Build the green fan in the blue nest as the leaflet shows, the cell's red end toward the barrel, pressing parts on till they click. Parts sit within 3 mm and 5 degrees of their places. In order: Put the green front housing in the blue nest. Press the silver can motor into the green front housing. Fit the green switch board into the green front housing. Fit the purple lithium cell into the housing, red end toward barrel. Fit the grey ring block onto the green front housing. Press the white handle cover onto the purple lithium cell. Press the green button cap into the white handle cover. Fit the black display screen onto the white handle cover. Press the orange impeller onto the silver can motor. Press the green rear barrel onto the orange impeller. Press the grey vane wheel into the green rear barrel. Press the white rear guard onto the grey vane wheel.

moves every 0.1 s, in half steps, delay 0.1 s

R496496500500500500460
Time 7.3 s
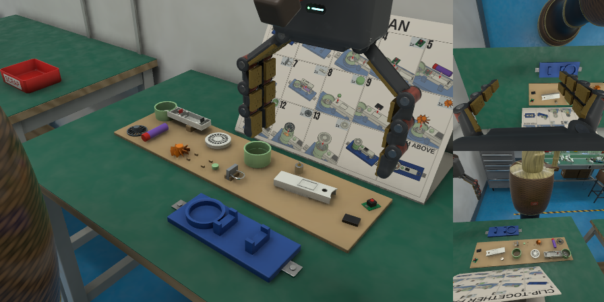C532 R523559349500600500422500562132e452414351

R494500508500496500460
R489504522500492500460
R479512547500484500500
R470522577500474498500
R459530597500466500460
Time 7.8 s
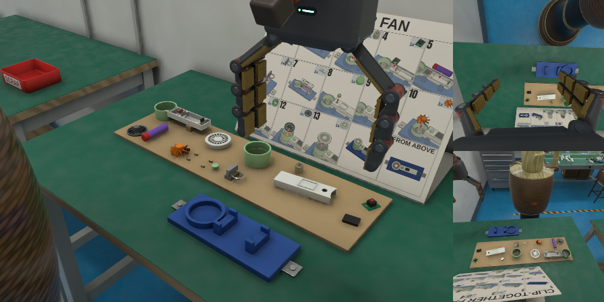C532 R521562356500600500417500556127e452414353

R457532605500462500460
R457534607502460500460
R457534607502460500460
R457534609502460500460
R457534609502460500460
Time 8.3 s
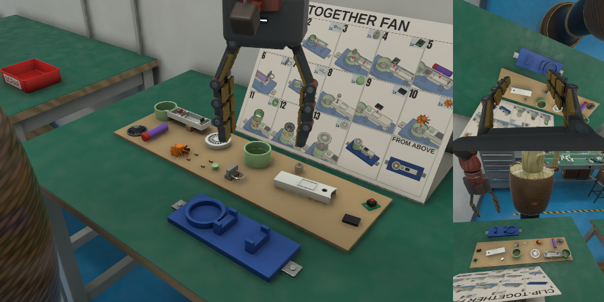C532 R511571382500600499403500525083e453416366

R455536609504460500468
R455534609504460500500
R457534609502460500500
R457534609502460500500
R457536609502460500500
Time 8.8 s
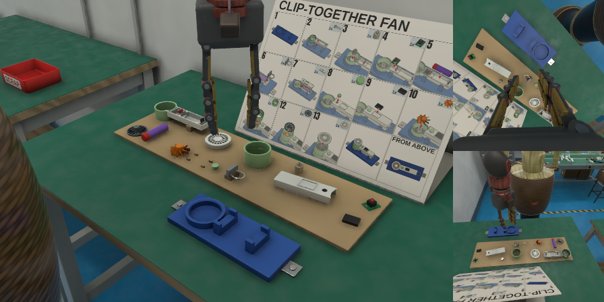C532 R500580410501600499400501491046e453421383

R457534609502460500500
R457534609502460500500
R457534609504460502500
R457536607504460502500
R459536609504460500500
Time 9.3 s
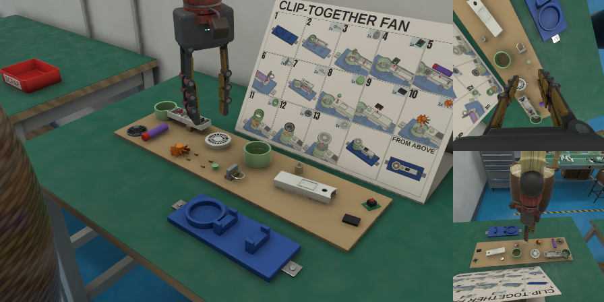C532 R489590438500600499410500457046e451429401

R459536609502460500500
R461534609502460500500
R463534601502462500500
R465532587502468500500
R474526565504476502500
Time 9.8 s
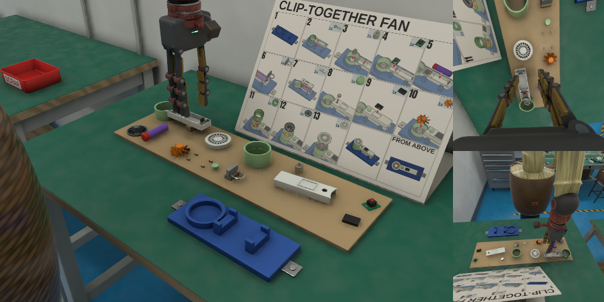C532 R479600465501600499429500429046e447440420

R485516544504484502500
R493506522504490500500
R498500506
hold
hold
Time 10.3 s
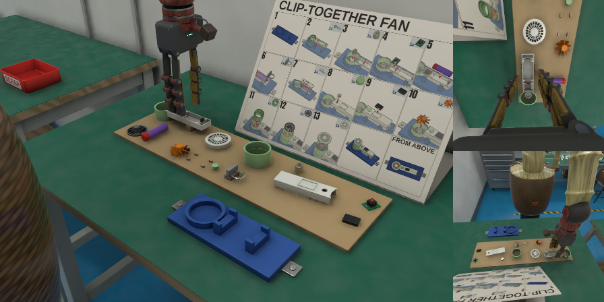C532 R476603473500600500437500422046e445445426

hold
hold
hold
R500494496
hold
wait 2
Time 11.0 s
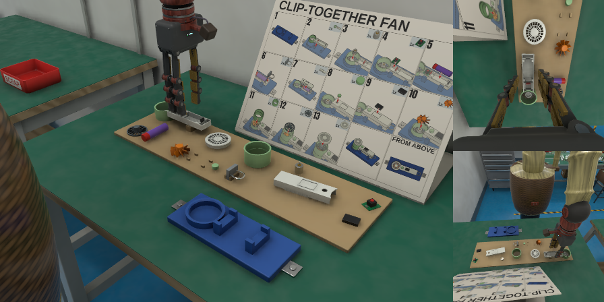C532 R476603473500600500437501422046e445445426

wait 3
R502502496500502500500
R504510496500506500500
R504518496
R504522496500504500500
R502522496
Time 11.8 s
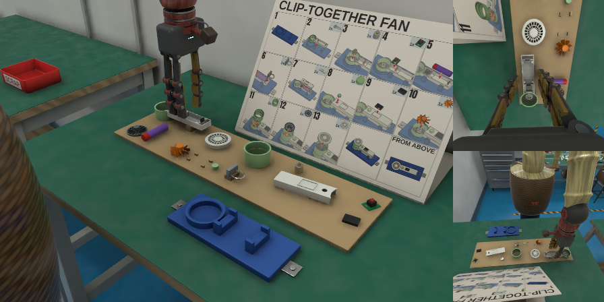C532 R476605473500600500435500424046e446447427

R500520496
R500512498
R498506496
hold
hold
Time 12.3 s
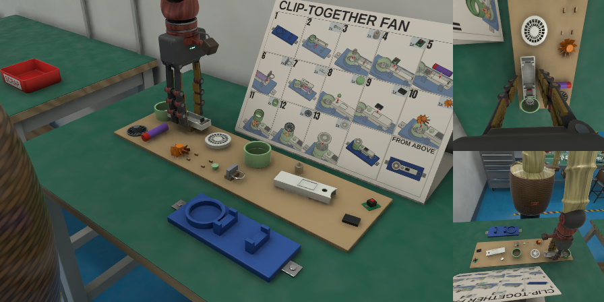C532 R477610473500600500435500424046e447451428

hold
R500496498500500500460
R500496498500500500460
R500496498500500500460
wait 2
R500498498502500500460
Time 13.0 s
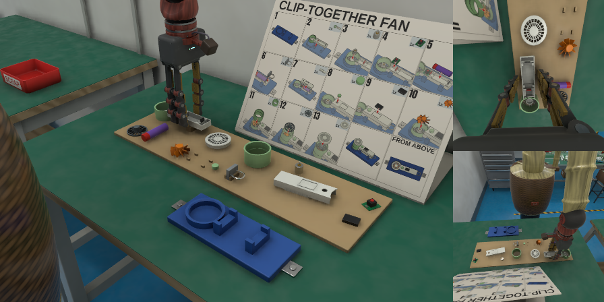C532 R477610473500600500434500424042e447451428

R500498498502500500462
hold
hold
hold
hold
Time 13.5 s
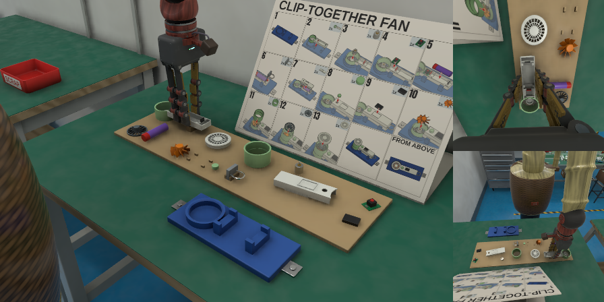C532 R477610473500600500434500424030e447451428

hold
R502480492
R505462482
R513452454
R520458427
R527472401
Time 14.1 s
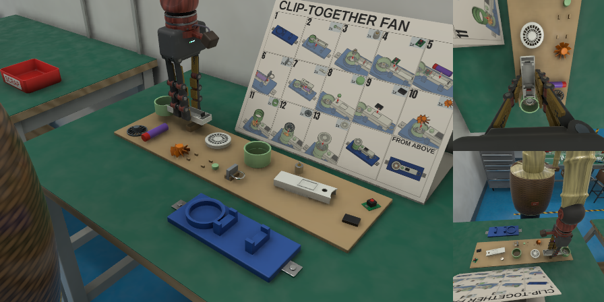C532 R478605469501600501434501424030e446446424

R533486389
R534496383
R534498383
R531496385498498500500
R532496383
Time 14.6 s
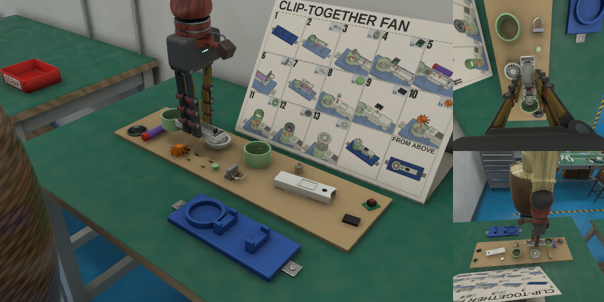C532 R486601442500600501435501424030e453438409

R532496383
R532498383
R532498383
R533498385
R533498385
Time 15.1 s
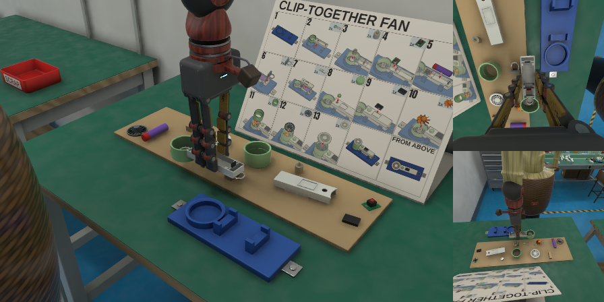C532 R494601413500600501435501424030e461435392

R531498387
R527502395
R523508409
R516508434
R511506460
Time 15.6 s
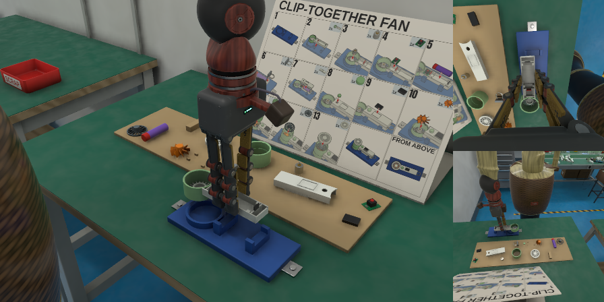C532 R502603386500600501435501424030e468436375

R504500484
R500498496
hold
hold
hold
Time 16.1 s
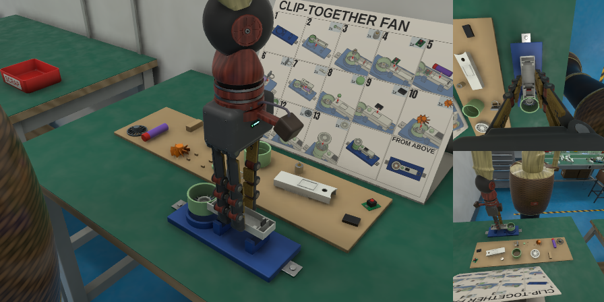C532 R504604381500600500435500424030e470436372

hold
hold
R496498502
hold
hold
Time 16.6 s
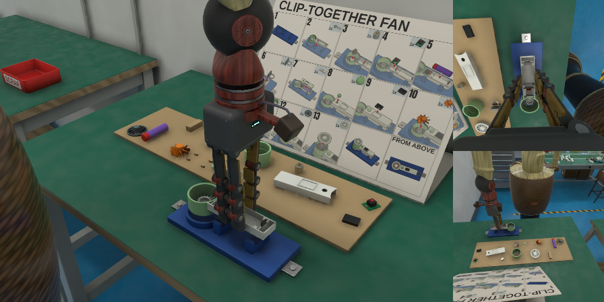C532 R504604381500600500435500424030e470437372

hold
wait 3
R498496500500498500500
R500500500
R500504500
R498506500
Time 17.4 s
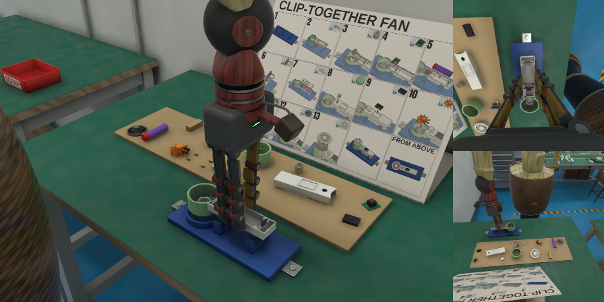C532 R504604381500600500436500423030e470437372

R498508500
R496508500
R496510500
R496508500
R498508500
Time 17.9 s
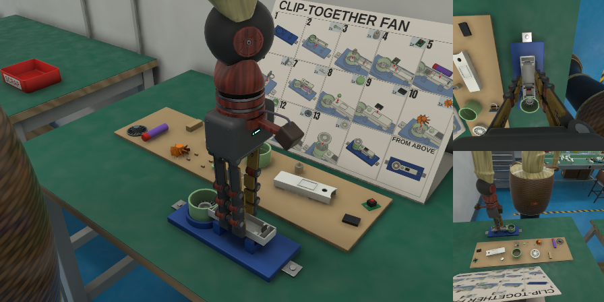C532 R504608381500600500436500423030e472440373

R498508500
R496508500
hold
R498496500
hold
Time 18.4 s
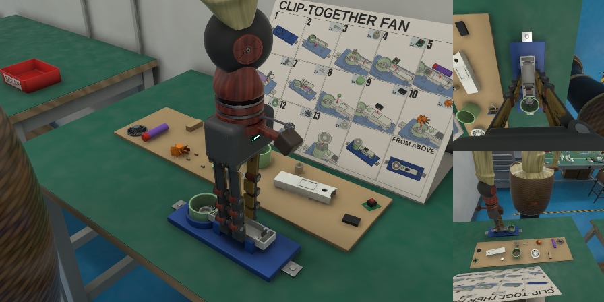C532 R504609381500600500436500423030e473441373

hold
hold
hold
hold
R496496500500500500510
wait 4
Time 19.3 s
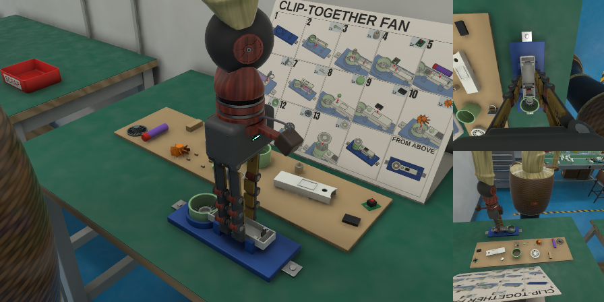C532 R504609381500600500436500423033e473441373

hold
hold
hold
R498480500
R500462500
R504454508500502500500
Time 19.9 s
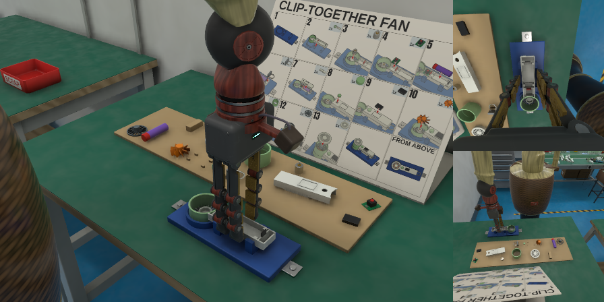C532 R504607381500600500436500423040e473440373

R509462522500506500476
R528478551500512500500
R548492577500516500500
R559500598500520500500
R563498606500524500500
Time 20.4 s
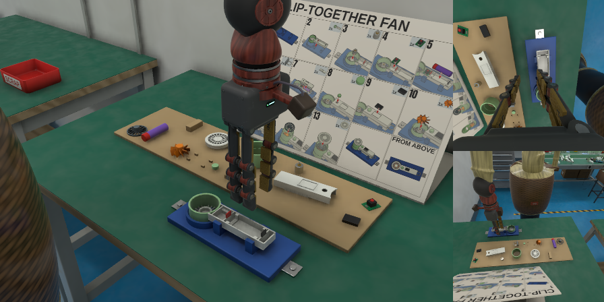C532 R511601393500600500429499430039e470437377

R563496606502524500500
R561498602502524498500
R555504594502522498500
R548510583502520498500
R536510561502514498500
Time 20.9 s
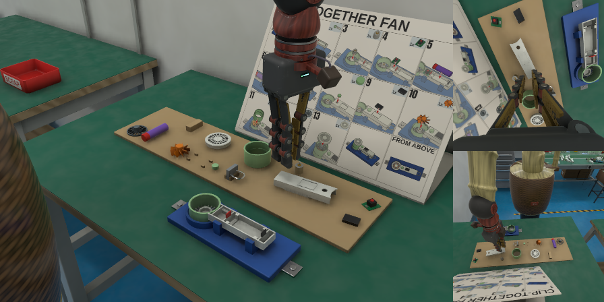C532 R527602419499600499416499445016e474446392

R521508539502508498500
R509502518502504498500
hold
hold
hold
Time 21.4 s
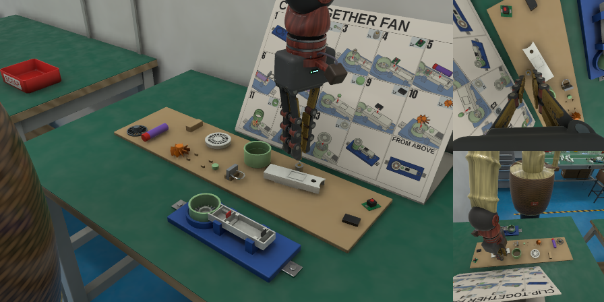C532 R531604426500600500413500450016e476451396

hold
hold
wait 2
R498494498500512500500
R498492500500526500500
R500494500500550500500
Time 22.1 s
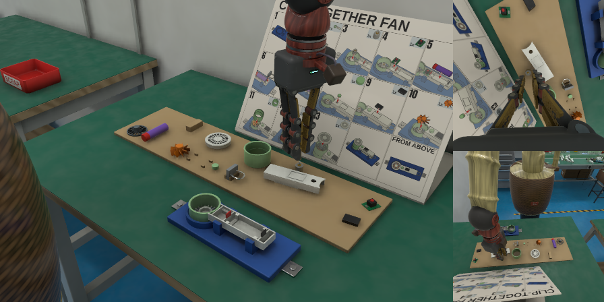C532 R532604426500600500411500455016e477451396

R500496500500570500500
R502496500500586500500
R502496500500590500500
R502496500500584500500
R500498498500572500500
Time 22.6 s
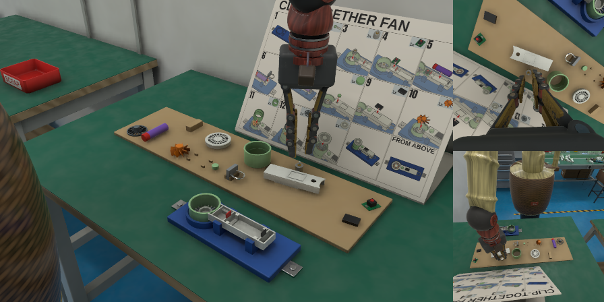C532 R533604426500600501402500519016e477451396

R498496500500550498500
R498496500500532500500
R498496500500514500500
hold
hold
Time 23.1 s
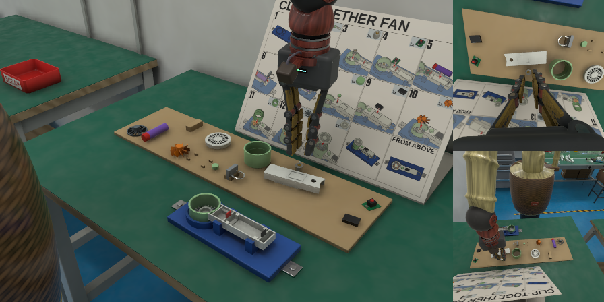C532 R533604426500600501414500550016e477451396

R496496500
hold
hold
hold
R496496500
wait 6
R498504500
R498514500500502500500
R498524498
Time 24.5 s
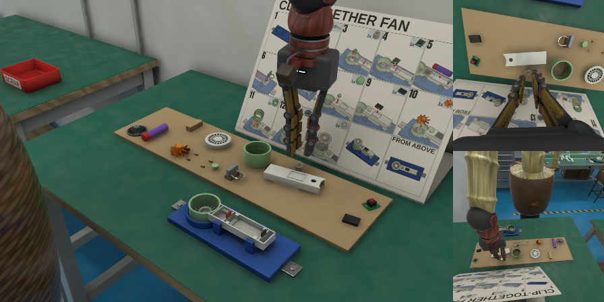C532 R533605426500600501413500550016e477452396

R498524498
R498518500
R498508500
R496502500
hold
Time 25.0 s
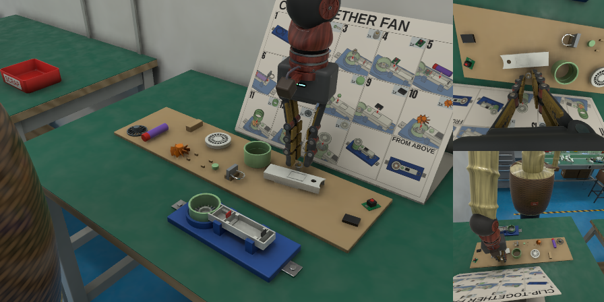C532 R533610426500600501414499551016e479456397

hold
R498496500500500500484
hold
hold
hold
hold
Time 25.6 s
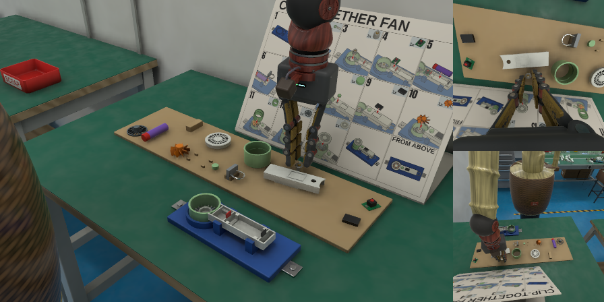C532 R533610426500600501414499551016e479456397

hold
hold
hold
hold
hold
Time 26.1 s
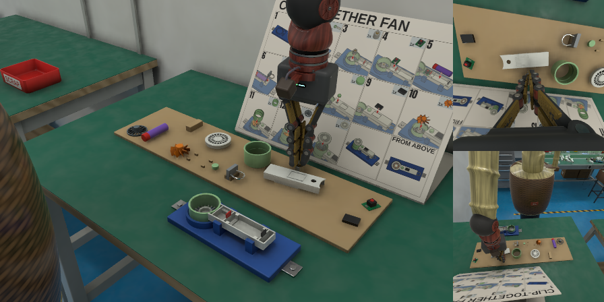C532 R533610426500600501414499551002e479456397

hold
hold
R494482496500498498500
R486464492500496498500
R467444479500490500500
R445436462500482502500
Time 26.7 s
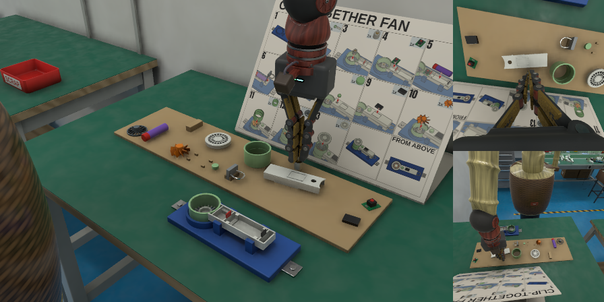C532 R532606425501600501413500549002e477453396

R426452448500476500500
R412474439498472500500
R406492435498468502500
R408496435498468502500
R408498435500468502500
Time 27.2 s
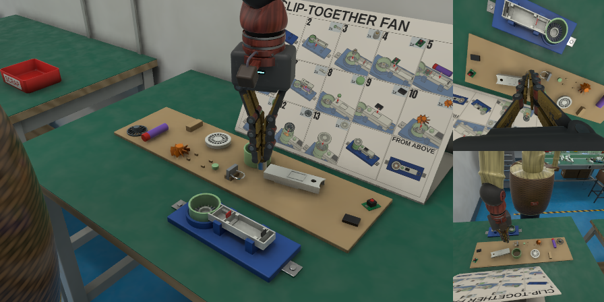C532 R512598411501600501404501527002e467438389

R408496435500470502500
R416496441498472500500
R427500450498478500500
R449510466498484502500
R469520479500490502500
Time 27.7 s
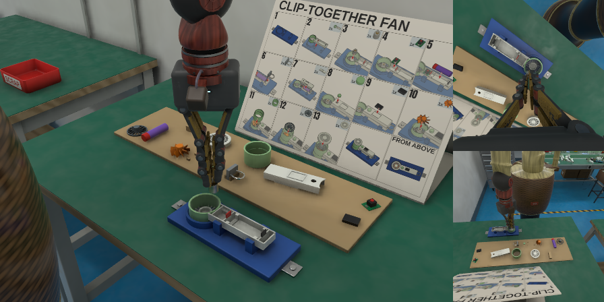C532 R492599396501600501400501504002e460432382

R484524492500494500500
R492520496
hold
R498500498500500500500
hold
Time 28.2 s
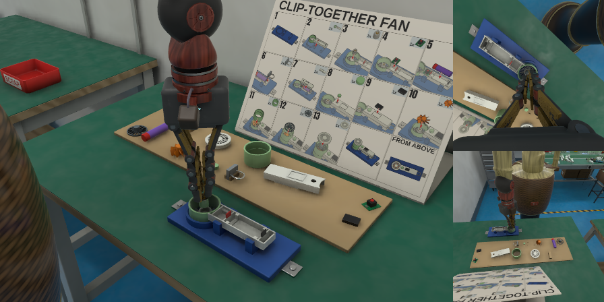C532 R489604395500600500400500500002e462435382

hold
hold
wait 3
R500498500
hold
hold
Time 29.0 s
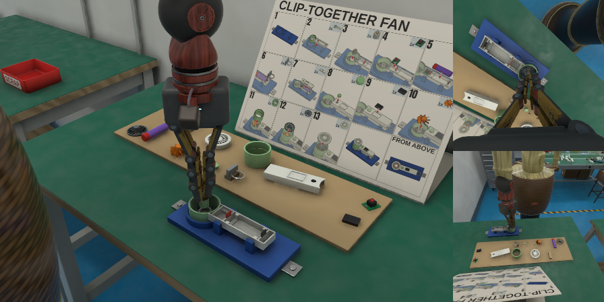C532 R489604395500600500400500500002e462435382

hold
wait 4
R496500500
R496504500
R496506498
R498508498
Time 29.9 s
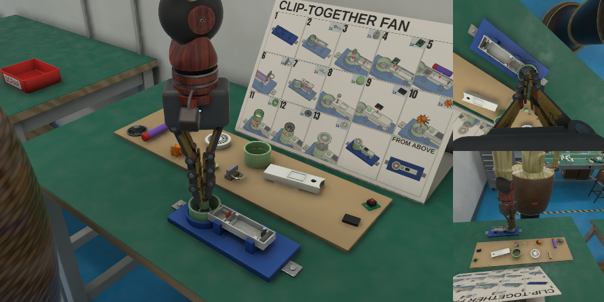C532 R489605395500600500400500500002e463436383

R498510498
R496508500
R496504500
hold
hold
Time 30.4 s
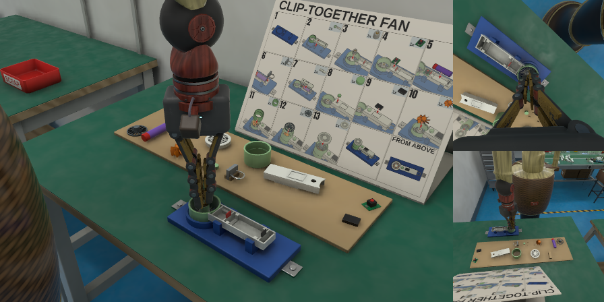C532 R489607395500600500400500500002e464438383

hold
hold
R498496498500500500510
R498496500500500500507
hold
R498498500
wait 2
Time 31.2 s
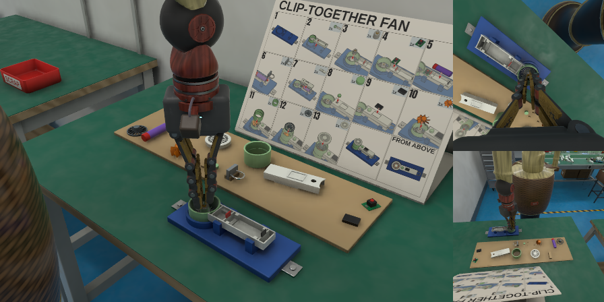C532 R489607395500600500400500500008e464438383

hold
hold
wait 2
R496492498
R498488498
R500490500
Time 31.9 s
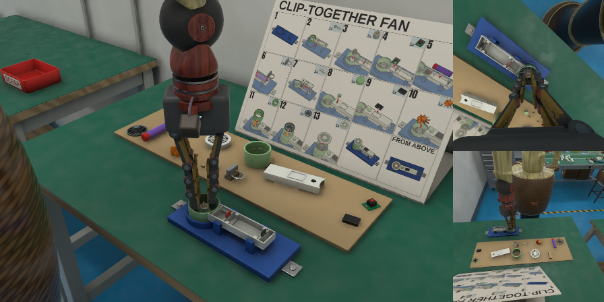C532 R489607395500600500400500500013e464437383

hold
R498498502
hold
hold
R498496498500500500487
hold
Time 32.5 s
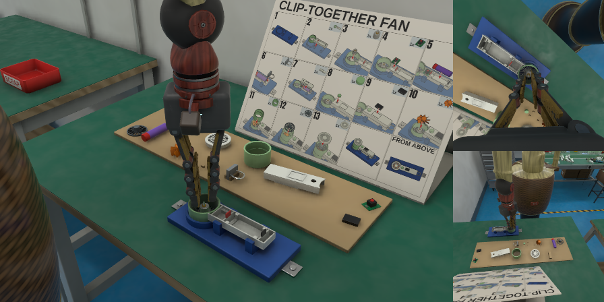C532 R489606395500600500400500500013e464437383

hold
hold
hold
hold
R498498500
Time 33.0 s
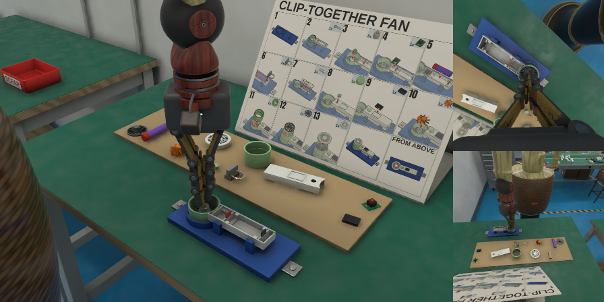C532 R489606395500600500400500500000e464437383

R498502500
R496506500
R496510500
R498510500
R496514498
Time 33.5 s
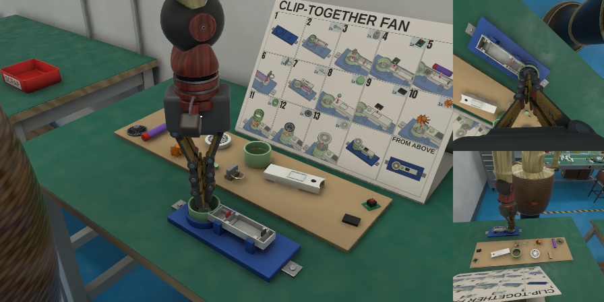C532 R489607395500600500400500501000e464438383

R496516500
hold
hold
R498498500
R502480500502500500518
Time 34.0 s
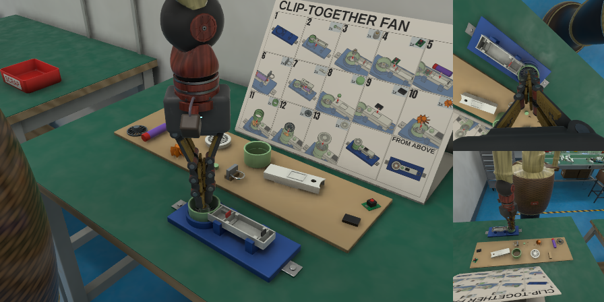C532 R489607395500600500400500501000e465438384

R522470501502496500500
R546468501500492500500
R578480504500486500500
R606490509500482500500
R620498512500478500500
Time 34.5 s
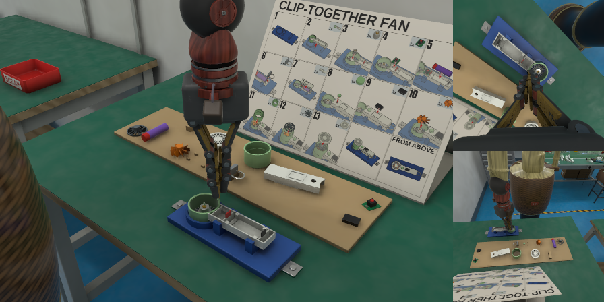C532 R498603396500600500400500495000e465436382

R624498512500478498500
R622498510500478498500
R620496510500480498500
R620496510500478498500
R620496512500478496500
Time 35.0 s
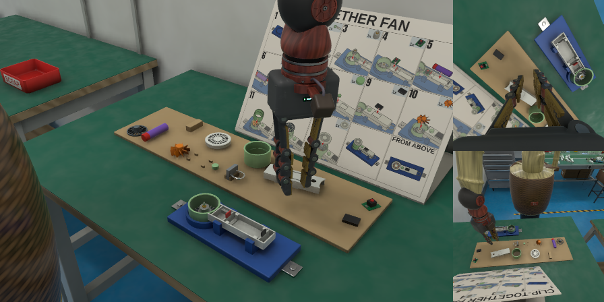C532 R529603399499600500403499476024e477445381

R610500511500480498500
R596504509500484498500
R568502506500488498500
R540500503500492496500
R516496502
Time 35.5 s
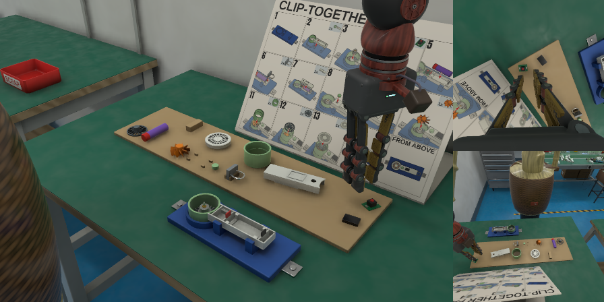C532 R556604401499600500408499461024e488458381

hold
hold
hold
R498498500
hold
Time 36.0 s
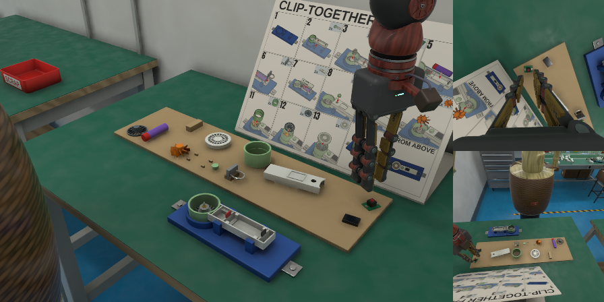C532 R558604402500600500408500460024e488459381

hold
hold
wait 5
R496504500
R496514500500498500500
R496524500
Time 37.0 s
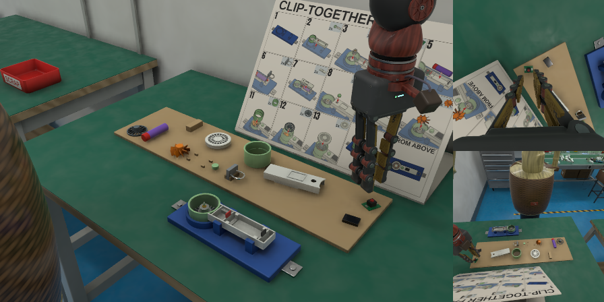C532 R558605402500600500408500460024e489459381

R498528500502498500500
R496528500
R496526498
R496514500
R496508500
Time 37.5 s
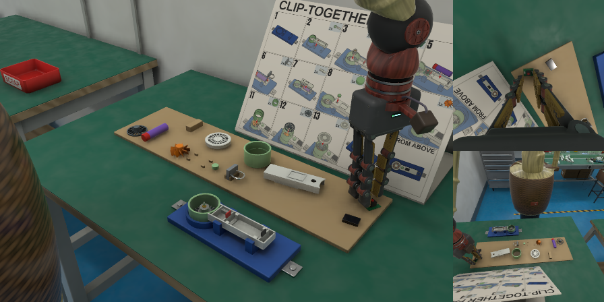C532 R558612402500600501409500459024e491465381

hold
hold
hold
R498496498500500500476
hold
hold
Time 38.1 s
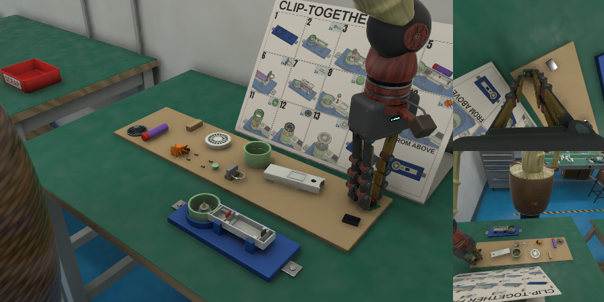C532 R558613402500600501409500459024e491466381

R496496500
hold
hold
hold
hold
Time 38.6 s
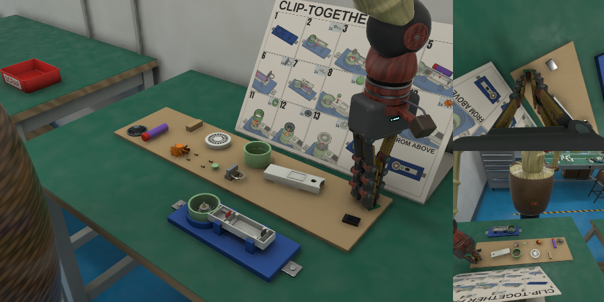C532 R558613402500600501409500459011e491466381

hold
hold
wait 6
R490478498500498500500
R480460497500496500500
R456436493500492498500
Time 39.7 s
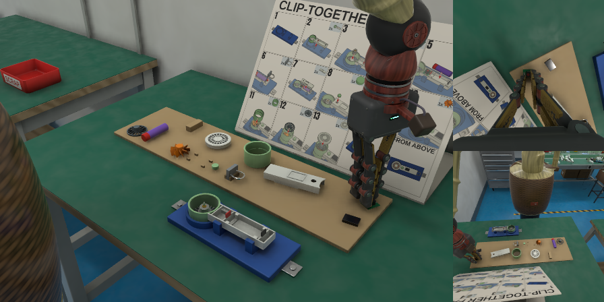C532 R557611402500600501409500458011e491465381

R426430486500486500500
R403442481500480500500
R387470479498478502500
R383490476498476502500
R385496479500476502500
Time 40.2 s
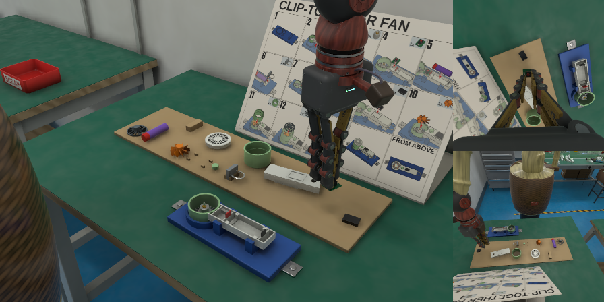C532 R536600397501600500416501445011e479446379

R383496476500476502500
R381496476500476502500
R383496476500476502500
R389496479500478502500
R406500483500480502500
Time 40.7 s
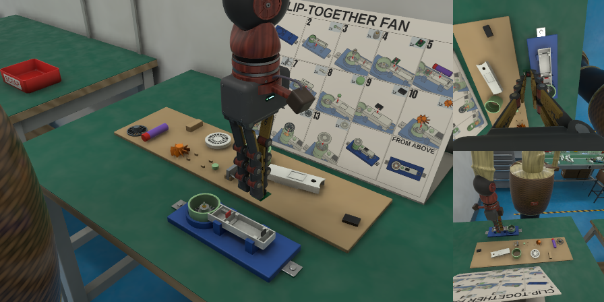C532 R507600391501600501430501429011e468436377

R428506488500484502500
R456512491
R478514495500496502500
R492510498
Re514502510
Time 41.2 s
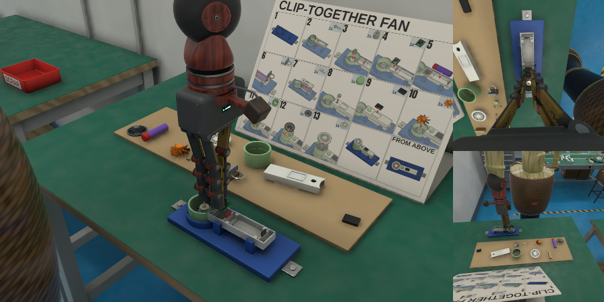C532 R494603389500600501437500422011e464434377

hold
hold
hold
hold
hold
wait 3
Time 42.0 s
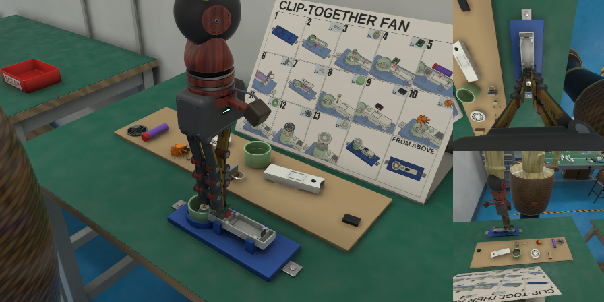C532 R494603389500600501437500422011e465435378

R498498500500502498500
R498502500498504498500
R498506500
R498508502
R498508500
R496510500
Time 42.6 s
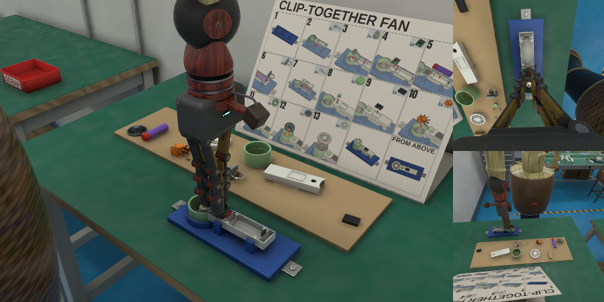C532 R494605389500600500436500423011e465436378

R496510498
R496508500
hold
R498500500
hold
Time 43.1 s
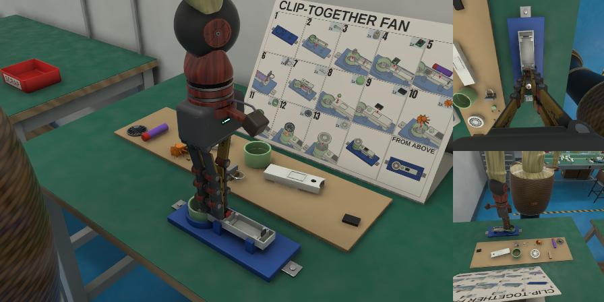C532 R494607389500600500436500423011e467438379

hold
R498496500
R498496500500500500510
hold
hold
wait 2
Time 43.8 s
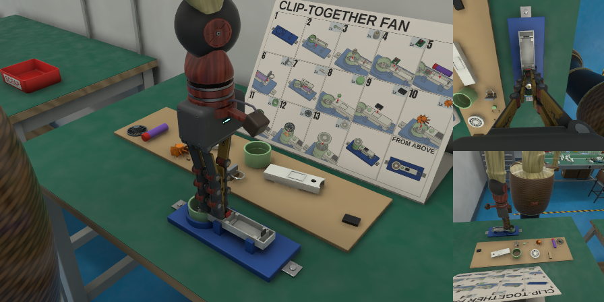C532 R494607389500600500436500423012e467438379

hold
hold
hold
R496482502
R494466506500504500510
R485464526500516500500
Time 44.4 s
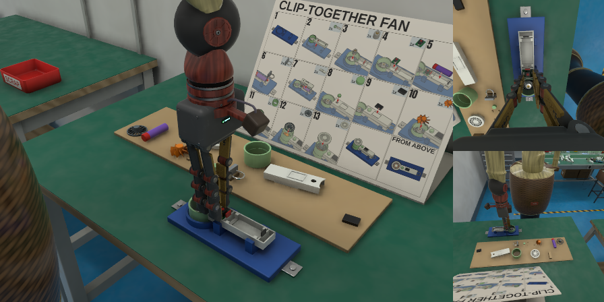C532 R494606389500600500436500423021e466437379

R473476549500530500500
R460488579500544500500
R451494599500556500500
R447498606502562500500
R445498608502564500500
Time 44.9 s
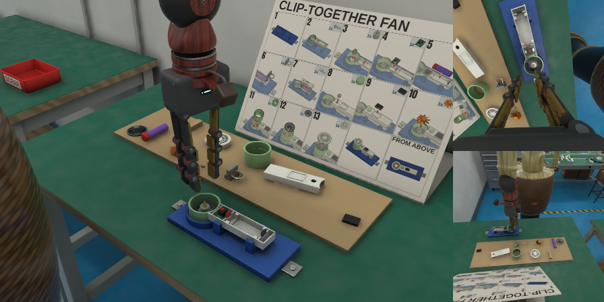C532 R487601404500600499416500445031e458433388

R445498606502564500500
R445498606502564500500
R447498608502564500500
R447498608502564500500
R447498608502564502500
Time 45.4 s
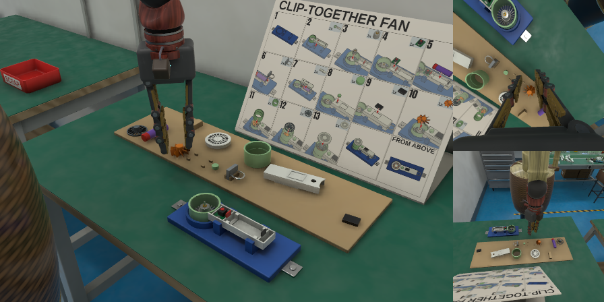C532 R474601431501600499400501498031e447435406

R447500606504562502500
R453504599504558502500
R459510583502550502500
R470510559502536502500
R483506536502522500500
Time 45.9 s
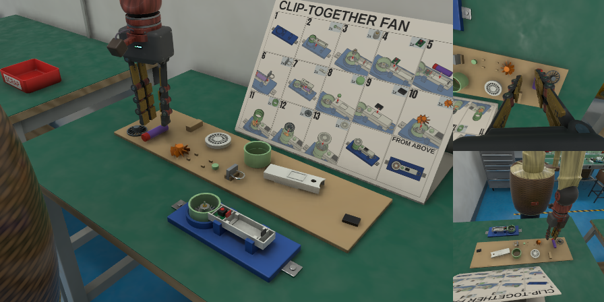C532 R461603457501600499412501548031e437439420

R492502514502512500500
hold
hold
R502496498
hold
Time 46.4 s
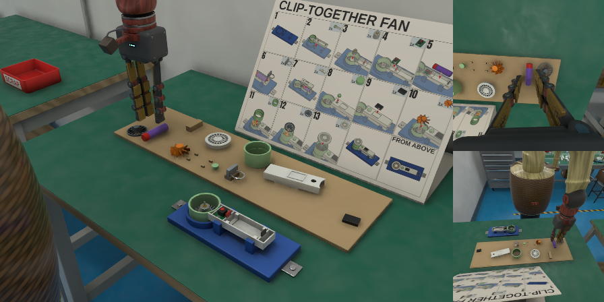C532 R458604462501600499418501557031e436441423

hold
hold
R502498496
hold
hold
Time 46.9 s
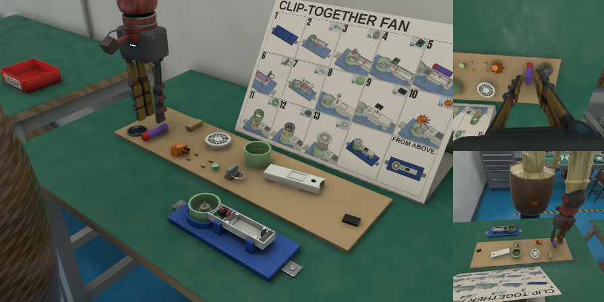C532 R459604462501600500418501557031e436441423

R502496496
hold
hold
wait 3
R498504500502508500500
R498512502502516500500
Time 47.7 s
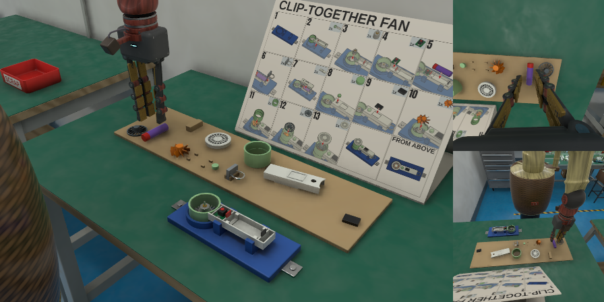C532 R459604462501600500418501557031e436441423

R498524502502518500500
R498528500502514500500
R498530496
R500522496
R500514498500500500500
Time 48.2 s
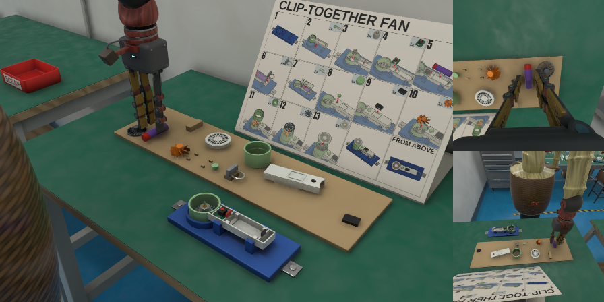C532 R458610463500600501425500566031e437445425

R500508498
hold
hold
R500496496500500500469
hold
hold
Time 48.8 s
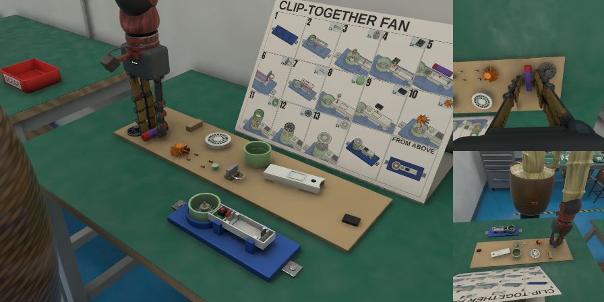C532 R459613463500600500425500566031e438448427

hold
hold
hold
hold
hold
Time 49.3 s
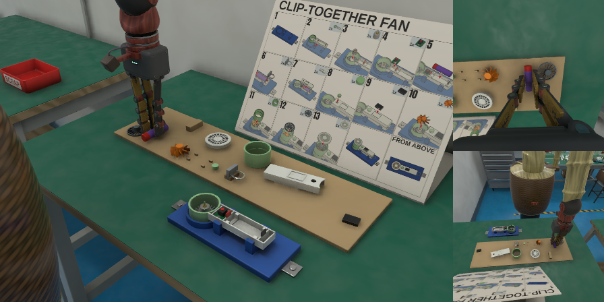C532 R459613463500600500425500566017e438448427

hold
hold
R502478492500502500500
R509458482500508500500
R523436459502522500500
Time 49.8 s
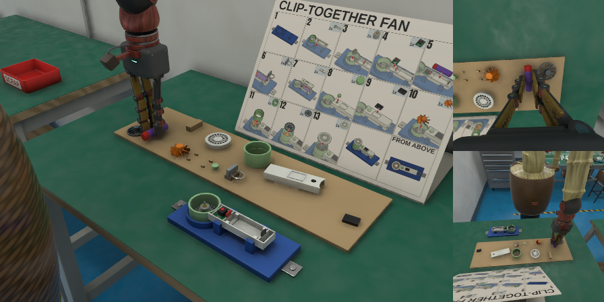C532 R459611462500600500425500567017e438447426

R536430431500536500500
R551446407500546500500
R557472396498552500500
R559494390498556502500
R561498394498558500500
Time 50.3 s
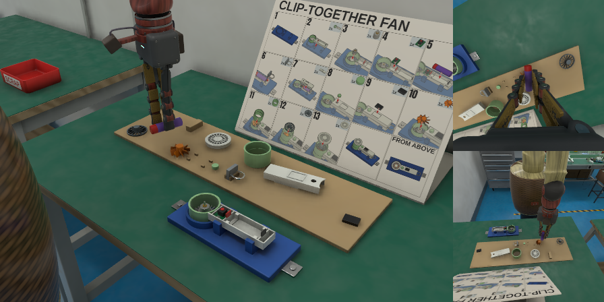C532 R470599442500600501454499589017e442435411

R559498392498558500500
R559498390498558498500
R559498388498558498500
R559498390498556500500
R559498392498556500500
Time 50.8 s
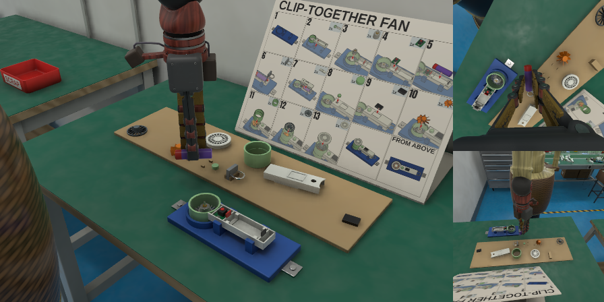C532 R485599415500600501502499600017e453433395

R559498392498556500500
R559498392498558498500
R557498394496556498500
R551500407496550500500
R540502423498540500500
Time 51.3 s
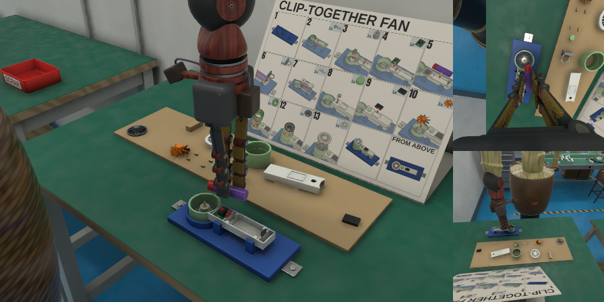C532 R500599389500600501549499587017e463433377

R526508449498528498500
R513514470498516498500
R504510490
hold
hold
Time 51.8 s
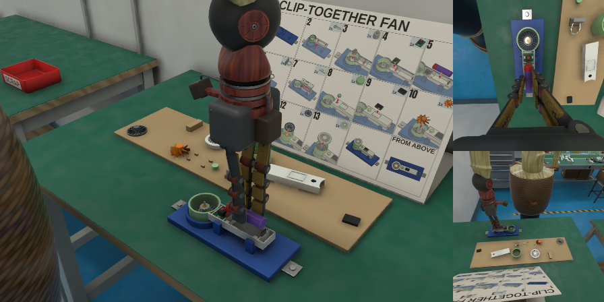C532 R506602379500600500563500577017e468436370

hold
hold
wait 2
R496496500
hold
hold
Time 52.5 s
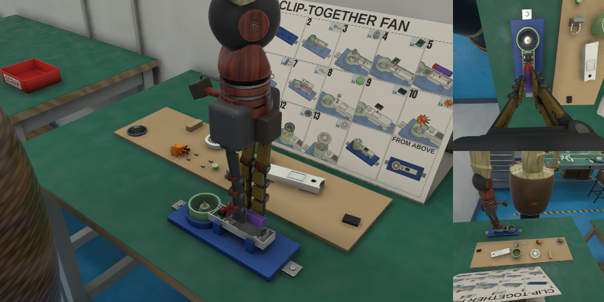C532 R506602379500600500563500577017e468436370

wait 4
R498498502
R498500504
R498504504
R496506502
R496508500
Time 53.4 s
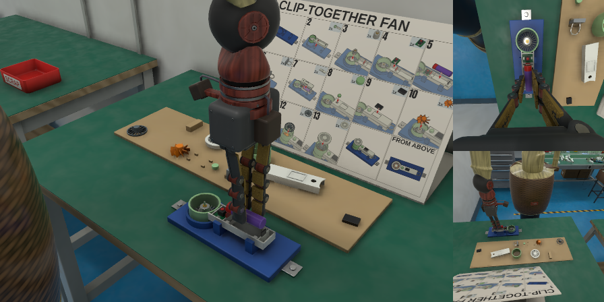C532 R506603380500600500563500577017e468437371

R498508498
R498510498
R498510500
R496508500
R496508500
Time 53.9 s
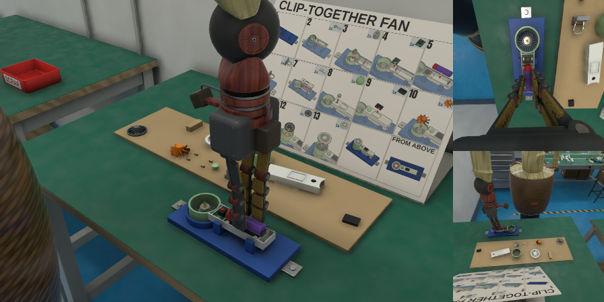C532 R506606380500600500563500577017e470439371

hold
R498496500
hold
hold
hold
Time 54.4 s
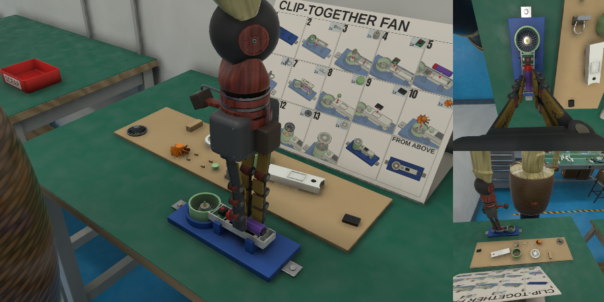C532 R506606380500600500563500577017e470439371

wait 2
R496502500
R496508500
R496512500
R496514500
hold
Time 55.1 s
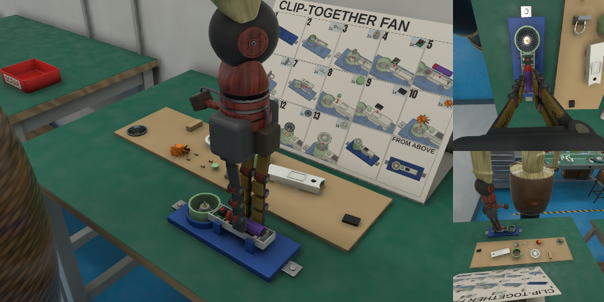C532 R506607380500600500563500577017e471440371

hold
R496514500
R496516500
hold
R496518500
hold
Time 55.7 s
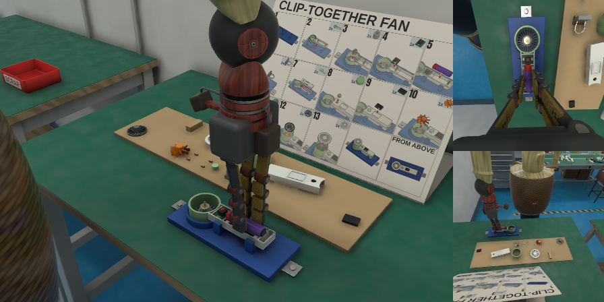C532 R506607380500600500563500577017e471441371

hold
R496506500
R496498500500502500510
R496496500
R496496500
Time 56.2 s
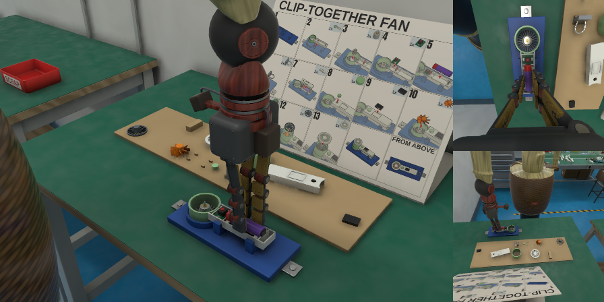C532 R506607380500600500563500577017e471440371

hold
hold
hold
hold
hold
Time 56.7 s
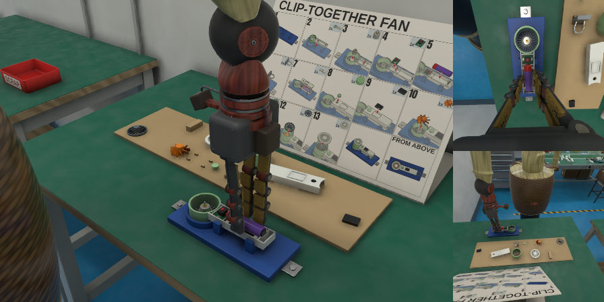C532 R506607380500600500564500577027e471440371

R498482500
R498466504500500500512
R497460522
R493470544502500502500
R492482576
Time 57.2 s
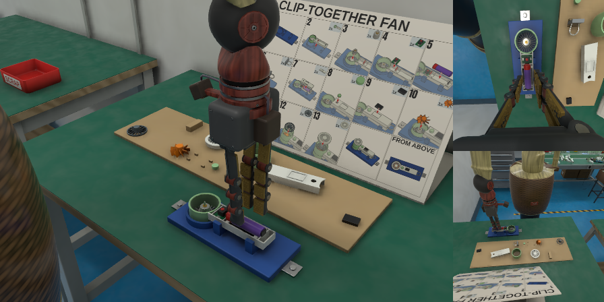C532 R506602382500600500564500577027e468436372

R489494600502502504500
R489500616504502504500
R489500616504502504500
R489506604504502504500
R489512588504502504500
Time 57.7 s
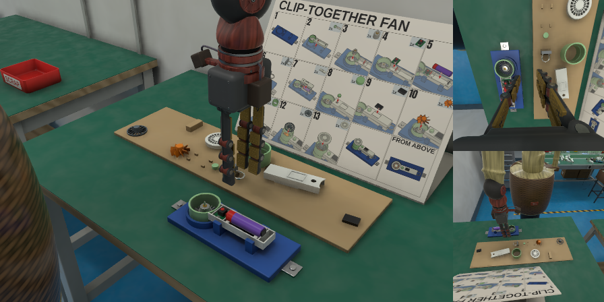C532 R503601406498600501565500576039e465437386

R494512564506502502500
R497508540
R497502518
hold
hold
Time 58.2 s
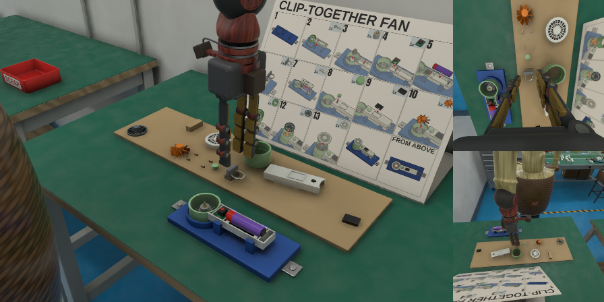C532 R502604421496600503566500575039e465441394

hold
hold
hold
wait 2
R498506498
R498516498
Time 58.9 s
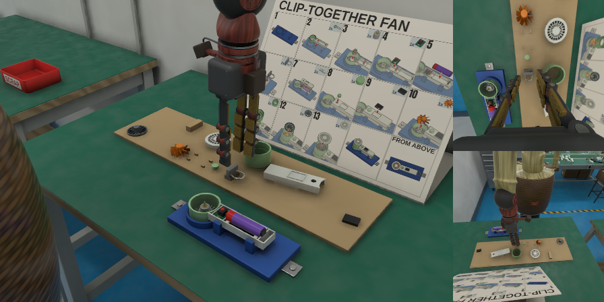C532 R502603421496600504566500575039e465441394

R496526498
R498526500
R496522500
R498512500
hold
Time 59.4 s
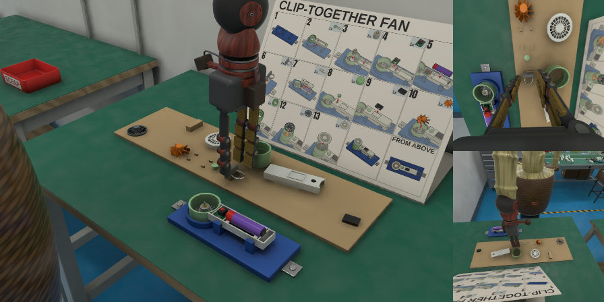C532 R502609421495600504566500575039e467446396

hold
R498496498500500500461
hold
hold
hold
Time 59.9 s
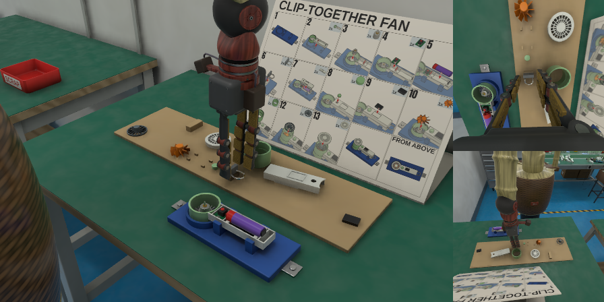C532 R502610421495600504566500575038e468446396

hold
hold
hold
hold
hold
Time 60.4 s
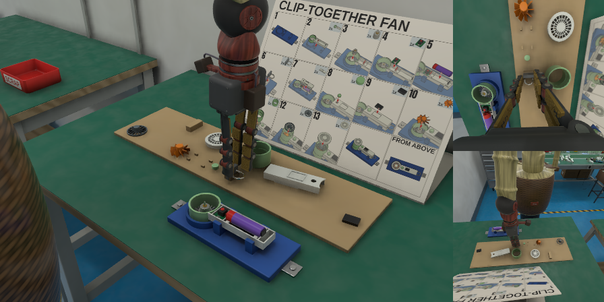C532 R502610421495600504566500575025e468446396

hold
R498480498
R500462492
R505438472
R510428444498500498500
R519442417
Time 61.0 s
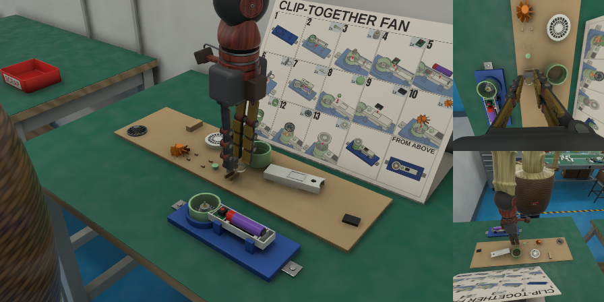C532 R503604419496600504566500575025e465441393

R523468397496500498500
R527490387496500498500
R527496387494498496500
R525498387
R523498393
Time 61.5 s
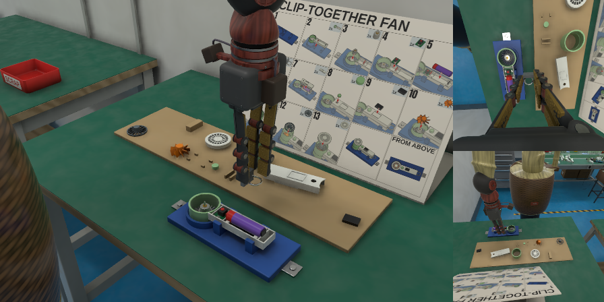C532 R509596394498600503565499576025e466434377

R519502409496500496500
R514508428
R507512456
R503514478
R500510494
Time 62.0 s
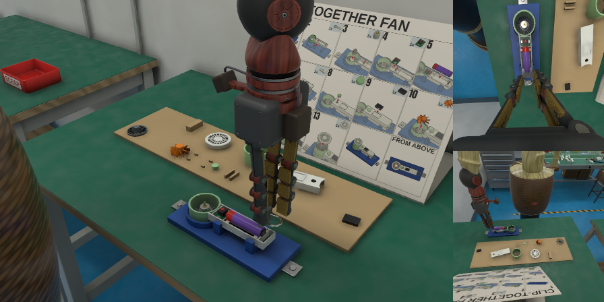C532 R514598373500600501565499576025e469435365

hold
hold
hold
hold
hold
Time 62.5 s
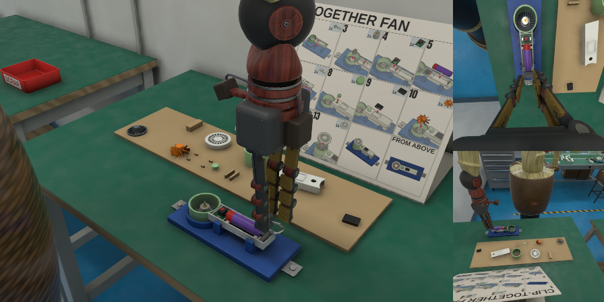C532 R514600373500600500565500576025e470436365

hold
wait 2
R498500500
R498504500498498500500
R498508500
R498508500
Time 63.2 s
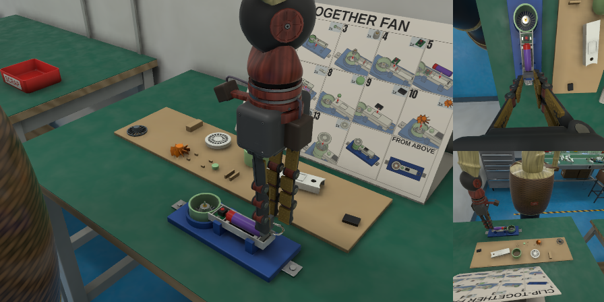C532 R514600373500600500564500576025e471437365

R498508500
R498508500
R496508500
R496508500
R496510500
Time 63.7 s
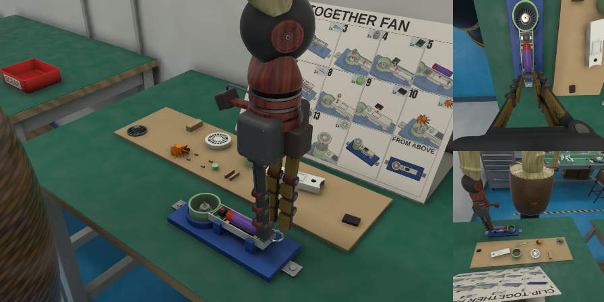C532 R514603373500600500565500576025e472439366

R498510500
hold
hold
hold
hold
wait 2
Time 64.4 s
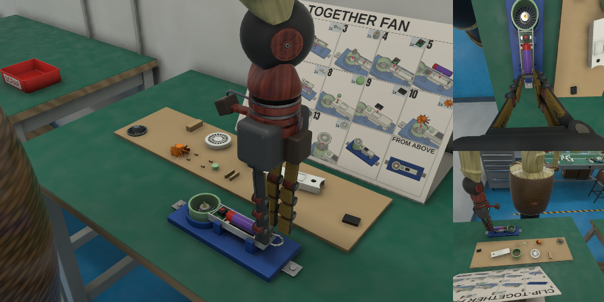C532 R514605373500600500565500576025e473441366

hold
hold
R496496500500500500510
hold
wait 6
R500482502
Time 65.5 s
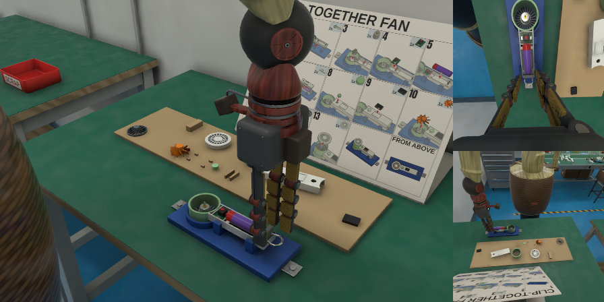C532 R514605373500600500565500576035e473441366

R504468508500500498510
R513466528500496498500
R522480553500492500500
R540490581500488500500
R549496600500486500500
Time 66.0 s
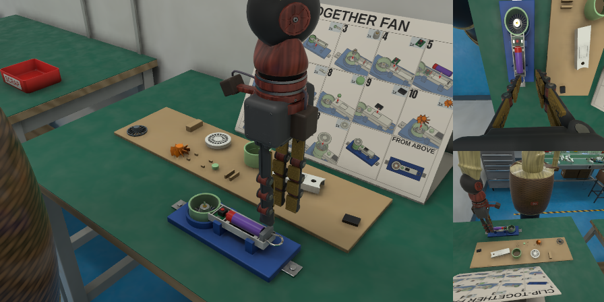C532 R518600380501600499562500579035e471438369

R551498608502486500500
R549500608502486500500
R543506595502486500500
R540512583502488498500
R526514559502492498500
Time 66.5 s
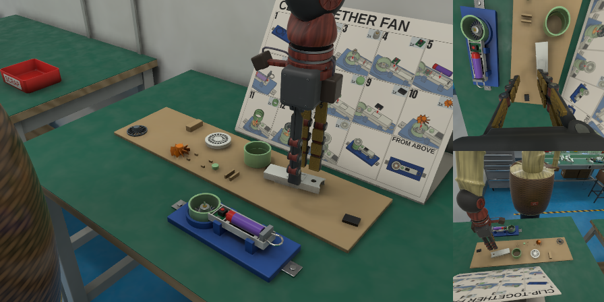C532 R531602406500600499551501586045e475445384

R517508537502494498500
R506502516
hold
hold
hold
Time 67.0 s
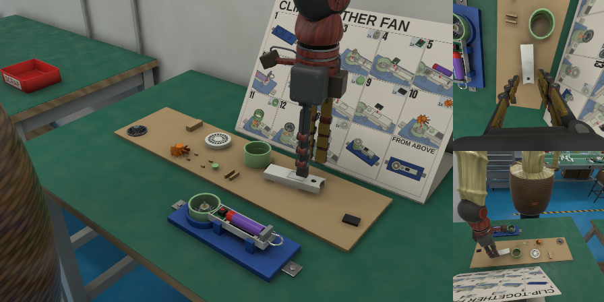C532 R534604413500600500548500588045e477450389

hold
hold
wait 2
R496504498
R496512498
R496524498
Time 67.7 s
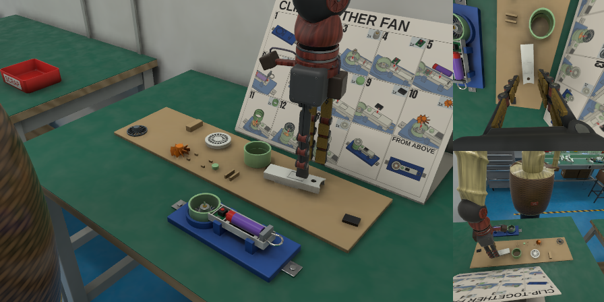C532 R534605413501600500548500588045e477450389

R498528500
R496528500500500502500
R498522500
R498514500
R496508498
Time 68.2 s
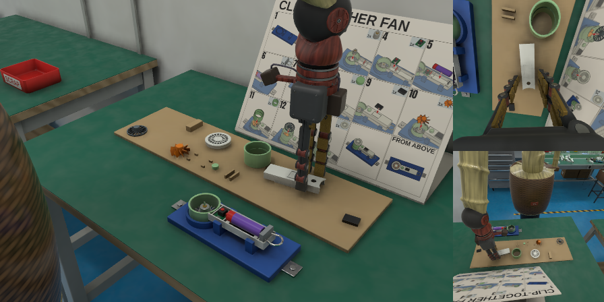C532 R534612413499600500548500588045e480455390

hold
hold
R498496500500500498460
R498496500500500498460
R496496500500500500460
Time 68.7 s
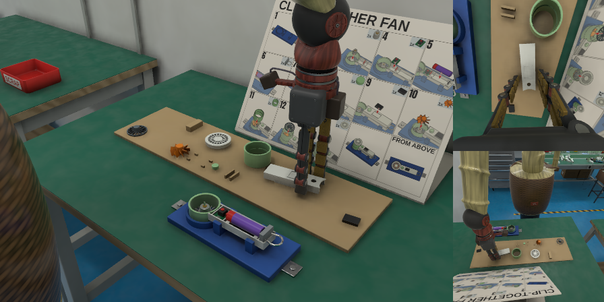C532 R534613413500600500548500588045e481456390

hold
R498496500500500500460
hold
hold
hold
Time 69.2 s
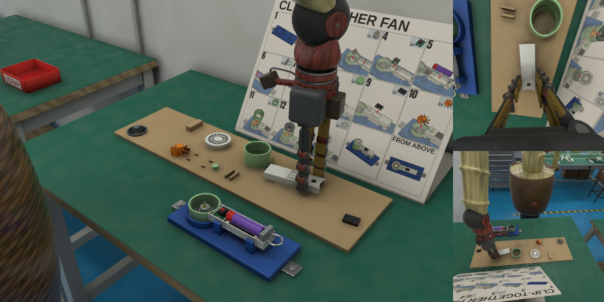C532 R534613413500600500548500588031e481456390

hold
hold
R496480498500496500500
R492462496500490500500
R484436490500468500500
R473428481500444500500
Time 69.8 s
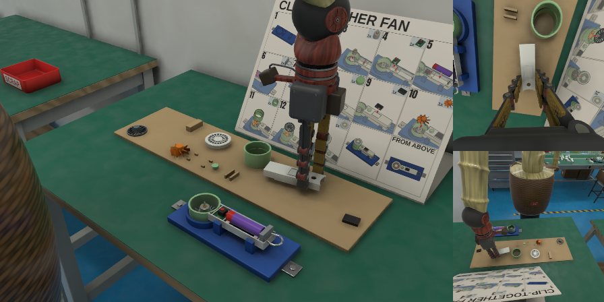C532 R534609413500600500546500589030e479454389

R465438473500422500500
R459464469500408502500
R459486467500402502500
R459496469500400500500
R457498467500400500500
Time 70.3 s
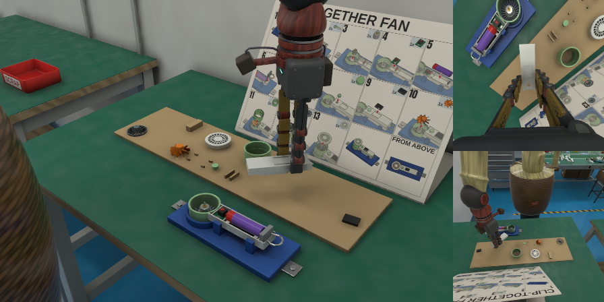C532 R526598406500600501480499598030e472442384

R457496467500400500500
R455494467498400500500
R455496469498400500500
R457496469500400500500
R457498467500400502500
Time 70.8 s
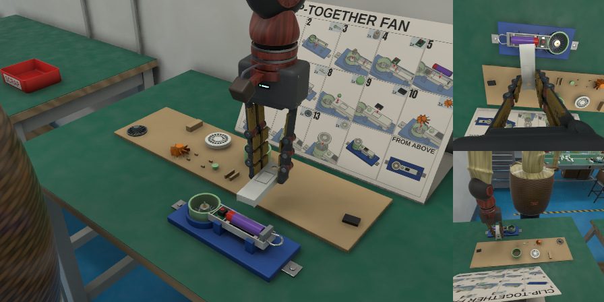C532 R515598398500600500412500547030e468438380

R457496467500400500500
R457496467500402500500
R459496469500402500500
R459498469500406500500
R467500475500420500500
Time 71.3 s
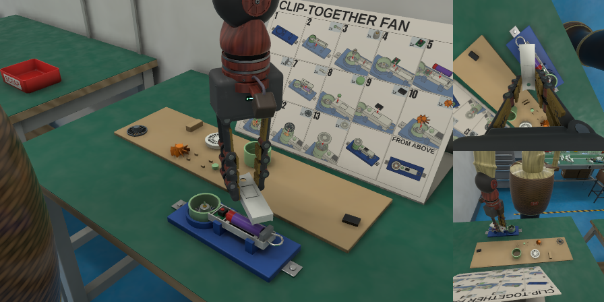C532 R505598390500600501407500463030e464434376

R471504479500438500500
R482508487500460500500
R488512494500478500500
R494508498
hold
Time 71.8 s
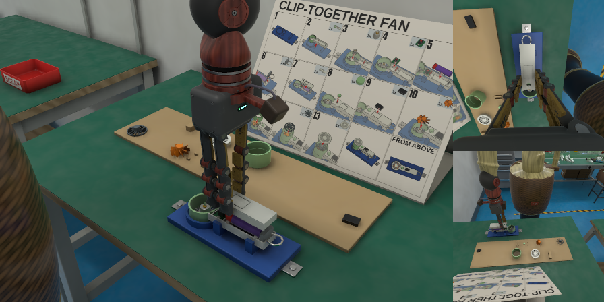C532 R500600385499600501435500424030e464434374

R498496500500500498500
hold
hold
hold
hold
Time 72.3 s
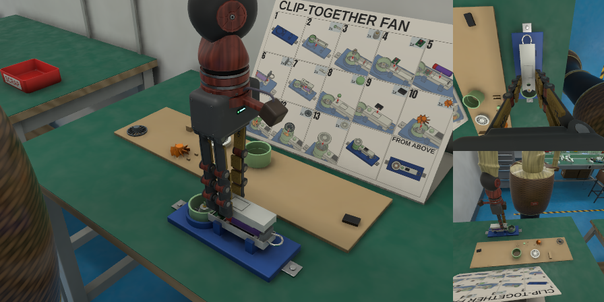C532 R499601385500600500436500423030e464435374

hold
R498498500
R498500500500498500500
R498504500
R498506500
R498508500
R496508500
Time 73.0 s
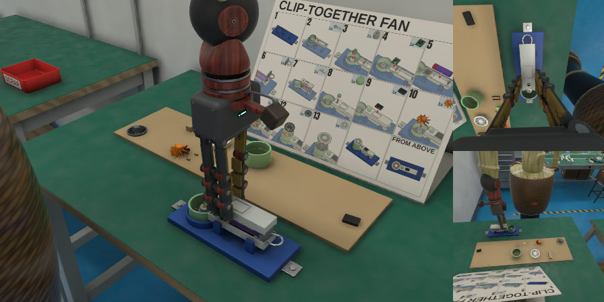C532 R500602385500600500437500423030e465436374

R496510500
R496510500
R496512500
R498496500500500500500
hold
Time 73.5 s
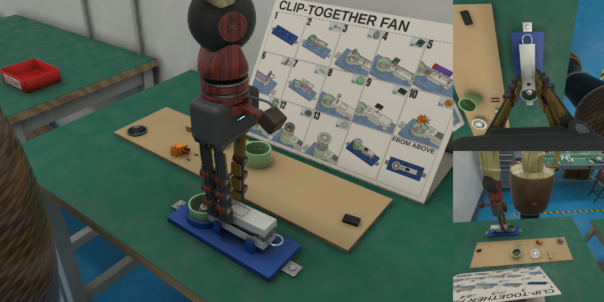C532 R500604385501600499436500423030e466437375

R498496500502500500500
R496498498
hold
hold
hold
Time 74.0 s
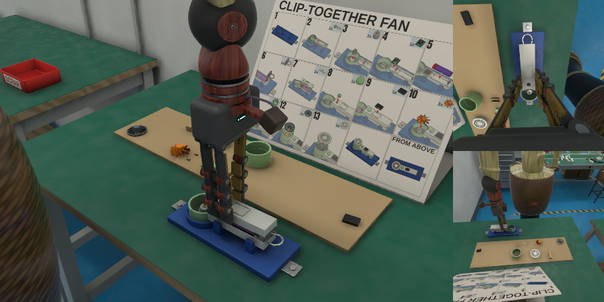C532 R500604385501600500437500423030e466437375

R498496500500500502500
hold
hold
R496498500
hold
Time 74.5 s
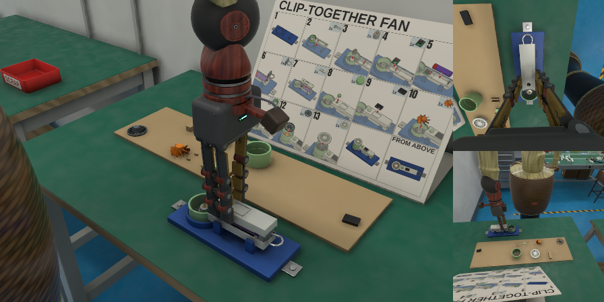C532 R500604385500600500437500423030e466437374

hold
hold
hold
R496496498502500500500
R496494498504500502500
R496496498504500504500
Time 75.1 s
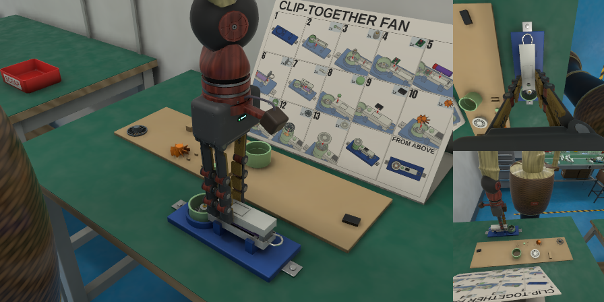C532 R499604385500600500437500423030e466437374

R498502500
R498508500
R498512500
R498496500500500500500
R498494500502500500500
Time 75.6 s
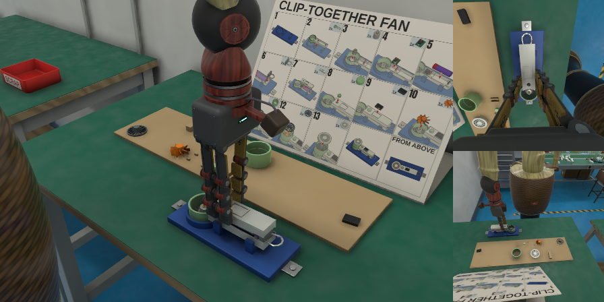C532 R499604385498600501436499423030e467438374

hold
hold
hold
hold
hold
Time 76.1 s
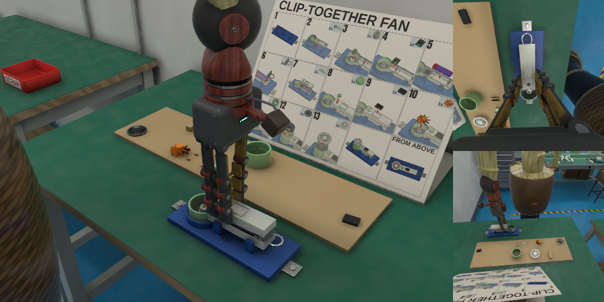C532 R499604385498600501436500423030e466437374

R498490500
R498484500
R498482500
R496484498
hold
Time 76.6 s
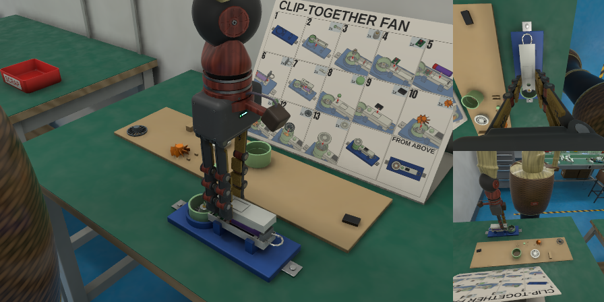C532 R499602385498600502436500423030e465436373

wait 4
R498496500
hold
hold
R498498500502500502500
R498500500
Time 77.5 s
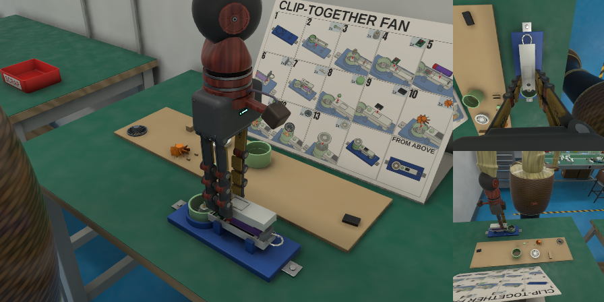C532 R499601385498600502436500423030e465435373

R498504500502500502500
R496508500
R496508500
R496508500
R496508500
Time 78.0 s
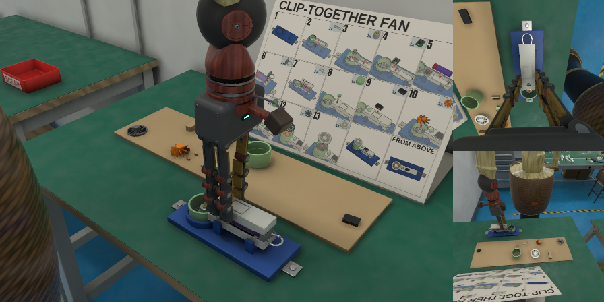C532 R500603385497600503436500423030e466437373

R496510500
R496512500
R498496500500500500500
R498496500502500500500
hold
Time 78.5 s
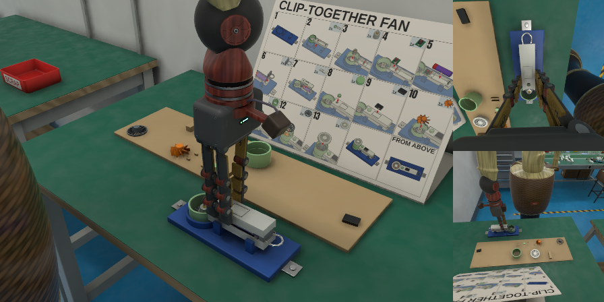C532 R499604385498600502436500423030e467438374

hold
hold
hold
hold
R498490500502498502500
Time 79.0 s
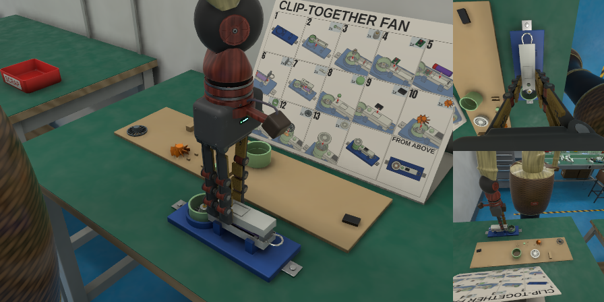C532 R499604385498600502436500423030e467437373

R498484500
R498482498
R496484498
hold
hold
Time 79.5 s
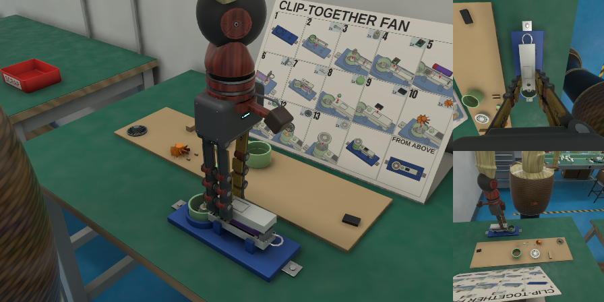C532 R499602385497600503437500423030e465436372

hold
hold
hold
R496496500
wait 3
R498498500
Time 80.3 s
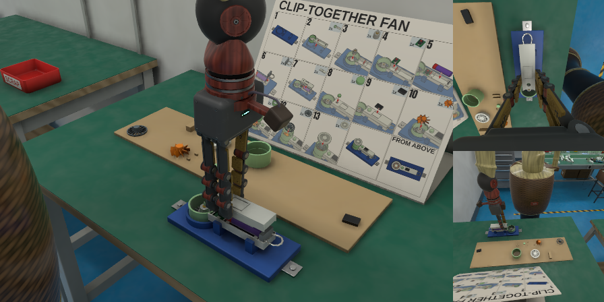C532 R499601385497600503437500423030e465435372

R498500500502502500500
R498504500
R498506498
R496508500
R496510500
R496510500
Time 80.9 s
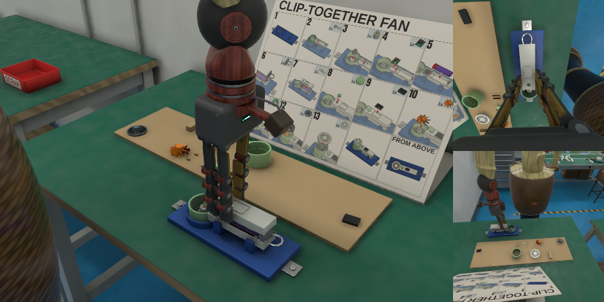C532 R500603385496600504436501423030e466437372

R498508500
R498508500
R498510500
R498496500500500500500
hold
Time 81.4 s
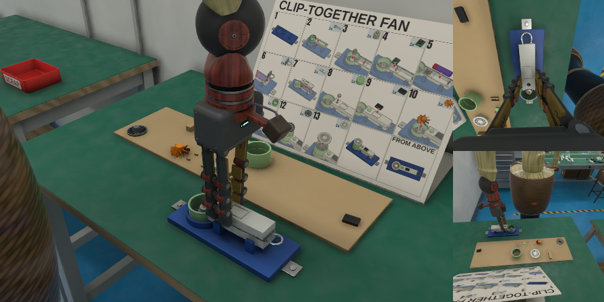C532 R499606385496600504436501423030e468439373

R496490500
hold
hold
hold
hold
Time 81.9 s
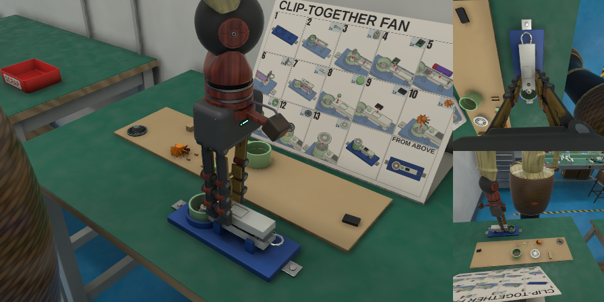C532 R499605385497600503436501423030e467438373

R498496500502500500500
R498498500
R498500500
R498504500
R498506500
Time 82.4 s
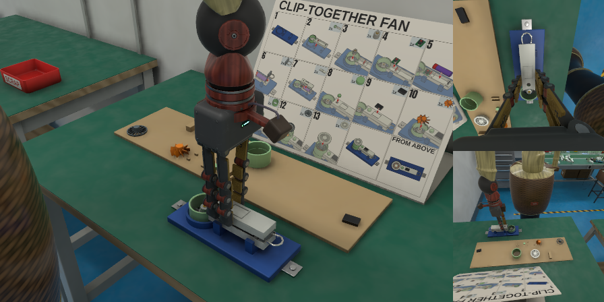C532 R499605385497600504436501423030e467438373

R498504500
hold
hold
R498506500
R498510500
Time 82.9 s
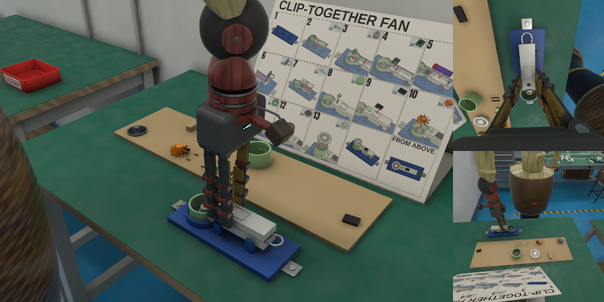C532 R500606385496600504436501423030e468439372

R496514500
R496518500
R496518500498500498500
hold
hold
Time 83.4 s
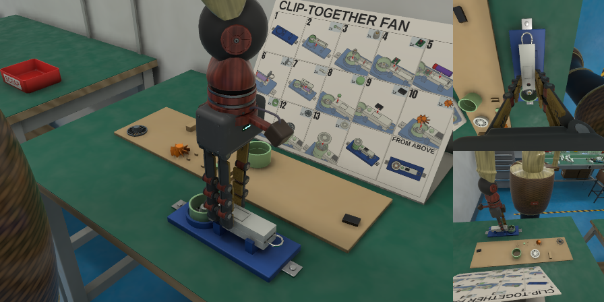C532 R500606385496600504436501423030e468440373

R496508500
R496500500500500498510
R496498500
hold
hold
R496496498
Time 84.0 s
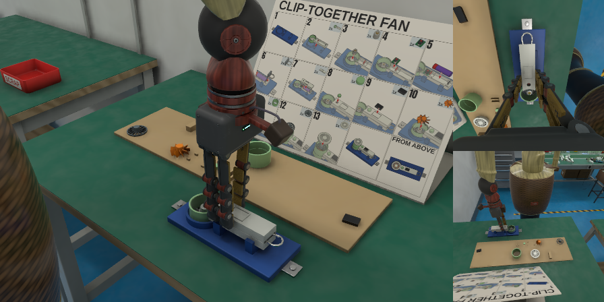C532 R500606385497600504436501423034e468439373

hold
hold
hold
hold
R498482502
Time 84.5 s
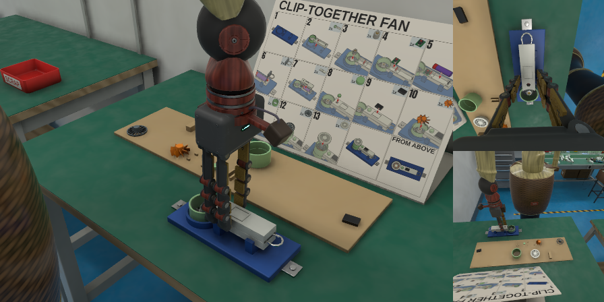C532 R500606385497600504436501423041e468439372

R498466502500504500486
R498458506500516500500
R494466514500534500500
R493480526500560502500
R493492536500582502500
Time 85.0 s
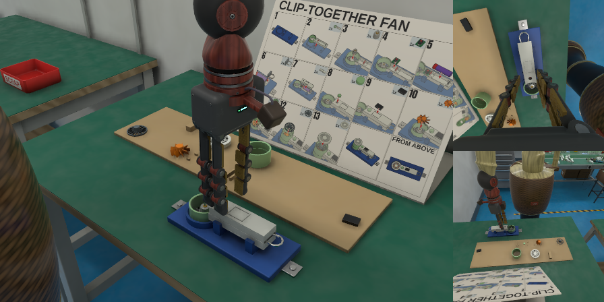C532 R499599387498600505424501435040e464434372

R493498540502594500500
R491498542502600500500
R491496540502602500500
R491496540502602502500
R491498540502600502500
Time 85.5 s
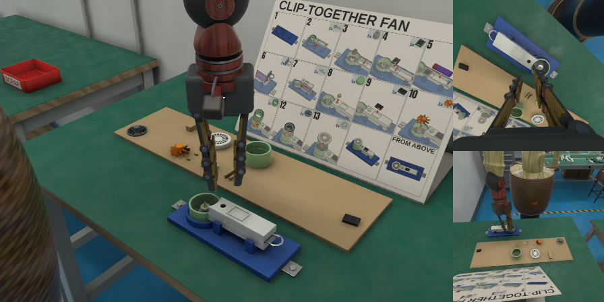C532 R498599397502600506401501514027e463433379

R493496542502600502500
R491496542502600502500
R491496540502598502500
R491498538502596502500
R493498538502594502500
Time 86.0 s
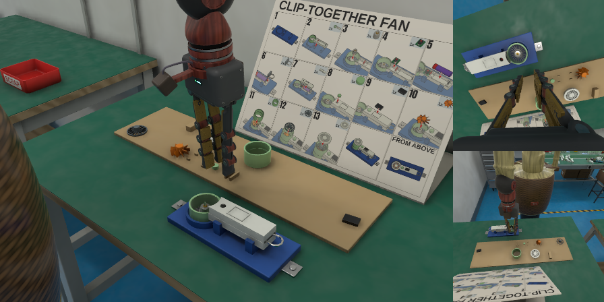C532 R496599408504600504446499584027e463432388

R491496538502594502500
R491496538502594502500
R491496538502598504500
R491498540502600504500
R493498540502602504500
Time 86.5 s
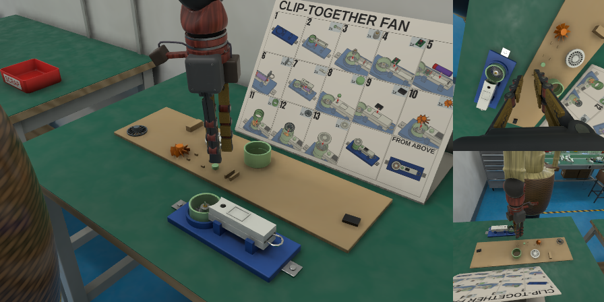C532 R494599417504600501527497596027e461432395

R491500542502602504500
R491508538502594504500
R491518532502584504500
R495522524502564504500
R496518516500544502500
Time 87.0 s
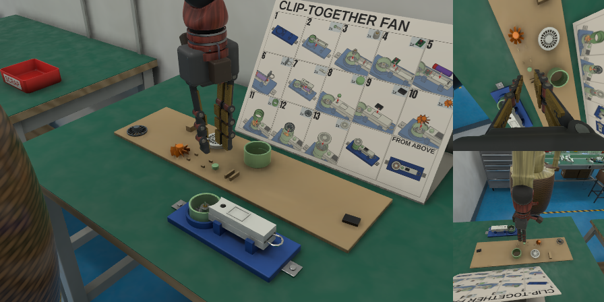C532 R492602427501600500588499547027e460436402

R498508508500522500500
R498500502502508500500
R498498498502502500500
hold
hold
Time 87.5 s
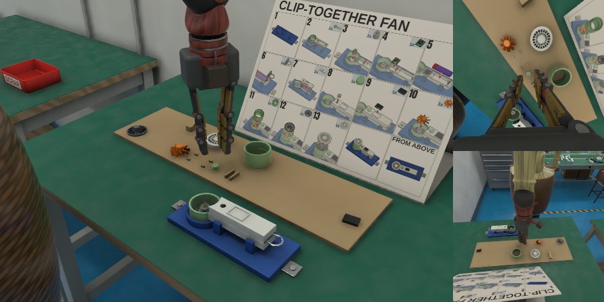C532 R492604429500600500594500533027e461438404

hold
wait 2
R498504500
R498514500
R498524498
R500530498500498500500
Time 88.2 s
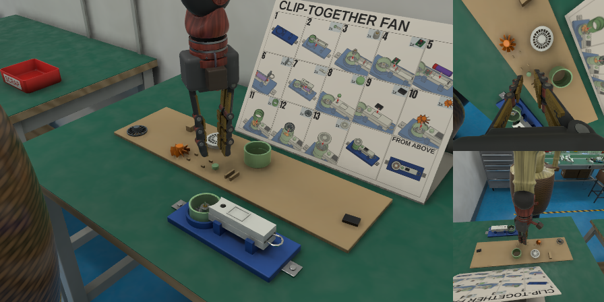C532 R492606429500600500594500533027e462440405

R500528500
R498526498
R498516498
R498508498
hold
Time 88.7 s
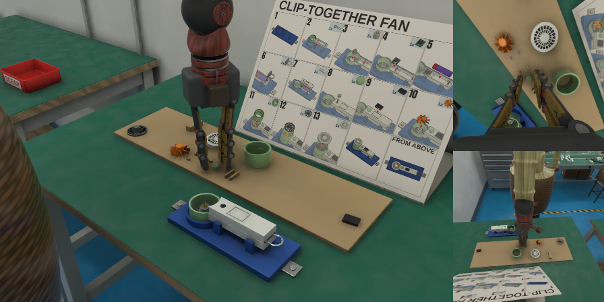C532 R492613429500600500594500534027e465446407

hold
R498498498500500500474
hold
hold
hold
hold
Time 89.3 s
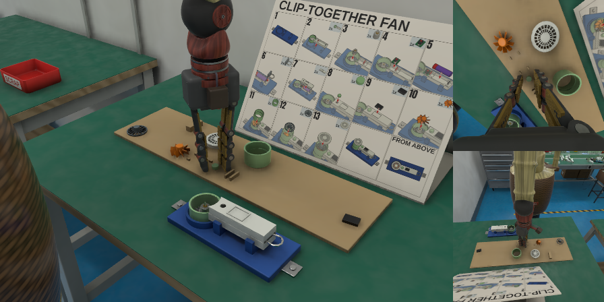C532 R492614429500600500594500534026e465446407

hold
hold
hold
hold
hold
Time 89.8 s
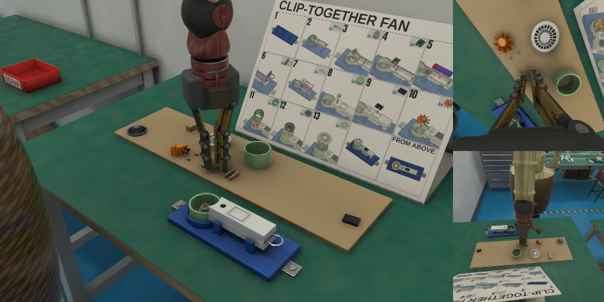C532 R492613429500600500594500534011e465446407

hold
hold
R500480496502502500500
R500462486502506500500
R503436462500518500500
R504424432498532500500
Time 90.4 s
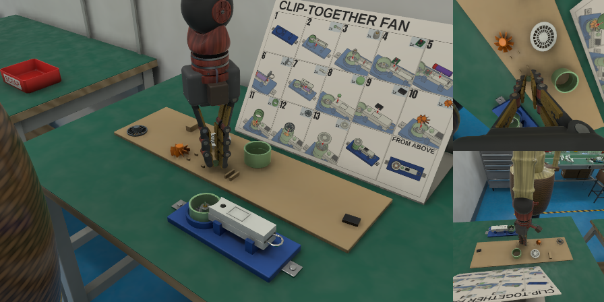C532 R493610428500600501595500532011e464443405

R509434406500544500500
R509462388500552500500
R512486382498556502500
R511496386498554502500
R511500400498548500500
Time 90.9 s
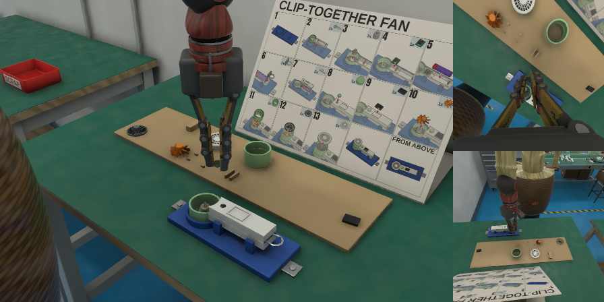C532 R495598405500600501600500495011e463431388

R506504418498540500500
R502510446498526500500
R499514470498514500500
hold
R498502498
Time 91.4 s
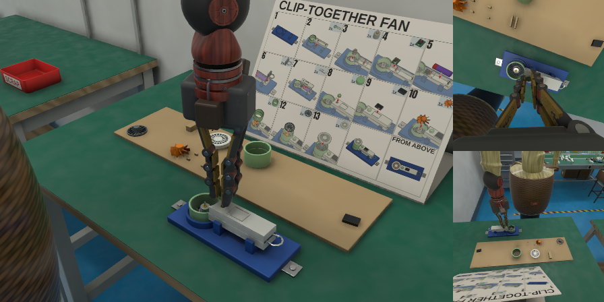C532 R497600388500600501594501466011e467432377

hold
hold
hold
hold
hold
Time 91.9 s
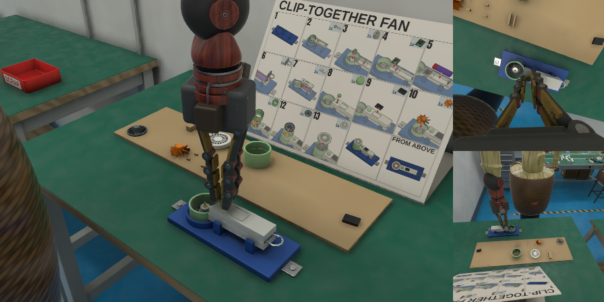C532 R497601387500600501594500466011e468432377

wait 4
R496500500
R496504500498502500500
R496508500
R498508500500500498500
hold
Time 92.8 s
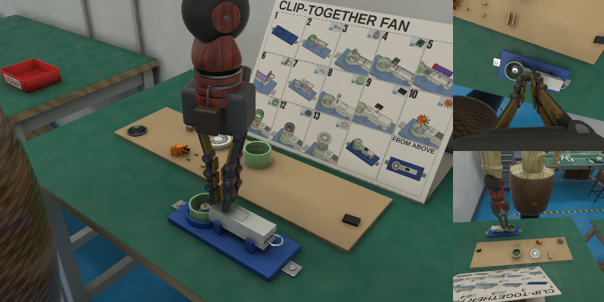C532 R497602387500600500594500465011e468434378

R498500498
hold
R498498500
hold
R498500500
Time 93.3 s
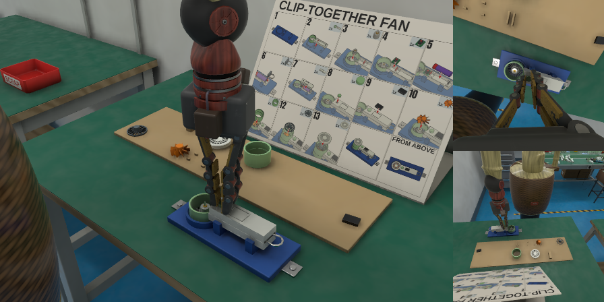C532 R497603387501600500594500465011e469434378

R498504500
R496508500
R496510500
R498512500
hold
hold
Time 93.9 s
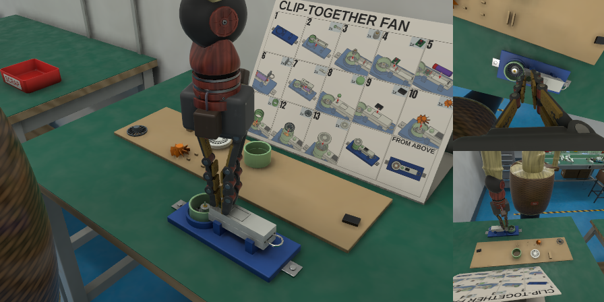C532 R497603387501600500594499465011e469435378

R498504500
R498498500500500500510
Re520498505
hold
R498498498502500500500
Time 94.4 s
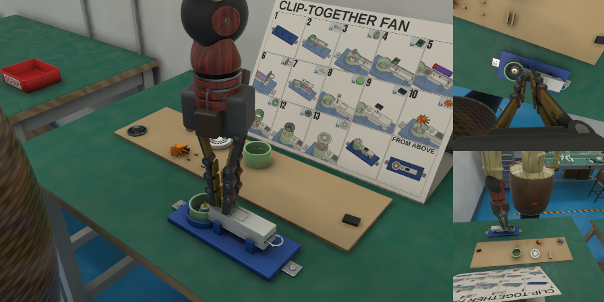C532 R497603387500600499594499465011e469434378

hold
hold
R496498500
hold
hold
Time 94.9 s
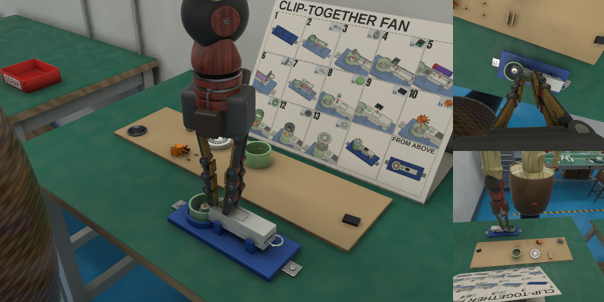C532 R497603387500600500594500465020e470434378

hold
R500484500500498500500
R504472500500494500509
R524468501500480500500
R546476501500462500500
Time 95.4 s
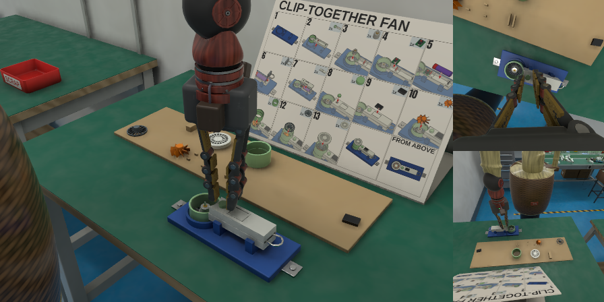C532 R498600387500600500595500468021e469432378

R578486502500440500500
R598496503500424500500
R612498503500416500500
R612498503500412500500
R610498501500412498500
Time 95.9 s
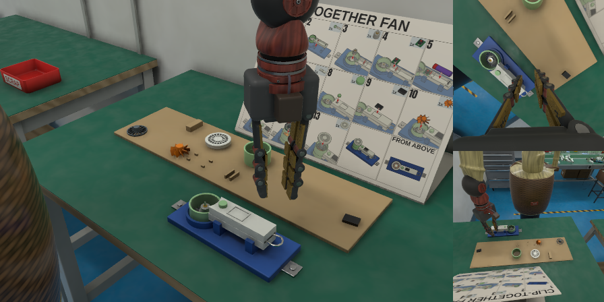C532 R521598388500600500596500526030e474435376

R606502501500414498500
R596514503500422498500
R584522503500434498500
R556524502500452498500
R534516501500470498500
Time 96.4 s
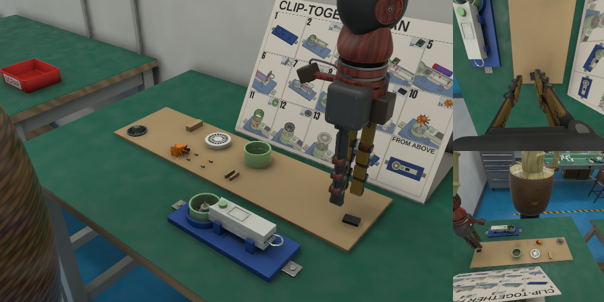C532 R546602389499600500559501581030e485447375

R512506500500486498500
hold
hold
hold
hold
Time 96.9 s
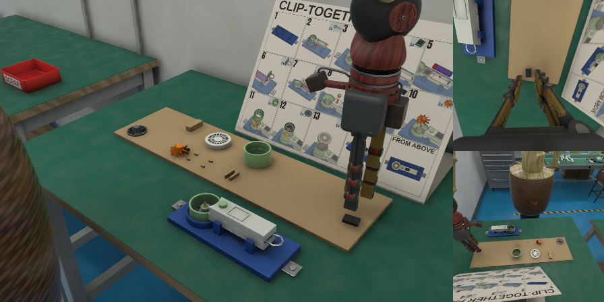C532 R549604389500600500551500586030e488451375

hold
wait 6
R496504500
R496514500
R496526500
R498530500
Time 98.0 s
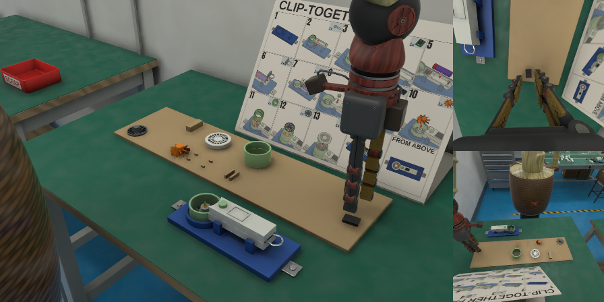C532 R549605389500600500551500586030e488452375

R496532500
R496526500502502498500
R496518498
R498508498
hold
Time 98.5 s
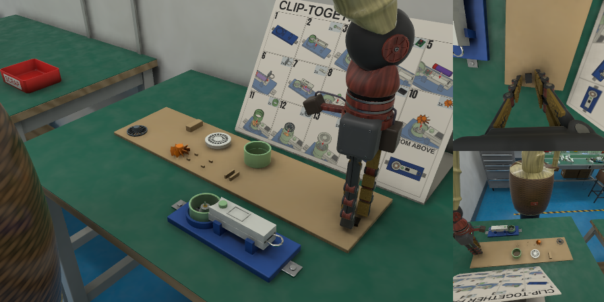C532 R549613389500600500552500586030e491457375

hold
R498496500500500500470
hold
hold
hold
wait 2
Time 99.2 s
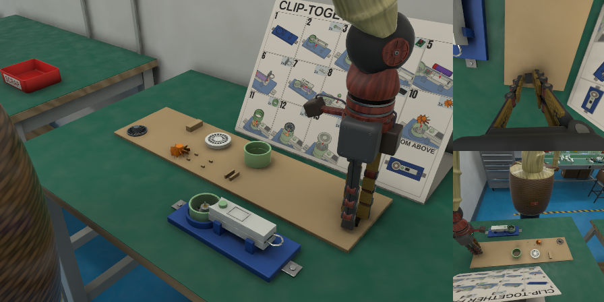C532 R549614389500600500552499585022e491458375

hold
hold
hold
hold
R490478500
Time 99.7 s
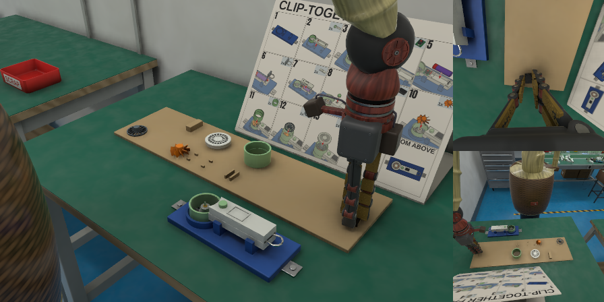C532 R549614389500600500552499585016e491458375

R480456497
R454428493500504500500
R420420488500508500500
R394434485500510500500
R380460484500510502500
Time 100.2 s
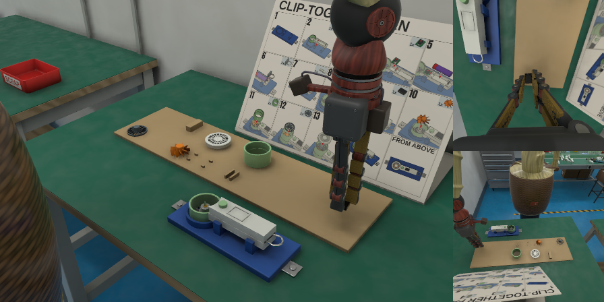C532 R541602388501600501554499584016e484445374

R376486482498510504500
R382496482498512502500
R394500483500510502500
R410502487500508502500
R438508490
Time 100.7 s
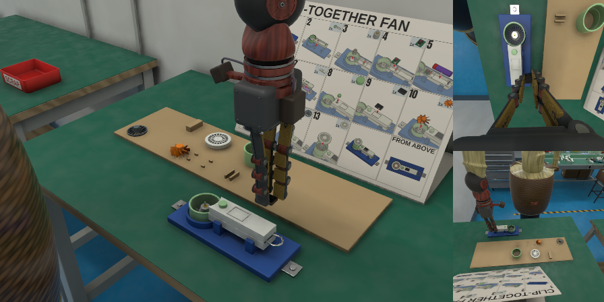C532 R512598384502600500562499579016e471433373

R464512495500504502500
R486508498
hold
hold
R496496500
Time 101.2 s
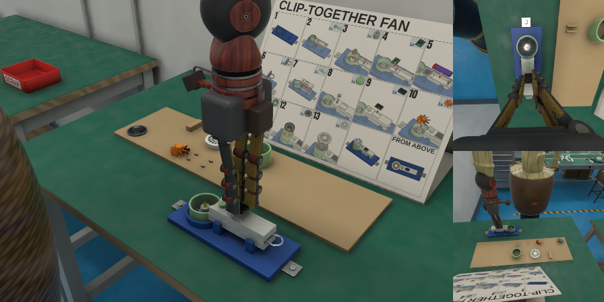C532 R503600382500600500564500577016e470433373

hold
hold
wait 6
R498498500
R498500500
R496504500
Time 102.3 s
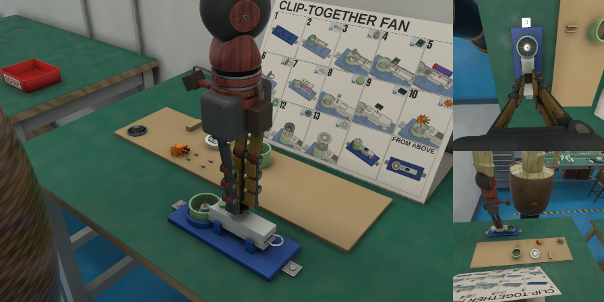C532 R503600382500600500564500577016e470433373

R496506500
R496508500
R498506500
hold
hold
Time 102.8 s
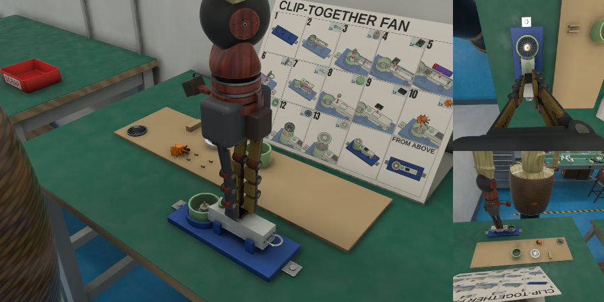C532 R503603382500600500564500577016e472435373

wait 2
R498502500
R498506500
R498510500
R498512500
hold
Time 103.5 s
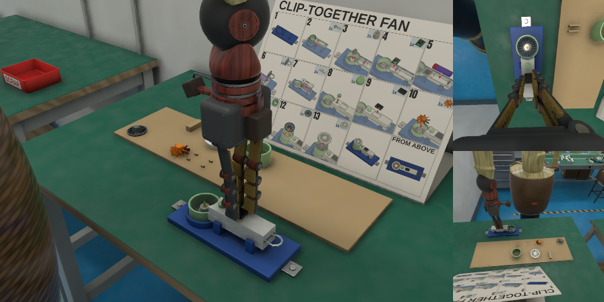C532 R503603382500600500564500577016e472435374

hold
R498504500
R498498500500500500510
R498496500
hold
hold
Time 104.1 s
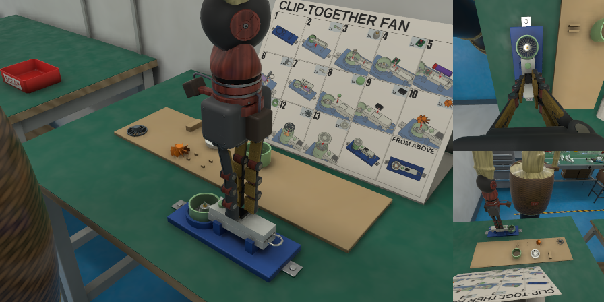C532 R503603382500600500564500577016e472435374

hold
hold
hold
hold
R496482502
R494468508
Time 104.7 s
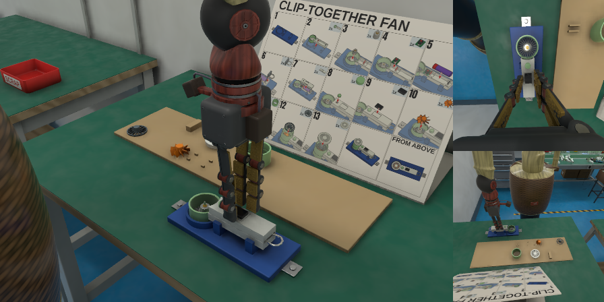C532 R503603382500600500564500577026e472435374

R485468530
R470480555500498500500
R457492583
R453494601500496500500
R449498607
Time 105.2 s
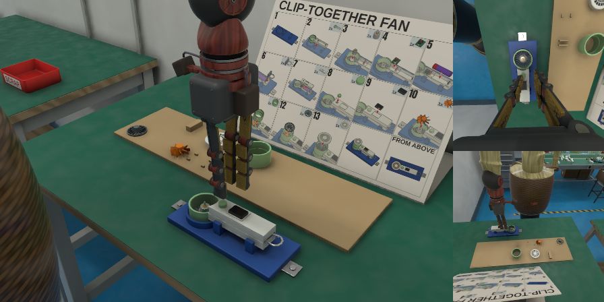C532 R498598392501600500563500577026e465431380

R449498607502496500500
R447498606502496500500
R447496606502496500500
R447498608502496500500
R449504607504496502500
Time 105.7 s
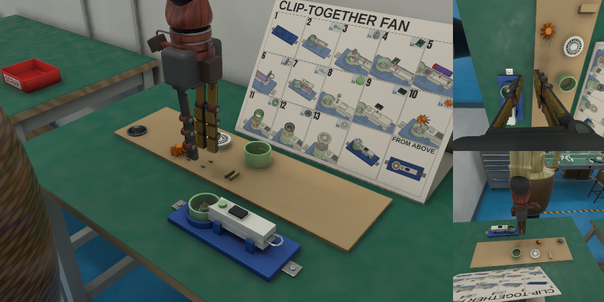C532 R485598420501600499561500580026e456431398

R455516597504496502500
R461526583
R472526559502498500500
R483518536
R492508514
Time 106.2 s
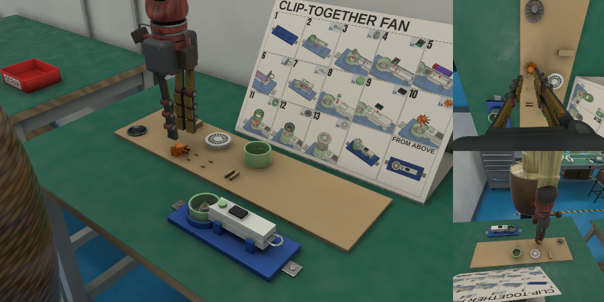C532 R475602443501600500558500581026e449436414

hold
hold
hold
hold
Re518502515
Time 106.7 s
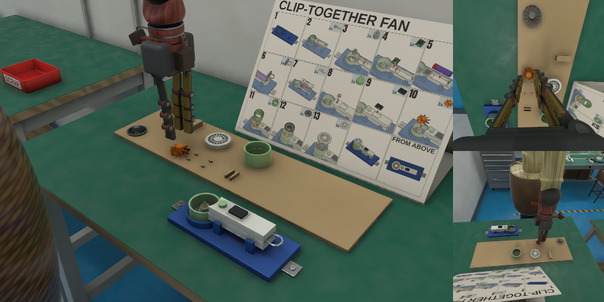C532 R473604445501600500558499581026e448438415

R504500496
hold
hold
hold
hold
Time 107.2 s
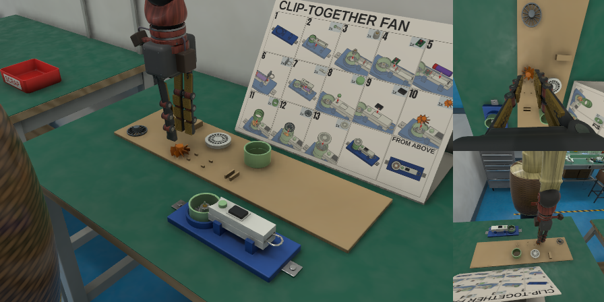C532 R474604445501600500558499581026e450438416

hold
hold
R500504498
R500510498
R498518496
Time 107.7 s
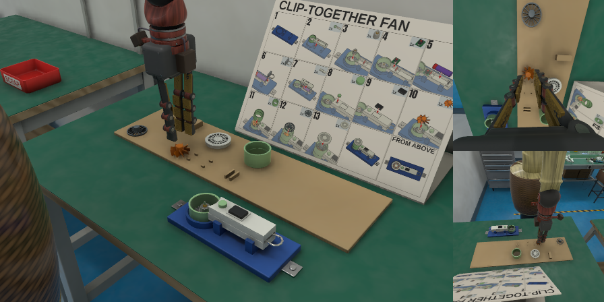C532 R474605445501600500558499581026e450438416

R500522498
R500524496
R500520496
R498512498
R500506498
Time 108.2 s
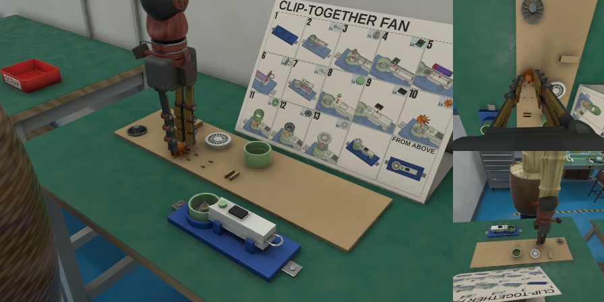C532 R474611444501600500558499581026e452443418

hold
hold
hold
R500498498500498500490
R498498498500498500490
R498498498500500500490
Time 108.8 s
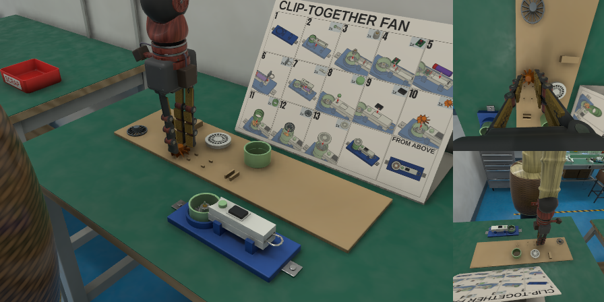C532 R474612445501600500557499582026e452444419

Re512502508
R500498498
R500498498500500500475
hold
R500496498
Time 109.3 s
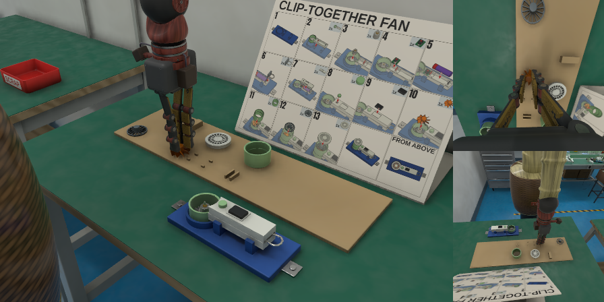C532 R474612445501600500558499582014e453443420

hold
hold
hold
hold
R502482494
R504464486
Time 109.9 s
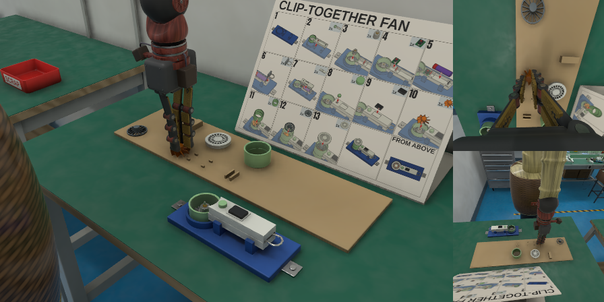C532 R474611445501600500558500582013e453443420

R511438464502496500500
R516426438500494502500
R525436413500492502500
R529460397498490500500
R533482391498490500500
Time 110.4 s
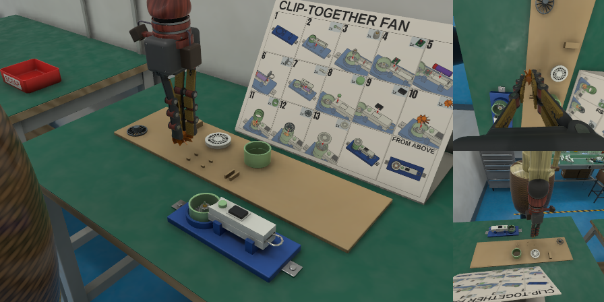C532 R478597431500600501554499584013e451431407

R533494391498490500500
R531500391498490500500
R529498393498490500500
R527498403498490500500e536498447
R521502417498492500500
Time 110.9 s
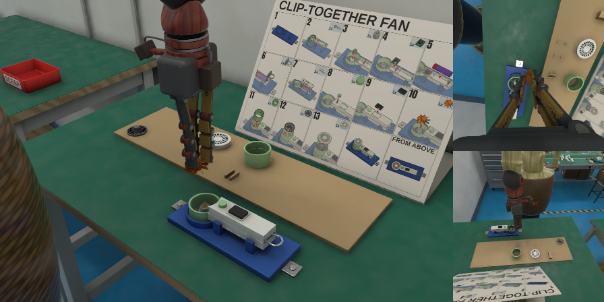C532 R486596404500600502546499589013e459428390

R516514440498494498500
R509524462
R502524484
R500518496498498500500
R498510500
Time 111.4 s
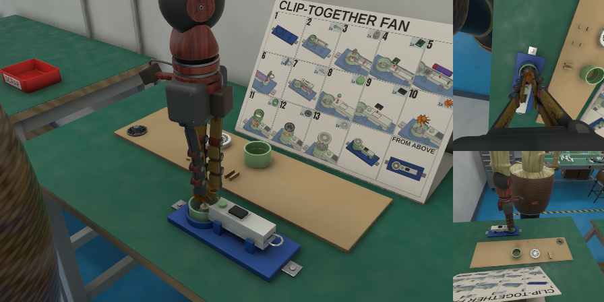C532 R490601393500600501543499590013e466430383

R496502498
hold
hold
hold
hold
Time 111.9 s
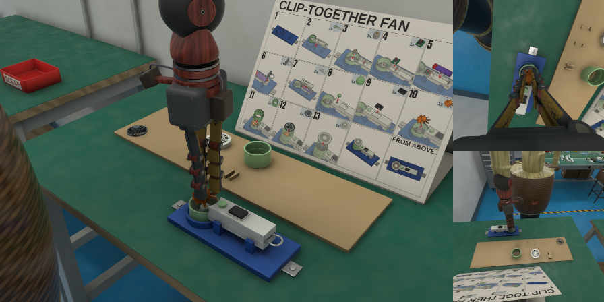C532 R490602393500600500542500591013e467432383

hold
R496498502
hold
hold
R496496500
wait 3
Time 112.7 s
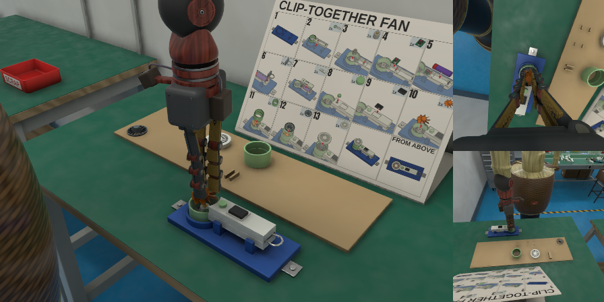C532 R489602394500600500542500591013e467432383

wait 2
R498498500
R498500498
R498504498
R498506500
R498508500
R498510500
R496510500
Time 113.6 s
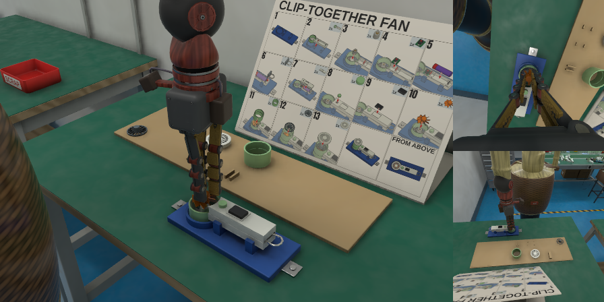C532 R490604394500600500542500591013e468433384

R498506500
hold
R498498500
hold
hold
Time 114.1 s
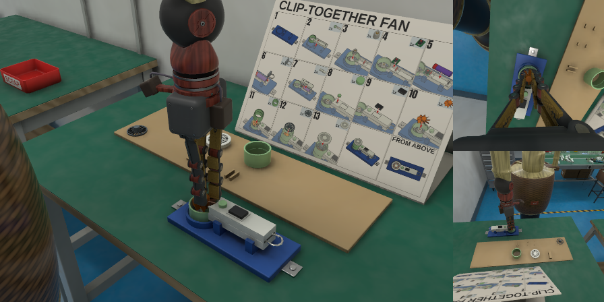C532 R489605394500600500542500591013e469435384

hold
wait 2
R498502498
R498508498
R498512498
R498516498
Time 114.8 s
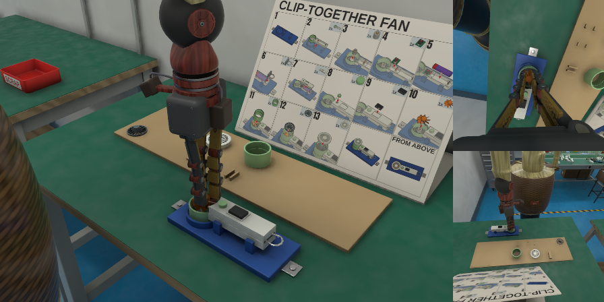C532 R489605394500600500542500591013e469435384

hold
hold
R498506500
R498500500500502500510
R498498500
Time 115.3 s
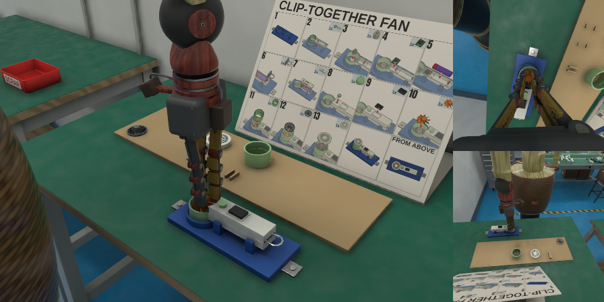C532 R489606394500600500542500591013e469435385

hold
hold
R496498498
hold
hold
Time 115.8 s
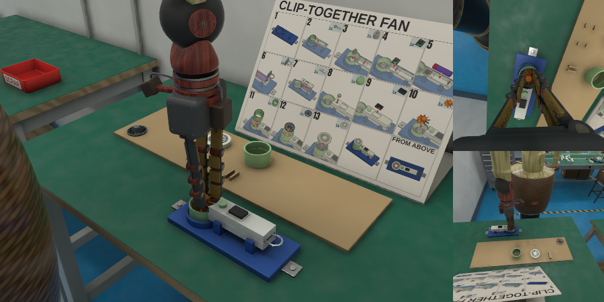C532 R489605394500600500543500590023e469435384

hold
R498484500
R500472502500500500540
R508466516500500498540
R517472533500502500540
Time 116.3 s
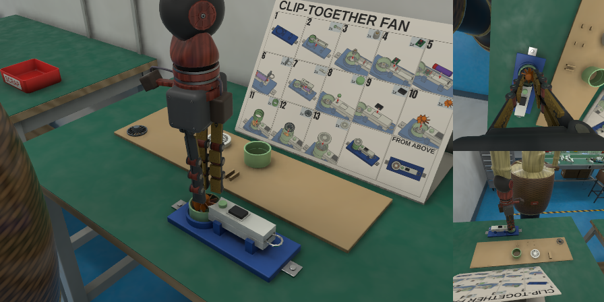C532 R490602394500600500543500590023e467433384

R532482559500504500540
R544492579500504500540
R551498590500506500540
R553498592502506500534
R553498592502506500500
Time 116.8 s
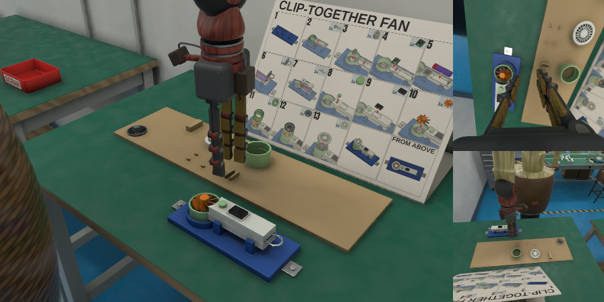C532 R500600411500600499547500589044e466433391

R549502590502504500500
R544512579502504500500
R536518567502504498500
R525518547502504498500
R515510528
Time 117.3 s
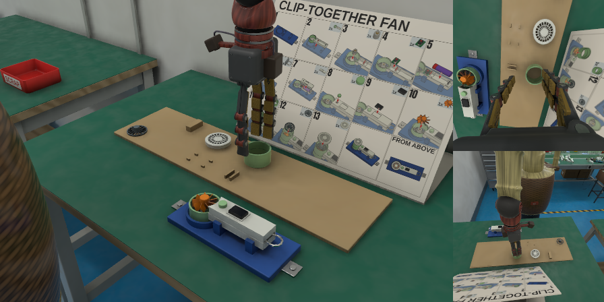C532 R511603432500600500550500587066e469442402

R506504510
hold
hold
R498496498500500500500
hold
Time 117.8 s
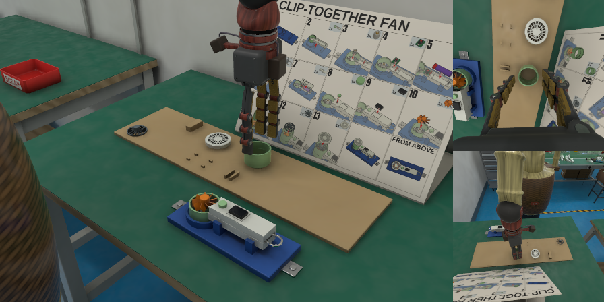C532 R513604434500600501550499586066e470444404

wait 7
R498496498
hold
hold
R498504498
R498512498
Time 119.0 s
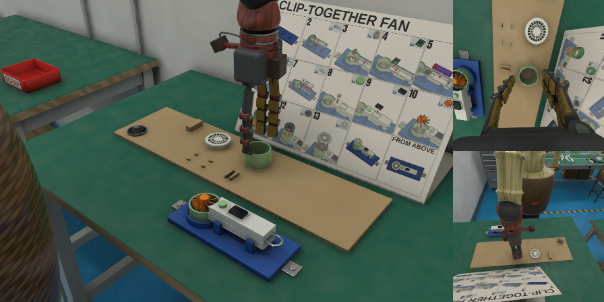C532 R513604434500600500550500586066e470444404

R496520498
R496520500
R496516500
R498508500
hold
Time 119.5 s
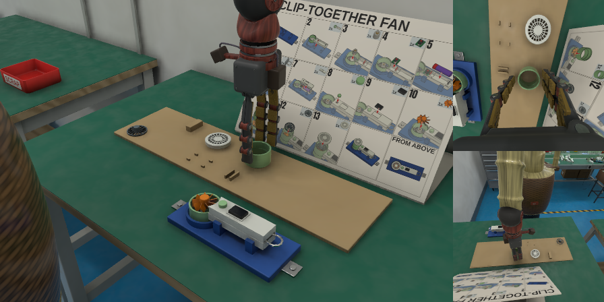C532 R513609434500600500550500586066e472448405

hold
R498496498500500500460
R498496498500500500460
R500496500500500500460
hold
R498498500
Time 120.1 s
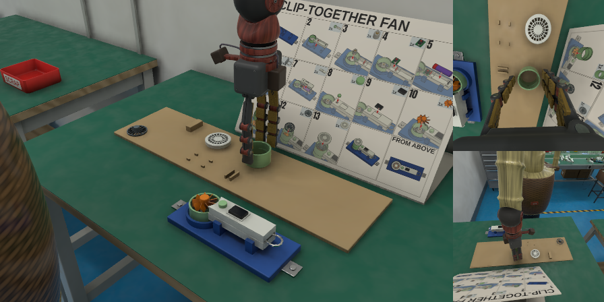C532 R513609434500600500550500586062e472448405

R498498498500500500460
R498498498500500500460
R498498498500500500490
R498498500500500498490
R498498500500500498490
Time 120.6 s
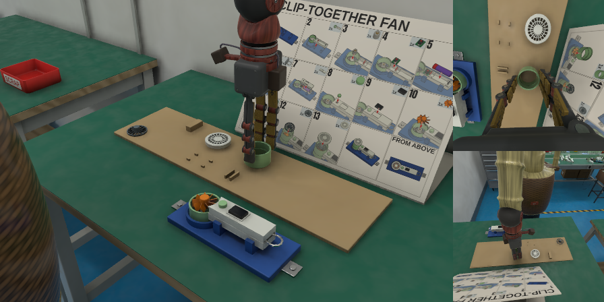C532 R513609434500600500550500586051e472448405

hold
hold
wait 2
R494482494
R490462488
R479434465
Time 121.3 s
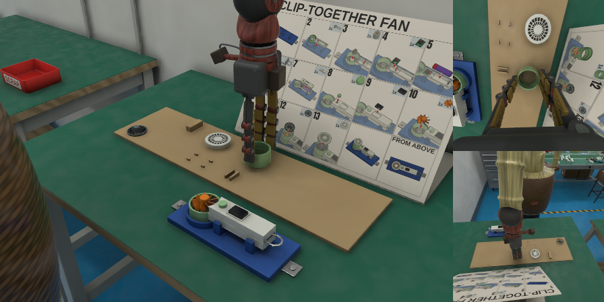C532 R513609434500600500550500586051e471448405

R464418441
R450428418
R443452404
R439480398
R441492402
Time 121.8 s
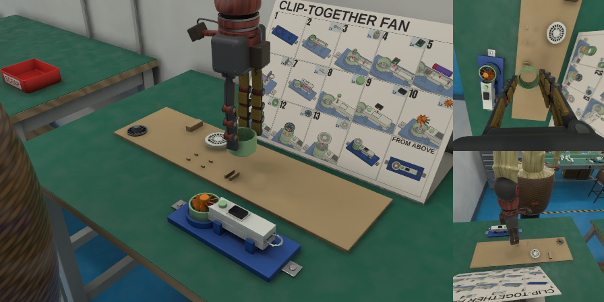C532 R504593418501600501550498586051e463431393

R443498406
R448500416
R458508435
R471516455
R485520478
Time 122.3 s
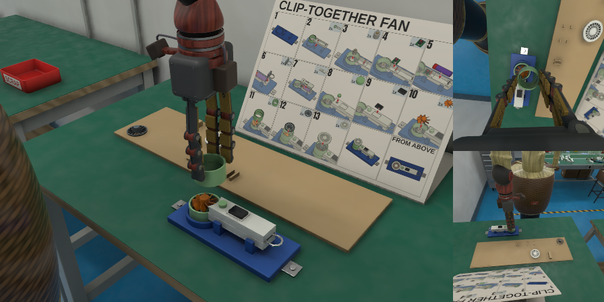C532 R491593396501600501550499586051e460426382

R494518492
R498510498500500500500
hold
R496496498
hold
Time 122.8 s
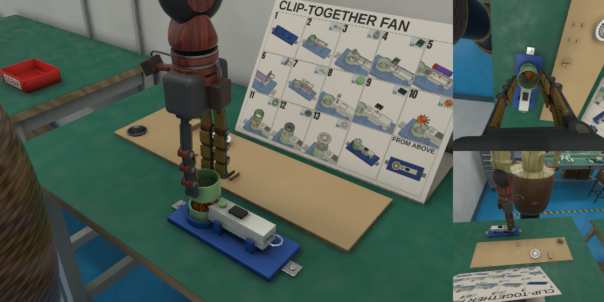C532 R490598394500600500551499586051e463428382

hold
hold
hold
hold
hold
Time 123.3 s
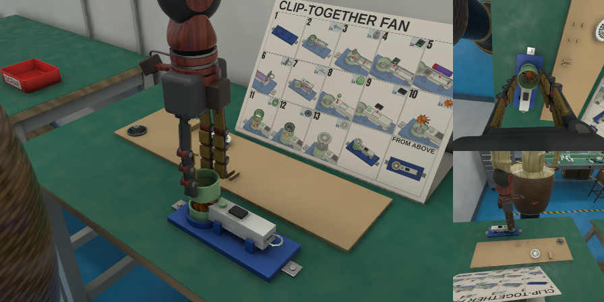C532 R489597393500600500550499586051e463428382

R498498500
R498502502
R498506502
R498508500
R498508500
R498508498
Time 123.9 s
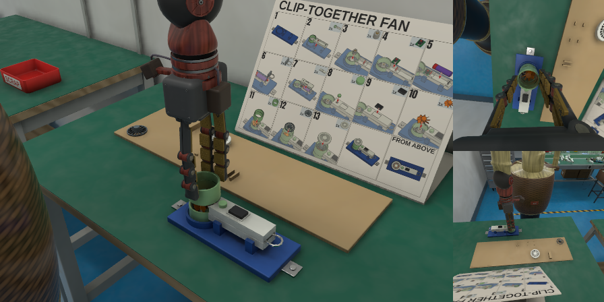C532 R489599394500600500550500586051e464430382

R498508500
R498510500
R498510500
R498508498
hold
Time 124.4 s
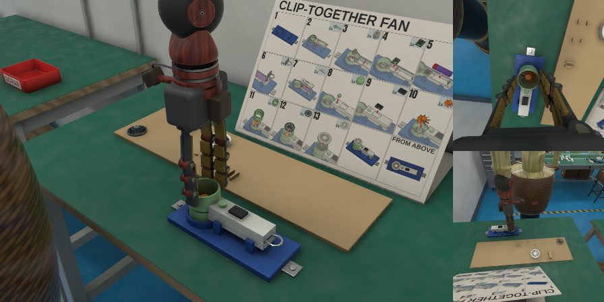C532 R489602394500600500550500586051e466432383

R498498500
hold
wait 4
R498502500
R498508500
R498514500
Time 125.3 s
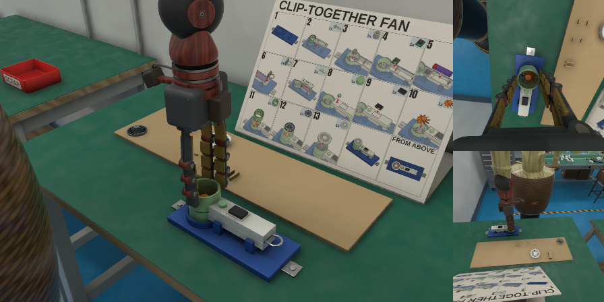C532 R490602394500600500550500586051e466433383

R498518500
hold
hold
R498506500
R498498500500500500510
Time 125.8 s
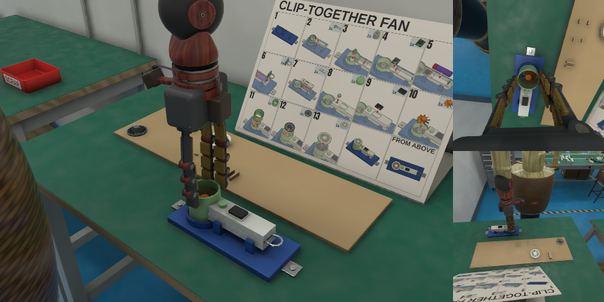C532 R489603394500600500550500586051e467433384

hold
R498496500
hold
hold
hold
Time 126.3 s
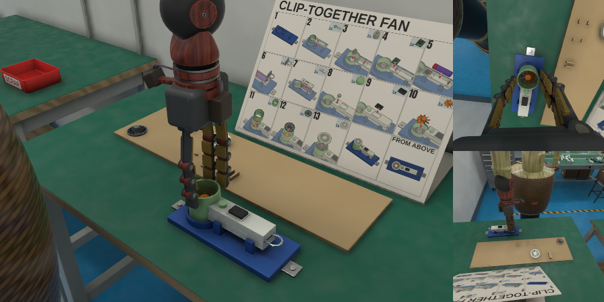C532 R490603394500600500550500586061e466433384

hold
hold
R498482500
R496466502500500500465
R490460516
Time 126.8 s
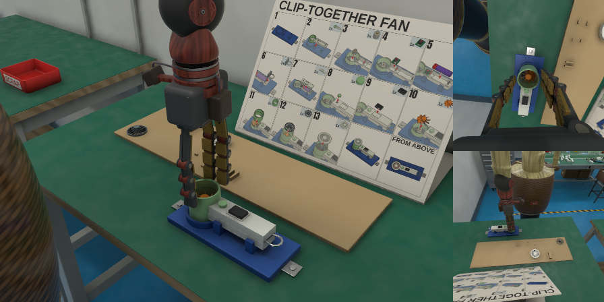C532 R490601394500600500550500586061e466432383

R475468531
R464480559
R452492581
R445498596
R441498598
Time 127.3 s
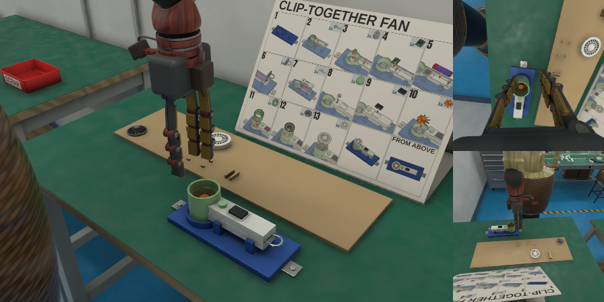C532 R482596407501600499550500586049e457427389

R441496598
R441496598
R443498600
R441498600
R443498598
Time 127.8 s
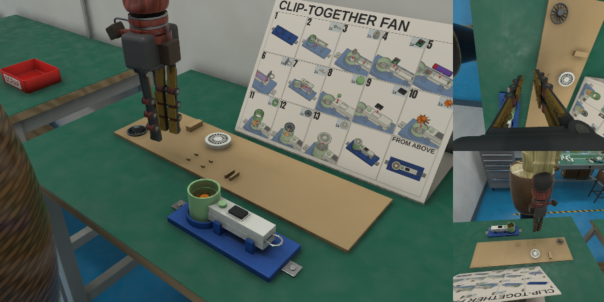C532 R467596433501600499550500586026e445428406

R443500598504500502500
R443504598
R443510596
R449524587
R458536573
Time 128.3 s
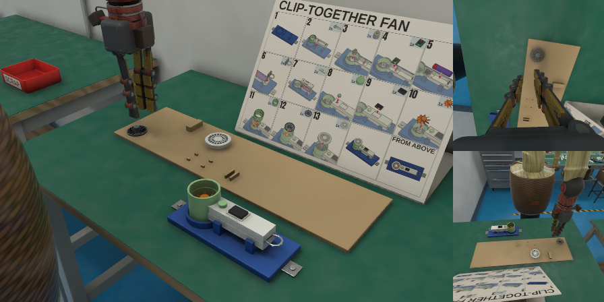C532 R453597458501600500550500586026e434431420

R470534551
R483524532
R494510512
hold
R500496498
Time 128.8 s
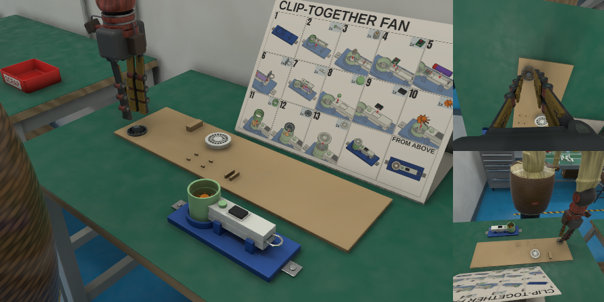C532 R447604468500600500550500586026e430439429

hold
hold
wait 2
R502498496
hold
hold
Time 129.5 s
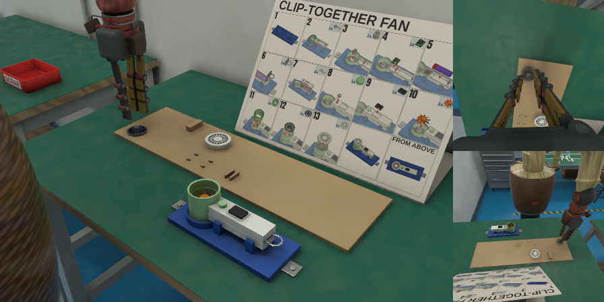C532 R447604468500600501550500586026e430439429

hold
R500496498
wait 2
R502504498
R502512496
R500522496
R500526498
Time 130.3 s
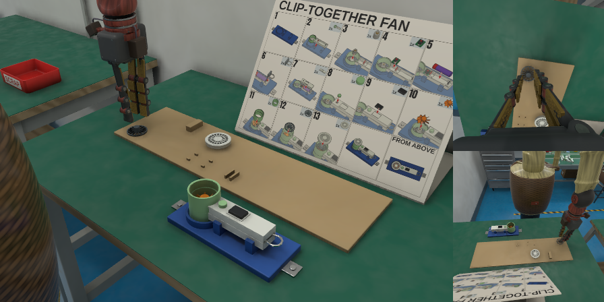C532 R448606468500600501550500586026e431440430

R500526496
R500522496500500498500
R500512498
R500506498
hold
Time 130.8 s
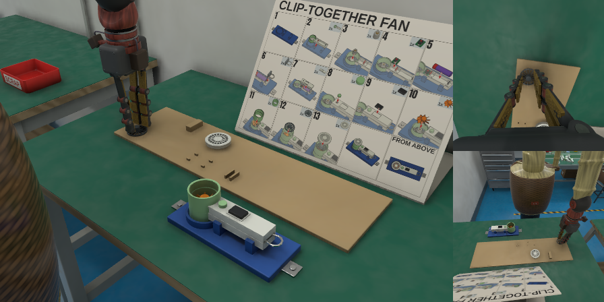C532 R448612468501600500550499586026e432445433

hold
hold
R500498498500500500474
hold
hold
hold
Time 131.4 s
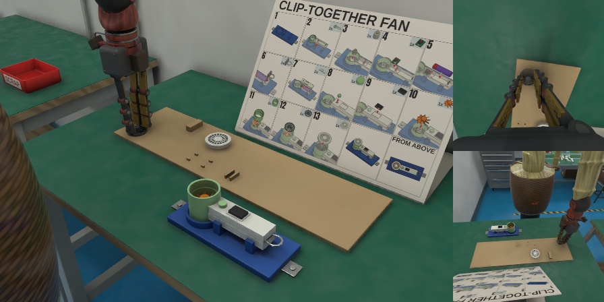C532 R448613468501600500550500586026e432446433

hold
R500496496
hold
hold
hold
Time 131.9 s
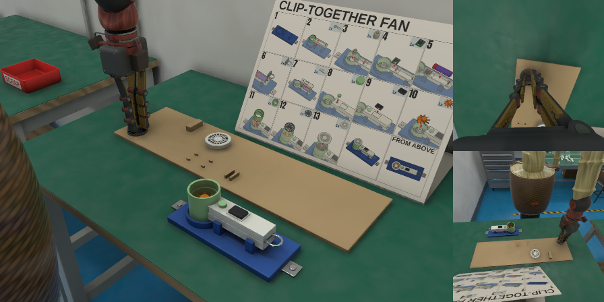C532 R448613468501600500550499586012e432446433

hold
hold
hold
R502482494
R506464486
R519434467
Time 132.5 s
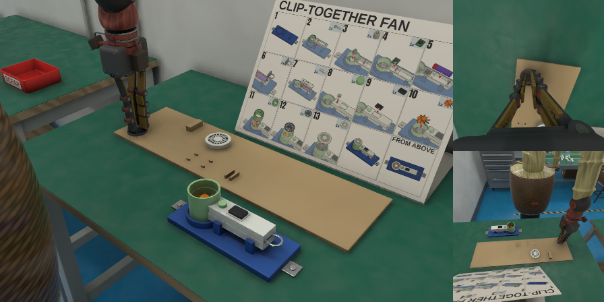C532 R448612467501600500550500586011e432445433

R530414441
R544416419
R551438403
R555468398
R557488398
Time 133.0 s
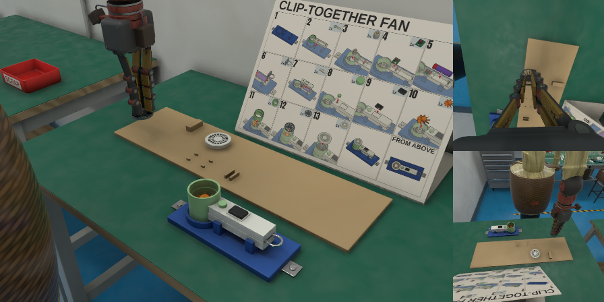C532 R456595452501600501550498586011e435430417

R557498398
R555498398
R555498396
R555498396
R555498396
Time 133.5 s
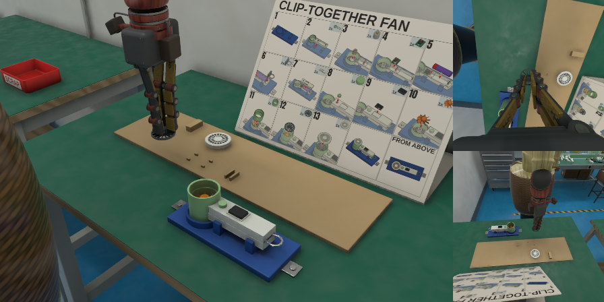C532 R472593425500600501550499586011e448426399

R555498398
R553500398
R551500403
R542502419
R532506439
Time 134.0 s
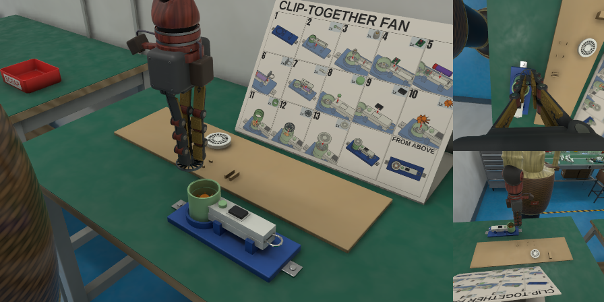C532 R484593402500600501550499586011e456425386

R519514463
R509516480
R502510492
hold
hold
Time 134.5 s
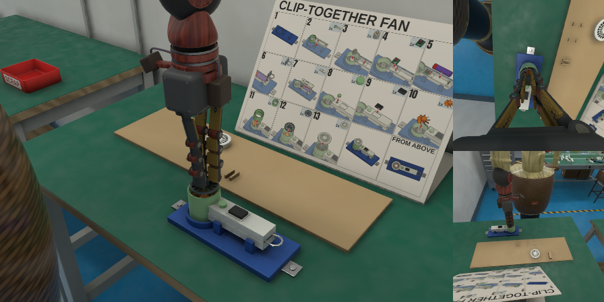C532 R490597393500600500550500586011e461428381

hold
hold
hold
R496498502
hold
hold
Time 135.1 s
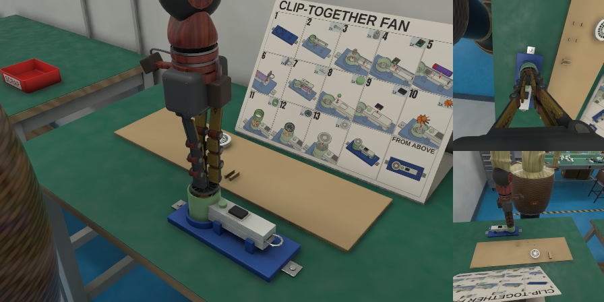C532 R490597393501600500550500586011e461428381

R496496500
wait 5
R498498498
R498500500
R498504500
R498508500
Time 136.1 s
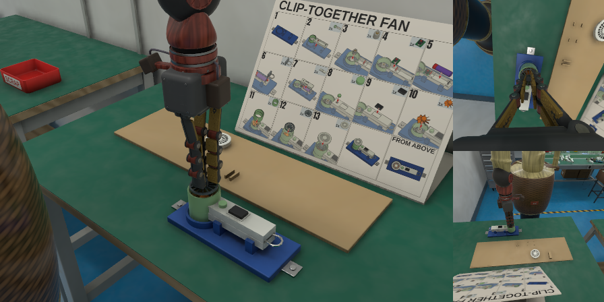C532 R489597394501600500550500586011e461428381

R498510498
R498510498
R498506500
hold
hold
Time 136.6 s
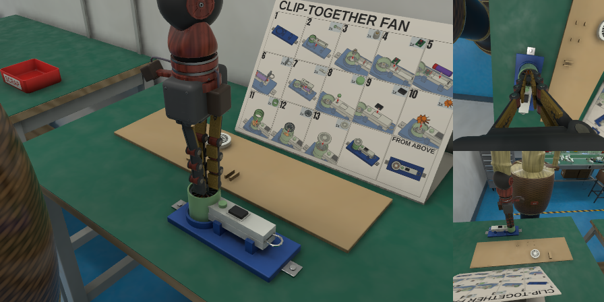C532 R489600394501600500550500586011e463431382

hold
R496496498500502500510
hold
R498498500500500500500
R498498500
hold
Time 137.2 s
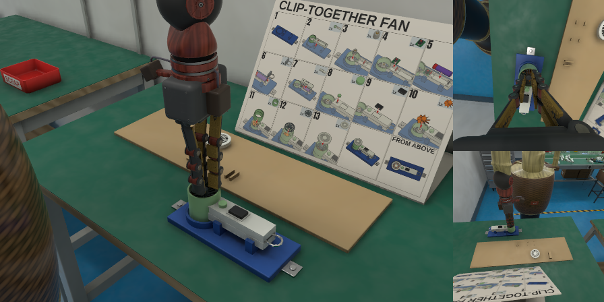C532 R489600394501600500551500586016e463431382

hold
hold
hold
R500484506
R500472516500500500540
R501472542500500500540
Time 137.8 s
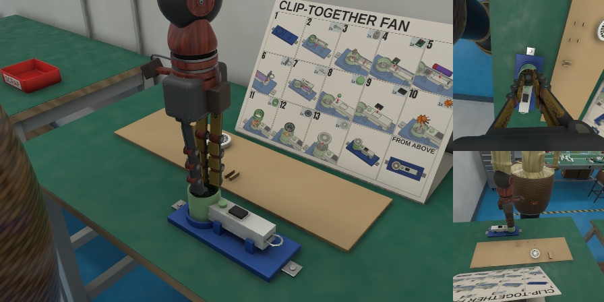C532 R490598394501600500551500586021e462430382

R502486570500500500540
R505494598500500500540
R507498612500500502540
R506498620502500500540
R506498620502500500537
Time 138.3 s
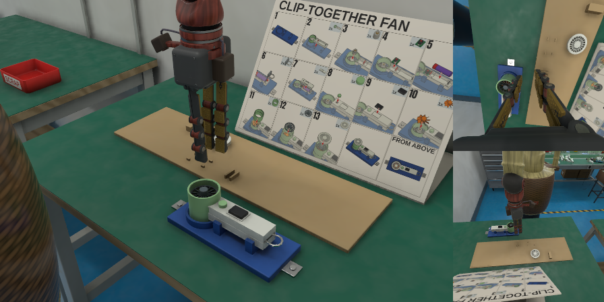C532 R491596416500600499551501586035e458430393

R506500618
R507508616
R507524608
R505536592
R504536566
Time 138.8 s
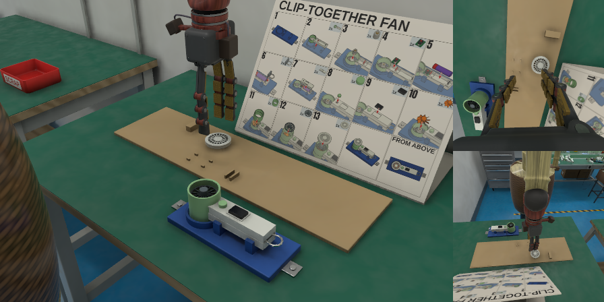C532 R493599445500600499551501586063e456437409

R503524540
R502510516
hold
hold
hold
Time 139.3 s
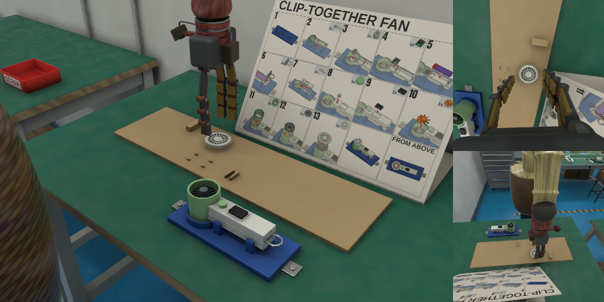C532 R493604453500600500551500586068e457444416

hold
hold
hold
R500498496
hold
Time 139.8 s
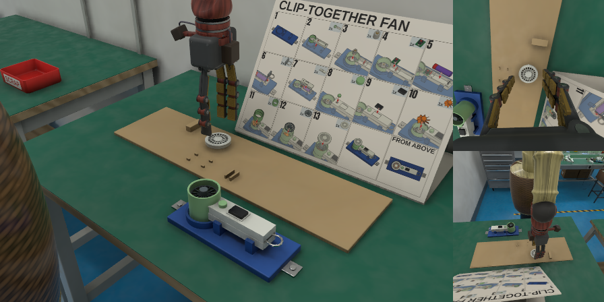C532 R493604453500600500551500586068e457444416

hold
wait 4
R500504498
R500514498
R500524498
R500530500
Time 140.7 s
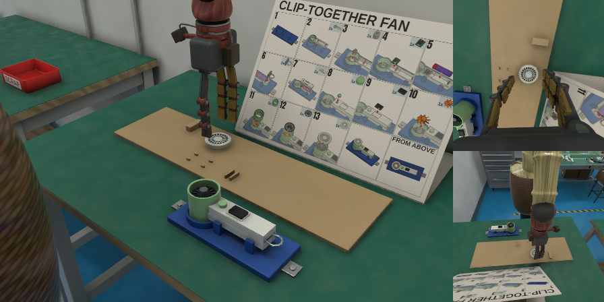C532 R493606453500600500551500586068e458445416

R498530498
R498524498
R500514498
R500508498
hold
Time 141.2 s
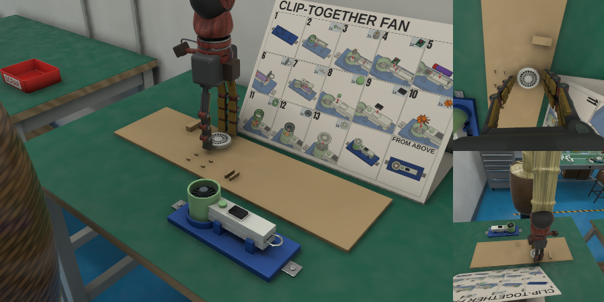C532 R493613453500600500551500586068e460451419

hold
R498496498502500500460
R498498498500500500460
R500498496500500500460
R500498498
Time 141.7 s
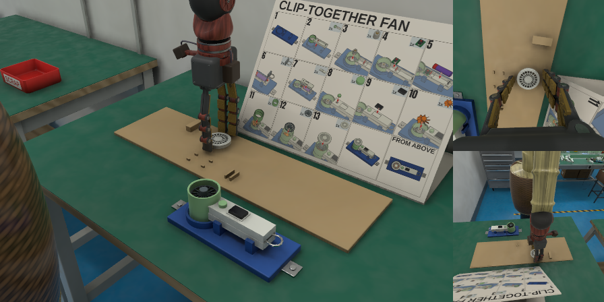C532 R493613453500600500551500586067e460451419

R500496498500500500460
R498496498500500500460
R498496498500500500490
R498496498500500500490
R500496498502500500490
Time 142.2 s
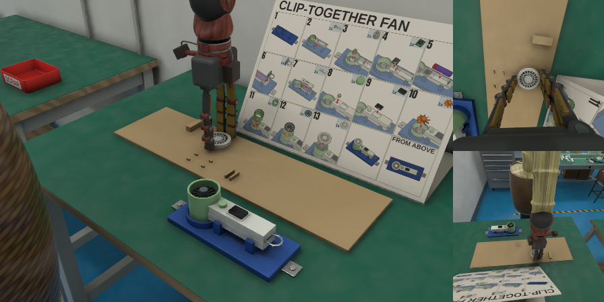C532 R493614453500600500551500586053e460451419

hold
R500498498500500500500
hold
hold
hold
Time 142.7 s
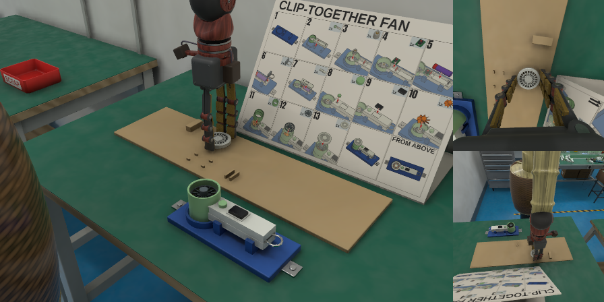C532 R494614453500600500551500586053e460451419

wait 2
R498482494
R498466486
R497436464
R494418438
R495418414
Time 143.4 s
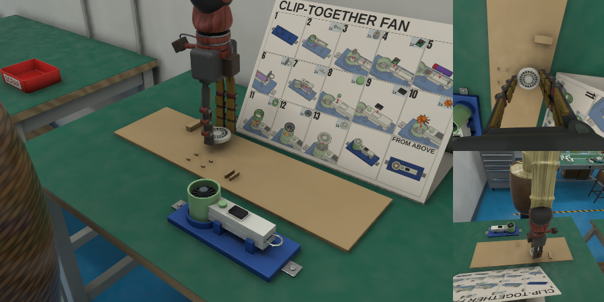C532 R493608450500600500551500586053e459446415

R493436396
R493464388
R493484388
R491498388
R491498388
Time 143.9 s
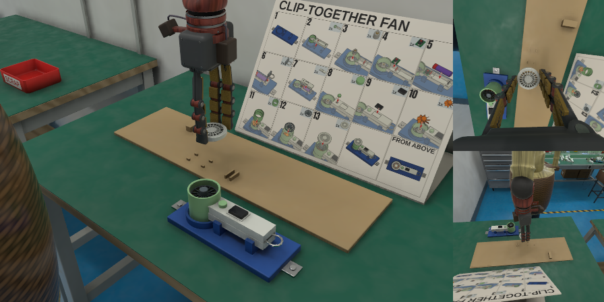C532 R492594425500600501551499586053e456431398

R491498390
R489498394
R491502412
R492506432
R495512458
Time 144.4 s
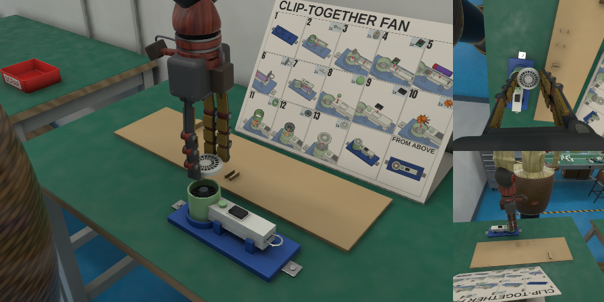C532 R490595399500600501551499586053e459428383

R497514480
R498508492
hold
hold
R496496500
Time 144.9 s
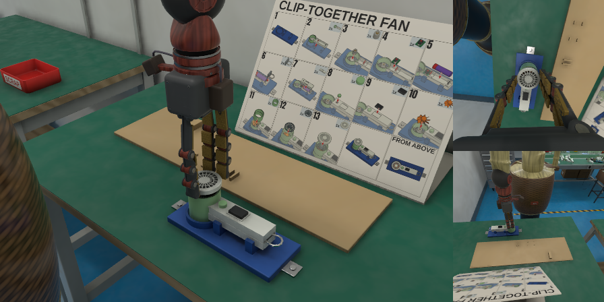C532 R490598393500600500551500586053e461429381

hold
hold
hold
R496498500
hold
hold
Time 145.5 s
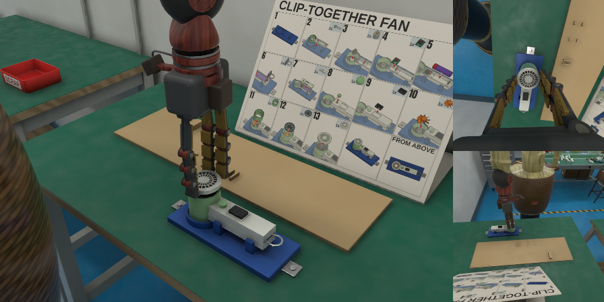C532 R490598393500600500551500586053e461429381

R498496500
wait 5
R498498500
R496500500
R496504500
R496506500
R498508500
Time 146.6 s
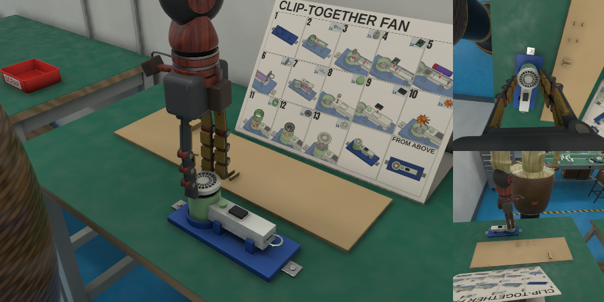C532 R489598394500600500551500586053e461430381

R498506498
hold
hold
R496504500
R496510500
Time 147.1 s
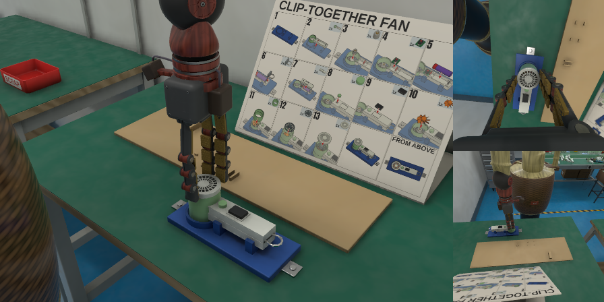C532 R490600394500600500551500586053e462431381

R496514500
R496518498
hold
hold
R498508500
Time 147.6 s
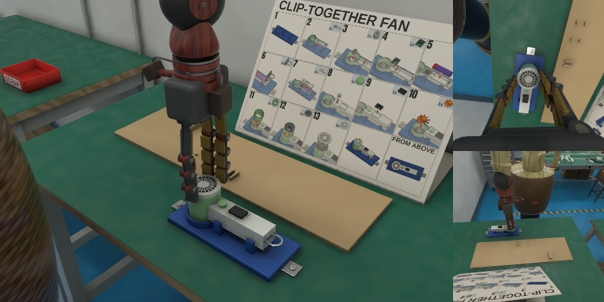C532 R490600394500600500551500586053e463431382

R496500498502500498510
R496498498
hold
R498498500
hold
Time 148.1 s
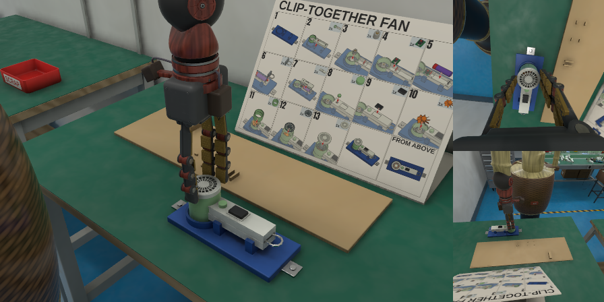C532 R490600394500600500551500586058e463431382

hold
hold
hold
R498488500
R498474498
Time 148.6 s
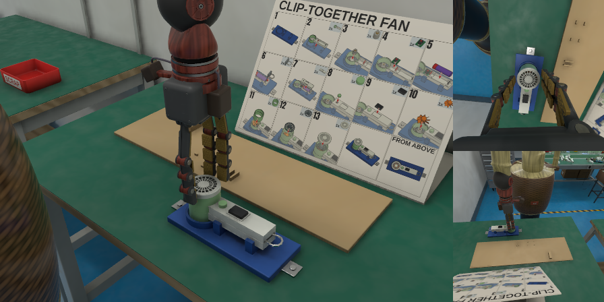C532 R490600394500600501551499586063e463431382

R494454498
R490436496500500500537
R482424493
R478418491
R476420489
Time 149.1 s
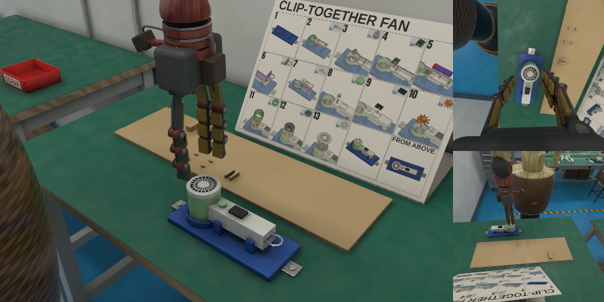C532 R487586393501600501551499586063e454422378

R480426491
R486446494
R490466496
R496484498
R498492498
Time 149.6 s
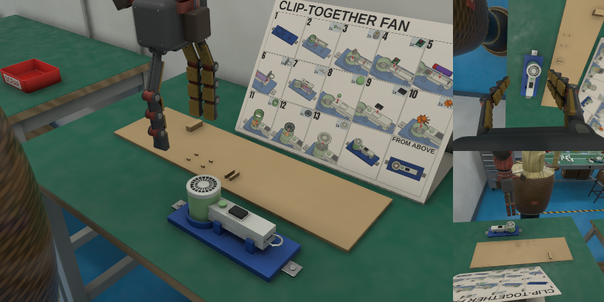C532 R484573391501600501551499586095e440411372

hold
hold
hold
hold
hold
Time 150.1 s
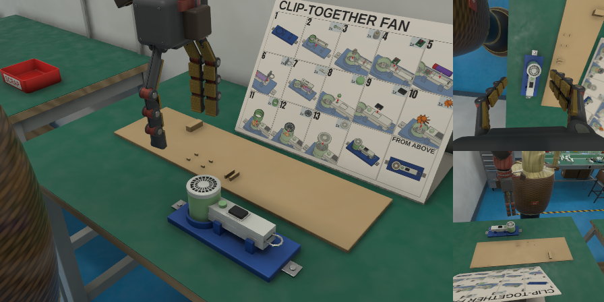C532 R484572391500600501551499586100e440411372

hold
hold
hold
hold
hold
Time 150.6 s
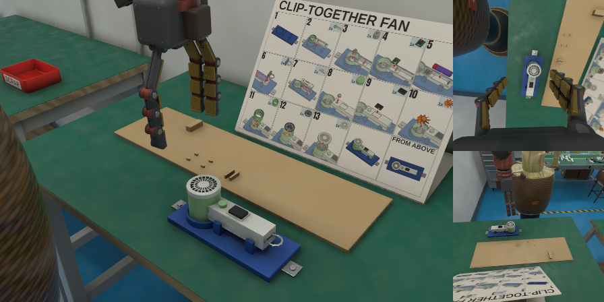C532 R484573391500600501551499586100e440411372

done
